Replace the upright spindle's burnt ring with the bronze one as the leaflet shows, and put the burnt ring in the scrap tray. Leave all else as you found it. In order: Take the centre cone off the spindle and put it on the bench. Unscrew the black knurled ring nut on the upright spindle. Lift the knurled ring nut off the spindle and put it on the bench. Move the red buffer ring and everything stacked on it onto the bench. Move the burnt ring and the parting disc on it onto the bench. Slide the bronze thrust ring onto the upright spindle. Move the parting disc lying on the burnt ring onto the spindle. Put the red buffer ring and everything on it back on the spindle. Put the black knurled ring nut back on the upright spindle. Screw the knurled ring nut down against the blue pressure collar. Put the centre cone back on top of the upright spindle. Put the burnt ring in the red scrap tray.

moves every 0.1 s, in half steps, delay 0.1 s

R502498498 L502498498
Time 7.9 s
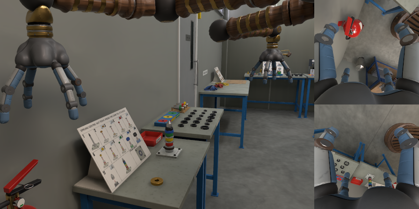C512 R665548621500600500441500420195t500390679i609500679m500609679r391500679e579481565 L429539412500600500560500580195t500610679i610500679m500390679r390500679e511466475

B502500504
B507499516
B513499531
R494498498 B519498545
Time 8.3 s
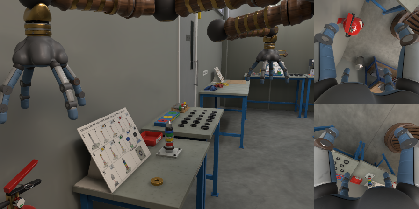C512 R655548624499600500444500417195t500390679i609500679m500609679r391500679e570480564 L429539403500600499555501583195t500610679i610500679m500390679r390500679e507466470

L494506496 B524498556
B527498565
B529499569
B529499569
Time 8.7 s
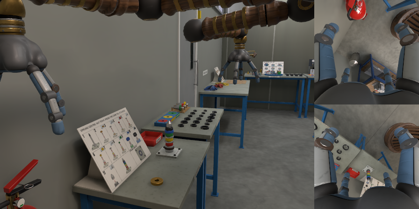C512 R608548630500600500461500408195t500390679i609500679m500609679r391500679e538480554 L428540370500600500539500592195t500610679i610500679m500390679r390500679e494466451

B527499566
B524498559
B520498549
B515499535
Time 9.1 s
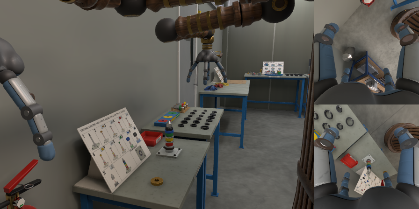C512 R566548626501600500478500402195t500390679i609500679m500609679r391500679e509481540 L435540339500600500522500598195t500610679i610500679m500390679r390500679e484466431

B508500520
hold
hold
hold
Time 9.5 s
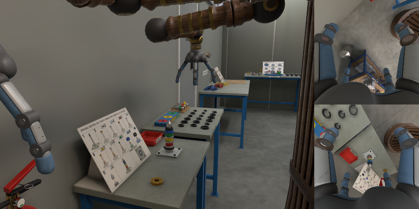C512 R558548625500600500482500402195t500390679i609500679m500609679r391500679e504481537 L437539333500600500518500598195t500610679i610500679m500390679r390500679e483466426

hold
hold
hold
hold
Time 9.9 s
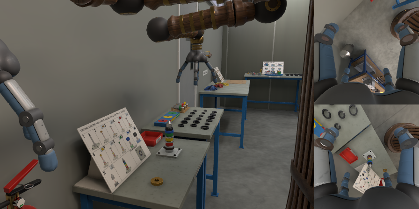C512 R558548625500600500482500402195t500390679i609500679m500609679r391500679e504481537 L437539333500600500518500598195t500610679i610500679m500390679r390500679e483466426

hold
hold
hold
Re496490494
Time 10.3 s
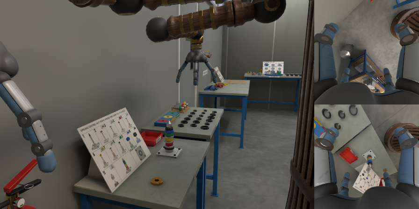C512 R558548625500600500482500402195t500390679i609500679m500609679r391500679e504481537 L437539333500600500518500598195t500610679i610500679m500390679r390500679e483466426

Re494464498
Re492448498
Re494442500
Re496444500
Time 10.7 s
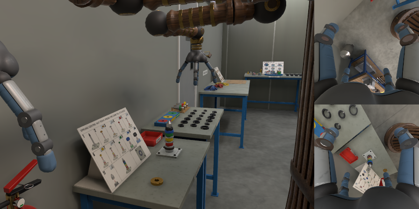C512 R558548625500600500482500402195t500390679i609500679m500609679r391500679e503470538 L437539333500600500518500598195t500610679i610500679m500390679r390500679e483466426

Re498442502
Re500444502
Re502446502
Re502448500
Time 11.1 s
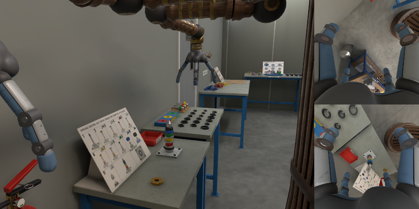C512 R558548625500600500482500402195t500390679i609500679m500609679r391500679e504457540 L437539333500600500518500598195t500610679i610500679m500390679r390500679e483466426

hold
hold
hold
R496502494500516500500t500502500i498500500m500498500r502500500
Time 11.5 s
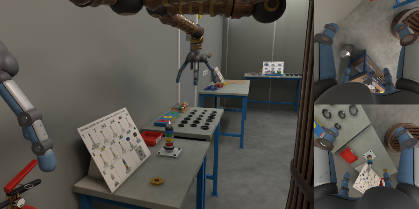C512 R558548625500600500482500402195t500390679i609500679m500609679r391500679e504454540 L437539333500600500518500598195t500610679i610500679m500390679r390500679e483466426

R491508488500532500500t500508500i492500500m500492500r508500500
R481514477500536500500t500512500i488500500m500488500r512500500
R472520469500536500500t500510500i489500500m500489500r511500500
R462528462500538500500t500508500i489500500m500489500r511500500
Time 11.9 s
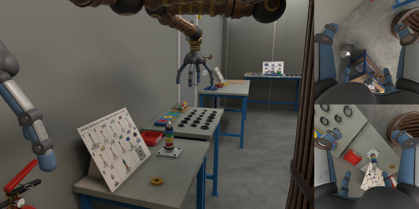C512 R553551621500600500457500410175t500402679i597500679m500597679r403500679e502455534 L437539333500600500518500598195t500610679i610500679m500390679r390500679e483466426

R456532456500538500500t500505500i489500500m500489500r511500500
R454532454500536500500t500505500i489500500m500489500r511500500
R454532454500536500500t500506500i489500500m500489500r511500500
R456534456500536500500t500508500i489500500m500489500r511500500
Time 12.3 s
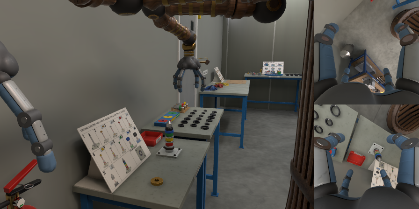C512 R543559611501600500433500426155t500410679i584500679m500584679r416500679e500457522 L437539333500600500518500598195t500610679i610500679m500390679r390500679e483466426

R456534456500536502500t500508500i489500500m500489500r511500500
R454534456500536502500t500509500i489500500m500489500r511500500
R454532456500536500500t500509500i489500500m500489500r511500500
R454532456500536500500t500509500i489500500m500489500r511500500
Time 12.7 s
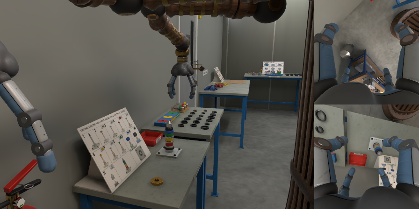C512 R532566601500600500415500448130t500421679i571500679m500570679r430500679e500459510 L437539333500600500518500598195t500610679i610500679m500390679r390500679e483466426

R456534456500536500500t500509500i495500500m500495500r505500500
R456534456500536502500t500509500i496500500m500496500r504500500
R456532458500536502500t500506500i499500500m500499500r501500500
R460530462500536500500t500506499i487500498m500487498r513500498
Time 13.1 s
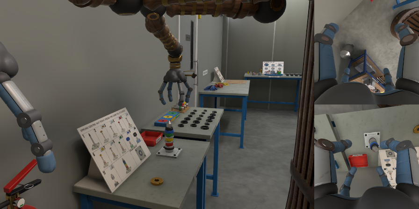C512 R522574592500600500403500474113t500432679i564500679m500564679r436500679e500460500 L437540333500600500518500598195t500610679i610500679m500390679r390500679e483466426

R468524466500536500500t500502500i498500500m500498500r502500500
R477518477500536502500t500503499i497500499m500497499r503500499
R487510487500534502500t500503500i505500500m500505500r495500500
R496504494500520500500i503500500
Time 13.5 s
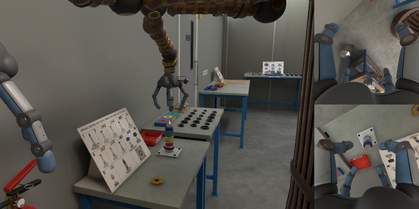C512 R516578586500600500400500503104t500437679i561500678m500561678r439500678e500460496 L437540333500600500518500598195t500610679i610500679m500390679r390500679e483466426

R502500500500506500500
hold
hold
hold
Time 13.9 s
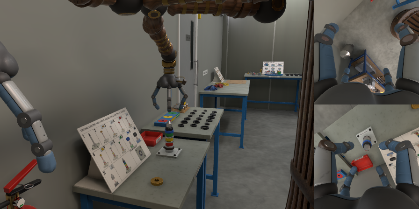C512 R516578586500600500400500504105t500437679i562500679m500562678r438500678e500460495 L437540333500600500518500598195t500610679i610500679m500390679r390500679e483466426

hold
hold
R504498500
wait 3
R502508500500514500500t500505500i495500500m500495500r505500500
R502520500500528500500t500511500i489500500m500489500r511500500
R502526500500534500500t500512500i488500500m500489500r511500500
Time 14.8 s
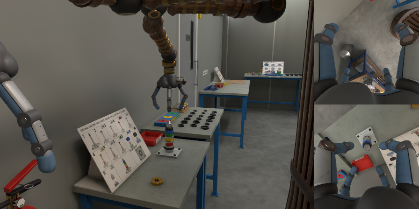C512 R516580586500600500401500511100t500440679i560500679m500560678r440500678e500460496 L437540333500600500518500598195t500610679i610500679m500390679r390500679e483466426

R502530502500534502500t500512500i488500500m500489500r511500500
R500532500500532502500t500512500i488500500m500489500r511500500
R500530500500532500500t500512500i488500500m500489500r511500500
R500530500500532500500t500512500i488500500m500489500r511500500
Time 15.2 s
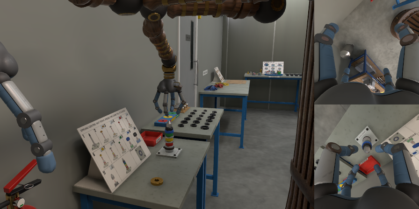C512 R516587586500600500407500536070t500457679i545500679m500546678r454500678e500463498 L437540333500600500518500598195t500610679i610500679m500390679r390500679e483466426

R502530500500534500500t500505500i489500500m500489500r511500500
R502530500500534500500t500505500i495500500m500491500r509500500
R502530500500532500500t500504500i496500500m500496500r504500500
R502530500500532500500t500502499i497500499
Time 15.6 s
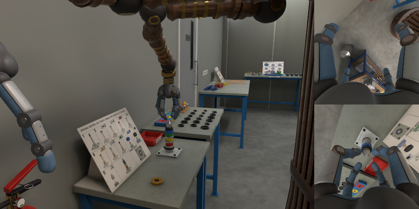C512 R515593586500600500419500559048t500466679i534500679m500534679r466500679e500466501 L437540333500600500518500598195t500610679i610500679m500390679r390500679e483466426

R502532500500532502500t500506497i489500496m500491496r509500496
R502530500502530502500t500501499i498500499m500498499r502500499
R504528500500528500500t500505499i494500498m500493498r507500498
R502524500500516500500t500507498i491500496m500490496r510500496
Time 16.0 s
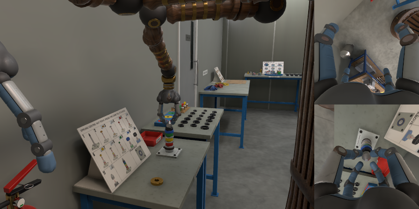C512 R515601586500600500436500576039t500470677i527500677m500529677r471500677e500469504 L437540333500600500518500598195t500610679i610500679m500390679r390500679e483466426

R502518500t500508497i489500495m500489495r511500495
R504510500t500495502i508500503m500506503r494500503
Rt500491504i512500505m500511505r490500505
Rt500491503i512500505m500511505r489500505
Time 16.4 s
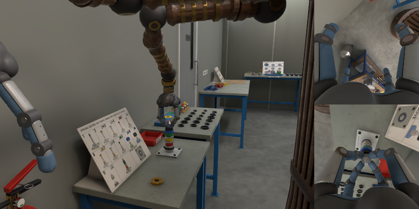C512 R515604586500600500439500579038t500470678i529500677m500528677r471500678e500470505 L437540333500600500518500598195t500610679i610500679m500390679r390500679e483466426

Rt500500501i501500502m500501502r499500502
R502498500t500509500i491500500m500492500r508500500
Rt500513500i486500500m500487500r514500500
Rt500513499i486500499m500487499r514500499
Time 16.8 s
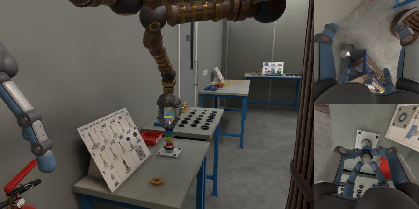C512 R515604586500600500439500579035t500473679i528500680m500528679r472500680e500470505 L437540333500600500518500598195t500610679i610500679m500390679r390500679e483466426

Rt500503499i495500498m500496498r505500498
R502502500t500508494i488500492m500488492r512500492
Rt500514490i479499485m500478485r521499485
Rt500517489i474500483m500475484r526500483
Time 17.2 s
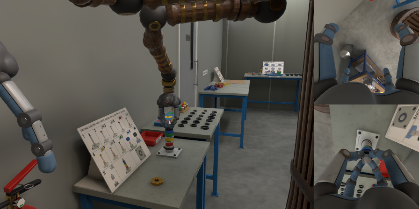C512 R515604586500600500439500579026t500477679i524500679m500523679r476500679e500470505 L437540333500600500518500598195t500610679i610500679m500390679r390500679e483466426

Ri474500484r526500484
hold
Rt500516491
hold
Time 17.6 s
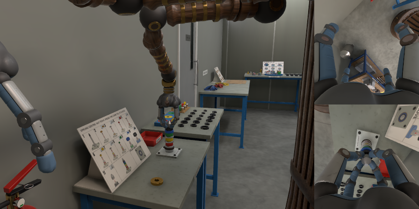C512 R515604586500600501439499579026t500478678i524500679m500523679r476500679e500470504 L437540333500600500518500598195t500610679i610500679m500390679r390500679e483466426

hold
R502496500
R502492500
R502488500
R502482500
R502476500
R502468500
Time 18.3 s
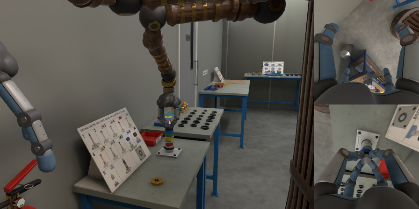C512 R515603586500600500439500579023t500477678i521500677m500520677r478500678e500470504 L437539333500600500518500598195t500610679i610500679m500390679r390500679e483466426

R502460500
R504468498
R504484498
hold
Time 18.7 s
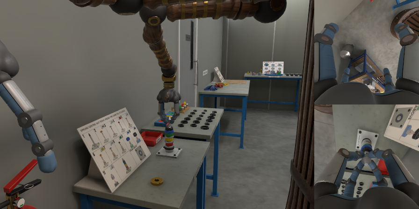C512 R516597586500600500439500579023t500477678i521499677m500520677r478501677e500465503 L437539333500600500518500598195t500610679i610500679m500390679r390500679e483466426

R500500502i477502486m499479487r523499486
hold
R504498498
R508498494500486500500
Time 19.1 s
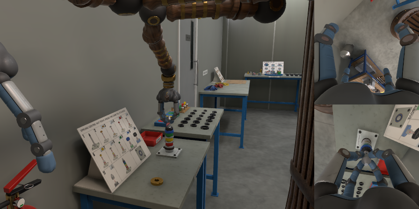C512 R515597586500600500439500579023t500477678i521499678m500520677r478501677e500465503 L437540333500600500518500598195t500610679i610500679m500390679r390500679e483466426

R513498489500470500500
R523498481500464500500
R533498472500464500500
R542498462500466500500r523498487
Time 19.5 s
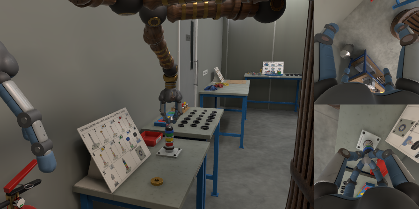C512 R519597582500600500421500562023t500477678i521499678m500520677r478501677e500467499 L437540333500600500518500598195t500610679i610500679m500390679r390500679e483466426

R548500456498466500500
R550504455498464500500e508528458
R550510457500464500500
R546524458500464500500
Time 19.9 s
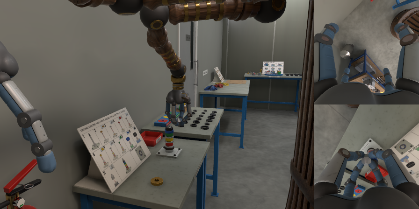C512 R530598572500600500408500538023t500477678i521500677m500520677r478500678e502472489 L437539333500600500518500598195t500610679i610500679m500390679r390500679e483466426

R540538464500466500500
R533550472498466500500
R527556479498464500500
R521560483500464500500
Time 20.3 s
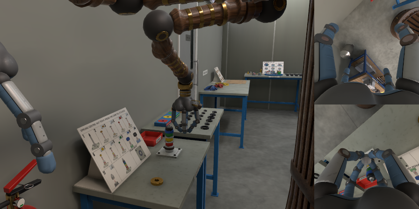C512 R537609565500600499401500512023t500477678i521500677m500520677r478500678e505485483 L437540333500600500518500598195t500610679i610500679m500390679r390500679e483466426

R517562487500464500500
R514564491500466500500
R510564495500466500500e529572479
R506566494500464502500
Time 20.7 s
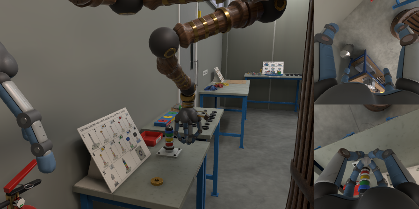C512 R539623563501600500401501485023t500477678i521500677m500520677r478500678e511501478 L437540333500600500518500598195t500610679i610500679m500390679r390500679e483466426

R506564496500464502500
R504558500500464500500
R504552502500466500500
R502542500500468502500
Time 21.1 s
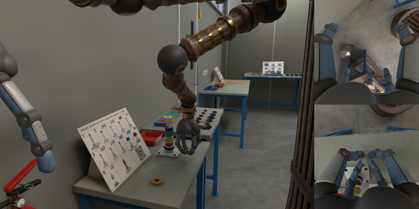C512 R540637563501600499409501458023t500477678i521500677m500520677r478500678e518514476 L437540333500600500518500598195t500610679i610500679m500390679r390500679e483466426

R502530500500472502500t500517490i477502486m498479488r523498487
R502522500
R502520500502496502500
hold
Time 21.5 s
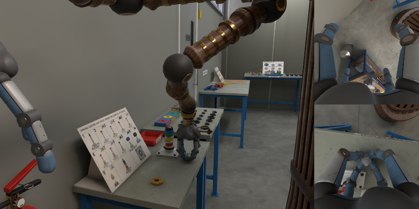C512 R540643563500600500415500447023t500478677i521501677m499521677r478500678e521520475 L437540333500600500518500598195t500610679i610500679m500390679r390500679e483466426

R502504500500500500500
hold
Rt500516491m500478486
Rt500512493i483501490m500483490r518498490
Rt500504498i494500497m500494497r506499497
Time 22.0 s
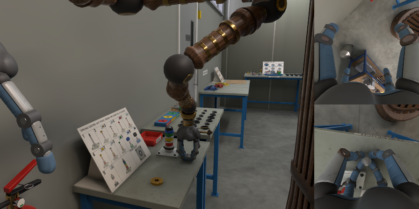C512 R540643563500600500415500447023t500478677i521501677m500521677r478500678e522520475 L437540333500600500518500598195t500610679i610500679m500390679r390500679e483466426

R502502500t500499500i501500500m499500500r499500500e504506500
Rt500499500m499501500
R504500502t500498500i501500500m500502500r498500500
Rt500498500i502500500m500502500r498500500
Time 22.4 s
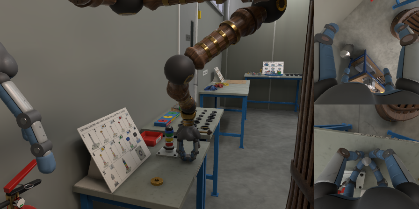C512 R539643562500600500416500447028t500476678i523500678m500523678r476500678e522520474 L437540333500600500518500598195t500610679i610500679m500390679r390500679e483466426

R504498502500502500500t500498500m500502500r498500500
R504492502500514500500t500491500i510500500m500510500r491500500
R504484502500528500500t500488501i513500501m500513501r487500501
R502474500500534500500r489500501
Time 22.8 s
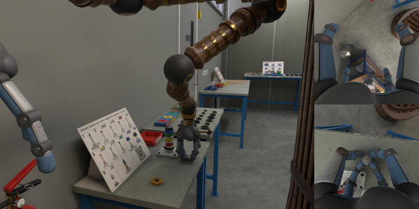C512 R540641563500600500412500453039t500470678i529500678m500529678r471500678e520517476 L437540333500600500518500598195t500610679i610500679m500390679r390500679e483466426

R500462500500536500500
R502450500500536500500
R502442502500534500500t500499500
R500438504498534500500e469440514
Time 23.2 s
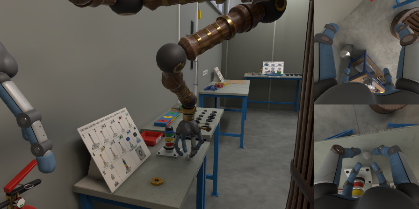C512 R540632563500600500402500479055t500463679i537500679m500537679r462500679e513505479 L437540333500600500518500598195t500610679i610500679m500390679r390500679e483466426

R496436506498534500500
R493436510500534500500
R491438514500536500500
R487440517498534500500
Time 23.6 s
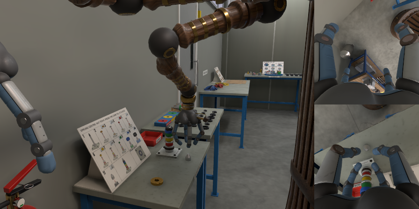C512 R538618564500600500400500505055t500462679i537500679m500537679r462500679e506491483 L437540333500600500518500598195t500610679i610500679m500390679r390500679e483466426

R483444521498534500500
R479448525500534498500
R473452529500534498500
R466460534500534500500
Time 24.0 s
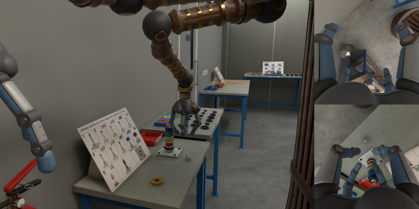C512 R534606569500600500405500531055t500462679i537500679m500537679r462500679e502476490 L437540333500600500518500598195t500610679i610500679m500390679r390500679e483466426

R464466540500534500500e490456538
R462474542500534500500e492464536
R458484542500534500500e494472540
R458492544500536500500e496484544
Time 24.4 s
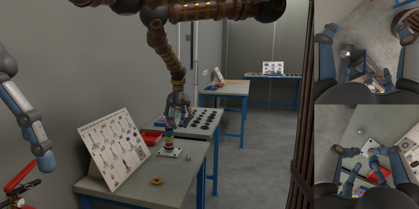C512 R524599578500600500418500558055t500462679i537500679m500537679r462500679e500467498 L437540333500600500518500598195t500610679i610500679m500390679r390500679e483466426

R460496540500534502500
R470506533500534502500
R481516523500534500500
R489524511500534500500
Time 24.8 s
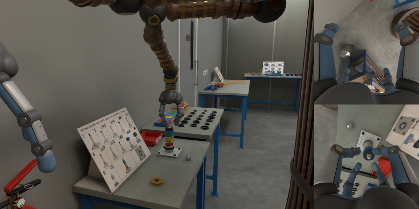C512 R516601586500600499437500577055t500462679i537500679m500537679r462500679e500465506 L437540333500600500518500598195t500610679i610500679m500390679r390500679e483466426

R498528504502532500500
R502528500502518502500
R504524498
R504514500500500500500
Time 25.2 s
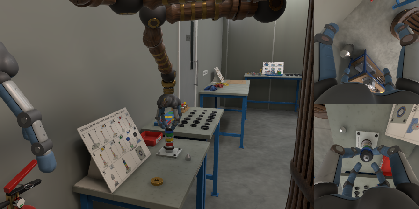C512 R516607586500600500449500586055t500462679i537500679m500537679r462500679e500469509 L437540333500600500518500598195t500610679i610500679m500390679r390500679e483466426

R502504500
hold
Rt500502500i497500500m500497500r502500500
Rt500508500i492500500m500492500r508500500
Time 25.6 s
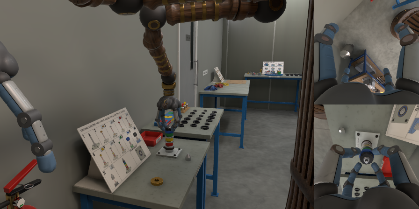C512 R515607586500600500449500586055t500463679i537500679m500537679r463500679e500469509 L437540333500600500518500598195t500610679i610500679m500390679r390500679e483466426

Rt500512500i488500500m500488500r512500500
R502500500t500511500i489500500m500489500r512500500
Rt500502499i495500498m500495498r505500498
Rt500506495i488499493m501489493r510500494
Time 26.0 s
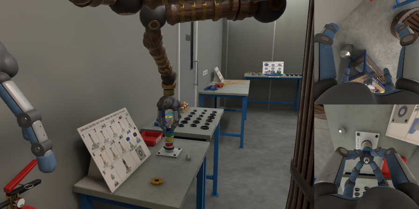C512 R515607586500600500449500586039t500471680i529501680m500529680r471500680e500469509 L437540333500600500518500598195t500610679i610500679m500390679r390500679e483466426

Rt500511493i482499489m501482489r517500490
Rt500508496i488499494m501488494r511500494
Ri487500494r511500494
Rt500509496i485500493m501487494r513500494
Rt500511495i483500492m501485493r515500493
Ri483500491m501484492r516500492
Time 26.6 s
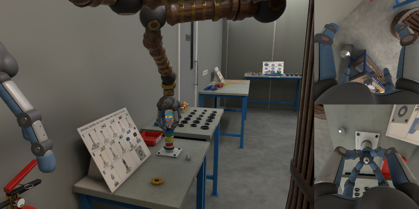C512 R515608586500600500449500586037t500471678i528500678m500528678r472500678e500469509 L437540333500600500518500598195t500610679i610500679m500390679r390500679e483466426

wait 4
R504496500
hold
hold
R504496500500460500500
R504496500500418500500
R504496500500402500500
R504496500500400500500
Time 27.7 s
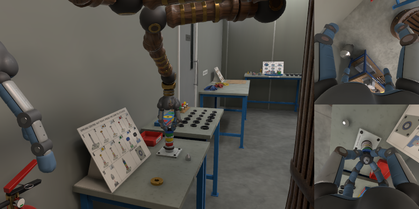C512 R515608586500600500415500552037t500471678i529500678m500528678r472500678e500474505 L437540333500600500518500598195t500610679i610500679m500390679r390500679e483466426

R504496500500400502500e507544472
R504496500500400502500
R504496500500402500500
R502496500500402500500i482498492
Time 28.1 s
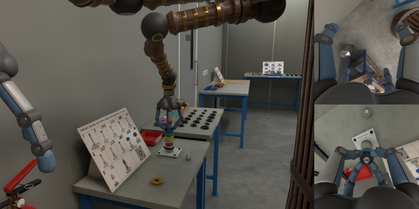C512 R515608586500600500402500480037t500471678i529501678m500528678r472500678e502483499 L437540333500600500518500598195t500610679i610500679m500390679r390500679e483466426

R504496500500400500500
R504496500500400500500
R504496500500400500500e515548473
R504496502500398502500
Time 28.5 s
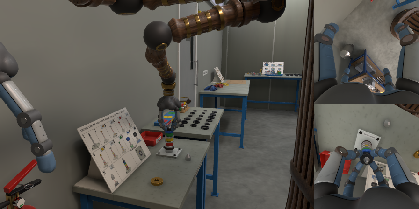C512 R515608586501600500443500418037t500471678i528500678m500528678r472500678e505492493 L437540333500600500518500598195t500610679i610500679m500390679r390500679e483466426

R504496502500398502500
R504496502500396500500e523556475
R504496502500396500500
R504496502500396502500
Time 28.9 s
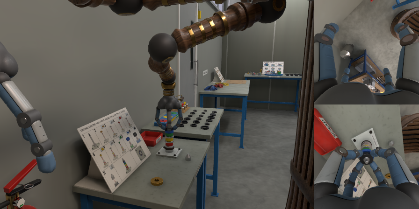C512 R515608586501600500518500402037t500471678i528500679m500528678r472500678e510504488 L437540333500600500518500598195t500610679i610500679m500390679r390500679e483466426

R504496502500396502500
R504496502500396500500e535562484
R502496502500396500500
R502496502500396502500
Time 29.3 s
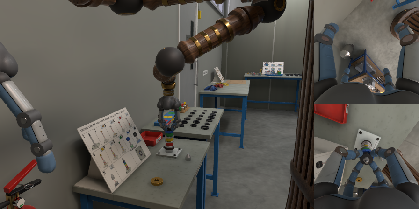C512 R515607586501600500583499444037t500471678i528500679m499528678r471500678e517516484 L437540333500600500518500598195t500610679i610500679m500390679r390500679e483466426

R504496502500396502500
R502496502500396502500
R502496502500394500500e548568502
R502496502500392500500
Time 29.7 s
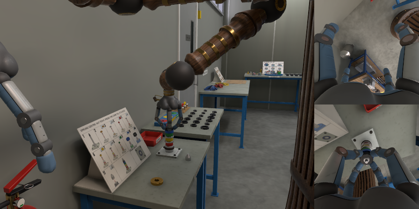C512 R516607586500600501598499520037t500471678i528500678m499528678r471500678e526530482 L437540333500600500518500598195t500610679i610500679m500390679r390500679e483466426

R502496502498390500500
R502496500498394500500
R502496500498400502500i484499492m501485493r514499494
R504496500498430502500t500505498i493500497m500493497r506500497
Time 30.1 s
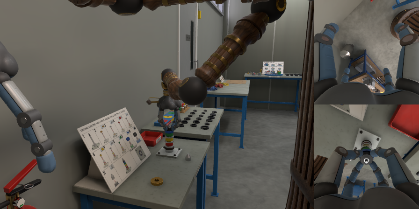C512 R515607586500600500548500588037t500471678i528500679m499528678r471500678e538544484 L437539333500600500518500598195t500610679i610500679m500390679r390500679e483466426

R504496500500470502500t500499500i500499500m500501500r499500500
Rt500499500i501500500
R502498500500504500500t500499500i501500500m500502500r499500500
R502498500500534500500t500498499i502500499m500502499r498500499
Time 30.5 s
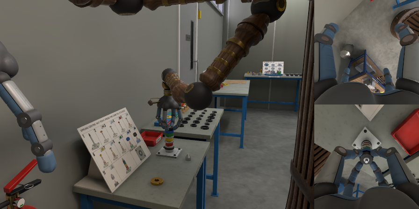C512 R516607586500600500543500591041t500469679i530500679m499530678r469500678e540546485 L437540333500600500518500598195t500610679i610500679m500390679r390500679e483466426

R502498500500572500500t500497499i503500499m500504499r496500499
R502498500500596500500t500497500m500503500r497500500
R502500500500606500500i504500501m500503501e444438495
R502500500500608500500m501502501r498500501
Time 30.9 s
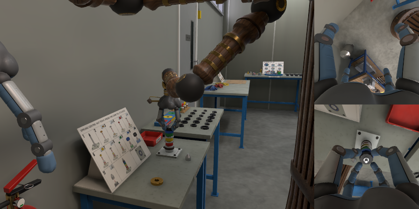C512 R516607586499600500589500545048t500466678i533500678m499533678r466500678e530534483 L437540333500600500518500598195t500610679i610500679m500390679r390500679e483466426

R502498500500608498500m501502501
R502498500500606498500t500499501i501500500
R502498500500604500500
R502498500500602500500t500499500m500501500e464444508
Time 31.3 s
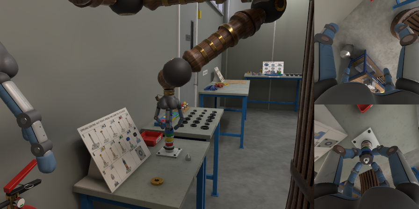C512 R515607586499600500590500456051t500464679i535500679m500535679r465500678e518519484 L437540333500600500518500598195t500610679i610500679m500390679r390500679e483466426

R502498500500602498500
R502498500500602498500
R502498500502602498500
R502498500502602498500
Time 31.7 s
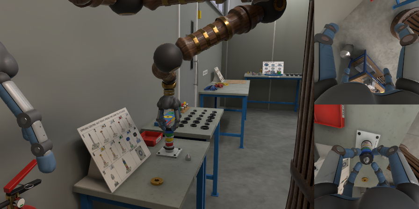C512 R516607586500600500542500409052t500464679i536500679m500536679r465500678e511507487 L437540333500600500518500598195t500610679i610500679m500390679r390500679e483466426

R502498500500602500500
R502498500500602500500e479452523
R502498500500600500500
R502498500500598500500
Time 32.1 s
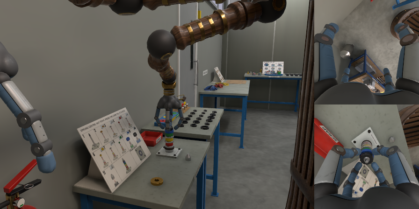C512 R515607586500600500466500406052t500464679i536500679m500536679r465500678e506495491 L437540333500600500518500598195t500610679i610500679m500390679r390500679e483466426

R502498502500598500500
R502500500500598498500e487462525
R502500500500598498500
R502498500500598500500
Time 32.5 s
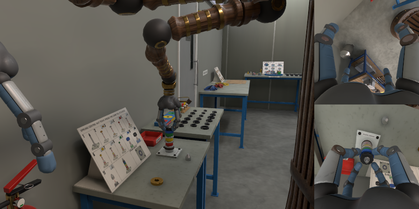C512 R515607586500600500407500464052t500464679i536500679m500536679r465500678e503485497 L437540333500600500518500598195t500610679i610500679m500390679r390500679e483466426

R502498500500598500500
R502498500500598500500
R502498500500598500500e493466526
R504498500498598500500
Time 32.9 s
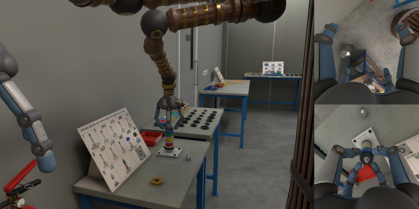C512 R515607586500600500407500538052t500464679i536500679m500536679r465500678e500476503 L437540333500600500518500598195t500610679i610500679m500390679r390500679e483466426

R504498502500598500500
R502498500500598500500
R502500500500582500500t500504500i495500500m500496500r503500500
R502498500500542500500t500510500i490500500m500490500r509500500
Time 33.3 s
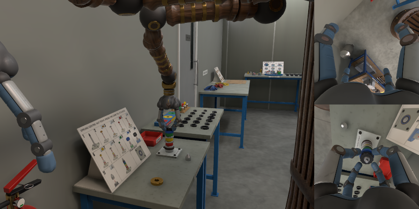C512 R515607586500600500449500586048t500466679i533500679m500534679r466500679e500469509 L437539333500600500518500598195t500610679i610500679m500390679r390500679e483466426

R502498500500508500500i492500500m500492500r508500500
Rt500503498i494500497m500494497r505500498
Rt500506496i489500494m500490495r509500495
Rt500508495i486499492m500487493r512500493
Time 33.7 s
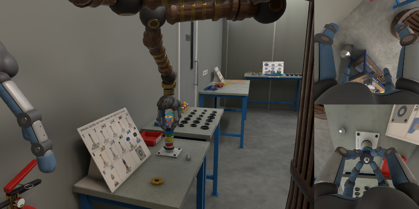C512 R515607586500600500449500586039t500470678i529500679m500529678r471500678e500468509 L437540333500600500518500598195t500610679i610500679m500390679r390500679e483466426

Rm500489494
R504498500500484500500t500509495i485499492m501486493r513501493
R504496500500448500500t500511495i483499492m501485493r515501493
R502496500500416502500e503534474
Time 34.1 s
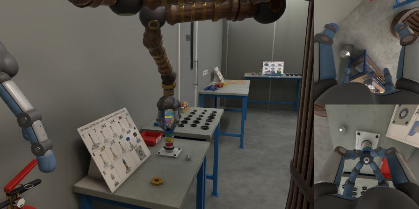C512 R515607586500600500435500576037t500471678i529500678m500528678r472500677e500470508 L437539333500600500518500598195t500610679i610500679m500390679r390500679e483466426

R502496500500404502500
R502496500500402500500
R504496500500400500500
R504496500500400500500
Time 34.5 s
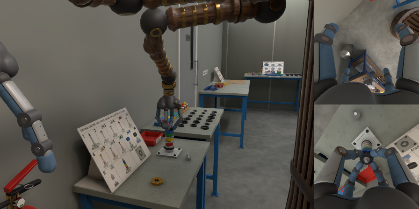C512 R515607586500600500400500501037t500471678i529500678m500528678r472500677e501478502 L437540333500600500518500598195t500610679i610500679m500390679r390500679e483466426

R504496500500402500500
R504496500500402500500e512546471
R504496500500402500500
R504496500500402500500
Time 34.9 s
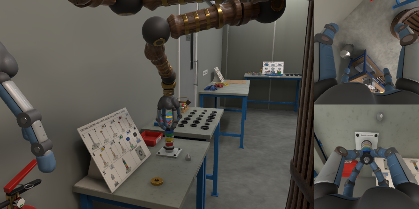C512 R515607586501600500420500440037t500471678i529500678m500528678r472500677e503487495 L437540333500600500518500598195t500610679i610500679m500390679r390500679e483466426

R504496500500402502500
R504496500500402502500
R504496500500402500500e521554475
R504496500500398500500
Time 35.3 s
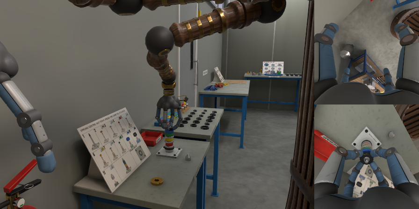C512 R515607586501600500493500400037t500471678i529501678m500528678r472500677e507497490 L437539333500600500518500598195t500610679i610500679m500390679r390500679e483466426

R504496502500398500500
R504496502500398502500
R504496502500396502500
R504496502500396500500
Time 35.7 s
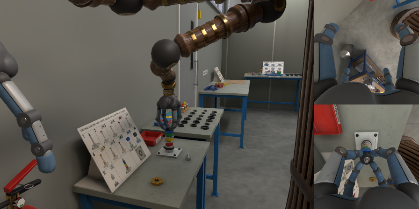C512 R515607586500600500558500419037t500471678i529501678m500528678r472500677e512509486 L437540333500600500518500598195t500610679i610500679m500390679r390500679e483466426

R504496502500398500500e537564486
R504496502500398502500
R504496502500396502500i483497491m502484492r515499493
R504498502500396502500
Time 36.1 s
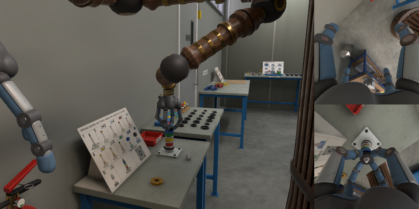C512 R515607586500600500600500495037t500471678i528500678m500528678r472500678e521523483 L437540333500600500518500598195t500610679i610500679m500390679r390500679e483466426

R502498502500394502500
R502496502500392500500
R502496502500392500500e556568509
R502496502500396502500
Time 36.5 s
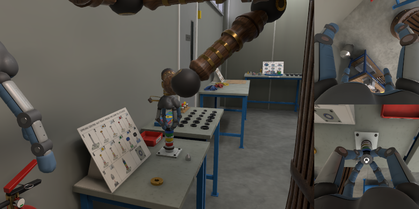C512 R516607586501600500579499562037t500471678i528500678m500528678r472500678e532537483 L437540333500600500518500598195t500610679i610500679m500390679r390500679e483466426

R502496500500406502500t500508496i487498494m502488494r512500494
R502498500500440502500t500503499i495499498m501495498r505500498
R502498500498476502500t500499500i501500500m500501500r499500500
Rt500499500
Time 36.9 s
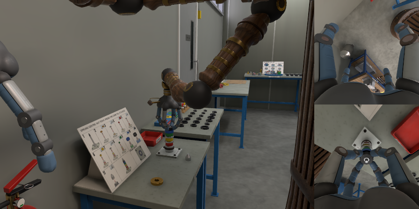C512 R516607586500600500541500591039t500470678i530500679m500529678r471500678e540545485 L437539333500600500518500598195t500610679i610500679m500390679r390500679e483466426

R502498500500508500500t500498500i501500500m500502500r498500500
R502498500500542500500t500498500i502500500m500502500r498500500
R502498500500578500500t500497500i503500500m500503500r497500500
R502498500500600500500
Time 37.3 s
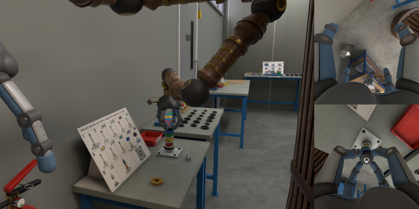C512 R515607586500600500567500574045t500467678i532500679m500532678r468500678e534540484 L437540333500600500518500598195t500610679i610500679m500390679r390500679e483466426

R504498500500606500500
R504498500500608498500t500499500i502500500m500502500r498500500
R502498502502608498500t500499500i502500500m500502500e452438502
R502498502502606498500t500499500
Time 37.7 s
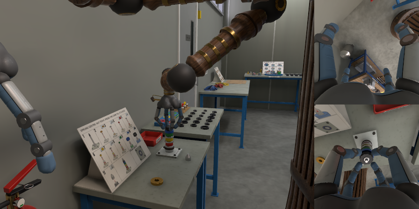C512 R515607586500600500600500501049t500466678i534500679m500534678r466500678e522525483 L437540333500600500518500598195t500610679i610500679m500390679r390500679e483466426

R504498500500604498500m500502500r499500500
R502498500500602500500i501500500r499500501
R502500500500602500500t500499501
R502500500500602498500e471446513
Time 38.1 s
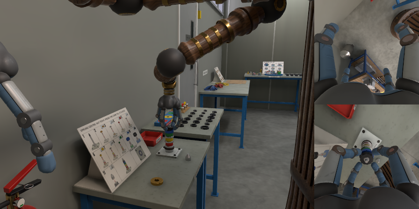C512 R516607586499600500571500429051t500465679i536500679m500536678r465500679e513511486 L437540333500600500518500598195t500610679i610500679m500390679r390500679e483466426

R502498500500602498500
R502498500500604498500
R502498500502604500500
R502498502502602500500
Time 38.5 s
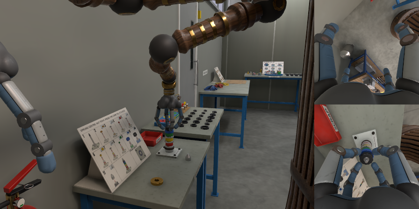C512 R516607586500600500499500400052t500464679i536500679m500536678r464500679e507499489 L437540333500600500518500598195t500610679i610500679m500390679r390500679e483466426

R502498500500598498500e483458521
R502498500498598500500
R502498500500598500500
R502498500500598500500
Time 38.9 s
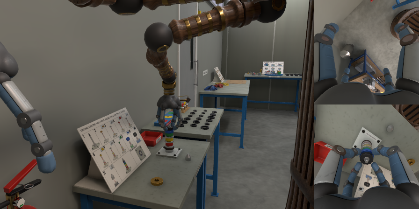C512 R516607586500600500430500428052t500464679i536500679m500536678r465500679e504488495 L437540333500600500518500598195t500610679i610500679m500390679r390500679e483466426

R502500500500598500500
R502498502500598498500e491466526
R502498500500598500500
R502498500500598500500
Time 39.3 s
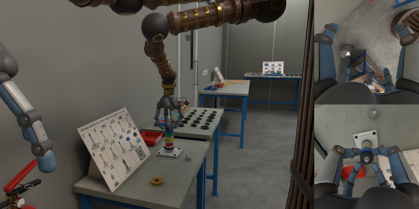C512 R516607586500600500400500496052t500464679i536500679m500536678r465500679e501479500 L437540333500600500518500598195t500610679i610500679m500390679r390500679e483466426

R502498500498598500500
R502500500498596500500
R504500502500598500500
R502498500500598500500
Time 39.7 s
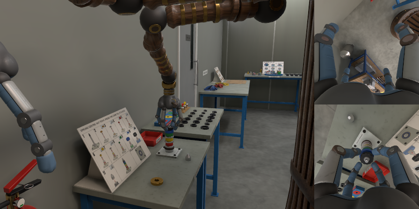C512 R515607586500600500424500565052t500464679i536500679m500536678r465500679e500471507 L437540333500600500518500598195t500610679i610500679m500390679r390500679e483466426

R502498498500574500500t500507500i495500500m500496501r506500500
R502498500500532500500t500512500i489500500m500490501r512500500
Rt500506500i489500500m500488500
Rt500501499i495500500m500494499r506500499
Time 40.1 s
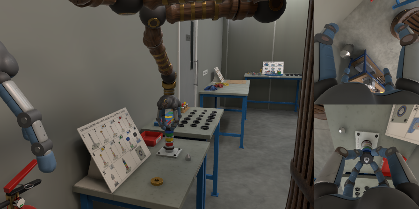C512 R516606586500600500450500586039t500471680i530500680m500529680r471500680e500467510 L437539333500600500518500598195t500610679i610500679m500390679r390500679e483466426

Rt500506497i495500497m500496497r506500497
Rt500512495i488500494m500489494r513500493
Rt500516493i481500490m500482491r520500490
R502498500t500517492i479499489m500480490r522500489
R502498500500492500500t500516493
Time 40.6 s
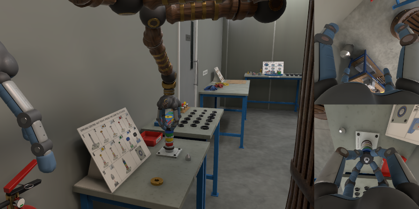C512 R516607586500600500449500586037t500472679i529500679m500529679r472500679e500467510 L437540333500600500518500598195t500610679i610500679m500390679r390500679e483466426

R502498500500458500500e501520482
R502498500500422500500
R502498500500406500500
R502498500500402502500
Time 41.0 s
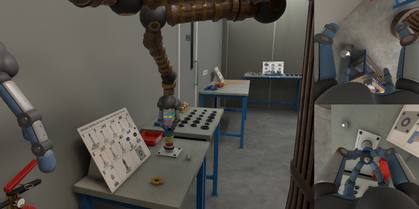C512 R516607586500600500419501559037t500472679i529501679m499529679r472500679e500473505 L437539333500600500518500598195t500610679i610500679m500390679r390500679e483466426

R502498500500402502500
R502498500500402500500e508542468
R502498500500402500500
R502498500500402502500
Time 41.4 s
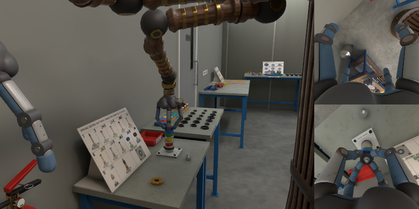C512 R516607586501600500401501488037t500472680i529501679m499529679r472500679e502481499 L437539333500600500518500598195t500610679i610500679m500390679r390500679e483466426

R502498500500402502500
R502498500500402500500
R502498500500402500500e515550473
R502498500500402500500
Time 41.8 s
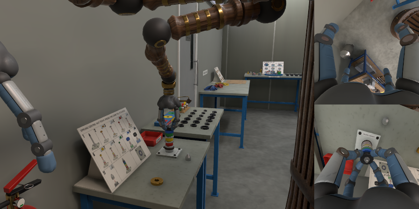C512 R515607586501600500436500424037t500472680i529501679m500529679r472500679e504490493 L437540333500600500518500598195t500610679i610500679m500390679r390500679e483466426

R504498500500400500500
R504498500500400502500
R504498500498398502500i480497490m501480490
R504498500500396500500e525556481
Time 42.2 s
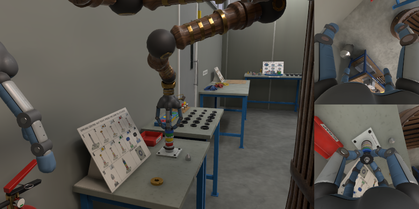C512 R515606586500600500507500400037t500472680i529501679m499529679r472500679e508501488 L437540333500600500518500598195t500610679i610500679m500390679r390500679e483466426

R504498500500396500500
R504498500500398500500
R504498500500398500500e533560488
R504498502500398500500
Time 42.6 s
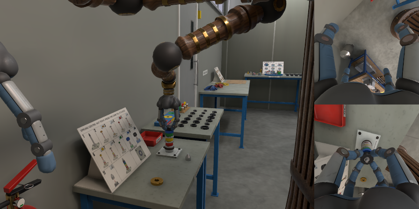C512 R515606586500600500582500443037t500472680i529501679m500529679r472500679e515514484 L437540333500600500518500598195t500610679i610500679m500390679r390500679e483466426

R504498502500398500500
R504498502500396500500
R504498502500394500500e546566500
R504498502500392500500
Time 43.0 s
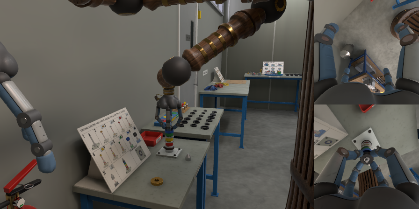C512 R515606586500600501598500519037t500472680i529501679m500529679r472500679e524527482 L437540333500600500518500598195t500610679i610500679m500390679r390500679e483466426

R504498502500392500500
R504498502498396500500
R504498502498400500500t500514493i481497491m501481491r521499489
R504498502500428502500t500507497i491499496m501491496r510500495
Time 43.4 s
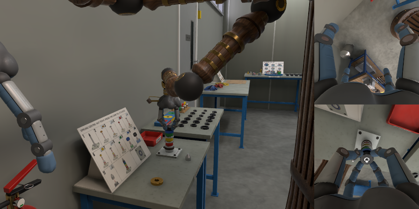C512 R515606586501600500555500584037t500472680i529500679m500529679r472500679e536541484 L437540333500600500518500598195t500610679i610500679m500390679r390500679e483466426

R504498502500466502500t500499500i500500501m499500500r500500501
R502498502i501500500m500501500r499500500
R502498502500504500500t500499500i501500500m500502500r499500500
R502500502500530500500t500499499i502500499m500502499r498500499
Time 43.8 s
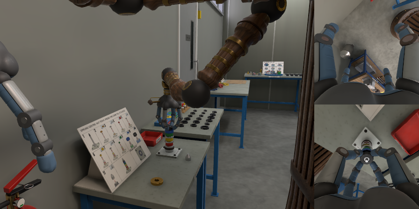C512 R515606586500600500541500591041t500470680i530501680m500530679r470500680e538543485 L437540333500600500518500598195t500610679i610500679m500390679r390500679e483466426

R502500502500568500500t500497499i503500499m500503499r497500499
R502500500500596500500t500493499i507500499m500506500r493500499
R502498500500606500500t500494499i505500500m500504500e448438493
R502498500502608500500t500497500i502500500r497500500
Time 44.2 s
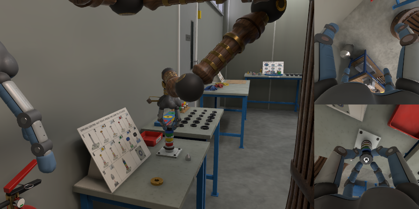C512 R515606586500600500583501556050t500465679i535500678m500535679r466500679e528532483 L437540333500600500518500598195t500610679i610500679m500390679r390500679e483466426

R504498500502608498500
R502498500500606498500t500501500
R502498500500604500500t500501500
R502498500500602500500
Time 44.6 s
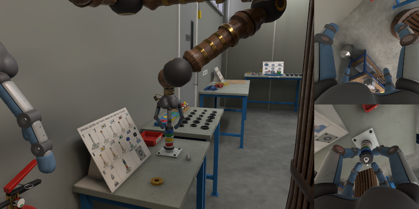C512 R516606586500600500597500477053t500463679i536500679m500536679r464500679e517517484 L437540333500600500518500598195t500610679i610500679m500390679r390500679e483466426

R502498500500602498500e467446510
R502498500500602498500
R502498500502602498500
R502498500500604498500
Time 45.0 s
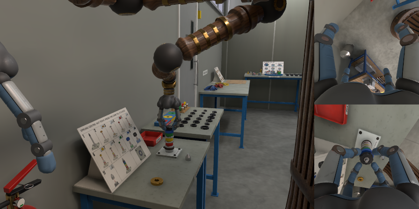C512 R516606586500600500552500415052t500464679i536500679m500536679r464500679e510505487 L437540333500600500518500598195t500610679i610500679m500390679r390500679e483466426

R502498500500604500500
R502498502502602500500
R502498500500600500500e483458519
R502498500500598500500
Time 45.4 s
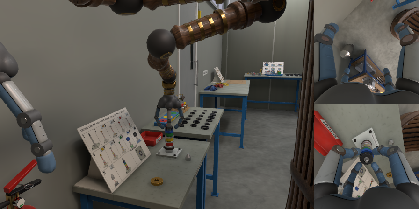C512 R515606586500600500467500406052t500464679i536500679m500536679r464500679e505493492 L437540333500600500518500598195t500610679i610500679m500390679r390500679e483466426

R502498500500596498500
R502500500500598500500
R502500502500598500500
R502498502500598500500
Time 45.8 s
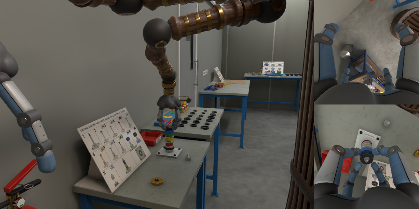C512 R515606586500600500416500446052t500464679i536500679m500536679r464500679e502483497 L437540333500600500518500598195t500610679i610500679m500390679r390500679e483466426

R502498500498598500500
R504498500498598500500e493466526
R502498500500598500500
R502498500500598500500
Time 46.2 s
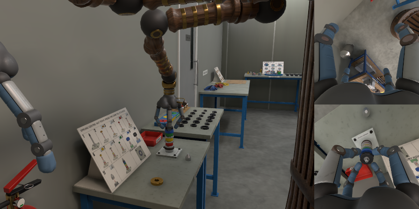C512 R515606586500600500404500527052t500464679i536500679m500536679r464500679e500475503 L437539333500600500518500598195t500610679i610500679m500390679r390500679e483466426

R504498500500598500500
R502500500500598500500
R502500500500584500500t500504500i497500500m500497500r504500500
R502498500498546500500t500510500i491500500m500491500r510500500
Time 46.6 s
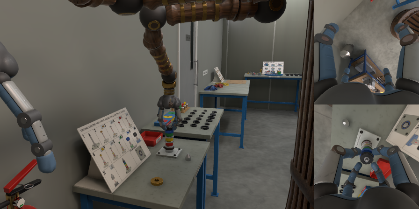C512 R515606586500600500445500584051t500465679i535500679m500535679r465500679e500467509 L437540333500600500518500598195t500610679i610500679m500390679r390500679e483466426

Rt500511500i489500500m500489500r512500500
R502498500500498500500t500503499i496500499m500496499r505500498
R502500500t500506496i491499495m500492495r508500495
Rt500511493i485499491m500485491r515500491
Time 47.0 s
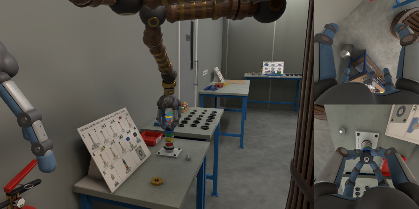C512 R515606586500600500449500586040t500470680i530501679m500530679r471500680e500467510 L437539333500600500518500598195t500610679i610500679m500390679r390500679e483466426

Rt500512493i483499491m501484491r517500491
R502498500500488500500i484499492
R502496500500450500500m501486493e501520480
R504496500500418500500r515500492
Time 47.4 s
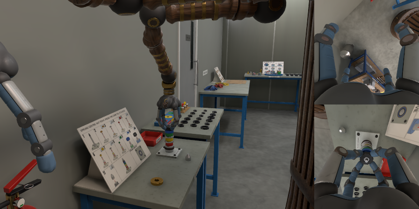C512 R515606586500600500436500576038t500471678i529501678m499528677r472500678e500469508 L437539333500600500518500598195t500610679i610500679m500390679r390500679e483466426

R504496500500404500500
R504496500500402500500
R504496500500402500500
R504496500500402500500e508542468
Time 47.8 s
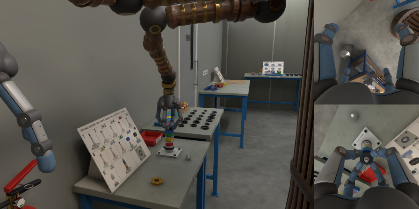C512 R515606586500600500401500513038t500471678i529501678m499528677r472500678e500476502 L437540333500600500518500598195t500610679i610500679m500390679r390500679e483466426

R504496500500402502500
R504496500500402502500
R504496500500402500500
R504496500502400500500
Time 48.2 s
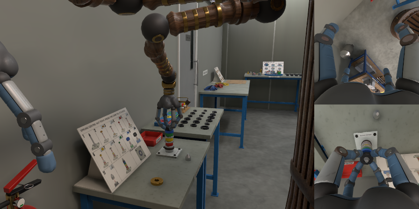C512 R515606586500600499419500442038t500471678i529501678m499529677r472500678e503485497 L437540333500600500518500598195t500610679i610500679m500390679r390500679e483466426

R504496500502400500500
R504496500500402500500e517552475
R504496502500402500500
R504496502500400500500t500510495i485497492m502485493
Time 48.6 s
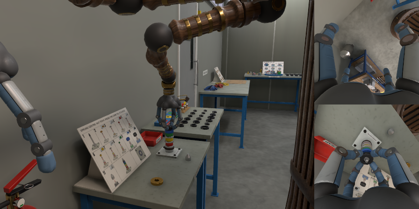C512 R515606586501600500472500404038t500471678i529501678m499529677r472500678e506495491 L437540333500600500518500598195t500610679i610500679m500390679r390500679e483466426

R504496500500398502500
R504496502500398502500
R504496502500396500500
R502496502500396500500e531560482
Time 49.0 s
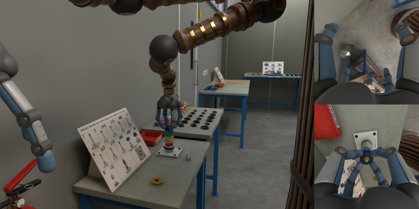C512 R515606586500600500548500412038t500471678i529501677m499528677r471500678e511506486 L437540333500600500518500598195t500610679i610500679m500390679r390500679e483466426

R502496502500398502500
R504496502500398502500
R502496502500396500500
R502496502500396500500
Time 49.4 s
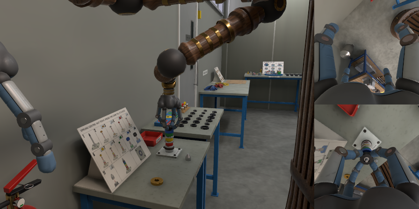C512 R516606586501600500598499483038t500471678i529500677m499528677r471500678e519520483 L437540333500600500518500598195t500610679i610500679m500390679r390500679e483466426

R502496502500394502500e546568498
R502496502500392502500
R502496502500392502500
R502496502498396502500
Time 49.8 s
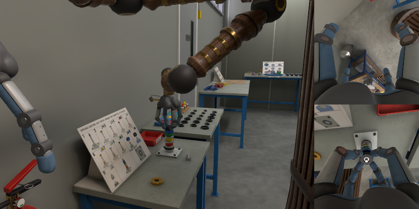C512 R516606586500600501580499560038t500471678i529500677m499528677r472500678e530535483 L437539333500600500518500598195t500610679i610500679m500390679r390500679e483466426

R502496500498404500500t500509496i487497494m502488494r513500494
R502496500500436500500t500504499i494499498m501495498r506500498
R502496500500472502500t500499500i501500500m500501500r499500500
Rm500501500
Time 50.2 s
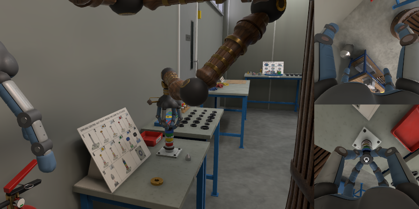C512 R516606586501600501542499591039t500470678i529500678m499529678r471500678e538543484 L437539333500600500518500598195t500610679i610500679m500390679r390500679e483466426

R502498500500506502500t500498499i502500499m500502499r499500499
R502498500500538500500i502500500m500502500r498500500
R504498500500576500500t500498500i502500500m500502500r498500500
R502498500500598500500r498500500
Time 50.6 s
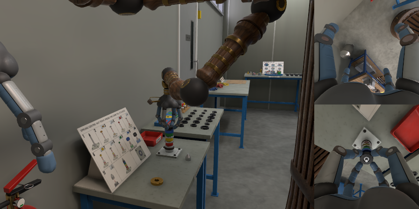C512 R515606586500600500558500581044t500468678i532500678m499531678r468500678e533538483 L437540333500600500518500598195t500610679i610500679m500390679r390500679e483466426

R502500500500606500500t500498500i502500500m500502500r498500500
R502498500500608500500t500498501i502500501m500502501r498500501
R504498500500608498500t500498501i502500501m501503501r498500501e454438504
R502498500500606498500i502500501
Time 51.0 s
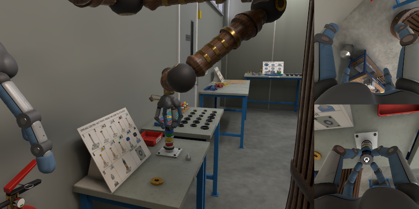C512 R516606586500600500600500503049t500465679i534500678m499534678r466500679e521523483 L437540333500600500518500598195t500610679i610500679m500390679r390500679e483466426

R502498502500604500500t500499500r499500500
R502498500502602500500r499500500
R502498500500602498500
R502498500500604498500e471446517
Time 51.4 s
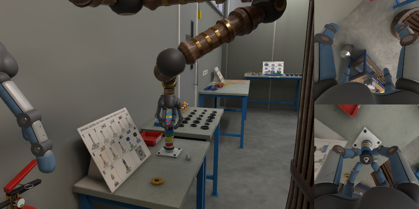C512 R515606586500600500572500431051t500464679i535500679m500535679r465500679e512509486 L437540333500600500518500598195t500610679i610500679m500390679r390500679e483466426

R502498500500604498500
R502498500500602500500
R502498500500602500500
R504498500500602498500
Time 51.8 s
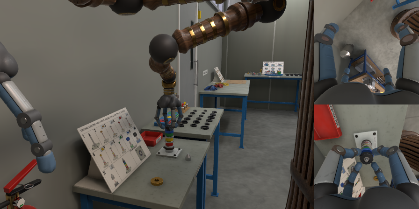C512 R515606586500600500501500400051t500464679i535500679m500535679r465500679e507497490 L437540333500600500518500598195t500610679i610500679m500390679r390500679e483466426

R502498500500600498500e483456519
R502498500500598500500
R502498500500598500500
R502498502500598500500
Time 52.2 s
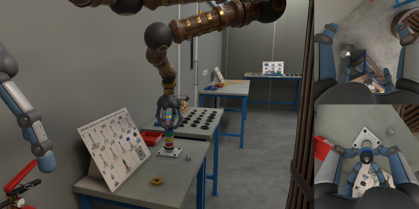C512 R515606586500600500439500421051t500464679i535500679m500535679r465500679e503486495 L437540333500600500518500598195t500610679i610500679m500390679r390500679e483466426

R502500500500596500500
R502498500500598498500e493468526
R502498500500598498500
R502498500500598500500
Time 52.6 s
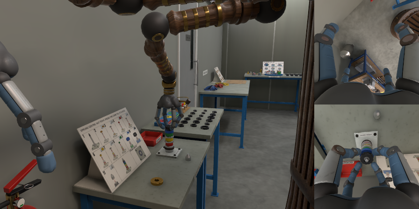C512 R515605586500600500401500484051t500464679i535500679m500535679r465500679e501478500 L437539333500600500518500598195t500610679i610500679m500390679r390500679e483466426

R504500500500598500500
R502498500500598500500
R502498500500598500500
R504498500500598500500
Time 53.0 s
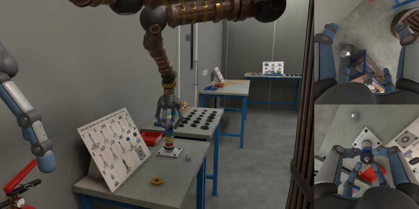C512 R515606586500600500417500556051t500464679i535500679m500535679r465500679e500470507 L437540333500600500518500598195t500610679i610500679m500390679r390500679e483466426

R502498500500578502500t500504500i495500500m500495500r505500500
R502498500500536502500t500510500i490500500m500490500r511500500
Rt500504500i498500500m500498500r502500500
Rt500504498i493500497m500493497r507500497
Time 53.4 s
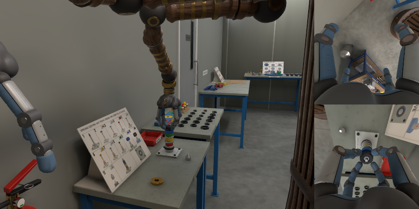C512 R515605586499600500450500586041t500470679i531501679m500530679r470500680e500466510 L437539333500600500518500598195t500610679i610500679m500390679r390500679e483466426

Rt500508495i486499493m500487493r513500493
Rt500512494i481499491m500482491r519500491
hold
R502498500500480500500r517500492
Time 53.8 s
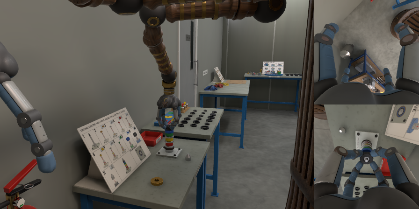C512 R515606586500600500449500586038t500471678i529500678m500528678r471500678e500466510 L437540333500600500518500598195t500610679i610500679m500390679r390500679e483466426

R502498500500442500500
R504498500500414500500
R504498500500404500500e504540470
R504498500500402500500
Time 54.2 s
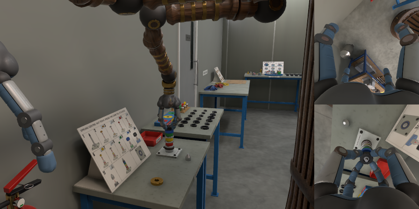C512 R515606586500600500411500545038t500471678i529501678m500528678r471499678e500472505 L437540333500600500518500598195t500610679i610500679m500390679r390500679e483466426

R504498500500402500500
R504498500500402500500
R504498500500402500500
R504498500500402500500
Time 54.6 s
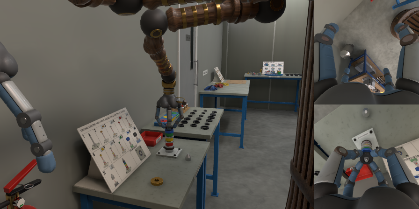C512 R515606586500600499404500472038t500471678i529501678m500528678r471499678e501480499 L437539333500600500518500598195t500610679i610500679m500390679r390500679e483466426

R504498500500400500500e511546473
R504498502500400500500m502485493
R504498502500402500500
R504498502500402502500
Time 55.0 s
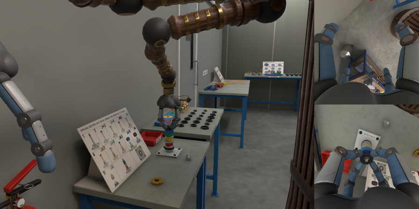C512 R515605586501600499442500419038t500471678i529501678m500529678r471500678e504489494 L437540333500600500518500598195t500610679i610500679m500390679r390500679e483466426

R504498502500402502500e519554475
R504498500500400500500
R502498500500398500500i483497491
R502498502500396502500
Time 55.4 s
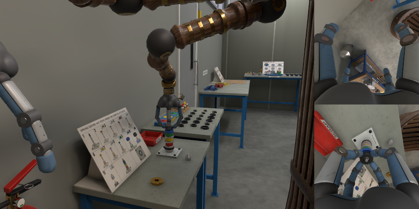C512 R515605586501600500514500401038t500471678i529501678m500529678r471499678e508500488 L437540333500600500518500598195t500610679i610500679m500390679r390500679e483466426

R504498502500396502500
R504498502500398500500
R502498502500398500500
R502498502500396502500e537564488
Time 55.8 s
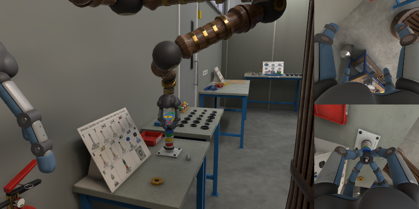C512 R516605586501600500580499441038t500471678i529500678m500529678r471500678e514512485 L437540333500600500518500598195t500610679i610500679m500390679r390500679e483466426

R502498500500396502500
R502498502500396500500
R502498502500394500500
R504498500500392502500
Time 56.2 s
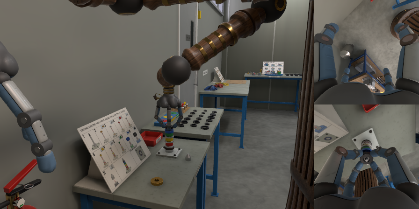C512 R515605586501600500599499517038t500471678i529500678m500528678r471500678e523526482 L437539333500600500518500598195t500610679i610500679m500390679r390500679e483466426

R504498500500392502500
R502500502498398502500
R502500502498408500500
R504494502500444500500
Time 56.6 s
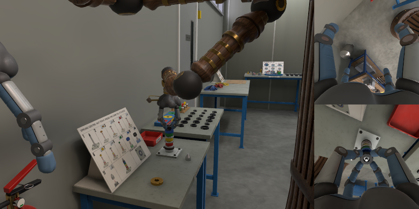C512 R515605586500600500557500582038t500471678i529500678m500528678r471500678e534539484 L437540333500600500518500598195t500610679i610500679m500390679r390500679e483466426

R504486500500482502500
R502476500
R502470500
R502470500
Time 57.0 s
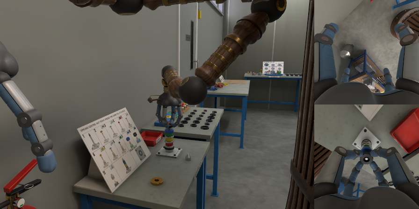C512 R515601586500600501542500591038t500471678i529500678m500528678r471500678e534540484 L437540333500600500518500598195t500610679i610500679m500390679r390500679e483466426

R502472500
R504482502
hold
R502500500
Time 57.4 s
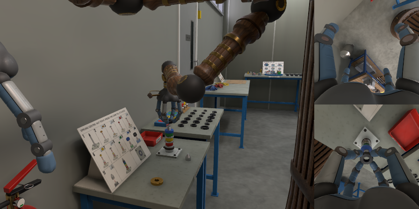C512 R516597586500600500543500590038t500471678i529500678m500528678r471500678e533539484 L437540333500600500518500598195t500610679i610500679m500390679r390500679e483466426

hold
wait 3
R502500500
hold
hold
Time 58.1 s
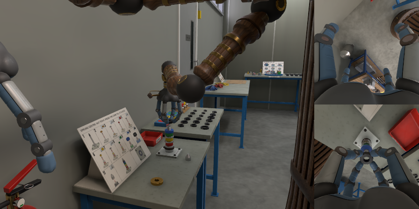C512 R515597586500600500543500590038t500471678i529500678m500528678r471500678e533539484 L437540333500600500518500598195t500610679i610500679m500390679r390500679e483466426

hold
R518498501500514500500
R538498502500528500500e496498500
R566498503500534500500e500502500
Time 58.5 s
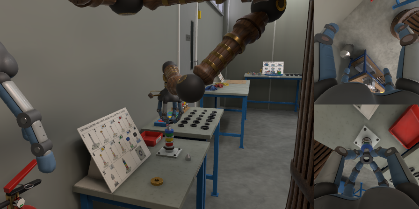C512 R519597586500600500552500585038t500471678i529500678m500528678r471500678e533538483 L437540333500600500518500598195t500610679i610500679m500390679r390500679e483466426

R590502505500534500500
R598516503498534500500
R596536503498534500500
R578562504500534500500
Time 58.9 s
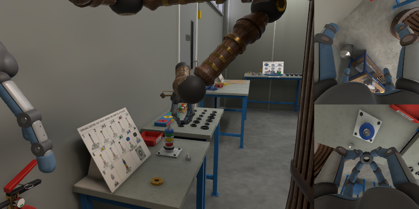C512 R539602587499600500572501569038t500471678i529500678m500528678r471500678e535540484 L437539333500600500518500598195t500610679i610500679m500390679r390500679e483466426

R556582503500532498500
R536594502500532498500
R524600501500534498500
R514600501500534500500
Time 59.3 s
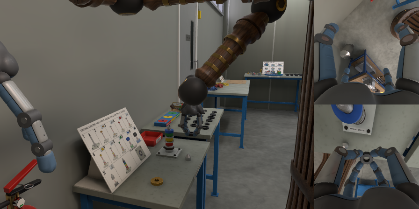C512 R548622587500600499588500548038t500471678i529500678m500528678r471500678e536541485 L437540333500600500518500598195t500610679i610500679m500390679r390500679e483466426

R508596500502532500500
R504576500502528500500
R500552498502524500500
R500534498502516500500
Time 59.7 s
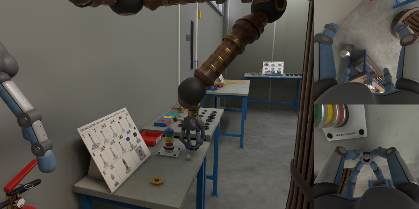C512 R549639587500600499596500527038t500471678i529500678m500528678r471500678e535542488 L437539333500600500518500598195t500610679i610500679m500390679r390500679e483466426

R500522500t500508496i487499494m501489495r513500494
R502510500t500503498i495500498m501496498r504500498
R502500500t500499500i501500500m500501500r499500500
Rt500499500i501500500m500501500r499500500
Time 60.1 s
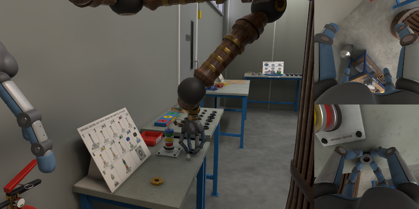C512 R549642587500600500597500525041t500469678i531500678m500530678r470500678e535542489 L437540333500600500518500598195t500610679i610500679m500390679r390500679e483466426

Rt500499500i501500500m500502500r498500500
Rt500498500i502500500m500502500r498500500
Rt500494500i506500500m500506500r493500500
Rt500489500i512500500m500512500r488500500
hold
Rt500494501m500507501
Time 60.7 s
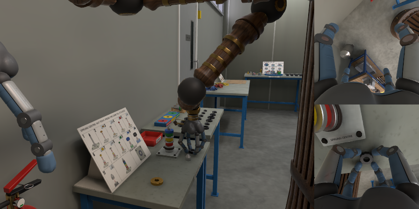C512 R549642587500600500597500525059t500460678i539500678m500538678r461500678e535542489 L437540333500600500518500598195t500610679i610500679m500390679r390500679e483466426

R502498500500502500500m500503501
R502486500500516500500
R502468500500530500500m500501500
R500442500500536500500
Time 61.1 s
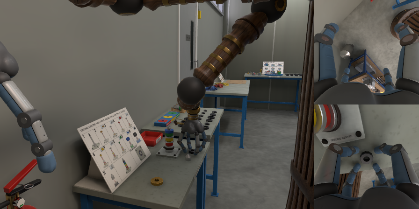C512 R549639587500600500599500514067t500456679i543500678m500543679r457500679e532539489 L437539333500600500518500598195t500610679i610500679m500390679r390500679e483466426

R498418500500536500500
R492406500500536500500
R484404499498536500500
R474406501498536500500
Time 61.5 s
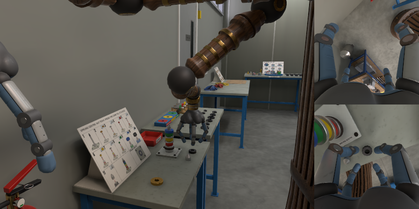C512 R547622587499600501599501489068t500456679i543500678m500544679r457500679e521526489 L437540333500600500518500598195t500610679i610500679m500390679r390500679e483466426

R462410500498536498500
R444420499500536498500
R428434500500536498500
R418454498498536500500
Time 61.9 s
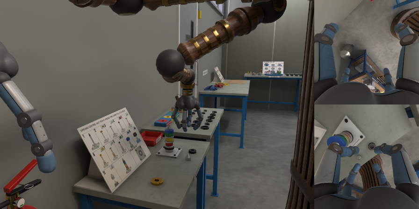C512 R537604587500600501593500462068t500456679i543500678m500544679r457500679e512509488 L437540333500600500518500598195t500610679i610500679m500390679r390500679e483466426

R412472498498536500500e480448493
R420494498500536500500e488464493
R438514497500536500500
R466544500500536500500
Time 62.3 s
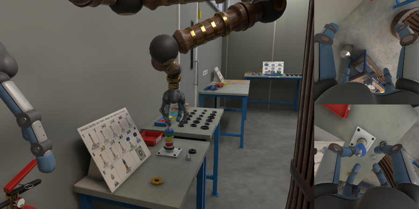C512 R517601586500600500576500435068t500456679i543500678m500544679r457500679e508500487 L437540333500600500518500598195t500610679i610500679m500390679r390500679e483466426

R490572501500536500500
R502590500502536502500
R504594500502536502500
R504580500502534502500
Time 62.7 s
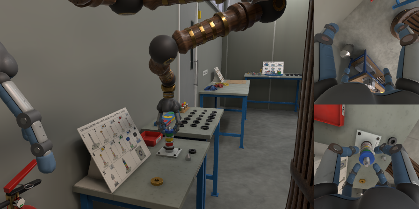C512 R515616586501600500558499419068t500456679i543500678m500544679r457500679e509505492 L437540333500600500518500598195t500610679i610500679m500390679r390500679e483466426

R504560500500530500500
R502540500500520500500
R502526500
R502512498502500502500
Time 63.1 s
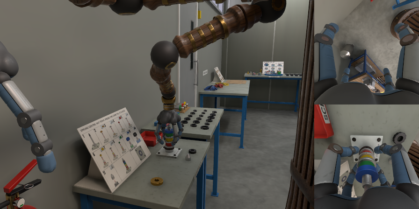C512 R515629586501600499542499409068t500456679i543500678m500544679r457500679e510508496 L437540333500600500518500598195t500610679i610500679m500390679r390500679e483466426

hold
R504500500
Rt500503499i498500500m500498500r502500500
Rt500506499i496500500m500495500r504500500
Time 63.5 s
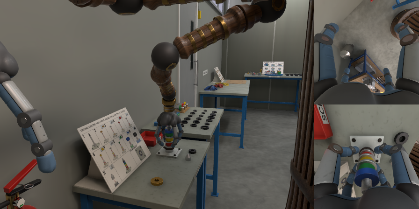C512 R515630586500600500542500409067t500457679i543500678m500543679r457500679e511509495 L437540333500600500518500598195t500610679i610500679m500390679r390500679e483466426

Rt500505500
Ri496500500m500496500r504500500
Rt500504499i493500498m500493498r507500498
Rt500501500i499500500m500499500r501500500
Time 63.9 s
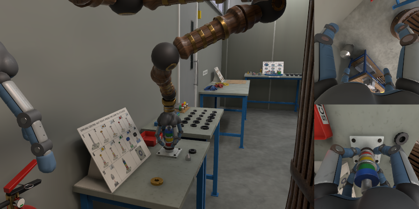C512 R515630586500600500542500409055t500463679i538500678m500537678r462500678e511509495 L437540333500600500518500598195t500610679i610500679m500390679r390500679e483466426

Rt500504499i496500499m500495499r504500499
Rt500511496i486500494m500485494r515500494
Rt500503501i498500501m500497501r502500501
Rt500505502i496500503m500500503r500500503
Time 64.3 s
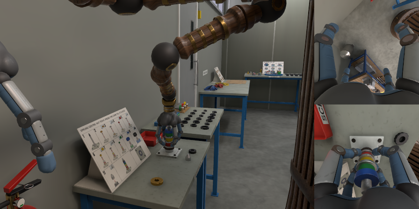C512 R515630586500600500542500409041t500469676i531500676m500530676r470500676e511509495 L437540333500600500518500598195t500610679i610500679m500390679r390500679e483466426

Rt500504498i494500498m500493497r506500498
Rt500518491i474500487m500473486r527500487
Rt500525485i466500478m500463477r536500478
Rt500523487i469500481m500467480r532501480
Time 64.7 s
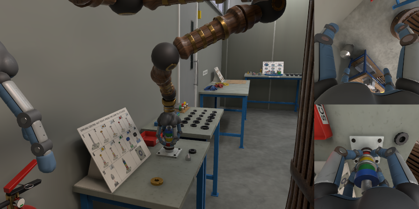C512 R515630586500600500542500409034t500473677i527500676m500527676r473499676e511509495 L437540333500600500518500598195t500610679i610500679m500390679r390500679e483466426

R502496500m500468481r531501481
hold
Rr531500481
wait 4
R502494500
hold
R502494500
hold
hold
R502486500
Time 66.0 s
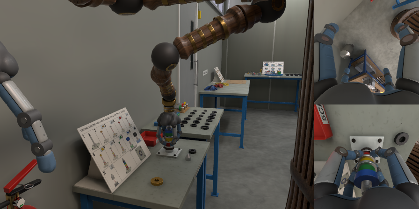C512 R515630586500600500542500409034t500473677i527500676m501527676r473499676e511509495 L437539333500600500518500598195t500610679i610500679m500390679r390500679e483466426

R502476500
R502460500
R502440500
R502428500
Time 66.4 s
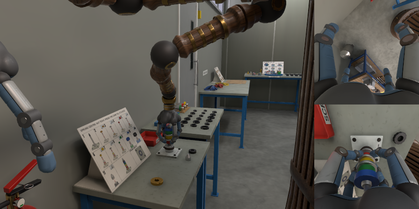C512 R515622586500600500542500409034t500473677i527500676m501527676r473499676e509504493 L437540333500600500518500598195t500610679i610500679m500390679r390500679e483466426

R502424500
R502424500
R502426500
R502430500
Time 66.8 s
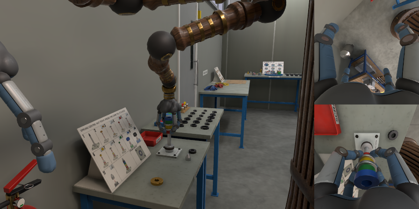C512 R515608586500600500542501409034t500473677i527500676m500527676r473499676e506495490 L437540333500600500518500598195t500610679i610500679m500390679r390500679e483466426

R502438500
R502456500
R502472502
hold
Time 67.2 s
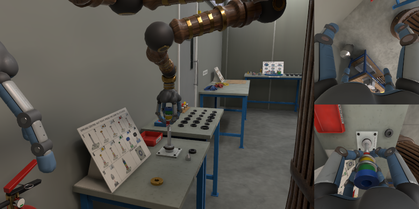C512 R515597586500600501542501409034t500473677i527500676m500527676r473499676e505489489 L437540333500600500518500598195t500610679i610500679m500390679r390500679e483466426

R502494500
hold
Ri470499482r531499481
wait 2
R502498500
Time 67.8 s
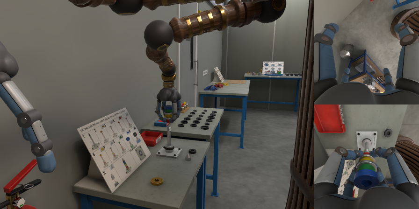C512 R515596586500600500542500409034t500473677i527500676m500526676r473499676e505489489 L437540333500600500518500598195t500610679i610500679m500390679r390500679e483466426

R502500500
hold
hold
hold
R508496506
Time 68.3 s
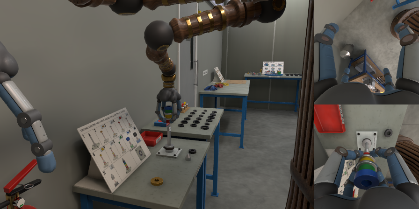C512 R515597586500600500542500409034t500473677i527500676m500526676r473499676e505489489 L437540333500600500518500598195t500610679i610500679m500390679r390500679e483466426

R511496519
R518498535
R525502551
R531512564e501530564
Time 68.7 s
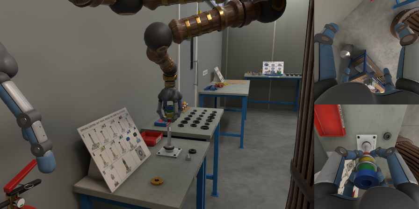C512 R519597593500600500542500409034t500473677i527500676m500526676r473499676e504491497 L437540333500600500518500598195t500610679i610500679m500390679r390500679e483466426

R532522570
R533534568
R531546560
R526558549
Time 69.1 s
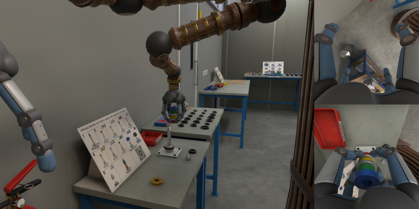C512 R525606608500600499542499409034t500473677i527500676m501526676r473499676e506499512 L437539333500600500518500598195t500610679i610500679m500390679r390500679e483466426

R520566539
R515572527
R511576519
R507578512
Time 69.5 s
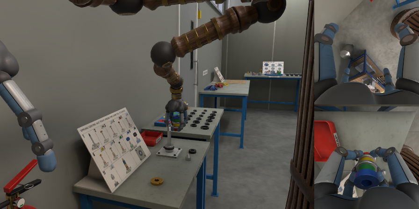C512 R528622615500600499542499409034t500473677i527500676m501526676r473499676e510509522 L437539333500600500518500598195t500610679i610500679m500390679r390500679e483466426

R506576506
R504564500
R502550498
R500534498
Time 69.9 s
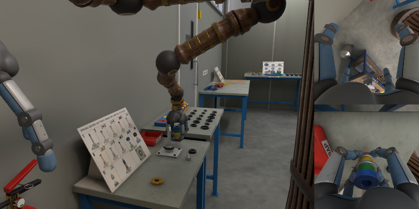C512 R529638616500600500542499409034t500473677i527500676m501526676r473499676e515517526 L437539333500600500518500598195t500610679i610500679m500390679r390500679e483466426

R500522498
R502514498
R502512498t500518491i477500488m500475487r524499487
Rt500506497i492500496m500491496r509500496
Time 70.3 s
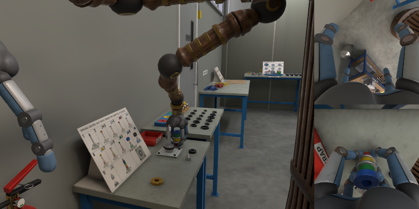C512 R529643616500600500542500409034t500473677i527500676m501527677r473499676e517520527 L437539333500600500518500598195t500610679i610500679m500390679r390500679e483466426

Rt500499500i500499500m500500499r499500500
Rt500499500i501500500m500501500r499500500
Rt500498500i501500500m500501500r499500500
Rt500498500i502500500m500501500r499500500
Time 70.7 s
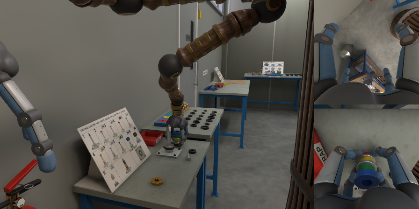C512 R529643616500600500542500409039t500470677i529500677m501529677r470499677e517520527 L437539333500600500518500598195t500610679i610500679m500390679r390500679e483466426

Rt500494500i506500500m500506500r494500500
Rt500485501i515500501m500516501r485500501
Rt500477501i519500501m499523501r481501501
Rt500471500i520500501m499524501r480501501
Rt500475499i515500501m499522500r483501501
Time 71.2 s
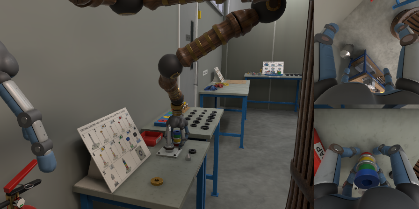C512 R529643616500600500542500409075t500451678i545500678m500546678r455500678e517520527 L437539333500600500518500598195t500610679i610500679m500390679r390500679e483466426

Rt500491500m500517500r486500501
Rt500504501i507501501m500511500r489500501
R502498500t500509502m500499501
R502492498502498498500t500506501i505501501m500493501r494500501
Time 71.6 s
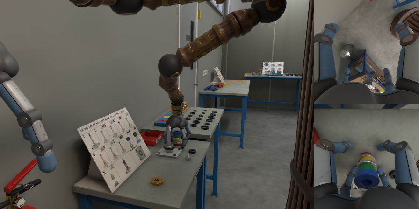C512 R529642616500600500542500409107t500439678i556500678m500565678r441500678e517520527 L437539333500600500518500598195t500610679i610500679m500390679r390500679e483466426

R502478498510492497500r497500501
R500456498516486495500t500501500i499500500m500495500r504500500
R500428496518484495500r506500500
R500406494518486495500i498500500
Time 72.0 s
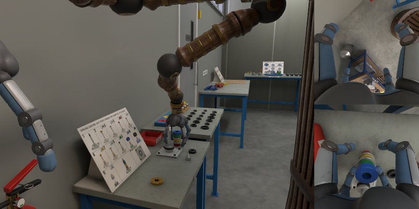C512 R529636616502600509549506413095t500443679i559500679m500557679r439500679e514518516 L437539333500600500518500598195t500610679i610500679m500390679r390500679e483466426

R502398496518486495500
R502396496518486495500
R500398492518486497500
R495400482518486497500
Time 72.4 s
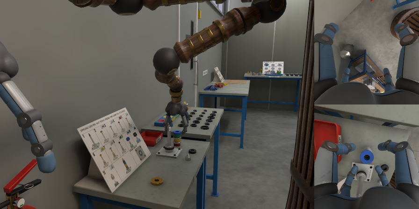C512 R529613615503597523558517420094t500443679i558500679m500557679r442500679e511511500 L437540333500600500518500598195t500610679i610500679m500390679r390500679e483466426

R490406465518486497500
R483422445518486497500
R474448423518486497500
R469478410518486497500
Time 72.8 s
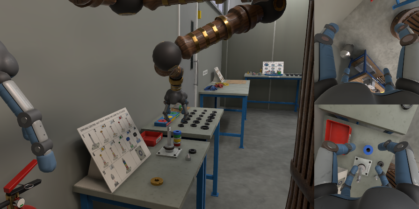C512 R525594607501593537567527431094t500443679i557500679m500557679r443500679e515507476 L437539333500600500518500598195t500610679i610500679m500390679r390500679e483466426

R467510408518484499500
R470542416518484499500
R479570437518486501500
R486590459518486501500
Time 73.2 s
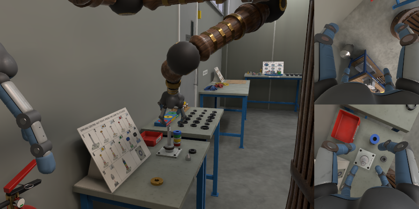C512 R517598588497587550574535443094t500443679i557500679m500557679r443500679e531514451 L437540332500600500518500598195t500610679i610500679m500390679r390500679e483466426

R495600482518486501500
R500594502516486503500
R501576520510490503500e537560518
R498558530
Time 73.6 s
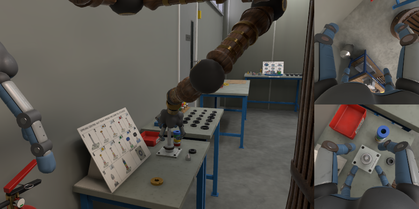C512 R516618586491579560579542456094t500443679i557500679m500557679r443500679e545529449 L437540333500600500518500598195t500610679i610500679m500390679r390500679e483466427

R496548534500498502500
R497538528
R501528520
R501518510
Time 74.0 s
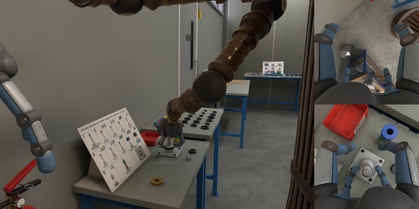C512 R514628592490579560579543457094t500443679i557500679m500557679r443500679e545535456 L437540333500600500518500598195t500610679i610500679m500390679r390500679e483466426

R502508504
hold
hold
hold
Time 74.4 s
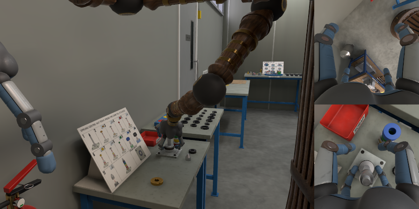C512 R514630592489579560579543457094t500443679i557500679m500557679r443500679e545536456 L437540333500600500518500598195t500610679i610500679m500390679r390500679e483466426

hold
hold
R504500504
hold
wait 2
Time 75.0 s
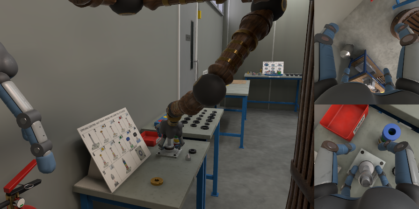C512 R514630593489579560579543457094t500443679i557500679m500557679r443500679e545536456 L437540333500600500518500598195t500610679i610500679m500390679r390500679e483466426

R502502498t500505500i495500500m500496500r505500500
R502502496t500510500i490500500m500490500r511500500
R502504496t500512500i488500500m500489500r513500500
R502504496t500512500i488500500m500489500r508500500
R504504496m499499500r502501499
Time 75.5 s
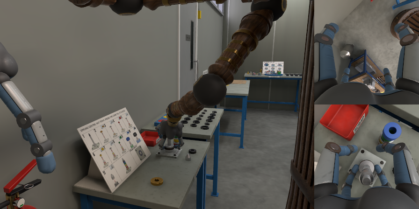C512 R514631592489579560579543457076t500454679i547500679m501550679r451499680e546536456 L437540333500600500518500598195t500610679i610500679m500390679r390500679e483466426

R504504496t500501499i497500498m498495498r506502497
R502504496t500502497i493500496m498489496r513503495
R502504496500500500500t500507496i487500494m498482494r520503494
Rm497482494r519503494
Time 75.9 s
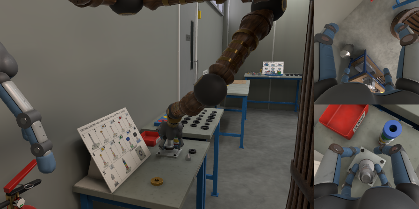C512 R515632591490579561579543457064t500462676i536500675m505545678r455495678e546536455 L437540333500600500518500598195t500610679i610500679m500390679r390500679e483466426

Rt500505498r517505494
R502496500
Rm494486495
hold
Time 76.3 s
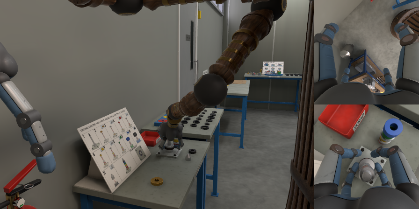C512 R515632591490579561579543457057t500466674i529500673m507543677r458493677e546536455 L437540333500600500518500598195t500610679i610500679m500390679r390500679e483466426

hold
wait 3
R504490500
R504480500
R502464502
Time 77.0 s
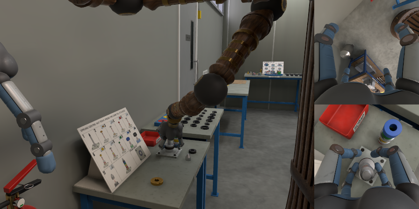C512 R515630591489579561579544457057t500467674i529500673m507543677r458493677e546535454 L437540333500600500518500598195t500610679i610500679m500390679r390500679e483466426

R502450502e482476491
R504440500e481470487
R504434500e483472487
R502430502e483472487
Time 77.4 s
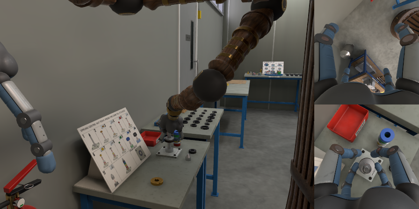C512 R515618590489579561579544457057t500467674i529500673m507543677r458493677e544530451 L437540333500600500518500598195t500610679i610500679m500390679r390500679e483466426

R502430502e481470489
R504432502e479468489
R504432502
R502438502
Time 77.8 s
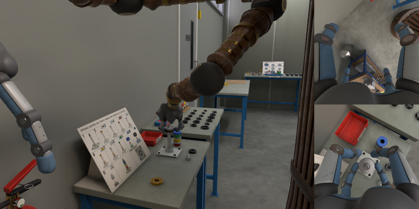C512 R515601591489579561579544457057t500467674i529500673m507543677r458493677e541525448 L437540333500600500518500598195t500610679i610500679m500390679r390500679e483466426

R502446502
R504462502
R504474502
R502488500
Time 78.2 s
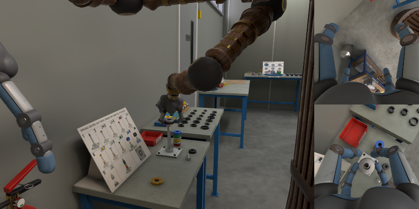C512 R515594591489579561579543457057t500467674i529500673m507543677r458493677e540521447 L437540333500600500518500598195t500610679i610500679m500390679r390500679e483466426

hold
hold
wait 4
R500498494
R497498486
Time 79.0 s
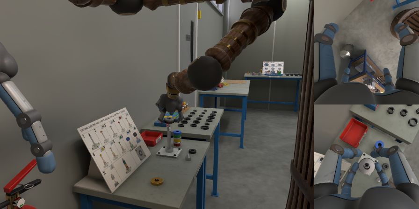C512 R514594590489579561579543457057t500467674i529500673m507543677r459493677e540521446 L437540333500600500518500598195t500610679i610500679m500390679r390500679e483466426

R492500470
R486502455e499464472
R479508441e500454464
R475518431498500500500
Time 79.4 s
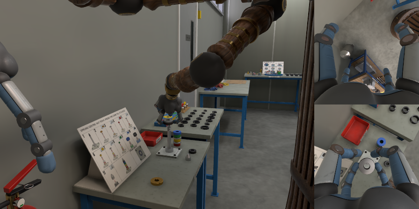C512 R512595583489579561579544457057t500467674i529500673m507543677r459493677e541515439 L437540333500600500518500598195t500610679i610500679m500390679r390500679e483466426

R476534429
R477548435
R483562447
R486570457498500500500
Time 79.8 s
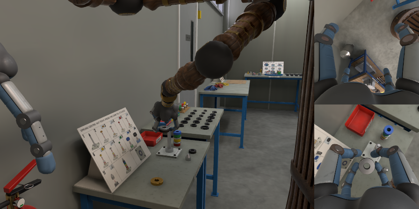C512 R505606566489579560579543457057t500467674i529500673m507543677r459493677e545510433 L437540333500600500518500598195t500610679i610500679m500390679r390500679e483466427

R490578467e489504513
R493582478
R497580486498500500500
R500576492496500500500
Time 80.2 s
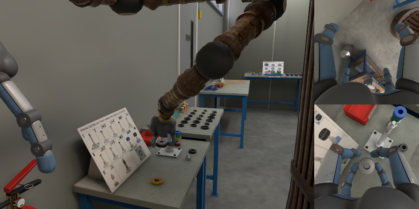C512 R503622561490579560579543457057t500467674i529500673m507543677r459493677e544513436 L437540333500600500518500598195t500610679i610500679m500390679r390500679e483466427

R502564496
R504552500
R502534500
R502522500
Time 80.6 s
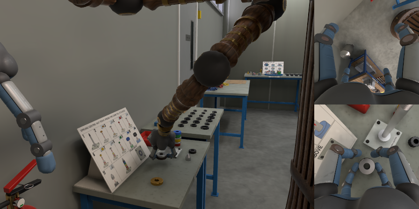C512 R503635560490580559579542456057t500467674i529500673m507543677r459493677e544519441 L437540333500600500518500598195t500610679i610500679m500390679r390500679e483466426

R502516498
R504512500i501500500m496487495r513504495
R504504504t500494502i507500503m496493498r507504498
R504496506t500484504i518500505m493505501r494504501
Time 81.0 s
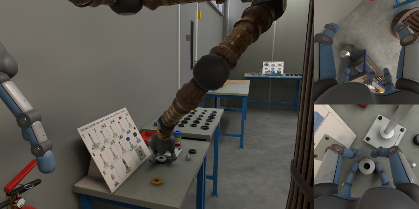C512 R503639560490580559579542456056t500466674i530500673m508543677r459493677e544520442 L437540333500600500518500598195t500610679i610500679m500390679r390500679e483466426

R502492506t500479504i525500505m492513502r485507502
R502492506t500484502i520500503m496513501r485504501
R502496504m495512501r487505501
R502498506m496510501r490504501e486494509
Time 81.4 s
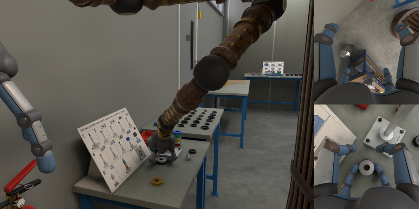C512 R503638561490580559579542456088t500445678i554500678m502552678r447497678e544521442 L437540333500600500518500598195t500610679i610500679m500390679r390500679e483466426

R502498506m496509501r491505501
R502498506m497508501
R504498506m497507501
R504498506r493502501
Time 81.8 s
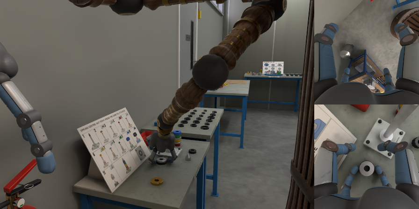C512 R502637562490580559579542456094t500444678i556500678m499558678r442502678e543520442 L437540333500600500518500598195t500610679i610500679m500390679r390500679e483466426

Rr495501502
Rm500504502r496500502
Rr497499502
Rm501503501
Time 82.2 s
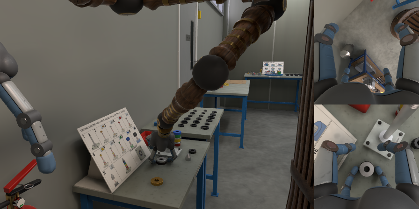C512 R502636563490580559579542456096t500444678i556500678m498559679r441502679e543520442 L437540333500600500518500598195t500610679i610500679m500390679r390500679e483466426

R504500502498498500500m502502501r497498501
R506488504492488498500r498498500
R506472502484478495500
R503464490480472495500m501497499r503499499
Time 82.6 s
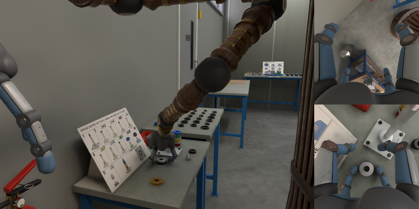C512 R503635563488583555583539459097t500444678i556500678m500561680r439500680e549525441 L437540333500600500518500598195t500610679i610500679m500390679r390500679e483466427

R499464474480470495500t500502500i498500500m500495498r504500499
R497474446480470493500t500507500i492500500m500490499r509500499
R494484420480472493500t500511501i489500501m500487500r512500500
R493490404480472491500t500510500i490500500m500488500r512500500
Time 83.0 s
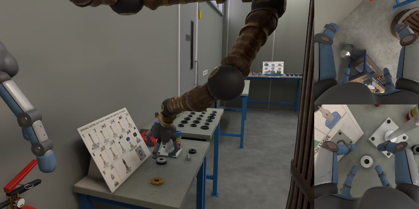C512 R502628551481591536593529475081t500450679i550500679m500551679r448500679e557527437 L437540333500600500518500598195t500610679i610500679m500390679r390500679e483466426

R495494402481472489500t500505500i495500500m500495500r505500500
R493496400481472487500t500501500i499500500
R493498402481472487500t500504499i495500499m500495499r504500499
R493500402483470487500t500501500i499500500m500498500r502500500e501472478
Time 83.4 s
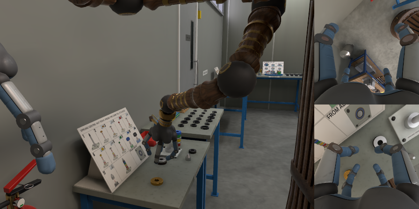C512 R500627531483596522598519491071t500455679i545500679m500546679r453500679e561523430 L437540333500600500518500598195t500610679i610500679m500390679r390500679e483466426

R493502402483470485500t500502499i497500499m500497499r503500499e499472480
R493502410485472483500t500499500i501500500m500501500r501500500
R494506422485472483500
R496510452485472483500t500499501r500500501
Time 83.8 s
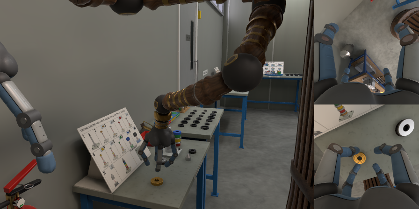C512 R498628507492600506599507514067t500457678i543500678m500543678r456500678e562518426 L437540333500600500518500598195t500610679i610500679m500390679r390500679e483466427

R499514480487474483500
R502510496493484490500
hold
hold
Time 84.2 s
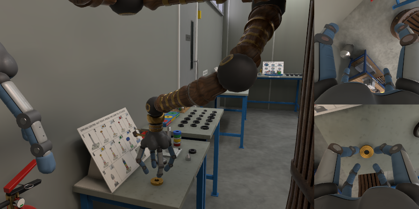C512 R498630504500600500597500526068t500456679i543500678m500544678r456500679e559520429 L437540333500600500518500598195t500610679i610500679m500390679r390500679e483466427

hold
hold
hold
R500514502
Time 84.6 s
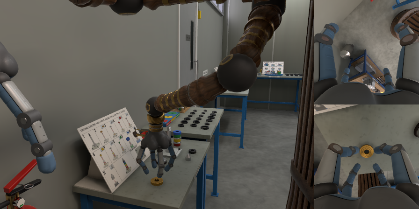C512 R498630504500600500597500526068t500456679i543500678m500544678r456500679e559520429 L437540333500600500518500598195t500610679i610500679m500390679r390500679e483466427

R500530502
R502544502
R502550502
R502540502
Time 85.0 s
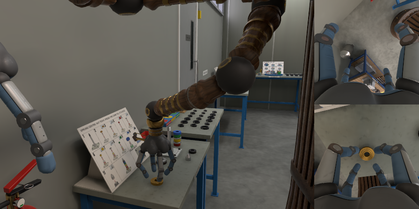C512 R498639504500600500597500526068t500457679i543500678m500544678r456500679e559524432 L437540333500600500518500598195t500610679i610500679m500390679r390500679e483466427

R504526500
R504512502
hold
Rt500506500i495500500m500496500r505500500
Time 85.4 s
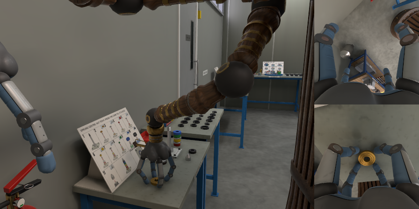C512 R498642504500600500597500526067t500457679i543500678m500544678r456500679e559525433 L437540333500600500518500598195t500610679i610500679m500390679r390500679e483466427

Rt500511500i490500500m500490500r511500500
Rt500512500i489500500m500489500r512500500
Rt500506500i496500500m500490500r506500500
R504506502t500501500i501500500m500501500
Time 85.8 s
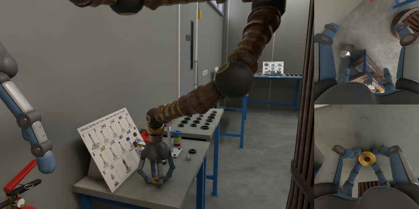C512 R498642504500600500597500526051t500466680i536500679m500537679r464500679e559525433 L437540333500600500518500598195t500610679i610500679m500390679r390500679e483466427

Rt500507496i491500496m500491496r509500496
Rt500513494i482500492m500483492r517500492
Rt500517492i476500489m500476489r524500489
hold
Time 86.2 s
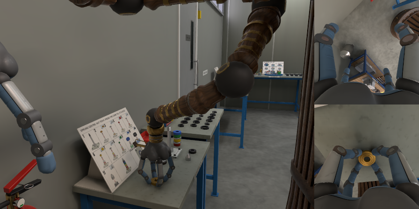C512 R498643504500600500597500526048t500468678i534500678m500536678r466500678e559525433 L437540333500600500518500598195t500610679i610500679m500390679r390500679e483466427

Rr522500490
Rm501477490
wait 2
R504488502500492498500
R504470504500482498500
R504438508500480500500
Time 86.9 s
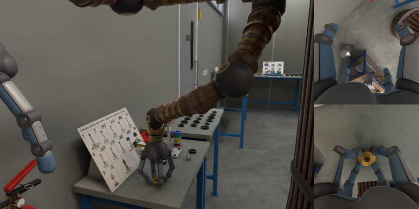C512 R498641504500600500595500530048t500468678i534500678m500535678r466500678e559525432 L437540333500600500518500598195t500610679i610500679m500390679r390500679e483466427

R505412512500480500500
R509402526500480500500e499486490
R512406543500480500500
R513418559500480500500
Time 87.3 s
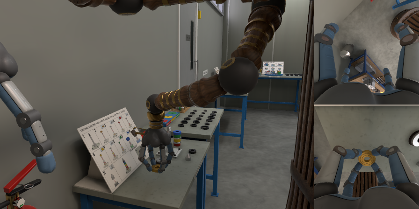C512 R499623509500600500590500545048t500468678i534500678m500535678r466500678e560522429 L437540333500600500518500598195t500610679i610500679m500390679r390500679e483466427

R514428571498480498500
R518438583498480498500
R519446589500480500500
R523458593500480500500
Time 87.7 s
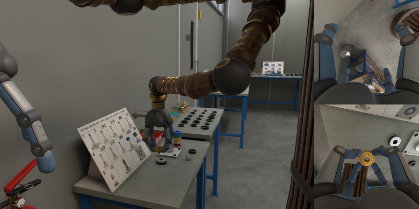C512 R503606527500600500580500560048t500468678i534500678m500535678r466500678e553524436 L437540333500600500518500598195t500610679i610500679m500390679r390500679e483466427

R523466595500480500500
R523470599500480500500
R523476599500480500500e464538580
R525482601500480500500
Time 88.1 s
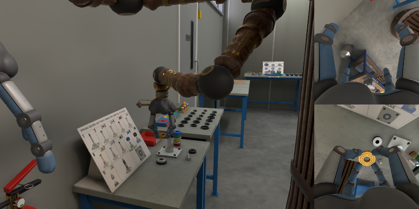C512 R507600545500600500571500570048t500468678i534500678m500535678r466500678e545531451 L437540333500600500518500598195t500610679i610500679m500390679r390500679e483466426

R525486601500480500500
R525490601500480500500
R525492601500480500500
R523494597502480502500
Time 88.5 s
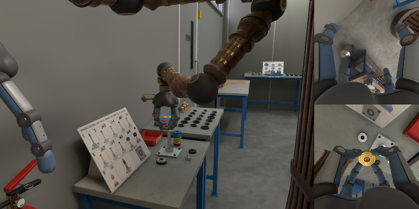C512 R511598567501600499559500581048t500468678i534500678m500535678r466500678e538538471 L437540333500600500518500598195t500610679i610500679m500390679r390500679e483466426

R521496591502480502500
R517498569502480502500
R514498543500482502500
R507496518500488500500
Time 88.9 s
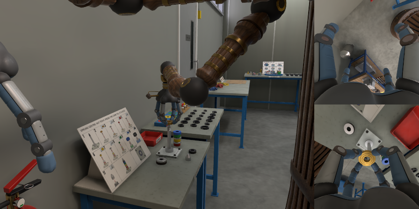C512 R515598585500600499546500589048t500468678i534500678m500536678r466500678e536542485 L437539333500600500518500598195t500610679i610500679m500390679r390500679e483466426

R504496504502496500500
hold
R502498500
R502500500
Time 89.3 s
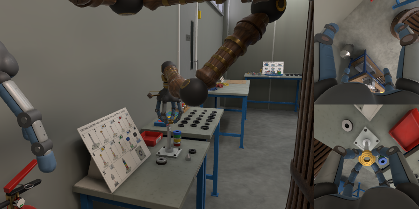C512 R515597586500600500543500590048t500468678i534500678m500535678r466500678e537542486 L437540333500600500518500598195t500610679i610500679m500390679r390500679e483466426

R502508500
R502514498
R502520498
R502522498
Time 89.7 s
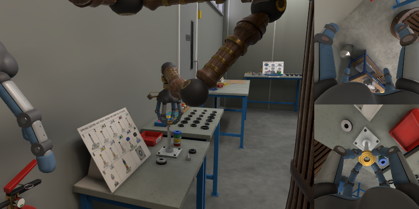C512 R515601586500600500543500590048t500468678i534500678m500535678r466500678e538543485 L437540333500600500518500598195t500610679i610500679m500390679r390500679e483466426

R502520500
R502516500
R502510500
hold
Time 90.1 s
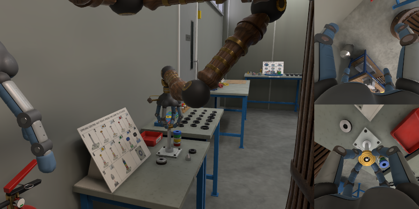C512 R515605586500600500543500590048t500468678i534500678m500535678r466500678e539544485 L437540333500600500518500598195t500610679i610500679m500390679r390500679e483466426

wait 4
R502496500
hold
hold
hold
R502512500
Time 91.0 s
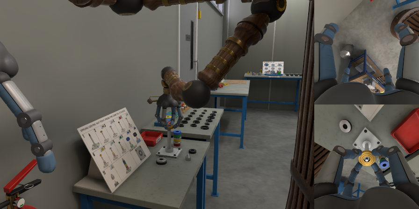C512 R515605586500600500543500590048t500468678i534500678m500535678r466500678e539544485 L437540333500600500518500598195t500610679i610500679m500390679r390500679e483466426

R502530500m502477489r522501490
R502552500
R502566500
R502572500
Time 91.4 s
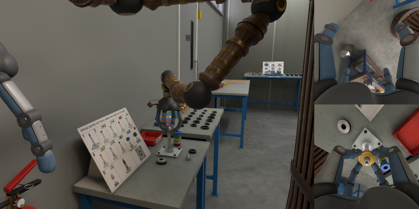C512 R515613586500600500543500590048t500468678i534500678m500536678r466500678e541547485 L437540333500600500518500598195t500610679i610500679m500390679r390500679e483466426

R502570500
R502558500
R502542500
R502526500
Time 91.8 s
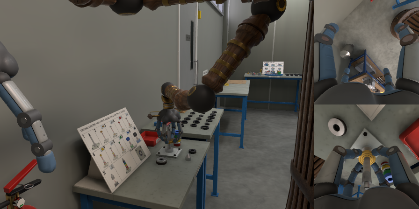C512 R515628586501600500543500590048t500468678i534500678m500536678r466500678e545549486 L437540333500600500518500598195t500610679i610500679m500390679r390500679e483466426

R502516500t500512495i483500492m501482492r517501493
R502506500t500504499i494500498m500494498r506500498
Rt500499500i501500500m500501500r499500500
Rt500499500i501500500m500501500
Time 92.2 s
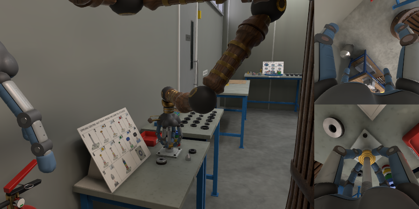C512 R515631586500600500543500590051t500466679i535500678m500537678r465500679e545550486 L437540333500600500518500598195t500610679i610500679m500390679r390500679e483466426

Rt500498500i501500500m500501500r499500500
Ri502500500m500502500r498500500
Rt500491500i508500500m500508500r492500500
Rm500506500
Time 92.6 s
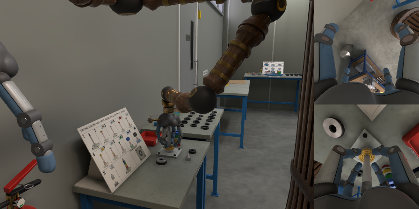C512 R515631586500600500543500590057t500463679i538500678m500540678r462500679e545550486 L437540333500600500518500598195t500610679i610500679m500390679r390500679e483466426

hold
hold
Rt500499500
hold
hold
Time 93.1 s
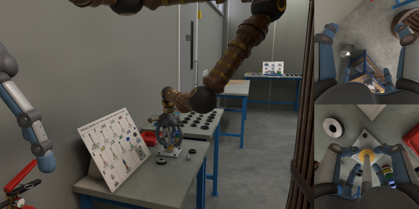C512 R515631586500600500543500590068t500456679i543500678m500544679r457500678e545550486 L437540333500600500518500598195t500610679i610500679m500390679r390500679e483466426

R502482500
R502460500
R502432500
R502408500
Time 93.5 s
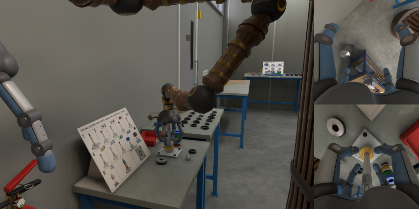C512 R515620586500600500543500590068t500456679i543500678m500544679r457500678e543548485 L437540333500600500518500598195t500610679i610500679m500390679r390500679e483466426

R502394500
R502394498i501500500
R498412492t500503499i496500499m500496499r504500499
R493438480t500501500i499500500m500499500r501500500
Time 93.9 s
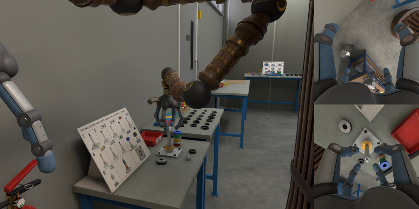C512 R515600584500600500543500590065t500458678i542500678m500542678r458500678e538543484 L437540333500600500518500598195t500610679i610500679m500390679r390500679e483466426

R483468449t500503499i497500499m500497499r503500499
R472494420t500499501i501500501m500501501r499500501
R467520406
R467540408
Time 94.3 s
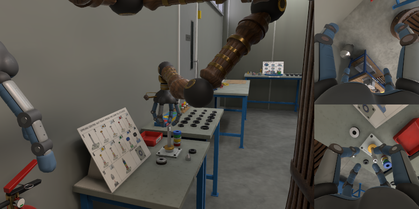C512 R509599570500600500543500590065t500457679i542500679m500542679r458500679e541541471 L437540333500600500518500598195t500610679i610500679m500390679r390500679e483466426

R474564425
R481584445
R490596467
R495596484
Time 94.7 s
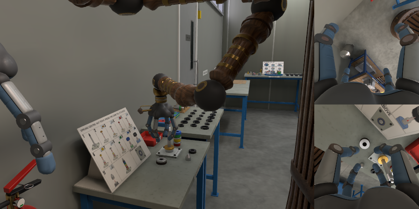C512 R504617556501600500543500590066t500457679i543500679m500543679r457500679e549543462 L437540333500600500518500598195t500610679i610500679m500390679r390500679e483466426

R500574494
R502546498
R504520500
R502504500
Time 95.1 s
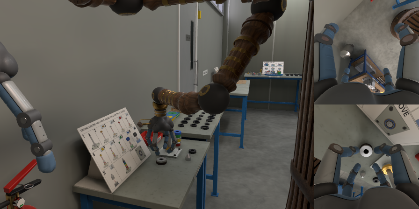C512 R504628555501600500543500590066t500457679i543500679m500543679r457500679e551545463 L437540333500600500518500598195t500610679i610500679m500390679r390500679e483466426

hold
hold
R502514502
R502528500e509512510
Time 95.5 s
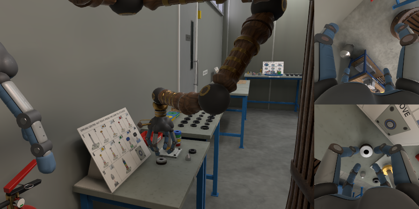C512 R504630555500600500543500590066t500457679i543500679m500543679r457500679e551545464 L437540333500600500518500598195t500610679i610500679m500390679r390500679e483466426

R504542500e511514513
R504550498
R504540500
R502524500
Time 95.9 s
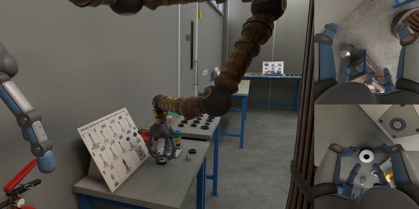C512 R504639555501600500543500590066t500457679i543500679m500543679r457500679e554548466 L437540333500600500518500598195t500610679i610500679m500390679r390500679e483466426

R502512500
hold
R502498502
R502498502t500504500i497500500m500497500r503500500
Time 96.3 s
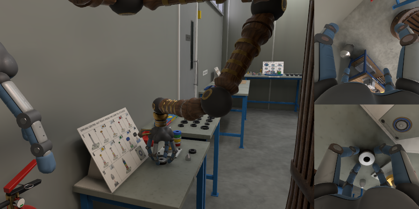C512 R504641555500600500543500590066t500457679i543500679m500543679r457500679e554548466 L437540333500600500518500598195t500610679i610500679m500390679r390500679e483466426

Rt500509500i492500500m500491500r509500500
Rt500513500i488500500m500487500r512500500
Rt500503499i498500499m500498499r502500499
Rt500505498i492500497m500492497r508500497
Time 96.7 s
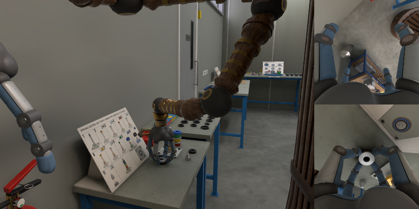C512 R504641555500600500543500590049t500466680i535500679m500535680r465500679e554548466 L437540333500600500518500598195t500610679i610500679m500390679r390500679e483466426

Rt500511494i485500493m500484492r516500492
R502500502t500517492i477500489m500477489r523500489
Ri479500490
hold
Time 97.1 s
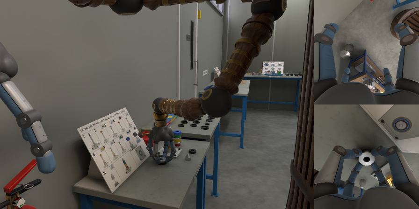C512 R504641555500600500543500590045t500468678i532500677m500533678r468500677e554548466 L437540333500600500518500598195t500610679i610500679m500390679r390500679e483466426

hold
R502484500
R502464502
R502438504
R504414506
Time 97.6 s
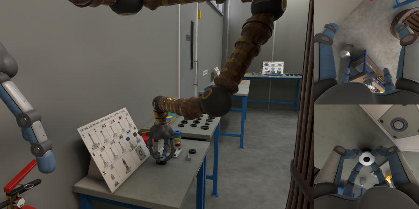C512 R504633555500600500543500590045t500468678i532500677m500533678r468501677e553547464 L437540333500600500518500598195t500610679i610500679m500390679r390500679e483466426

R507402512
R511400523
R516406537
R521412551
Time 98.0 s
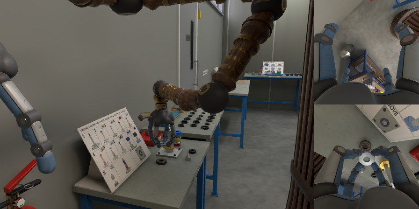C512 R505614558499600500543500590045t500468678i532500677m500533678r468501677e548543464 L437540333500600500518500598195t500610679i610500679m500390679r390500679e483466426

R527426567
R530442578
R534460586t500514494i479501490m499479490r520498491
R536476586
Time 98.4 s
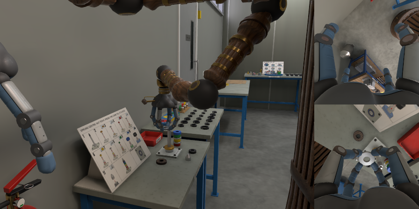C512 R510599573500600500543500590045t500468678i532500677m500533678r468501677e540542477 L437540333500600500518500598195t500610679i610500679m500390679r390500679e483466426

R529490566
R518496541
R509498520
R506498506
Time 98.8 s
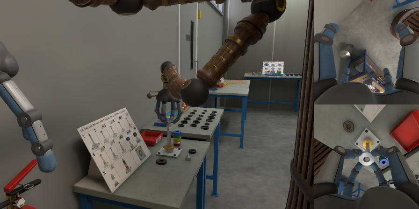C512 R515597586500600499543501590045t500468678i532500677m500532678r468500678e537543486 L437539333500600500518500598195t500610679i610500679m500390679r390500679e483466426

hold
hold
R502506500i480500490r521500490
R502514500
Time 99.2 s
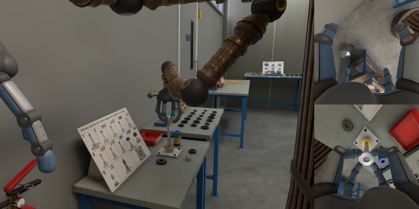C512 R515598586500600500543500590045t500468678i532500677m500532678r468500678e537543486 L437540333500600500518500598195t500610679i610500679m500390679r390500679e483466426

R502518498
R502520498
R502520500
R502518500
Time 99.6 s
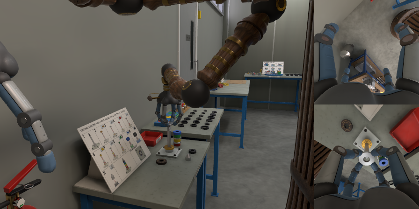C512 R515603586500600500543500590045t500468678i532500677m500532678r468500678e539544485 L437540333500600500518500598195t500610679i610500679m500390679r390500679e483466426

R502516500
R502514500
R502508500
hold
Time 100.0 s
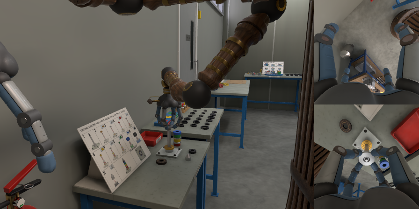C512 R515606586500600500543500590045t500468678i532500677m500532678r468500678e539545485 L437540333500600500518500598195t500610679i610500679m500390679r390500679e483466426

hold
R502514500
R502530500
R502550500
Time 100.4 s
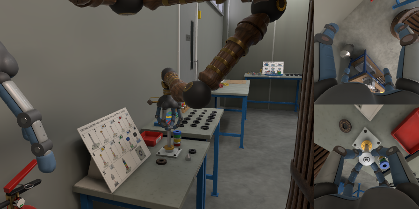C512 R515609586500600500543500590045t500468678i532500677m500533678r468500678e540546485 L437540333500600500518500598195t500610679i610500679m500390679r390500679e483466426

R502564500
R502570500
R502566500
R504554500
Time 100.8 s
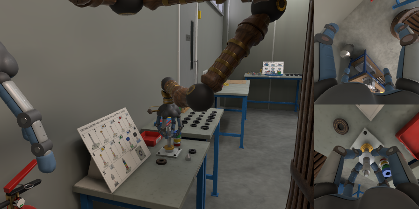C512 R515622586501600500543500590045t500468678i532500677m500533678r468500678e544549486 L437540333500600500518500598195t500610679i610500679m500390679r390500679e483466426

R502538500502500502500
R502524500
R502516500t500510495i484500493m500484493r516500493
R502508500t500504499i495500498m500495498r506500498
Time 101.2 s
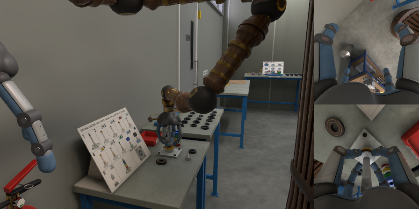C512 R515631586500600500543500590045t500468678i532500677m500533678r468500678e546550486 L437540333500600500518500598195t500610679i610500679m500390679r390500679e483466426

Rt500499500i501500500m500501500r499500500
Rt500499500i501500500m500501500r499500500
Rt500498500i501500500m500501500r499500500
Rt500498500i502500500m500502500r498500500
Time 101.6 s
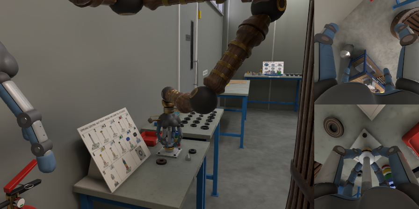C512 R515631586500600500543500590049t500466679i534500678m500535678r465500678e546550486 L437540333500600500518500598195t500610679i610500679m500390679r390500679e483466426

Rt500494500i506500500m500505500r494500500
Rt500493500i507500500m500507500r493500500
Ri506500501
Rt500497500m500504501
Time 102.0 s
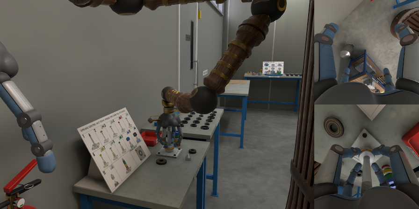C512 R515631586500600500543500590061t500459679i540500678m500540678r460500678e546550486 L437540333500600500518500598195t500610679i610500679m500390679r390500679e483466426

Ri502500501r498500501
hold
hold
R504482500500508500500t500499500i502500500m500501500r499500500
R504460500500514500500
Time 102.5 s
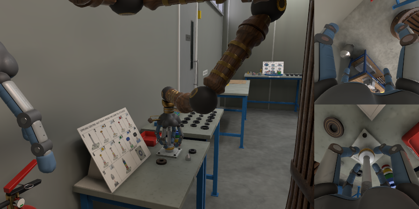C512 R515630586500600500545500589066t500457679i542500679m500543679r457500679e545550486 L437540333500600500518500598195t500610679i610500679m500390679r390500679e483466426

R502432500500516500500t500499500
R500410500498518500500
R502400502498518500500
R504404504500518500500
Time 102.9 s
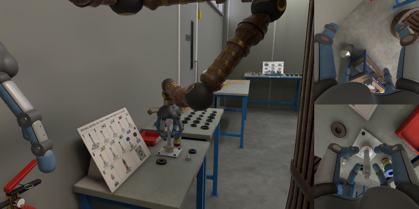C512 R515612586499600500556500583067t500457679i544500679m500543679r457500679e538544484 L437540333500600500518500598195t500610679i610500679m500390679r390500679e483466426

R507424514500516498500
R516448531498516498500
R529474560498518500500
R538494586500518500500
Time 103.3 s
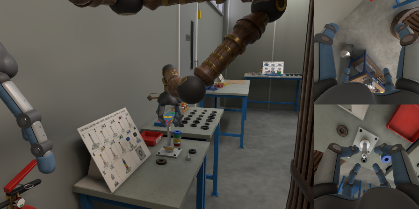C512 R517600591500600500565500576067t500456679i544500679m500543679r457500679e532539490 L437540333500600500518500598195t500610679i610500679m500390679r390500679e483466426

R545510596500518500500
R543524592500516500500
R536550576502516500500
R525566553502518500500
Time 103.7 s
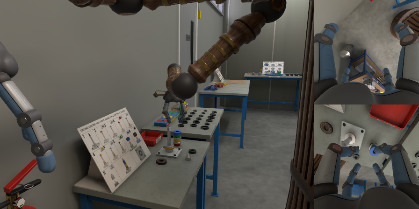C512 R527606613500600499576500565067t500456679i544500679m500543679r457500679e529539509 L437539333500600500518500598195t500610679i610500679m500390679r390500679e483466426

R515560525502518500500
R506542506502514500500
R500522498504508502500
hold
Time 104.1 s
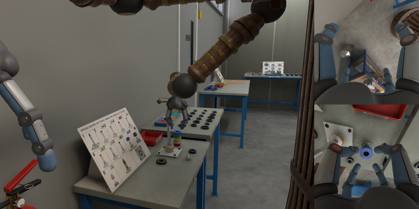C512 R528616616500600500582500557067t500456679i544500679m500543679r457500679e530540512 L437539333500600500518500598195t500610679i610500679m500390679r390500679e483466426

hold
R504498498500500500500
R504502498
R502512498
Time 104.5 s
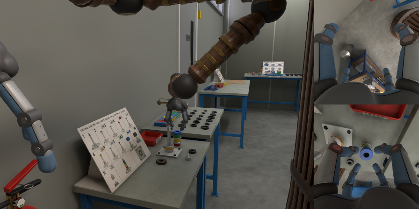C512 R529616616500600500582500557067t500456679i544500679m500543679r457500679e531540512 L437539333500600500518500598195t500610679i610500679m500390679r390500679e483466426

R502524498
R504542498
R504560500500500500500
R502570500
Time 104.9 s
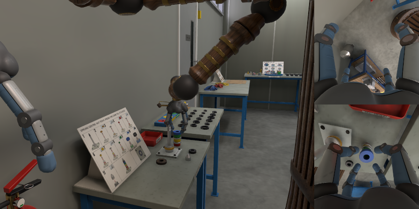C512 R529624616500600500582500557067t500456679i544500679m500543679r457500679e533543513 L437539333500600500518500598195t500610679i610500679m500390679r390500679e483466426

R502570498
R502562498
R502550500
R502534500
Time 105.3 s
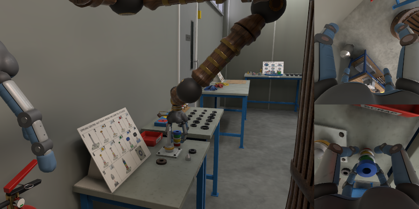C512 R529640616500600500582500557067t500456679i544500679m500543679r457500679e537546515 L437539333500600500518500598195t500610679i610500679m500390679r390500679e483466426

R502520498
R502508498
hold
hold
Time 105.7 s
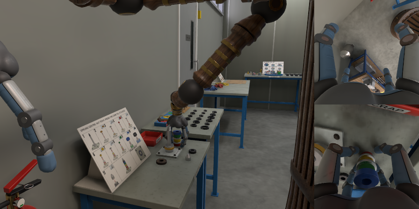C512 R529642616500600500582500557067t500456679i544500679m500543679r457500679e538547515 L437539333500600500518500598195t500610679i610500679m500390679r390500679e483466426

Rt500502500i498500500m500497500r503500500
Rt500508500i492500500m500492500r508500500
Rt500512500i488500500m500488500r512500500
R500502500t500512500i488500500m500488500r512500500
Rt500510500i488500500m500489500r511500500
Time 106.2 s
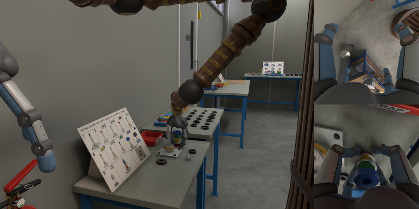C512 R529642616500600500582500557049t500466679i535500679m500535679r465500679e538547515 L437539333500600500518500598195t500610679i610500679m500390679r390500679e483466426

Rt500507497i489500495m500489495r511500495
Rt500515491i478500487m500478487r522500487
Rt500515491i477500486m500476486r522500487
Rt500518490i473500484m500474484r525500485
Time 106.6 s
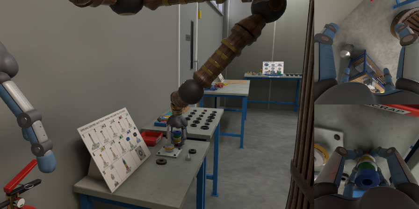C512 R528643616500600500582500557035t500472677i528500677m500527677r473500677e538547515 L437540333500600500518500598195t500610679i610500679m500390679r390500679e483466426

Rt500521488i469501481m500470481r529500482
Rm500469481
Ri469501480r529500482
hold
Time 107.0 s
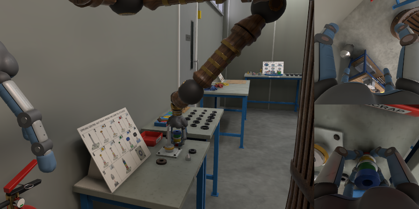C512 R529643616500600500582500557034t500473677i528499677m500527676r474500676e538547515 L437539333500600500518500598195t500610679i610500679m500390679r390500679e483466426

R502496498
R502488498
R502478500
R500460500
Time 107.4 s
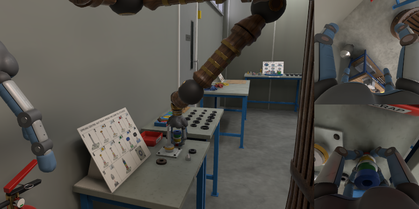C512 R529642616500600500582500557034t500473677i528499677m500527676r474500676e537547515 L437539333500600500518500598195t500610679i610500679m500390679r390500679e483466426

R500444498
R500426496
R500416492
R497414488
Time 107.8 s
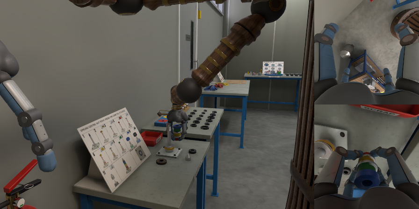C512 R529629615500600501582500557034t500473677i528499677m500527676r474500676e534543511 L437539333500600500518500598195t500610679i610500679m500390679r390500679e483466426

R495416486
R495418480
R489420473
R486424465
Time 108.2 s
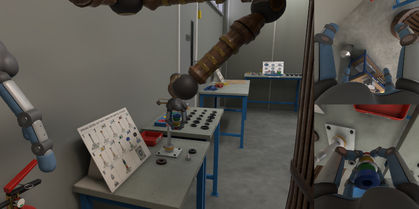C512 R527611612499600501582500557034t500473677i528499676m500527676r474500676e529539506 L437539333500600500518500598195t500610679i610500679m500390679r390500679e483466426

R482430455
R479440445
R473452439
R471466432t500521488r529499482
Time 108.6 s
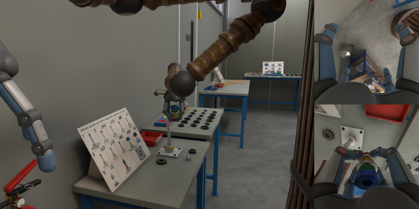C512 R522598601499600501582500557034t500473677i528499676m500527676r474500676e527534495 L437539333500600500518500598195t500610679i610500679m500390679r390500679e483466426

R473480433e507494442
R477494443
R482504457
R489510475
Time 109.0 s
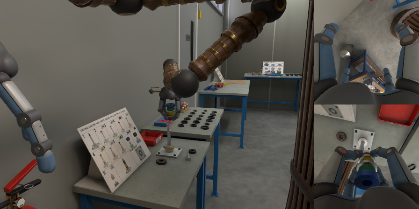C512 R516595587500600501582500557034t500473677i528499676m500527676r474500676e529534484 L437540333500600500518500598195t500610679i610500679m500390679r390500679e483466426

R497512490
hold
hold
hold
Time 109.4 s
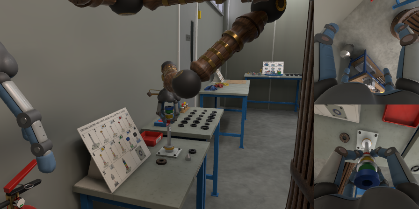C512 R515597586500600500582500557034t500473677i528499676m500527676r474500676e529534483 L437540333500600500518500598195t500610679i610500679m500390679r390500679e483466426

hold
R504506500
R504514500
R502518500
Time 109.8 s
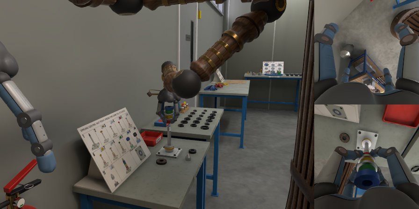C512 R516599586500600500582500557034t500473677i528499676m500527676r474500676e530535483 L437540333500600500518500598195t500610679i610500679m500390679r390500679e483466426

R502520500
R504520500
R504516500
R502506500
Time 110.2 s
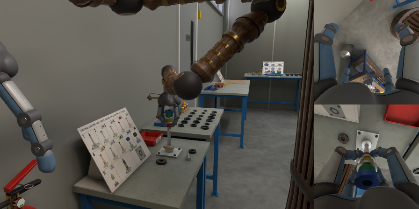C512 R516604586500600500582500557034t500473677i528499676m500527676r474500676e531536483 L437540333500600500518500598195t500610679i610500679m500390679r390500679e483466426

hold
R502496500i469502481m501470481r529498482
hold
R502498500
R502506500
R502514500
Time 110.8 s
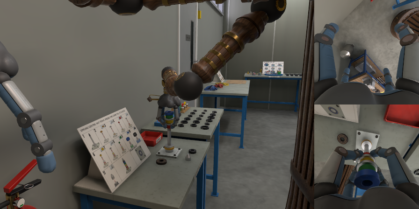C512 R515606586500600500582500557034t500473677i528500676m500527676r474500676e531536483 L437540333500600500518500598195t500610679i610500679m500390679r390500679e483466426

R502526500
R502534500
R504536500
R504536500
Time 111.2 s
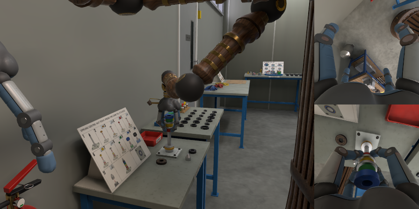C512 R515613586500600500582500557034t500473677i528500676m500527676r474500676e533538483 L437540333500600500518500598195t500610679i610500679m500390679r390500679e483466426

R502536500
R502536500
R504536500
R504536500
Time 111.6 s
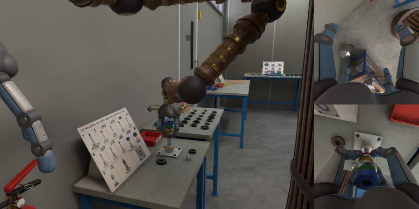C512 R515621586500600500582500557034t500473677i528500676m500527676r474500676e535541484 L437540333500600500518500598195t500610679i610500679m500390679r390500679e483466426

R502534500
R502528500
R504520500
R504516500t500516491i476502486m501477487r523499487
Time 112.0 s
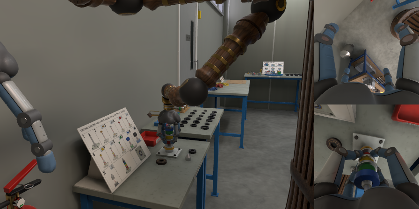C512 R515629586500600500582500557034t500473677i528500676m500527676r474500676e537542485 L437540333500600500518500598195t500610679i610500679m500390679r390500679e483466426

R502508500t500506497i491501496m500492496r508500496
Rt500499500i501500500m500501500r499500500
Rt500499500i501500500m500501500r499500500
Rt500499500i501500500m500501500r499500500
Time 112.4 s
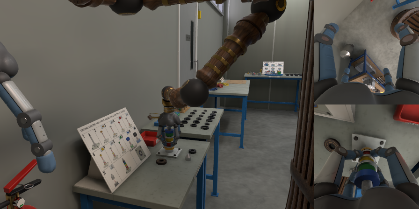C512 R516630586500600500582500557039t500470677i530500677m500529677r471500677e537543485 L437540333500600500518500598195t500610679i610500679m500390679r390500679e483466426

Rt500498500i501500500m500501500r499500500
Rt500494500i506500500m500506500r494500500
Rt500487501i513500501m500514501r486500501
Rt500489501
hold
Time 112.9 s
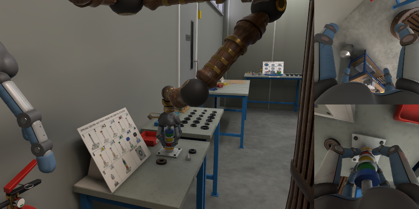C512 R516630586500600500582500557062t500459678i540500678m500540678r460500678e537543485 L437540333500600500518500598195t500610679i610500679m500390679r390500679e483466426

Rm500503501r497500501
Rr499500501
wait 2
Rt500499501
R502494500
R502482500500504500500
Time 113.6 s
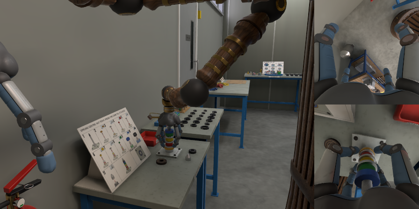C512 R516630586500600500582500557068t500456679i543500678m500543679r457500679e537543485 L437540333500600500518500598195t500610679i610500679m500390679r390500679e483466426

R502464500500508500500
R502438500500510500500
R504414500500510500500
R502402502500510500500
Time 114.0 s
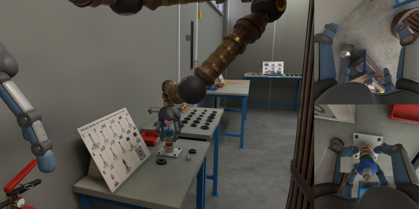C512 R515617586499600501586500551068t500456679i543500678m500543679r457500679e533538483 L437540333500600500518500598195t500610679i610500679m500390679r390500679e483466426

R506404502498510498500t500504500i499500501m500497500r503500500
R518426501498510498500t500506500i496500501m500495500r505500500
R536452502498510500500m500495500r505500500
R566478503500510500500t500502499i498500499m500498499r502500499
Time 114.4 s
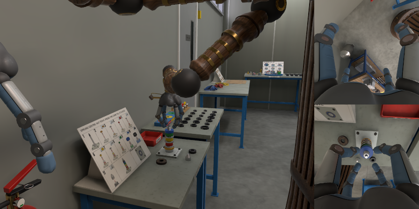C512 R519601586500600500590500544059t500461679i541500679m500539679r461500679e528532482 L437540333500600500518500598195t500610679i610500679m500390679r390500679e483466426

R590500505500510500500t500505498i493500498m500493498r507500498
R600522505498510500500t500501500i498500500m500499500r501500500e522528509
R596542505498510498500e525532511
R580564506500510498500t500498501e526530509
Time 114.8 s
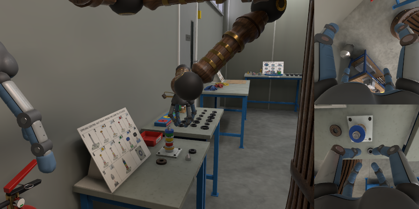C512 R541607587500600500593500536054t500463679i538500679m500537678r463500679e533538483 L437539333500600500518500598195t500610679i610500679m500390679r390500679e483466426

R562580503500510500500e524526507
R540588502500512500500e520522507
R522588501500510500500
R510568499500510500500
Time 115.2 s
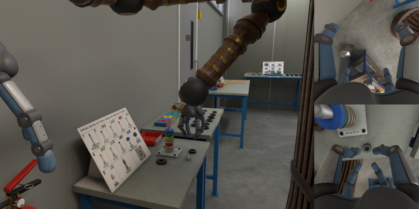C512 R548624587500600500595500530055t500462679i538500679m500537679r463500679e537543485 L437540333500600500518500598195t500610679i610500679m500390679r390500679e483466426

R506542498500510500500
R502520500
hold
hold
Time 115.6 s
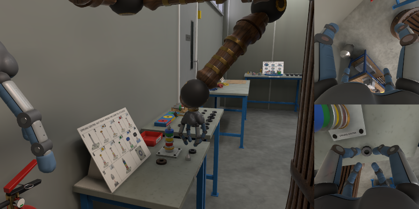C512 R549630587500600500597500525055t500462679i538500679m500537679r463500679e538543486 L437540333500600500518500598195t500610679i610500679m500390679r390500679e483466426

hold
R502512500
R502528500
R502544498
R502552498
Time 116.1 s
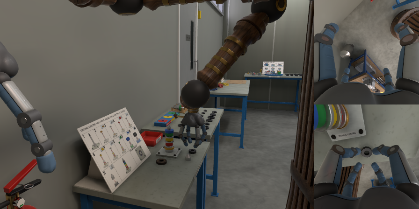C512 R549636587500600500597500525055t500462679i538500679m500537679r463500679e539545486 L437540333500600500518500598195t500610679i610500679m500390679r390500679e483466426

R502542500502500500500
R502526500
R502512500
hold
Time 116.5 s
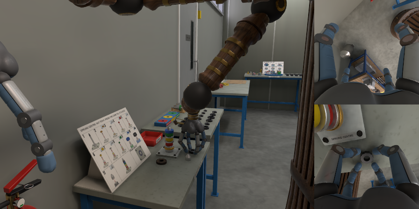C512 R549642587500600500597500525055t500462679i538500679m500537679r463500679e540546486 L437539333500600500518500598195t500610679i610500679m500390679r390500679e483466426

hold
Rt500503500i497500500m500498500r502500500
Rt500508500i491500500m500492500r508500500
Rt500512500i488500500m500488500r512500500
Rt500508500i492500500m500492500r508500500
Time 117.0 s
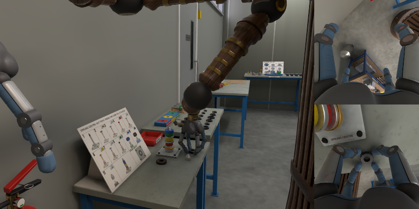C512 R549642587500600501597500525042t500470679i531500679m500531679r469500679e540546486 L437540333500600500518500598195t500610679i610500679m500390679r390500679e483466426

R502502500t500504498i493500497m500494497r506500497
Rt500508494i486500492m500487492r512500493
Rt500512493i481500489m500482490r517500490
Rt500510495i485500492m501487493r513500493
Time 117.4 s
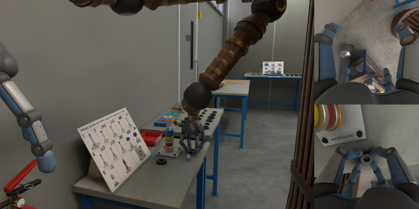C512 R549642587500600501597500525038t500471678i529500678m499529678r471500678e541546486 L437540333500600500518500598195t500610679i610500679m500390679r390500679e483466426

Rt500510495i484500492m502486493r514501493
Rt500511495m502485493r515501493
hold
R502496500500498500500i483499492
R502482500500488500500
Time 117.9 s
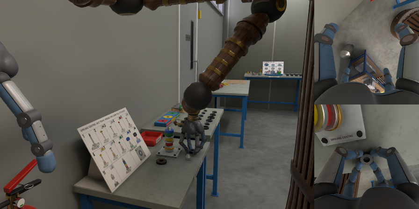C512 R549643587500600500597500526038t500471678i529500678m499529678r472500678e541546486 L437540333500600500518500598195t500610679i610500679m500390679r390500679e483466426

R502462500500478500500
R500430500500474500500
R498404500498474500500
R492394500498474500500
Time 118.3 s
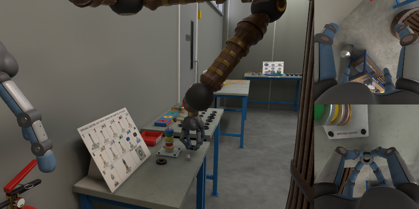C512 R548628587500600501590500543038t500471678i529500678m499529678r472500678e542546484 L437539333500600500518500598195t500610679i610500679m500390679r390500679e483466426

R484392501500474500500e498498498
R472394501500474500500e476480501
R460400498498474500500e454460506
R438418499498474500500e460462506
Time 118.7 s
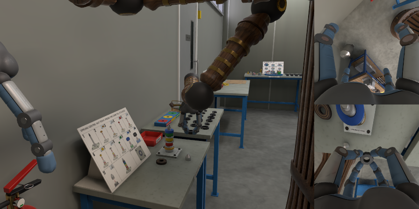C512 R542605586500600501580500560038t500471678i529500678m499529678r472500678e537542483 L437539333500600500518500598195t500610679i610500679m500390679r390500679e483466426

R418440500498472500500e474474505
R406468499500472500500
R404488497500474500500
R426498498500474500500
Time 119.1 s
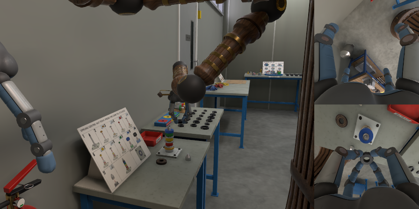C512 R525597586500600500567500574038t500471678i529500678m499529678r472500678e533538483 L437540333500600500518500598195t500610679i610500679m500390679r390500679e483466426

R452498500500476502500
R480498499500484502500
R496498500i483498492m503485493
hold
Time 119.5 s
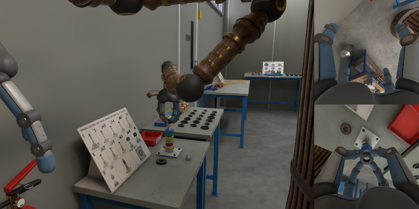C512 R515597586500600500556499583038t500471678i529500678m500529678r472500678e533538484 L437540333500600500518500598195t500610679i610500679m500390679r390500679e483466426

hold
R502508500
R504516500
R504520500
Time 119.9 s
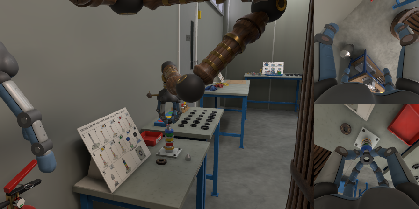C512 R516599586500600500556500583038t500471678i529499678m500529678r472500678e533539484 L437540333500600500518500598195t500610679i610500679m500390679r390500679e483466426

R502522500
R502522500
R504518500
hold
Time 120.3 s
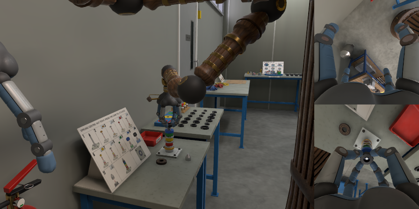C512 R516604586500600500556500583038t500471678i529499678m500529678r472500678e535540484 L437540333500600500518500598195t500610679i610500679m500390679r390500679e483466426

R502502502
hold
hold
R504500500
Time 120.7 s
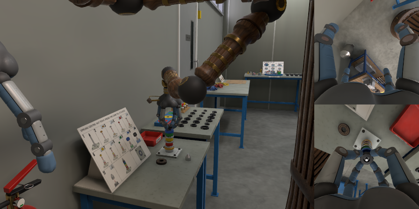C512 R516605586500600500556500583038t500471678i529499678m500529678r472500678e535540484 L437540333500600500518500598195t500610679i610500679m500390679r390500679e483466426

R504504500
R502506500
R502506500
R502502500500502500500
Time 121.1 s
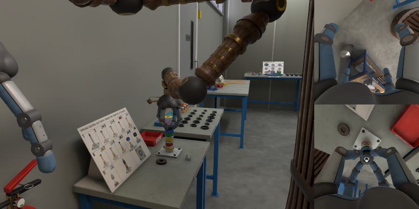C512 R516606586500600500556500583038t500471678i529499678m500529678r472500678e535540484 L437540333500600500518500598195t500610679i610500679m500390679r390500679e483466426

R502502500500510500500
R502502500500542500500
R502502500500576500500t500511494i483499491m501485493r514499493
R502502500500596500500
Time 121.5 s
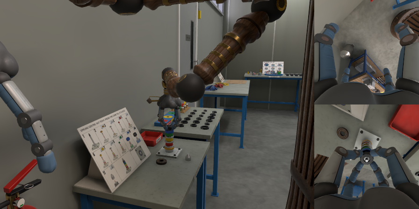C512 R516606586500600500578500562038t500471678i529499678m501529678r472500678e530535483 L437540333500600500518500598195t500610679i610500679m500390679r390500679e483466426

R502502500500606500500
R502502500500608500500
R502502502500608500500e456440508
R502502502500608498500
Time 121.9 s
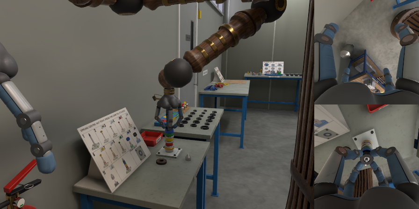C512 R515606586499600500599501486038t500471677i529499678m500529677r472500677e519520483 L437540333500600500518500598195t500610679i610500679m500390679r390500679e483466426

R504500502500606498500
R504502500500604500500
R504502500500602500500
R504500500500602498500
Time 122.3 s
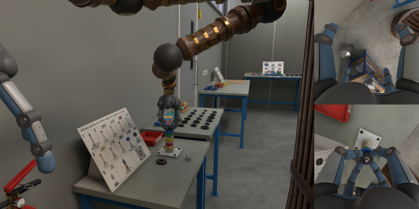C512 R515606586500600500559500419038t500471678i529499677m500528677r472500677e511507486 L437540333500600500518500598195t500610679i610500679m500390679r390500679e483466426

R504502500500602498500e477452519
R504502500500602500500
R504500500500604500500
R504502500500602500500
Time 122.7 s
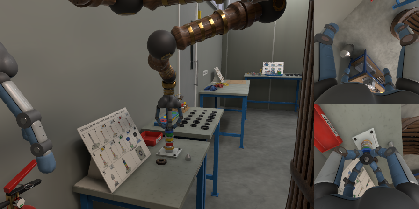C512 R515606586500600500484500401038t500471677i529499677m500528677r472499677e506495491 L437540333500600500518500598195t500610679i610500679m500390679r390500679e483466426

R504502500500600500500
R504500500498598498500e487462525
R504502500498598500500
R504502500500598500500
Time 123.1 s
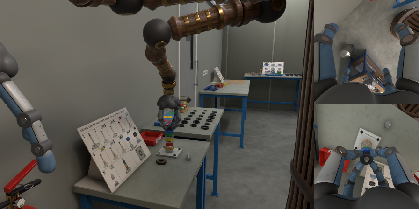C512 R515606586500600500420500440038t500471677i529499677m500528677r472500677e503485496 L437540333500600500518500598195t500610679i610500679m500390679r390500679e483466426

R504500500500598500500
R504500500500598500500
R504502500498600500500
R504500500498600500500
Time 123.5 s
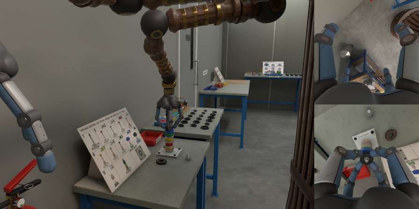C512 R515606586500600500401500511038t500471677i529499677m500529677r472500677e500475503 L437540333500600500518500598195t500610679i610500679m500390679r390500679e483466426

R504500500500598500500e497476526
R504502498500598500500
R504500498500596500500
R502500500498592500500i484499493m501486493
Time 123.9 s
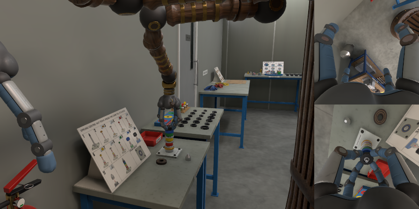C512 R516606586500600500435499576038t500472677i529499677m500529677r472500677e500468508 L437540333500600500518500598195t500610679i610500679m500390679r390500679e483466426

R502502500498568500500t500505498i492500497m500493497r507499497
R502502500500532500500t500499500i499500500m500500501r500500501
Ri501500500m500501500r499500500
R502502498500498500500t500499500i501500500m500502500r498500500
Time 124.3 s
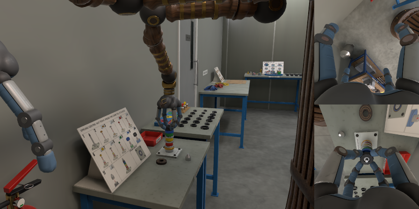C512 R516606586500600500462500592041t500470678i530499678m500530678r470500678e500465511 L437539333500600500518500598195t500610679i610500679m500390679r390500679e483466426

R502502500500472500500t500498499i502500499m500502499r498500499
R502500500500434500500t500498500
R502498500500410500500r499500500
R502498500500404500500t500498501i502500501m500502501r497500501
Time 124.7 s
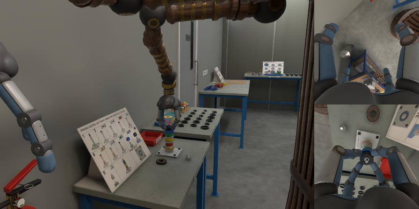C512 R516606586500600500421500561045t500468677i532499677m500532677r468500677e500469508 L437539333500600500518500598195t500610679i610500679m500390679r390500679e483466426

R502498500500402500500i502500501m500502501e505544474
R504500500500402500500t500498501i502500501m500503501r497500501
R504500500500402500500t500498501i502500501
R502500500500402500500
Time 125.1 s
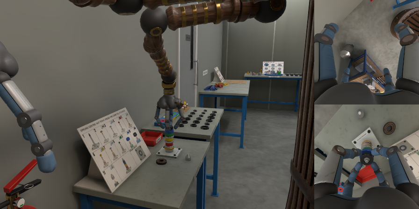C512 R516606586501600500400501500049t500466678i534499678m500535678r466500678e501477501 L437540333500600500518500598195t500610679i610500679m500390679r390500679e483466426

R502500500500402500500r499500500
R502500500500402502500t500499500
R502500500500402502500i501501500
R504498502500402500500e513548475
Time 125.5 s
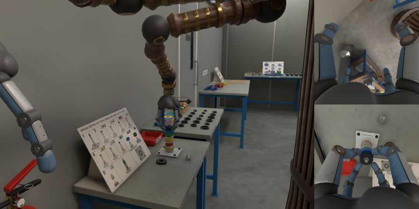C512 R515607586500600500427500432051t500465679i535500679m500535678r465500678e503486496 L437540333500600500518500598195t500610679i610500679m500390679r390500679e483466426

R502498502500402500500
R502500500500402500500
R502500500500402500500
R502500500500400502500e521552479
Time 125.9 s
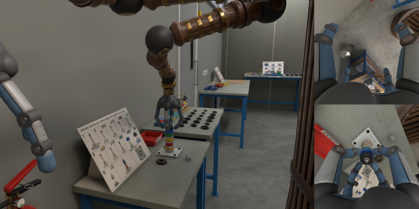C512 R515606586501600500494500400051t500464679i536500679m500535678r465500678e506496490 L437539333500600500518500598195t500610679i610500679m500390679r390500679e483466426

R504500500500400502500
R504500500500398500500
R504500500500398500500
R502500502498398500500e531562488
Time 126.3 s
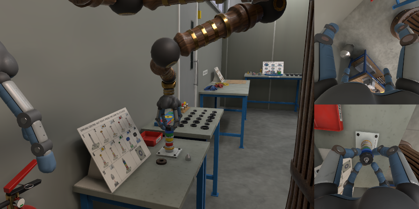C512 R516606586501600501566500425051t500464679i536500679m500535678r465500678e512508485 L437540333500600500518500598195t500610679i610500679m500390679r390500679e483466426

R502500502498398502500
R502500500500396502500
R504500500500398502500
R504500500500398500500
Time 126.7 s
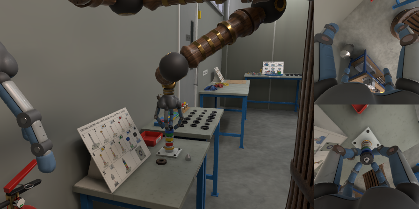C512 R515606586500600501600500494051t500464679i536500679m500535678r465500678e520521482 L437540333500600500518500598195t500610679i610500679m500390679r390500679e483466426

R502500502500396500500e546566502
R502500502498394502500
R504500502498398502500
R504500502498412500500t500502500i497500500m500498500r502500500
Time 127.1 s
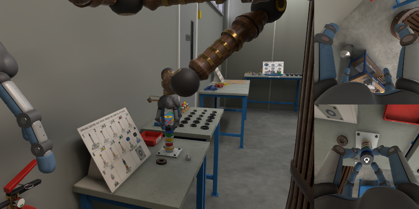C512 R515606586500600501574500568051t500464679i536500679m500535678r465500678e531536483 L437540333500600500518500598195t500610679i610500679m500390679r390500679e483466426

R502500500498450500500t500508500i492500500m500492500r507500500
R502500500t500511500i489500500m500489500r511500500
Rt500502499i496500499m500497499r503500499
R502500500500502502500t500505497i491500496m500491496r508500496
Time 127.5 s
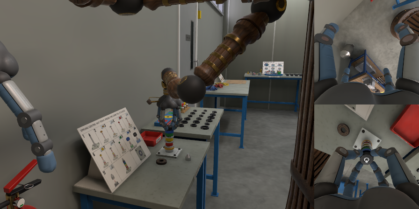C512 R515606586500600500557500582040t500471680i530500680m500530680r470500679e534539484 L437540333500600500518500598195t500610679i610500679m500390679r390500679e483466426

Rt500510494i484500491m500484491r515500492
Rt500512494i482500490m500482491r517500491
R502498500500508500500i483500491
R502498500500540500500r516500492
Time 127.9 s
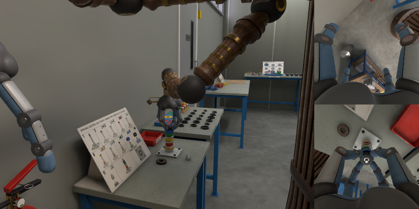C512 R515607586500600500562500578037t500472678i528500678m500528678r471500677e534539483 L437539333500600500518500598195t500610679i610500679m500390679r390500679e483466426

R502498500500574500500
R502498500500594500500
R502496500500604500500
R502496500500606500500
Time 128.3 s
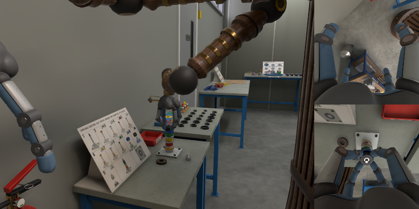C512 R515607586500600500596501527037t500472678i528500678m500529678r472500677e523527483 L437540333500600500518500598195t500610679i610500679m500390679r390500679e483466426

R502498500500604498500e460440506
R502498500500604498500
R502496500502604500500
R502496500502604500500
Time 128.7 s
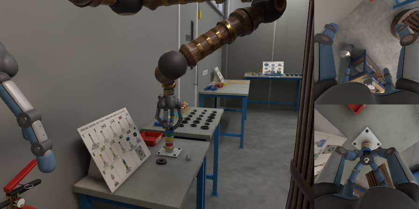C512 R515607586500600500581500441037t500472678i528500678m500528678r472500677e515513485 L437540333500600500518500598195t500610679i610500679m500390679r390500679e483466426

R502498500500604500500
R502498500500602500500e473448519
R502498500500602498500
R502496500500602498500
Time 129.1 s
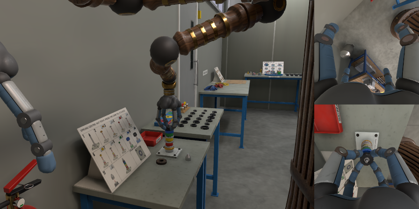C512 R515607586500600500525500403037t500472678i528500678m500528678r472500677e508501488 L437540333500600500518500598195t500610679i610500679m500390679r390500679e483466426

R502498500500600500500
R502498500500598500500
R502496500500598500500
R502498500500598500500e487462523
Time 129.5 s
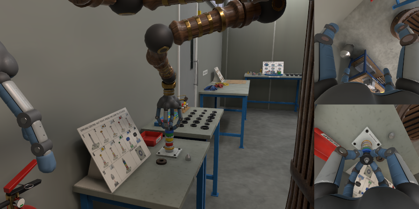C512 R515607586500600500451500413037t500472678i528500678m500528678r472500677e504489494 L437540333500600500518500598195t500610679i610500679m500390679r390500679e483466426

R502498500500598500500
R502496500500598500500
R502498500500598500500
R502498500500598500500
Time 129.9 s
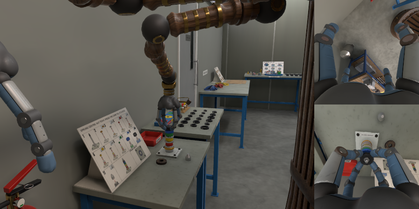C512 R515607586500600500405500470037t500472678i528500678m500528678r472500677e501480499 L437539333500600500518500598195t500610679i610500679m500390679r390500679e483466426

R502496500500598500500
R502498500498598500500e495470528
R502498500498598500500
R502496500500598500500
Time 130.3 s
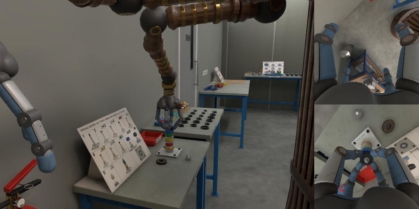C512 R515607586500600500410500543037t500472678i528500678m500528678r471500677e500473505 L437539333500600500518500598195t500610679i610500679m500390679r390500679e483466426

R502498500500598500500
R502498500500594500500
R502496500500574500500t500506497i491500496m500491496r509500496
R502496500500540500500t500501500i499500500m500499500r501500500e500502498
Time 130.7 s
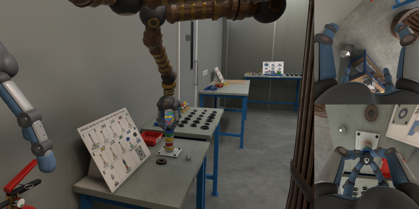C512 R515607586500600500460500592038t500471678i529500678m500529678r471500678e500466511 L437539333500600500518500598195t500610679i610500679m500390679r390500679e483466426

Rt500499500i501500500m500501500r499500500e501520484
R502498500500498500500t500499500i501500500m500502500r499500500e501524480
R502500500500478500500t500499499i502500499m500502499r498500499e503530482
R504498500500444502500t500498499i502500499m500502499r498500499
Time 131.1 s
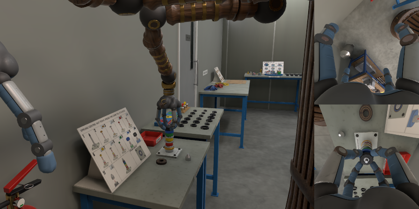C512 R515607586500600500450500587042t500469678i531500678m500531678r469500678e500470507 L437539333500600500518500598195t500610679i610500679m500390679r390500679e483466426

R504500500500416502500t500497500i503500500m500503500r498500500
R504500500500404500500t500498500
R502498500500402500500t500498501i503500501m500502501r498500501
R502500500500402500500m500502501r498500501e508544470
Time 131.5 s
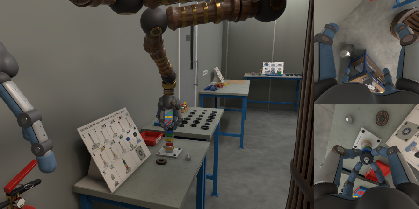C512 R515607586500600500409500541047t500466678i533500678m500533678r467500678e501477502 L437540333500600500518500598195t500610679i610500679m500390679r390500679e483466426

R502500500500402500500t500498501m500502501r498500501
R504500500500402500500i501500500
R502498500500402500500i501500500r498500500
R502500500500402500500m500501500e515550475
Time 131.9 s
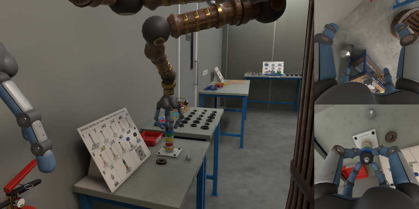C512 R515607586501600500406501467051t500465679i535500679m500535679r465500679e503486496 L437539333500600500518500598195t500610679i610500679m500390679r390500679e483466426

R504500500500402502500
R504500500500400502500
R502500502500398500500
R502500500500398500500
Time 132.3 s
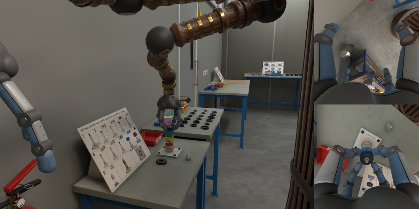C512 R515607586501600500456500410051t500465679i535500679m500536679r464500679e507497490 L437540333500600500518500598195t500610679i610500679m500390679r390500679e483466426

R504500500500398500500e525558479
R504500500500398502500
R502500500498398502500
R502500500500398500500
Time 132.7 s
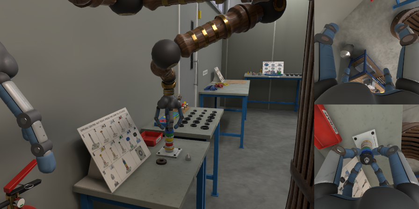C512 R515607586500600500541500409051t500465679i535500679m500536679r464500679e512509486 L437540333500600500518500598195t500610679i610500679m500390679r390500679e483466426

R504500502500398500500e537564486
R504500500500400502500
R504500500498406502500
R502500500498414500500
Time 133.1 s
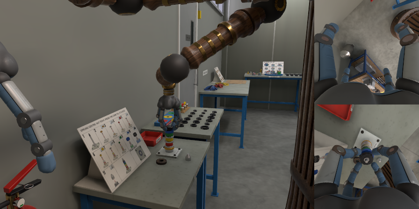C512 R516607586501600500589500453051t500465679i535500679m500536679r464500679e520522483 L437540333500600500518500598195t500610679i610500679m500390679r390500679e483466426

R502500502500410502500e526538501
R502500502500400502500
R502500500500394500500
R504500500500394500500
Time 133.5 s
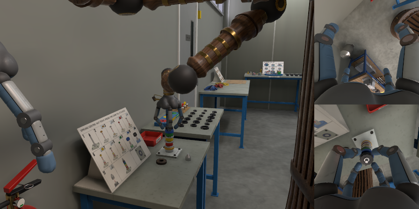C512 R515607586501600501596499526051t500465679i535500679m500536679r464500679e529533482 L437540333500600500518500598195t500610679i610500679m500390679r390500679e483466426

R504500500498398502500
R504500502498404502500t500501500
R502500502498432500500t500506500i494500500m500494500r505500500
Rt500512500i489500500m500488500r511500500
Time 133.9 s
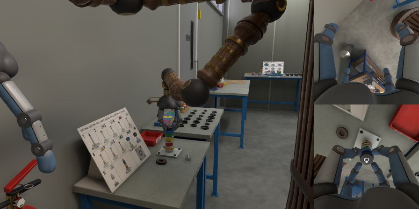C512 R516607586501600501558499581049t500466679i534500679m500535679r465500679e539544485 L437539333500600500518500598195t500610679i610500679m500390679r390500679e483466426

R502500500t500505500i489500500r511500500
Rt500500499i495500500m500494500r505500500
R504500500500502502500t500505497i495500497m500494496r504500497
Rt500512495i488500493m500487493r511500494
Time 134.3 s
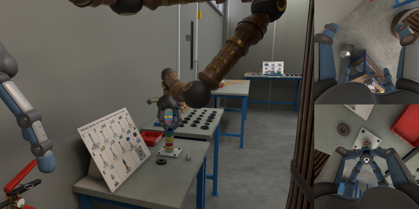C512 R515607586500600500557500582039t500470679i529500680m500529680r471499680e539545485 L437540333500600500518500598195t500610679i610500679m500390679r390500679e483466426

Rt500516493i480501489m500481489r518501490
R502500500500524500500m499480490r519500491
R502500502500562500500i480500490r518500491
R502498502500590500500
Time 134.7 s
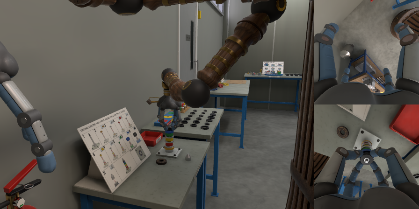C512 R515607586500600500580500561037t500472679i528500679m500528679r472500678e535541484 L437539333500600500518500598195t500610679i610500679m500390679r390500679e483466426

R502498500500602500500m500480490e446440493
R502498500500608500500
R502498500500608498500
R504498500500606498500
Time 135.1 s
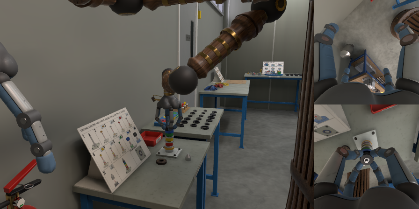C512 R515607586500600500599500484037t500472679i528500679m500528679r472500678e523526483 L437540333500600500518500598195t500610679i610500679m500390679r390500679e483466426

R504498500500604500500
R502498500500604500500e464444508
R502498500500604498500
R502498500500602498500
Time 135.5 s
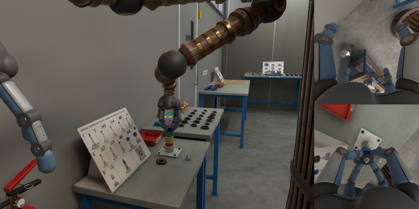C512 R515607586500600500565500424037t500472679i528500679m500528679r472500678e515513485 L437540333500600500518500598195t500610679i610500679m500390679r390500679e483466426

R502498500500602498500
R502498500500604500500
R502500500500604500500
R502498500500602500500e479454521
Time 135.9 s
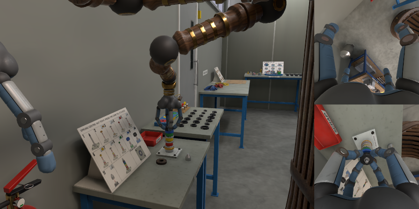C512 R515607586500600500491500400037t500472679i528500679m500528679r472500678e508500489 L437540333500600500518500598195t500610679i610500679m500390679r390500679e483466426

R502498500500600500500
R502498500500598500500
R502498500500598500500
R502500500500598500500
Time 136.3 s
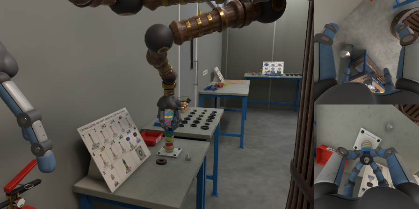C512 R516607586500600500425500434037t500472679i528500679m500528679r472500678e504489494 L437540333500600500518500598195t500610679i610500679m500390679r390500679e483466426

R502500500498598500500e489464527
R502498500498598500500
R502498500500598500500
R502498500500598500500
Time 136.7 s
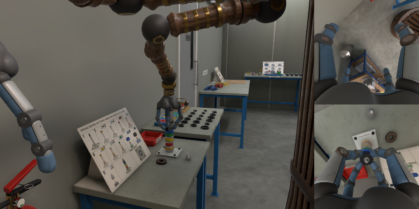C512 R516607586500600500401500513037t500472679i528500679m500528679r472500678e501480500 L437540333500600500518500598195t500610679i610500679m500390679r390500679e483466426

R502498500500598500500
R502498500500598500500
R502500502500598500500
R502498502500594500500t500514494r518499491
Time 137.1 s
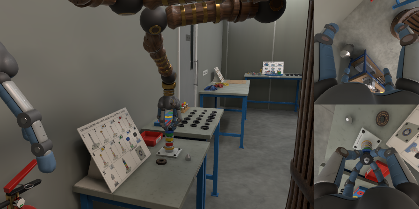C512 R515607586500600500436500577037t500472679i528500679m500528679r472500678e500472506 L437540333500600500518500598195t500610679i610500679m500390679r390500679e483466426

R502498500500580500500t500509496i487500494m500487494r512499495e499482522
R502498500500548500500t500502499i497500499m500497499r503500499
Rt500499500i501500500m500501500r499500500
Rt500499500i501500500m500501500r499500500
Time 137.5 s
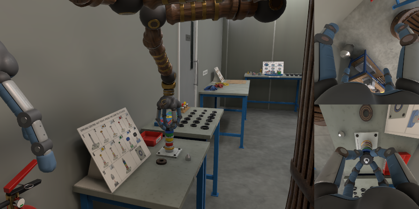C512 R515607586500600500462500592039t500471679i529500679m500530679r470499679e500468509 L437540333500600500518500598195t500610679i610500679m500390679r390500679e483466426

R502500500500484502500t500499499i502500499m500502499r498500499
R504500500500450502500t500498499i502500499m500502499r498500499
R504500500500420500500t500494500i505500500m500506500r494501500
R502500500500406500500m500505500r495501500
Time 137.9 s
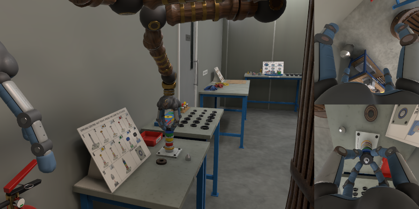C512 R516607586500600500433500574046t500467679i532500678m500533679r467500678e500472507 L437540333500600500518500598195t500610679i610500679m500390679r390500679e483466426

R502500500500402500500t500497500i503500500r497500500
R504498500500402500500i502500500m500501500
R502498500500402500500e508544470
R502500500500402500500
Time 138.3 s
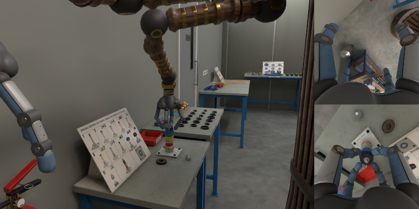C512 R515607586500600500400500508052t500464679i536500679m500536679r464500678e501480500 L437540333500600500518500598195t500610679i610500679m500390679r390500679e483466426

R502500500500402500500
R502498500500402502500
R504500500500402502500e515550475
R504500500500402500500
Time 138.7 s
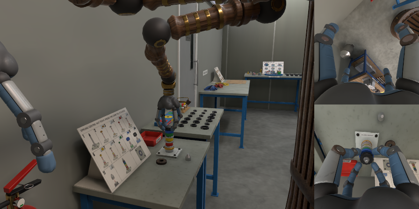C512 R516607586500600500422500437052t500464679i536500679m500536679r464500678e504489494 L437539333500600500518500598195t500610679i610500679m500390679r390500679e483466426

R502500500500402500500
R502500500500402502500
R502500500500400502500
R504500502500398500500
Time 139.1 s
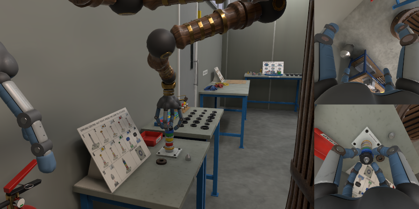C512 R515607586500600500487500401052t500464679i536500679m500536679r464500678e508499489 L437540333500600500518500598195t500610679i610500679m500390679r390500679e483466426

R504500500500396500500e527560481
R502500500500398500500
R502500500500398502500
R502500502498398502500
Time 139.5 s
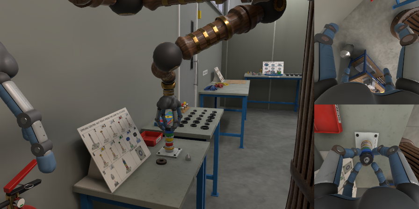C512 R515607586500600500569500428052t500464679i536500679m500536679r464500678e514512485 L437540333500600500518500598195t500610679i610500679m500390679r390500679e483466426

R504500500500398500500e538564492
R504500500500396500500
R504500500500396502500
R502500502498394502500
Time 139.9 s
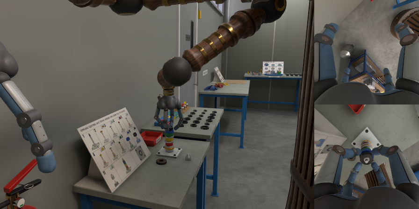C512 R515607586501600501599500489052t500464679i536500679m500536679r464500678e523525482 L437540333500600500518500598195t500610679i610500679m500390679r390500679e483466426

R502500502498392502500e550568507
R504500502498392502500
R504500502500398500500
R502500500500408500500t500501500i498500500m500499500
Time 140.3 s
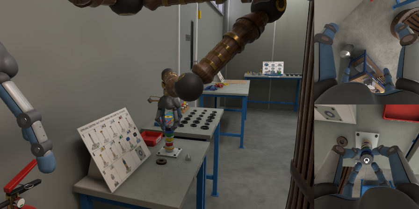C512 R515607586501600501576499565052t500464679i536500679m500536679r464500678e535540483 L437540333500600500518500598195t500610679i610500679m500390679r390500679e483466426

R502502500498442502500t500507500i493500500m500493500r506500500
Rt500511500i488500500m500488500r511500500
Rt500510500i493500500r511500500
Rt500499500i498500500m500498500r504500500
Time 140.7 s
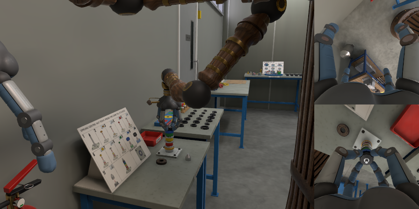C512 R515607586500600500557500582038t500471680i529500680m500529680r470500680e539544485 L437539333500600500518500598195t500610679i610500679m500390679r390500679e483466426

Rt500504497i493500496m500493496r505500497
Rt500510494i485500492m500485492r512500493
Rt500513494i482500491m500482491r515500492
R504498500
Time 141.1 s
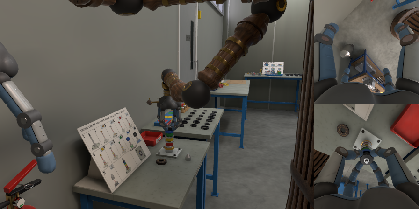C512 R515607586500600500557500582037t500472678i528500679m500528679r471500678e539544485 L437540333500600500518500598195t500610679i610500679m500390679r390500679e483466426

R504498500500514500500r516500492
R504498500500550500500m500482491
R502498500500582500500t500512494i482501491r516500492
R502498500500600500500t500513494i481501491m499481491r517500492
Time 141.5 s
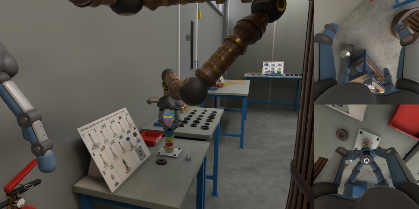C512 R515607586500600500582500558037t500472678i528499679m500528679r471500678e533538483 L437539333500600500518500598195t500610679i610500679m500390679r390500679e483466426

R502498500500606500500
R502498500500608498500e452436500
R502498500500608498500
R502498500502606500500
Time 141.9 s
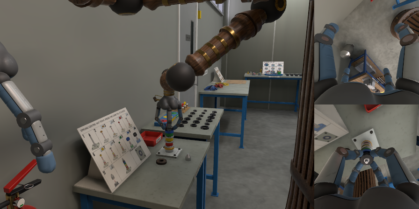C512 R515607586500600500598500480037t500472678i528500679m500528679r471500678e522524483 L437539333500600500518500598195t500610679i610500679m500390679r390500679e483466426

R502498500502604500500
R502498500500602498500
R502498500500602500500e465444516
R502498500500604500500
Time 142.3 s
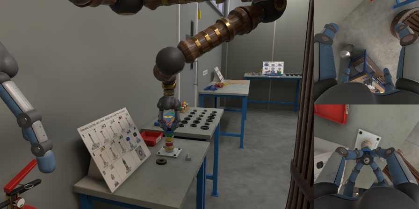C512 R515608586500600500554500416037t500472678i528500679m500528679r471500678e513510485 L437540333500600500518500598195t500610679i610500679m500390679r390500679e483466426

R502498500500604500500
R502498500500602500500e475446521
R502498500500602500500
R502498500500602500500
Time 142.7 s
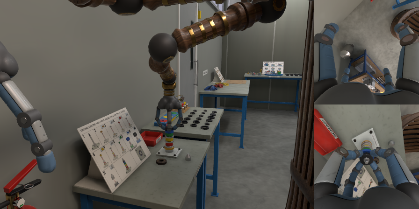C512 R516608586500600500478500402037t500472678i528500679m500528679r471500678e507498490 L437539333500600500518500598195t500610679i610500679m500390679r390500679e483466426

R502498500500600500500e483456523
R502498500500598500500
R502498500500598500500
R502498502498598500500m500480490r518499491
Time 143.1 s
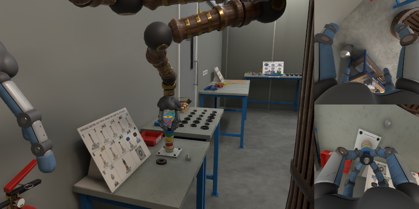C512 R516608586500600500417500445037t500472678i528500679m500528679r471500678e503487495 L437540333500600500518500598195t500610679i610500679m500390679r390500679e483466426

R502498502498598500500e489462527
R502498500500598500500
R502498500500598500500
R502498502500598500500
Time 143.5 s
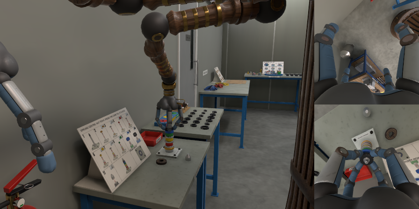C512 R515608586500600500401500517037t500472678i528500679m500528679r471500678e501478502 L437540333500600500518500598195t500610679i610500679m500390679r390500679e483466426

R502498500500598500500
R502498500500598500500
R502498502500596500500e497474524
R502498502500588500500t500510495i485500493m500484492r514499493
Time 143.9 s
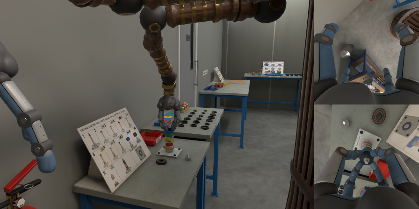C512 R515608586500600500446500584037t500472679i528500679m500528679r471499678e500471508 L437540333500600500518500598195t500610679i610500679m500390679r390500679e483466426

R502498500500556500500t500504499i494500498m500494498r505500498
R504498500500522500500t500499500i501500500m500501500r499500500
Rr499500500
R502498500500494500500t500499500i501500500m500502500r498500500
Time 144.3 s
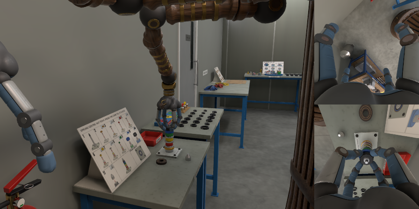C512 R515608586500600500461500592040t500470679i530499679m500530679r470500679e500468510 L437539333500600500518500598195t500610679i610500679m500390679r390500679e483466426

R502498500500462500500t500498500i502500500m500502500r498500500
R502498500500426500500t500495500i506500500m500505500r495500500
R504500500500408500500t500495499
R504500500500402500500
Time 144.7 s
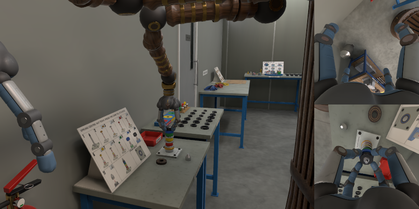C512 R515607586500600500424500565049t500465679i534499679m500534679r466499679e500472506 L437539333500600500518500598195t500610679i610500679m500390679r390500679e483466426

R502500500500402500500t500499500e506540468
R502500500500402500500
R502500500500402500500
R502498500500402502500
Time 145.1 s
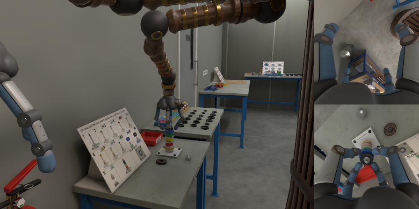C512 R515608586501600500400501495051t500464679i536499679m500535679r464499679e501481500 L437540333500600500518500598195t500610679i610500679m500390679r390500679e483466426

R504500500500402502500e511544475
R504500500500402500500
R502500500500402500500
R502500500500402500500e517552477
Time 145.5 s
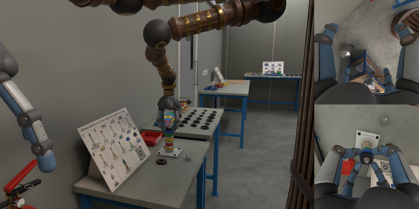C512 R515608586500600500438500421051t500464679i536499679m500535679r464499679e504490494 L437540333500600500518500598195t500610679i610500679m500390679r390500679e483466426

R502500500500402500500
R502498502500400500500
R504498500500398500500
R504500500500398502500
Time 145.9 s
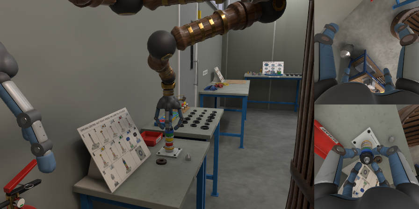C512 R515607586501600500511500401051t500464679i536499679m500535679r464499679e508501488 L437540333500600500518500598195t500610679i610500679m500390679r390500679e483466426

R502500500500398502500e529560483
R502500500500398500500
R504500500500398500500
R504500502498398502500
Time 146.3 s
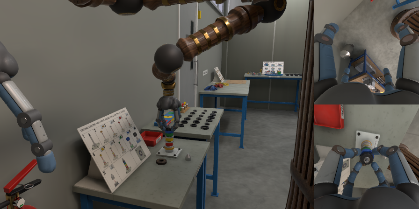C512 R515607586501600501578500438051t500464679i536499679m500535679r464499679e515514484 L437540333500600500518500598195t500610679i610500679m500390679r390500679e483466426

R502500502498396502500
R502500500500396500500e542566494
R504500500500394500500
R504500502498392502500
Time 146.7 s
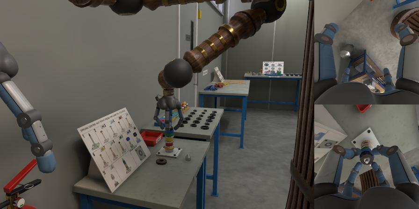C512 R516607586501600501600499504051t500464679i536499679m500535679r464499679e524528482 L437540333500600500518500598195t500610679i610500679m500390679r390500679e483466426

R502500502498392502500
R502500502500396502500e556564511
R504500500500404502500
R504500500498430500500t500506500i493501499m500493499r505501500
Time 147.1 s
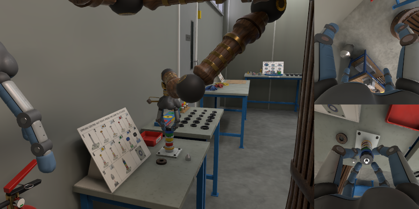C512 R515607586500600501567499574051t500464679i536499679m500535679r464499679e536541483 L437539333500600500518500598195t500610679i610500679m500390679r390500679e483466426

R504502502498470500500t500511500i488501499m500488499r511501500
Rt500501499i497500499m500497499r502500499
Rt500504498i492500497m500493497r507500497
R502500500t500509495i486500493m500486493r512500493
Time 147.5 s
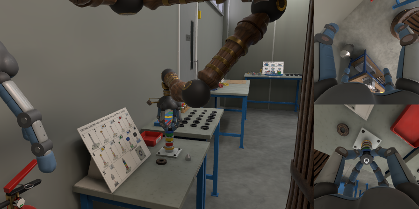C512 R516608586500600500557500582040t500469678i530500678m500529678r470500678e538544485 L437540333500600500518500598195t500610679i610500679m500390679r390500679e483466426

Rt500513494i481500491m500481491r518500492
hold
R502498500500522502500
R502498500500558502500r516500492
R502498500500586500500
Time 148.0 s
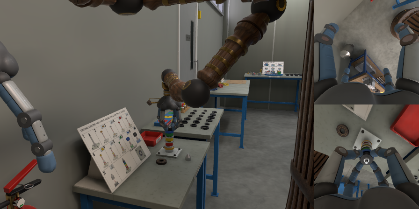C512 R516608586500600500567500574037t500471678i528500678m500528678r472500677e535540484 L437539333500600500518500598195t500610679i610500679m500390679r390500679e483466426

R502498500500602498500
R502498500500608500500
R502498500500608500500e450436501
R502498500500606498500
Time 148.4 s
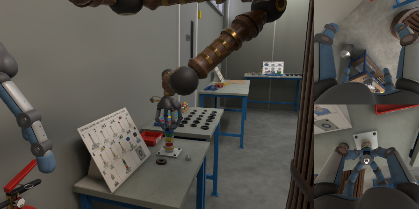C512 R516608586499600500600501506037t500471678i528500678m500528678r472500677e523526483 L437540333500600500518500598195t500610679i610500679m500390679r390500679e483466426

R502496500500604498500
R502496500502604500500
R502498502502604500500
R502498502500604500500e469446516
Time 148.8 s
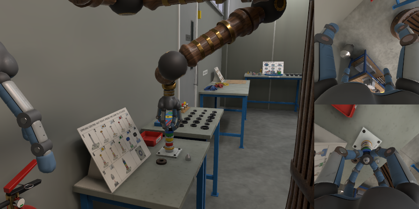C512 R516608586500600500574500432037t500471678i528500678m501528678r472500677e514512485 L437540333500600500518500598195t500610679i610500679m500390679r390500679e483466426

R502498502500602500500
R502498502500602498500
R502498502500604498500i483502492r515499493
R502498502500602500500
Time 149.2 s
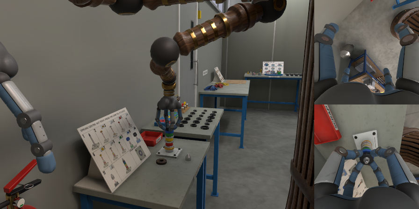C512 R515608586500600500493500400037t500471678i528500678m500528678r472500677e508499490 L437540333500600500518500598195t500610679i610500679m500390679r390500679e483466426

R502496500500600500500e481454521
R502496500500600500500
R502498500500598500500
R504498502500598500500
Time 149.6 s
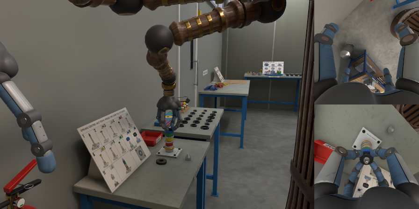C512 R515608586500600500433500426037t500471678i528500678m500528678r472500677e504489495 L437540333500600500518500598195t500610679i610500679m500390679r390500679e483466426

R504498500500598500500
R502498500500598500500e491466526
R502498500500598498500
R504498500500598500500
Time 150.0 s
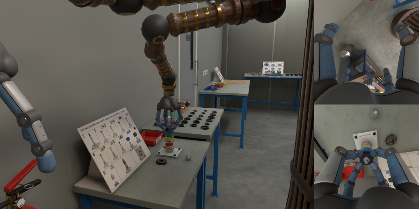C512 R515608586500600500400500501037t500471678i528500678m500528678r472500677e501480500 L437540333500600500518500598195t500610679i610500679m500390679r390500679e483466426

R504498500500598500500
R502498500498600500500
R502498500500598500500
R502498500500594500500i483503491m497483491
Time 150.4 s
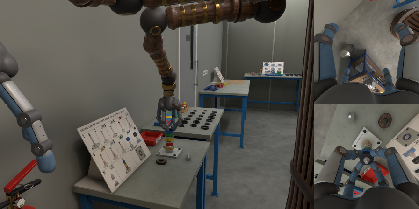C512 R515608586500600500428500569037t500471678i529498678m502528678r472502677e500471507 L437539333500600500518500598195t500610679i610500679m500390679r390500679e483466426

R502498500500584500500r515496493
R502498500500550500500
Ri482508491m492483492r514492493
R502496500500504500500
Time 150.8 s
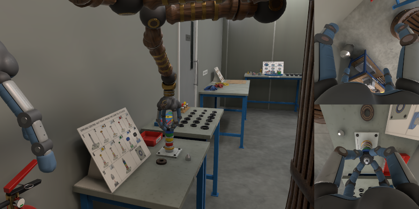C512 R516608586500600500459500591037t500471678i528496678m505528678r472505677e500468511 L437539333500600500518500598195t500610679i610500679m500390679r390500679e483466426

Ri483511491m490483491r514490493
hold
Ri483512491m489483491r514488493
hold
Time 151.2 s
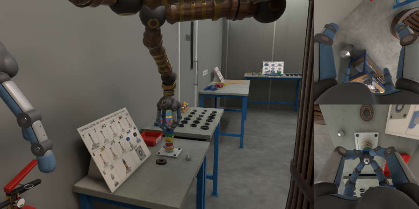C512 R515608586500600500458500591037t500471678i528496678m504528678r472504677e500468510 L437540333500600500518500598195t500610679i610500679m500390679r390500679e483466426

hold
Ri483512491m489483491r515488492
R504496500
hold
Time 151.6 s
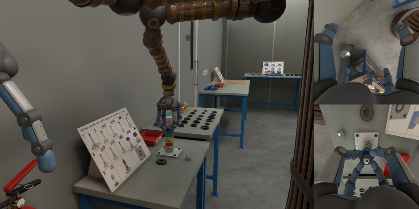C512 R515608586500600500458500591037t500471678i528498678m503528678r472503677e500468510 L437540333500600500518500598195t500610679i610500679m500390679r390500679e483466426

Rt501511495i483511491m489483491r516487492
Ri483508491m492483491r515491492
Rt500505498i492504497m496492497r507496497
R504496500500502500500t500500499i500499500m501500500r500501500
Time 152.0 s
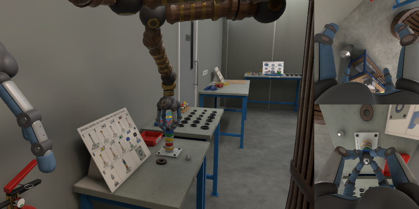C512 R515608586500600500458500591037t500471678i528499678m503528678r471502678e500468510 L437540333500600500518500598195t500610679i610500679m500390679r390500679e483466426

R504492500500490500500t500499500i501500500m500501500r499500500
R504488500500476500500t500499500i501501500m499502500r498500500e501510488
R502478498500468500500t500498500i501501499m499502499r498500500
R502470498500464500500t500497500i502500499m500503500r496500500
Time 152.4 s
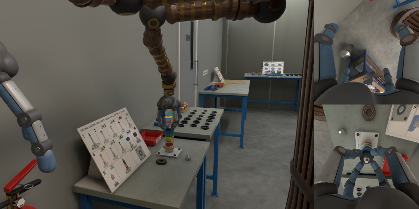C512 R516605586500600500444500583042t500469678i531499679m503530678r469502678e500468508 L437540333500600500518500598195t500610679i610500679m500390679r390500679e483466426

R508468494500464500500t500495500i506500500m499507500r495499500
R515474487498464500500i506501501m498506501r495499501
R525482479500462500500t500497501r496498501
R536490470500462500500
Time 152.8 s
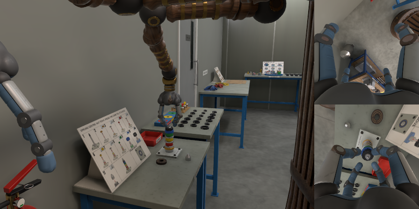C512 R518600583500600500423500564053t500464678i536500679m501536679r464501678e500466503 L437540333500600500518500598195t500610679i610500679m500390679r390500679e483466426

R542498460500464500500m499501500
R546502458500464500500i501500500
R548508456498464500500r499500500
R548514456498464500500
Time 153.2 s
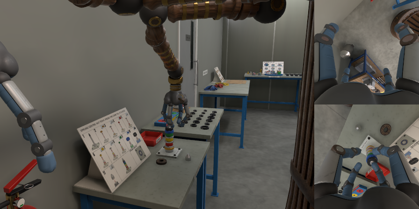C512 R526600576500600500410500543055t500463679i537500679m500537679r463500679e501469495 L437540333500600500518500598195t500610679i610500679m500390679r390500679e483466426

R544524460500464500500
R542532462500464500500e514554455
R538540468500464500500
R531548474500462500500
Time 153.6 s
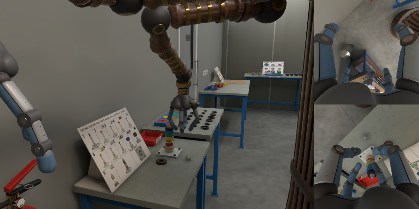C512 R535606567500600500401500516055t500463679i538500679m500537679r462500679e504480485 L437539333500600500518500598195t500610679i610500679m500390679r390500679e483466426

R523554481498462500500
R517558489498464500500
R510554493500464500500
R506546496500464500500
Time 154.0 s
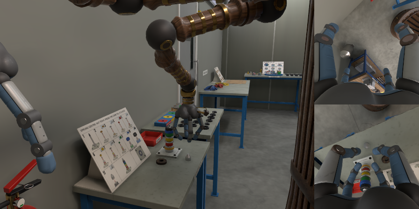C512 R540618563501600499401501487055t500463679i538500679m500537679r462500679e508495480 L437540333500600500518500598195t500610679i610500679m500390679r390500679e483466426

R502534500500464502500
R504520502500464502500e523546477
R502510502500472502500e519534481
R502504500500488500500e506510492
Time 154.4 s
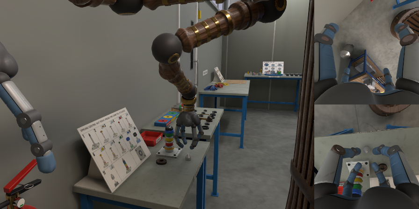C512 R540624563500600500408500461055t500463679i538500679m500537679r462500679e513504476 L437540333500600500518500598195t500610679i610500679m500390679r390500679e483466426

hold
hold
hold
hold
hold
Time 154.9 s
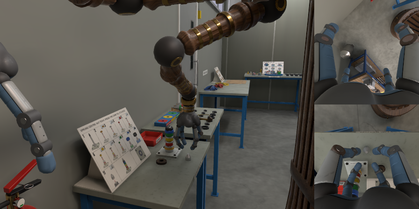C512 R540625563501600500409500459055t500463679i538500679m500537679r462500679e513504476 L437540333500600500518500598195t500610679i610500679m500390679r390500679e483466426

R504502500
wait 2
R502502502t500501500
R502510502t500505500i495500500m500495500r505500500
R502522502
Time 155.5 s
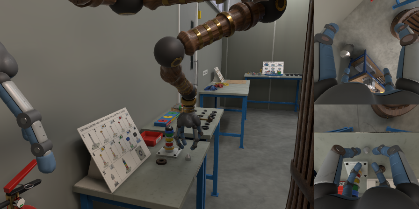C512 R540625563501600500409500459054t500463679i538500679m500537679r462500679e513505476 L437540333500600500518500598195t500610679i610500679m500390679r390500679e483466426

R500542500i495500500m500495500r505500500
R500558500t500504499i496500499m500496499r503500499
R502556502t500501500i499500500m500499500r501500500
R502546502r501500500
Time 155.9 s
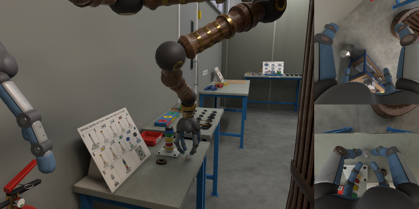C512 R540637563501600499409500459042t500469679i532500678m500531678r468500678e515511479 L437540333500600500518500598195t500610679i610500679m500390679r390500679e483466426

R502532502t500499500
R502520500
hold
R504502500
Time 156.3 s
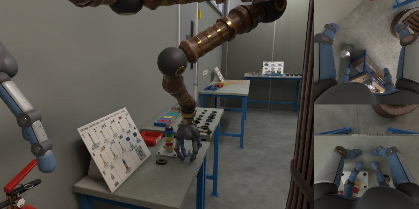C512 R539642563501600500409500459044t500468679i532500679m500532679r468500679e516514480 L437540333500600500518500598195t500610679i610500679m500390679r390500679e483466426

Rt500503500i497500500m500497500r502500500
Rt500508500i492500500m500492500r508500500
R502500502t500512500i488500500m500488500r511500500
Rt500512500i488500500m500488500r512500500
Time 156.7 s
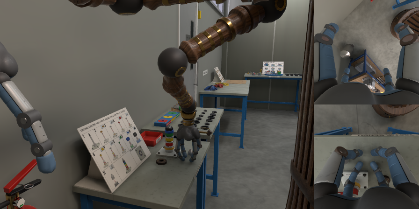C512 R540642563500600500409500459034t500474679i528500679m500527679r473500679e516514480 L437540333500600500518500598195t500610679i610500679m500390679r390500679e483466426

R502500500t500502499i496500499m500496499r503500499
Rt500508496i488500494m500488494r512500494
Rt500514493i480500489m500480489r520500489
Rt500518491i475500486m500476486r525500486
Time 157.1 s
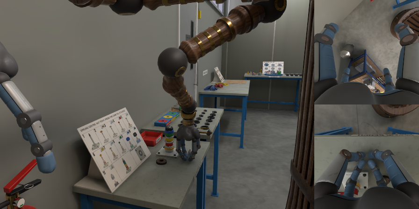C512 R540642563500600500409500459010t500484676i515500676m500515676r485500676e516514480 L437540333500600500518500598195t500610679i610500679m500390679r390500679e483466426

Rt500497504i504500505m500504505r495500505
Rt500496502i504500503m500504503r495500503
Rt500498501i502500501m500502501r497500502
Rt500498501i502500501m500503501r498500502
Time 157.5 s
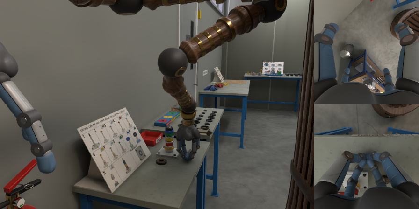C512 R540642563500600500409500459008t500486677i514500677m500513677r486500677e517514480 L437540333500600500518500598195t500610679i610500679m500390679r390500679e483466426

hold
Rt500499501m500502502
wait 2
R502488502500484502500t500494500i507500501m500506500r494500500e511510485
R502474500500468502500t500488500i512500501m500513500r489500500
R502452498500464500500t500484500i517500500m500516500r484500500
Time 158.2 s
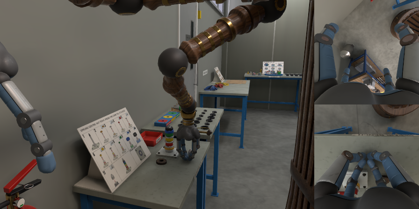C512 R540641563500600500413500451018t500481679i518500679m500518679r482500679e519515476 L437540333500600500518500598195t500610679i610500679m500390679r390500679e483466426

R500432494500464500500t500484500i517500500m500517500r483500500
R497426482500464500500
R496432468500464500500e515480443
R494456460500464500500e525492439
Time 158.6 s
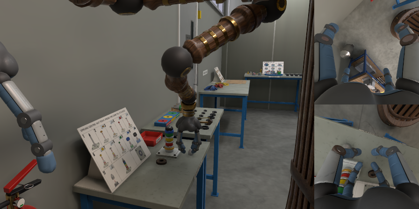C512 R539626560500600500429500429053t500463679i536500679m500536678r464500678e521512465 L437540333500600500518500598195t500610679i610500679m500390679r390500679e483466426

R494484458498464500500e531504447
R495508472498464500500
R499518490498466500500
R502514500498478500500
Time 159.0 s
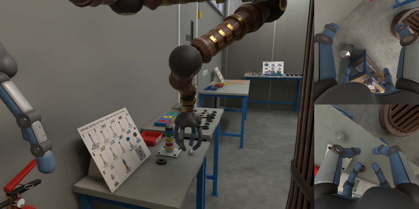C512 R537624552500600500452500412056t500462679i537500679m500538679r463500679e528515457 L437540332500600500518500598195t500610679i610500679m500390679r390500679e483466426

hold
hold
hold
R507500514500514502500t500503500i497500500m500498500r502500500
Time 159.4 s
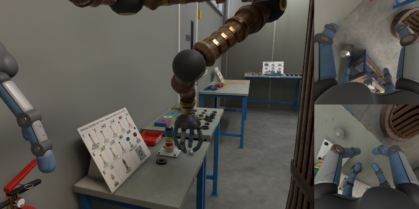C512 R537625552501600500457500410056t500462679i537500679m500538679r463500679e529516457 L437540333500600500518500598195t500610679i610500679m500390679r390500679e483466426

R512500533502526502500t500505500i495500500m500496500r504500500
R519500561500528500500m500496500r504500500
R524502583500528500500t500501500i499500500m500499500r501500500e468518584
R529510594500528500500t500504499i493500498m500494498r506500498e473526595
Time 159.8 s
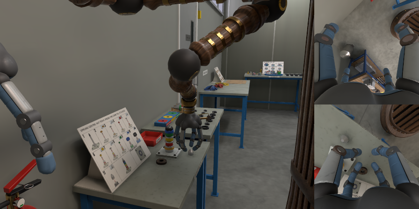C512 R540625562500600500442500418048t500467679i533500679m500534679r466500679e522517470 L437540332500600500518500598195t500610679i610500679m500390679r390500679e483466426

R529520592500528500500t500501500i499500500m500498500r502500500e479526597
R521534569500528500500t500503499i496500498m500496499r504500499
R516548543502528500500t500506497i491500496m500491496r509500496
R507552518502526502500t500499501i502500501m500500501r499500501
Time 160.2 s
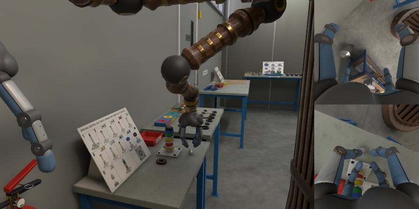C512 R545633580500600499424500435038t500471677i528500677m500529677r472500677e519522488 L437539333500600500518500598195t500610679i610500679m500390679r390500679e483466426

R504550504502522502500m500503502
R502540500502514500500
R502526500
R502512498
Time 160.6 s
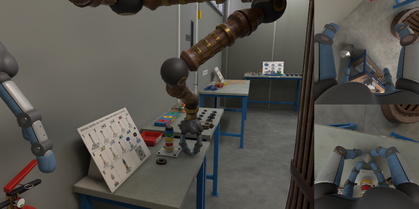C512 R545641580500600500417500444043t500468679i531500679m500531679r469500679e519524492 L437540333500600500518500598195t500610679i610500679m500390679r390500679e483466426

hold
hold
Rt500504500i497500500m500498500r503500500
Rt500509500i492500500m500492500r508500500
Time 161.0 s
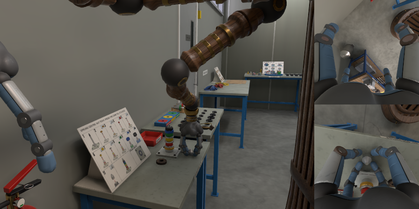C512 R545642580500600500417500444044t500468679i532500679m500531679r468500679e519524492 L437540333500600500518500598195t500610679i610500679m500390679r390500679e483466426

Rt500513500i488500500m500488500r512500500
Rt500512500i487500500m500488500r513500500
Rt500503500i494500500m500494500r506500500
R502502500t500505496i494500496m500493496r506500496
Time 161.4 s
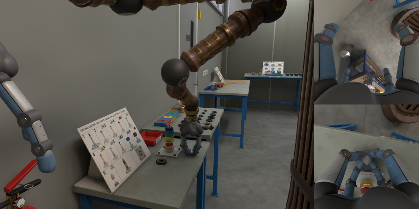C512 R546642580500600500417500444026t500478681i523500681m500524681r477500681e519524492 L437540333500600500518500598195t500610679i610500679m500390679r390500679e483466426

Rt500512492i485500490m500483490r516500490
Rt500518489i477501485m500476485r524500485
Rt500519489i474501484m500473484r526500484
Rm500473484r526500484
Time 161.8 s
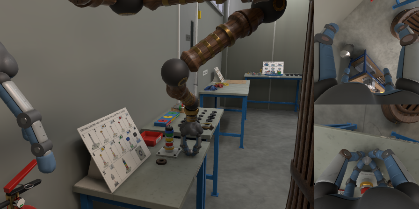C512 R545642580500600500417500444024t500480679i521499678m500523679r478500679e519524492 L437540333500600500518500598195t500610679i610500679m500390679r390500679e483466426

hold
hold
R502484500500502500500e498494496
R502462500500504500500e490482493
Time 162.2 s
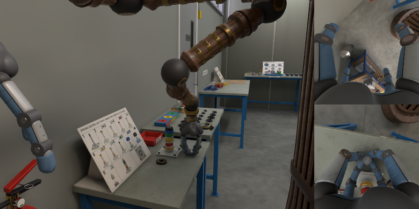C512 R546642580500600500417500444023t500480679i521499678m500523679r478500679e519524491 L437540333500600500518500598195t500610679i610500679m500390679r390500679e483466426

R500434502500506500500e478464493
R498410502500506500500e472452491
R492396502500506500500e471444488
R488394501498506500500e470440490
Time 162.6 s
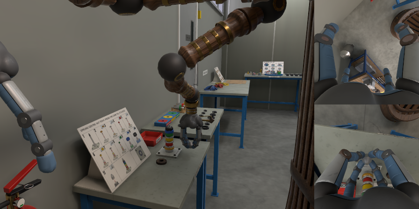C512 R545626580500600501415500447023t500480679i521499678m500523679r478500679e514514489 L437540333500600500518500598195t500610679i610500679m500390679r390500679e483466426

R480396505498506500500e472438495
R468402508498506500500
R447416513498508498500
R427434516500508498500i475502485m500472483r526500484
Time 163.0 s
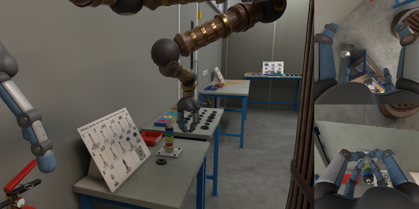C512 R539604581500600500412500452023t500480679i521499678m500523679r478500679e508500487 L437540333500600500518500598195t500610679i610500679m500390679r390500679e483466426

R413462520500506500500
R411486519500506500500e492478508
R431498515500506500500
R456500508500504502500
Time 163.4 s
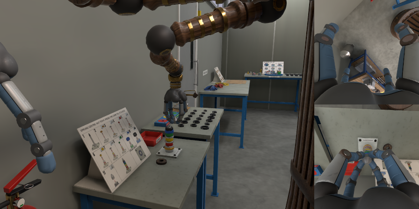C512 R520597585501600500410501456023t500480679i521499678m500523679r478500679e506493488 L437540333500600500518500598195t500610679i610500679m500390679r390500679e483466426

R480498505
hold
hold
hold
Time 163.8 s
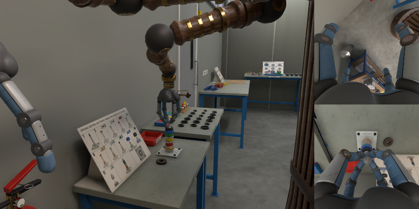C512 R516597586500600500409500458023t500480679i521499679m500523679r478500679e506492488 L437539333500600500518500598195t500610679i610500679m500390679r390500679e483466426

R502506500
R502514500
R504518500500502500500
R504518500
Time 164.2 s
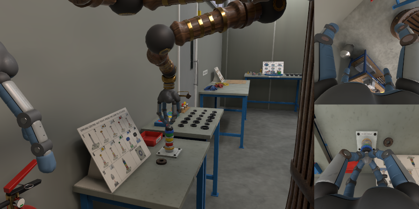C512 R516600586500600500409500458023t500480679i521499679m500523679r478500679e506494489 L437540333500600500518500598195t500610679i610500679m500390679r390500679e483466426

R502516500
R502514500
hold
hold
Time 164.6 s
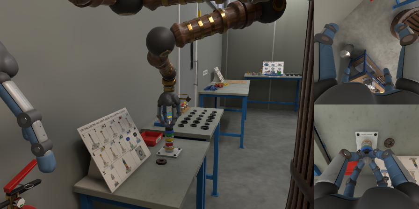C512 R516602586500600500409500458023t500480679i521499678m500523679r479500679e506495489 L437539333500600500518500598195t500610679i610500679m500390679r390500679e483466426

hold
hold
R502510500
R502516500
R502520500
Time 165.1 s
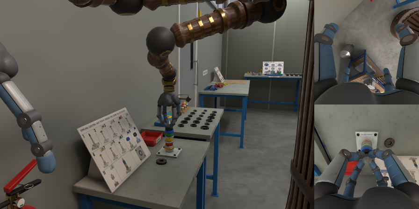C512 R516603586500600500409500458023t500480678i522499678m500523679r479500678e506495490 L437540333500600500518500598195t500610679i610500679m500390679r390500679e483466426

R502522500
R502522500t500519490i474501485m500474484
hold
R502514500
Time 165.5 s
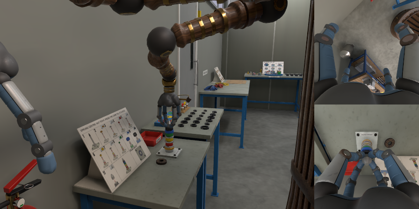C512 R516603586500600501409500458023t500480678i521499678m500522678r479499678e506495490 L437540332500600500518500598195t500610679i610500679m500390679r390500679e483466426

R502506500
R502498500
R502492500
R502490500
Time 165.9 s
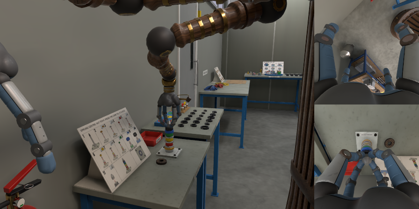C512 R516603586500600500409500458023t500480679i521499678m500523678r478500679e506495489 L437540333500600500518500598195t500610679i610500679m500390679r390500679e483466426

hold
R502492500
hold
R502494500t500514492i480501489m500479489r520500489
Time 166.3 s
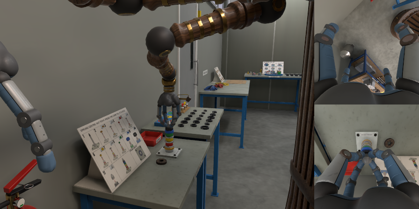C512 R516603586500600500409500458023t500480679i521499678m500523679r478500679e506495489 L437539333500600500518500598195t500610679i610500679m500390679r390500679e483466426

R502496500t500505498i493500497m500493497r507500497
R502498500t500499500i501500500m500501500r499500500
R502500500t500499500i501500500
R502500500t500498499i501500499m500501499r499500499
Rt500498499i502500499m500502499r498500499
Rt500494499i505500499m500505499r495500499
Rt500489500i511501500m500511500r489500500
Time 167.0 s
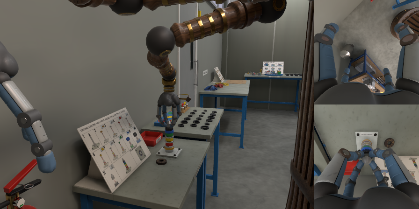C512 R516603586500600500409500458030t500476679i525499678m500526678r475500678e506495489 L437540333500600500518500598195t500610679i610500679m500390679r390500679e483466426

Rm500509500
Rm500505501r494500501
hold
R502496500t500497500i503500500m500503500r497500500
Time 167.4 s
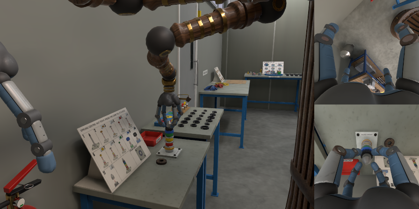C512 R516603586500600500409500458050t500465679i535500678m500535679r465500679e506495489 L437540333500600500518500598195t500610679i610500679m500390679r390500679e483466426

R502484500t500492500i508500500m500508500r492500500
R502470500t500492500i508500500m500509500r491500500
R500458494t500494500m500506500e499484488
R495454482
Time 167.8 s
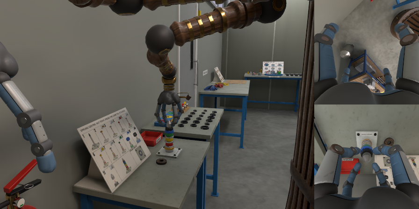C512 R515598586500600500409500458065t500458679i542500678m500542679r458500679e506492488 L437540333500600500518500598195t500610679i610500679m500390679r390500679e483466426

R484470453
R476492429
R470516416
R470534416
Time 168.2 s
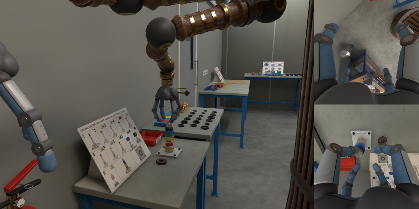C512 R511594574500600500409500458067t500456679i543500679m500543679r456500679e508487474 L437540333500600500518500598195t500610679i610500679m500390679r390500679e483466426

R474554425
R479572439e524532461
R484586457e523548477
R491592472
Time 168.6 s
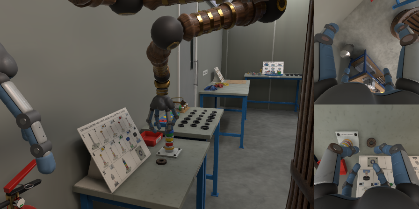C512 R505607559500600501409501458067t500456679i543500679m500543679r456500679e514493465 L437540332500600500518500598195t500610679i610500679m500390679r390500679e483466426

R497592484
R500588492
R502566496
R502540500
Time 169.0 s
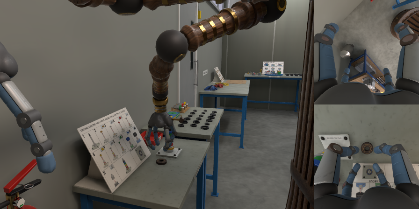C512 R504628555501600500409501458067t500456679i543500679m500543679r456500679e516503467 L437540333500600500518500598195t500610679i610500679m500390679r390500679e483466426

R502518500
hold
hold
hold
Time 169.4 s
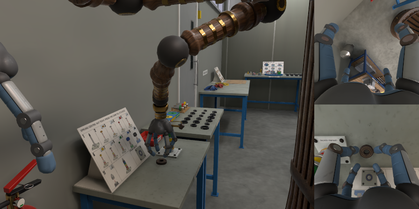C512 R504631555500600500409500458067t500456679i543500679m500543679r456500679e516504468 L437540333500600500518500598195t500610679i610500679m500390679r390500679e483466426

R502512502
R502528502
R504542502e509534514
R504550502
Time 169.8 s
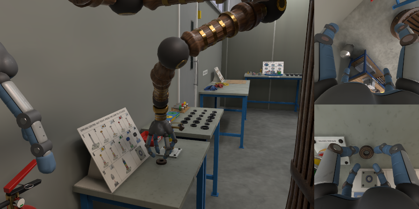C512 R504635555500600500409500458067t500456679i543500679m500543679r456500679e517508469 L437540333500600500518500598195t500610679i610500679m500390679r390500679e483466426

R504542500
R502526500
hold
R502502500
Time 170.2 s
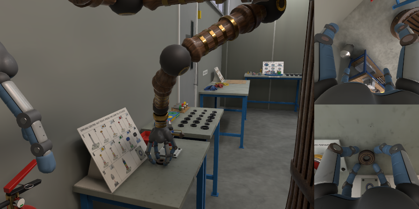C512 R504642555500600500409500458067t500456679i543500678m501543678r456499679e519512471 L437540333500600500518500598195t500610679i610500679m500390679r390500679e483466426

Rt500506500i495500500m500495500r505501500
R502504500t500511500i490500500m500490500r511501500
Rt500512500i489500500m500489500r512500500
Rt500504498i495500498m500495498r506500498
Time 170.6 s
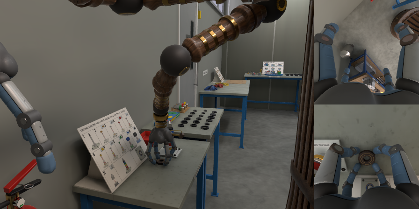C512 R504642555500600501409500458054t500463679i537500679m500537679r462500679e519512471 L437540333500600500518500598195t500610679i610500679m500390679r390500679e483466426

Rt500508496i488500495m500487495r512500495
Rt500514493i480501490m500479490r520500490
Rt500515493i479501490m500478490r521500490
R502502500i480501491m500479491
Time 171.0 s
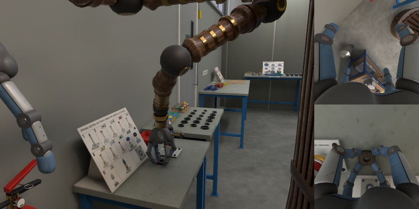C512 R504643555500600500409500458048t500467678i534500677m500534678r466500678e519512471 L437540333500600500518500598195t500610679i610500679m500390679r390500679e483466426

Rt500514494
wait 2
R502484500
R502462500
R500430504
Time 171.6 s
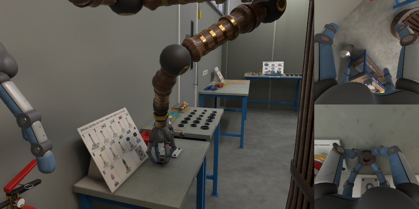C512 R504639555500600500409500458048t500467678i534500677m500534678r466500678e518509470 L437540333500600500518500598195t500610679i610500679m500390679r390500679e483466426

R502404508e485450483
R499390514
R497390524
R494396536
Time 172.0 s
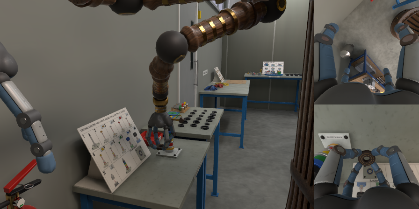C512 R503617558499600501409500458048t500467678i534500677m500534678r466500678e514497466 L437540333500600500518500598195t500610679i610500679m500390679r390500679e483466426

R491402550e475456527
R489410564
R486420575
R483436589
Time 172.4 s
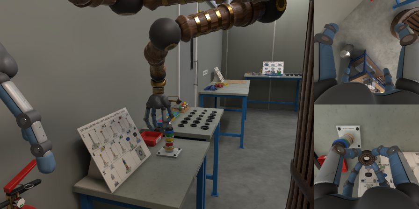C512 R500597571500600500409500458048t500467678i534500677m500534678r466500678e508487474 L437540333500600500518500598195t500610679i610500679m500390679r390500679e483466426

R481450597
R479464603
R479474605
R479486607e489512602
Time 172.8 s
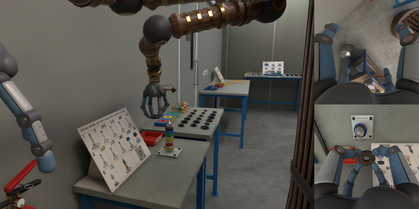C512 R495589593501600500409500458048t500467678i534500677m500534678r466500678e503485495 L437540333500600500518500598195t500610679i610500679m500390679r390500679e483466426

R479494607
R479506607
R479516605
R481534597
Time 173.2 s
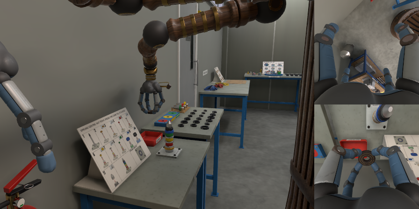C512 R489591619501600499409501458048t500467678i534500677m500534678r466500678e503488518 L437539333500600500518500598195t500610679i610500679m500390679r390500679e483466426

R481552589t500513494i480499491m500479490r520501491
R484572573
R489586556
R492596534
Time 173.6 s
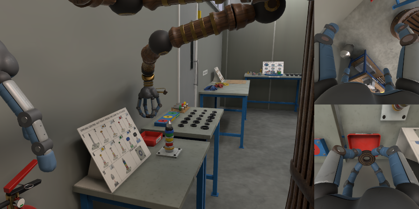C512 R486606633501600499409501458048t500467678i534499677m500534678r466500678e509497539 L437539333500600500518500598195t500610679i610500679m500390679r390500679e483466426

R495594518
R498574506
R500546498
R500520494
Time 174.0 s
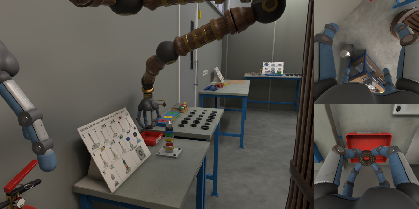C512 R485623637501600499409501458048t500467678i534499677m500534678r466500678e515506547 L437539333500600500518500598195t500610679i610500679m500390679r390500679e483466426

hold
hold
hold
hold
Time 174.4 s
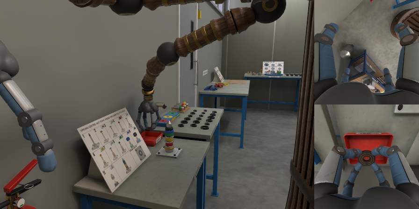C512 R485623636500600500409500458048t500467678i534499677m500534678r466500678e515507547 L437539333500600500518500598195t500610679i610500679m500390679r390500679e483466426

hold
hold
R502496496
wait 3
R502506496
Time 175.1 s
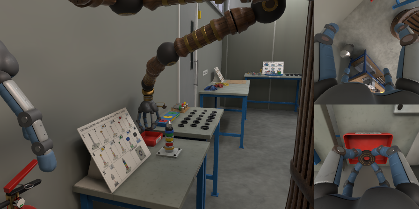C512 R485623636500600500409500458048t500467678i534499677m500534678r466500678e515507547 L437539333500600500518500598195t500610679i610500679m500390679r390500679e483466426

R502520494i480501491
R502536492
R502546492
R502550492
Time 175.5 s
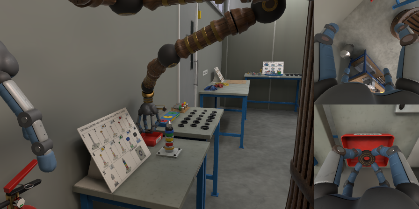C512 R485630635500600500409500458048t500467678i534500677m500534678r466500678e518511549 L437539333500600500518500598195t500610679i610500679m500390679r390500679e483466426

R504544496
R502530498
R502518498
R502512498
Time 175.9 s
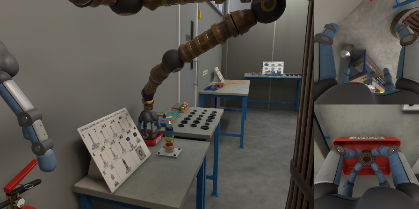C512 R485639635500600500409500458048t500467678i534500677m500534678r466500678e523516553 L437539333500600500518500598195t500610679i610500679m500390679r390500679e483466426

R502510496t500510496i485500494m500484493r515500494
Rt500503499i495500498m500494498r505500498
R504494498t500499500i501500500m500501500r499500500
Rt500499500i501500500m500501500r499500500
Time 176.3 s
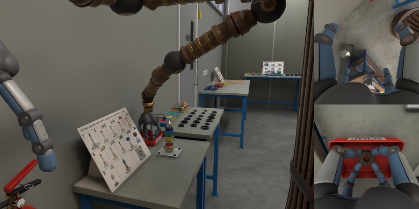C512 R485642635500600500409500458050t500466678i535499678m500535678r465500678e523517553 L437539333500600500518500598195t500610679i610500679m500390679r390500679e483466426

Rt500499500i501500500m500502500r499500500
R502496498t500498500i502500500m500502500r498500500
Rt500497499i502500499m500502499r497500499
hold
Rt500498500i502500500m500502500r498500500
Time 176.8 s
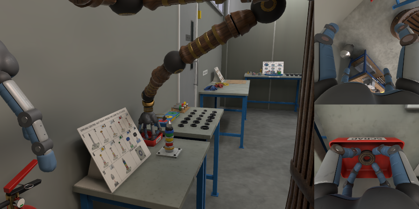C512 R485641635500600500409500458057t500462677i538499677m500538677r462500677e523517553 L437539333500600500518500598195t500610679i610500679m500390679r390500679e483466426

R502492498t500498501i502500501m500502501r498500501
R502484498t500498501i502500501r498500501
R502466498i502501501m500502501
R502446496t500496501i505501501m500504501r496500501
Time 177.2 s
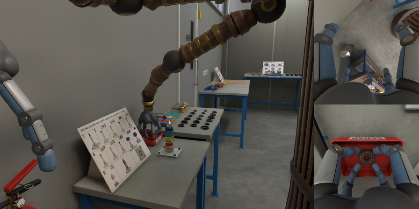C512 R485638635500600500409500458061t500460678i540500678m500540678r460500678e521515551 L437539333500600500518500598195t500610679i610500679m500390679r390500679e483466426

R502420496t500491501i510500501m500509501r491500501
R504400496t500486500i514500500m500514500r486500500e466456468
R508392496r489500500
R516394497
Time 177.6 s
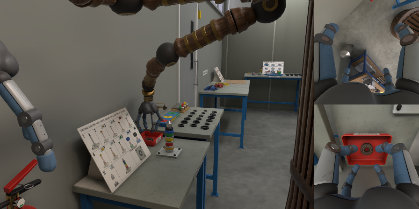C512 R486616634499600501409499458088t500446679i554500679m500554679r447500679e513504542 L437539333500600500518500598195t500610679i610500679m500390679r390500679e483466426

R532400496
R548406492
R565418489
R577428486
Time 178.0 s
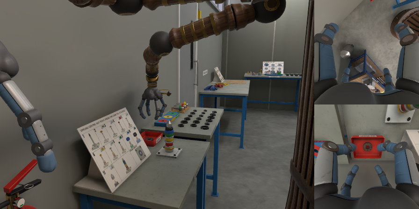C512 R497597633499600501409499458090t500445679i555500679m500555679r446500679e507493534 L437539333500600500518500598195t500610679i610500679m500390679r390500679e483466426

R587442484
R593452485
R597462485e497494490
R593468485e498500494
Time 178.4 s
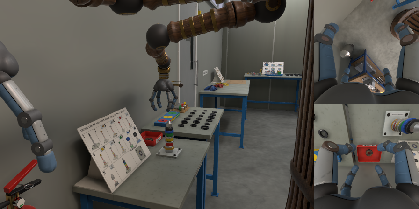C512 R514588630499600501409499458090t500445679i555500679m500555679r446500679e504488530 L437539333500600500518500598195t500610679i610500679m500390679r390500679e483466426

R571478490
R546486494
R524492497
hold
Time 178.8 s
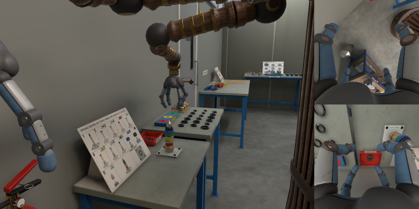C512 R525584628499600500409500458090t500445679i555500679m500555679r446500679e504487530 L437539333500600500518500598195t500610679i610500679m500390679r390500679e483466426

hold
hold
hold
hold
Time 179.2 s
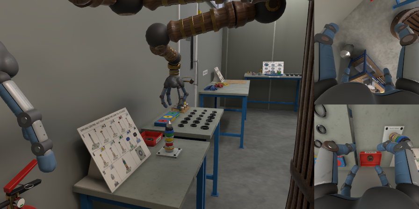C512 R525584628500600500409500458090t500445679i555500679m500555679r446500679e504487530 L437539333500600500518500598195t500610679i610500679m500390679r390500679e483466426

hold
hold
hold
hold
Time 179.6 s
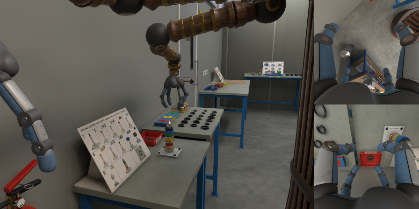C512 R525584628500600500409500458090t500445679i555500679m500555679r446500679e504487530 L437539333500600500518500598195t500610679i610500679m500390679r390500679e483466426

hold
hold
hold
hold
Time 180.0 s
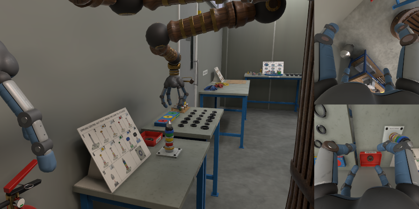C512 R525584628500600500409500458090t500445679i555500679m500555679r446500679e504487530 L437539333500600500518500598195t500610679i610500679m500390679r390500679e483466426

done
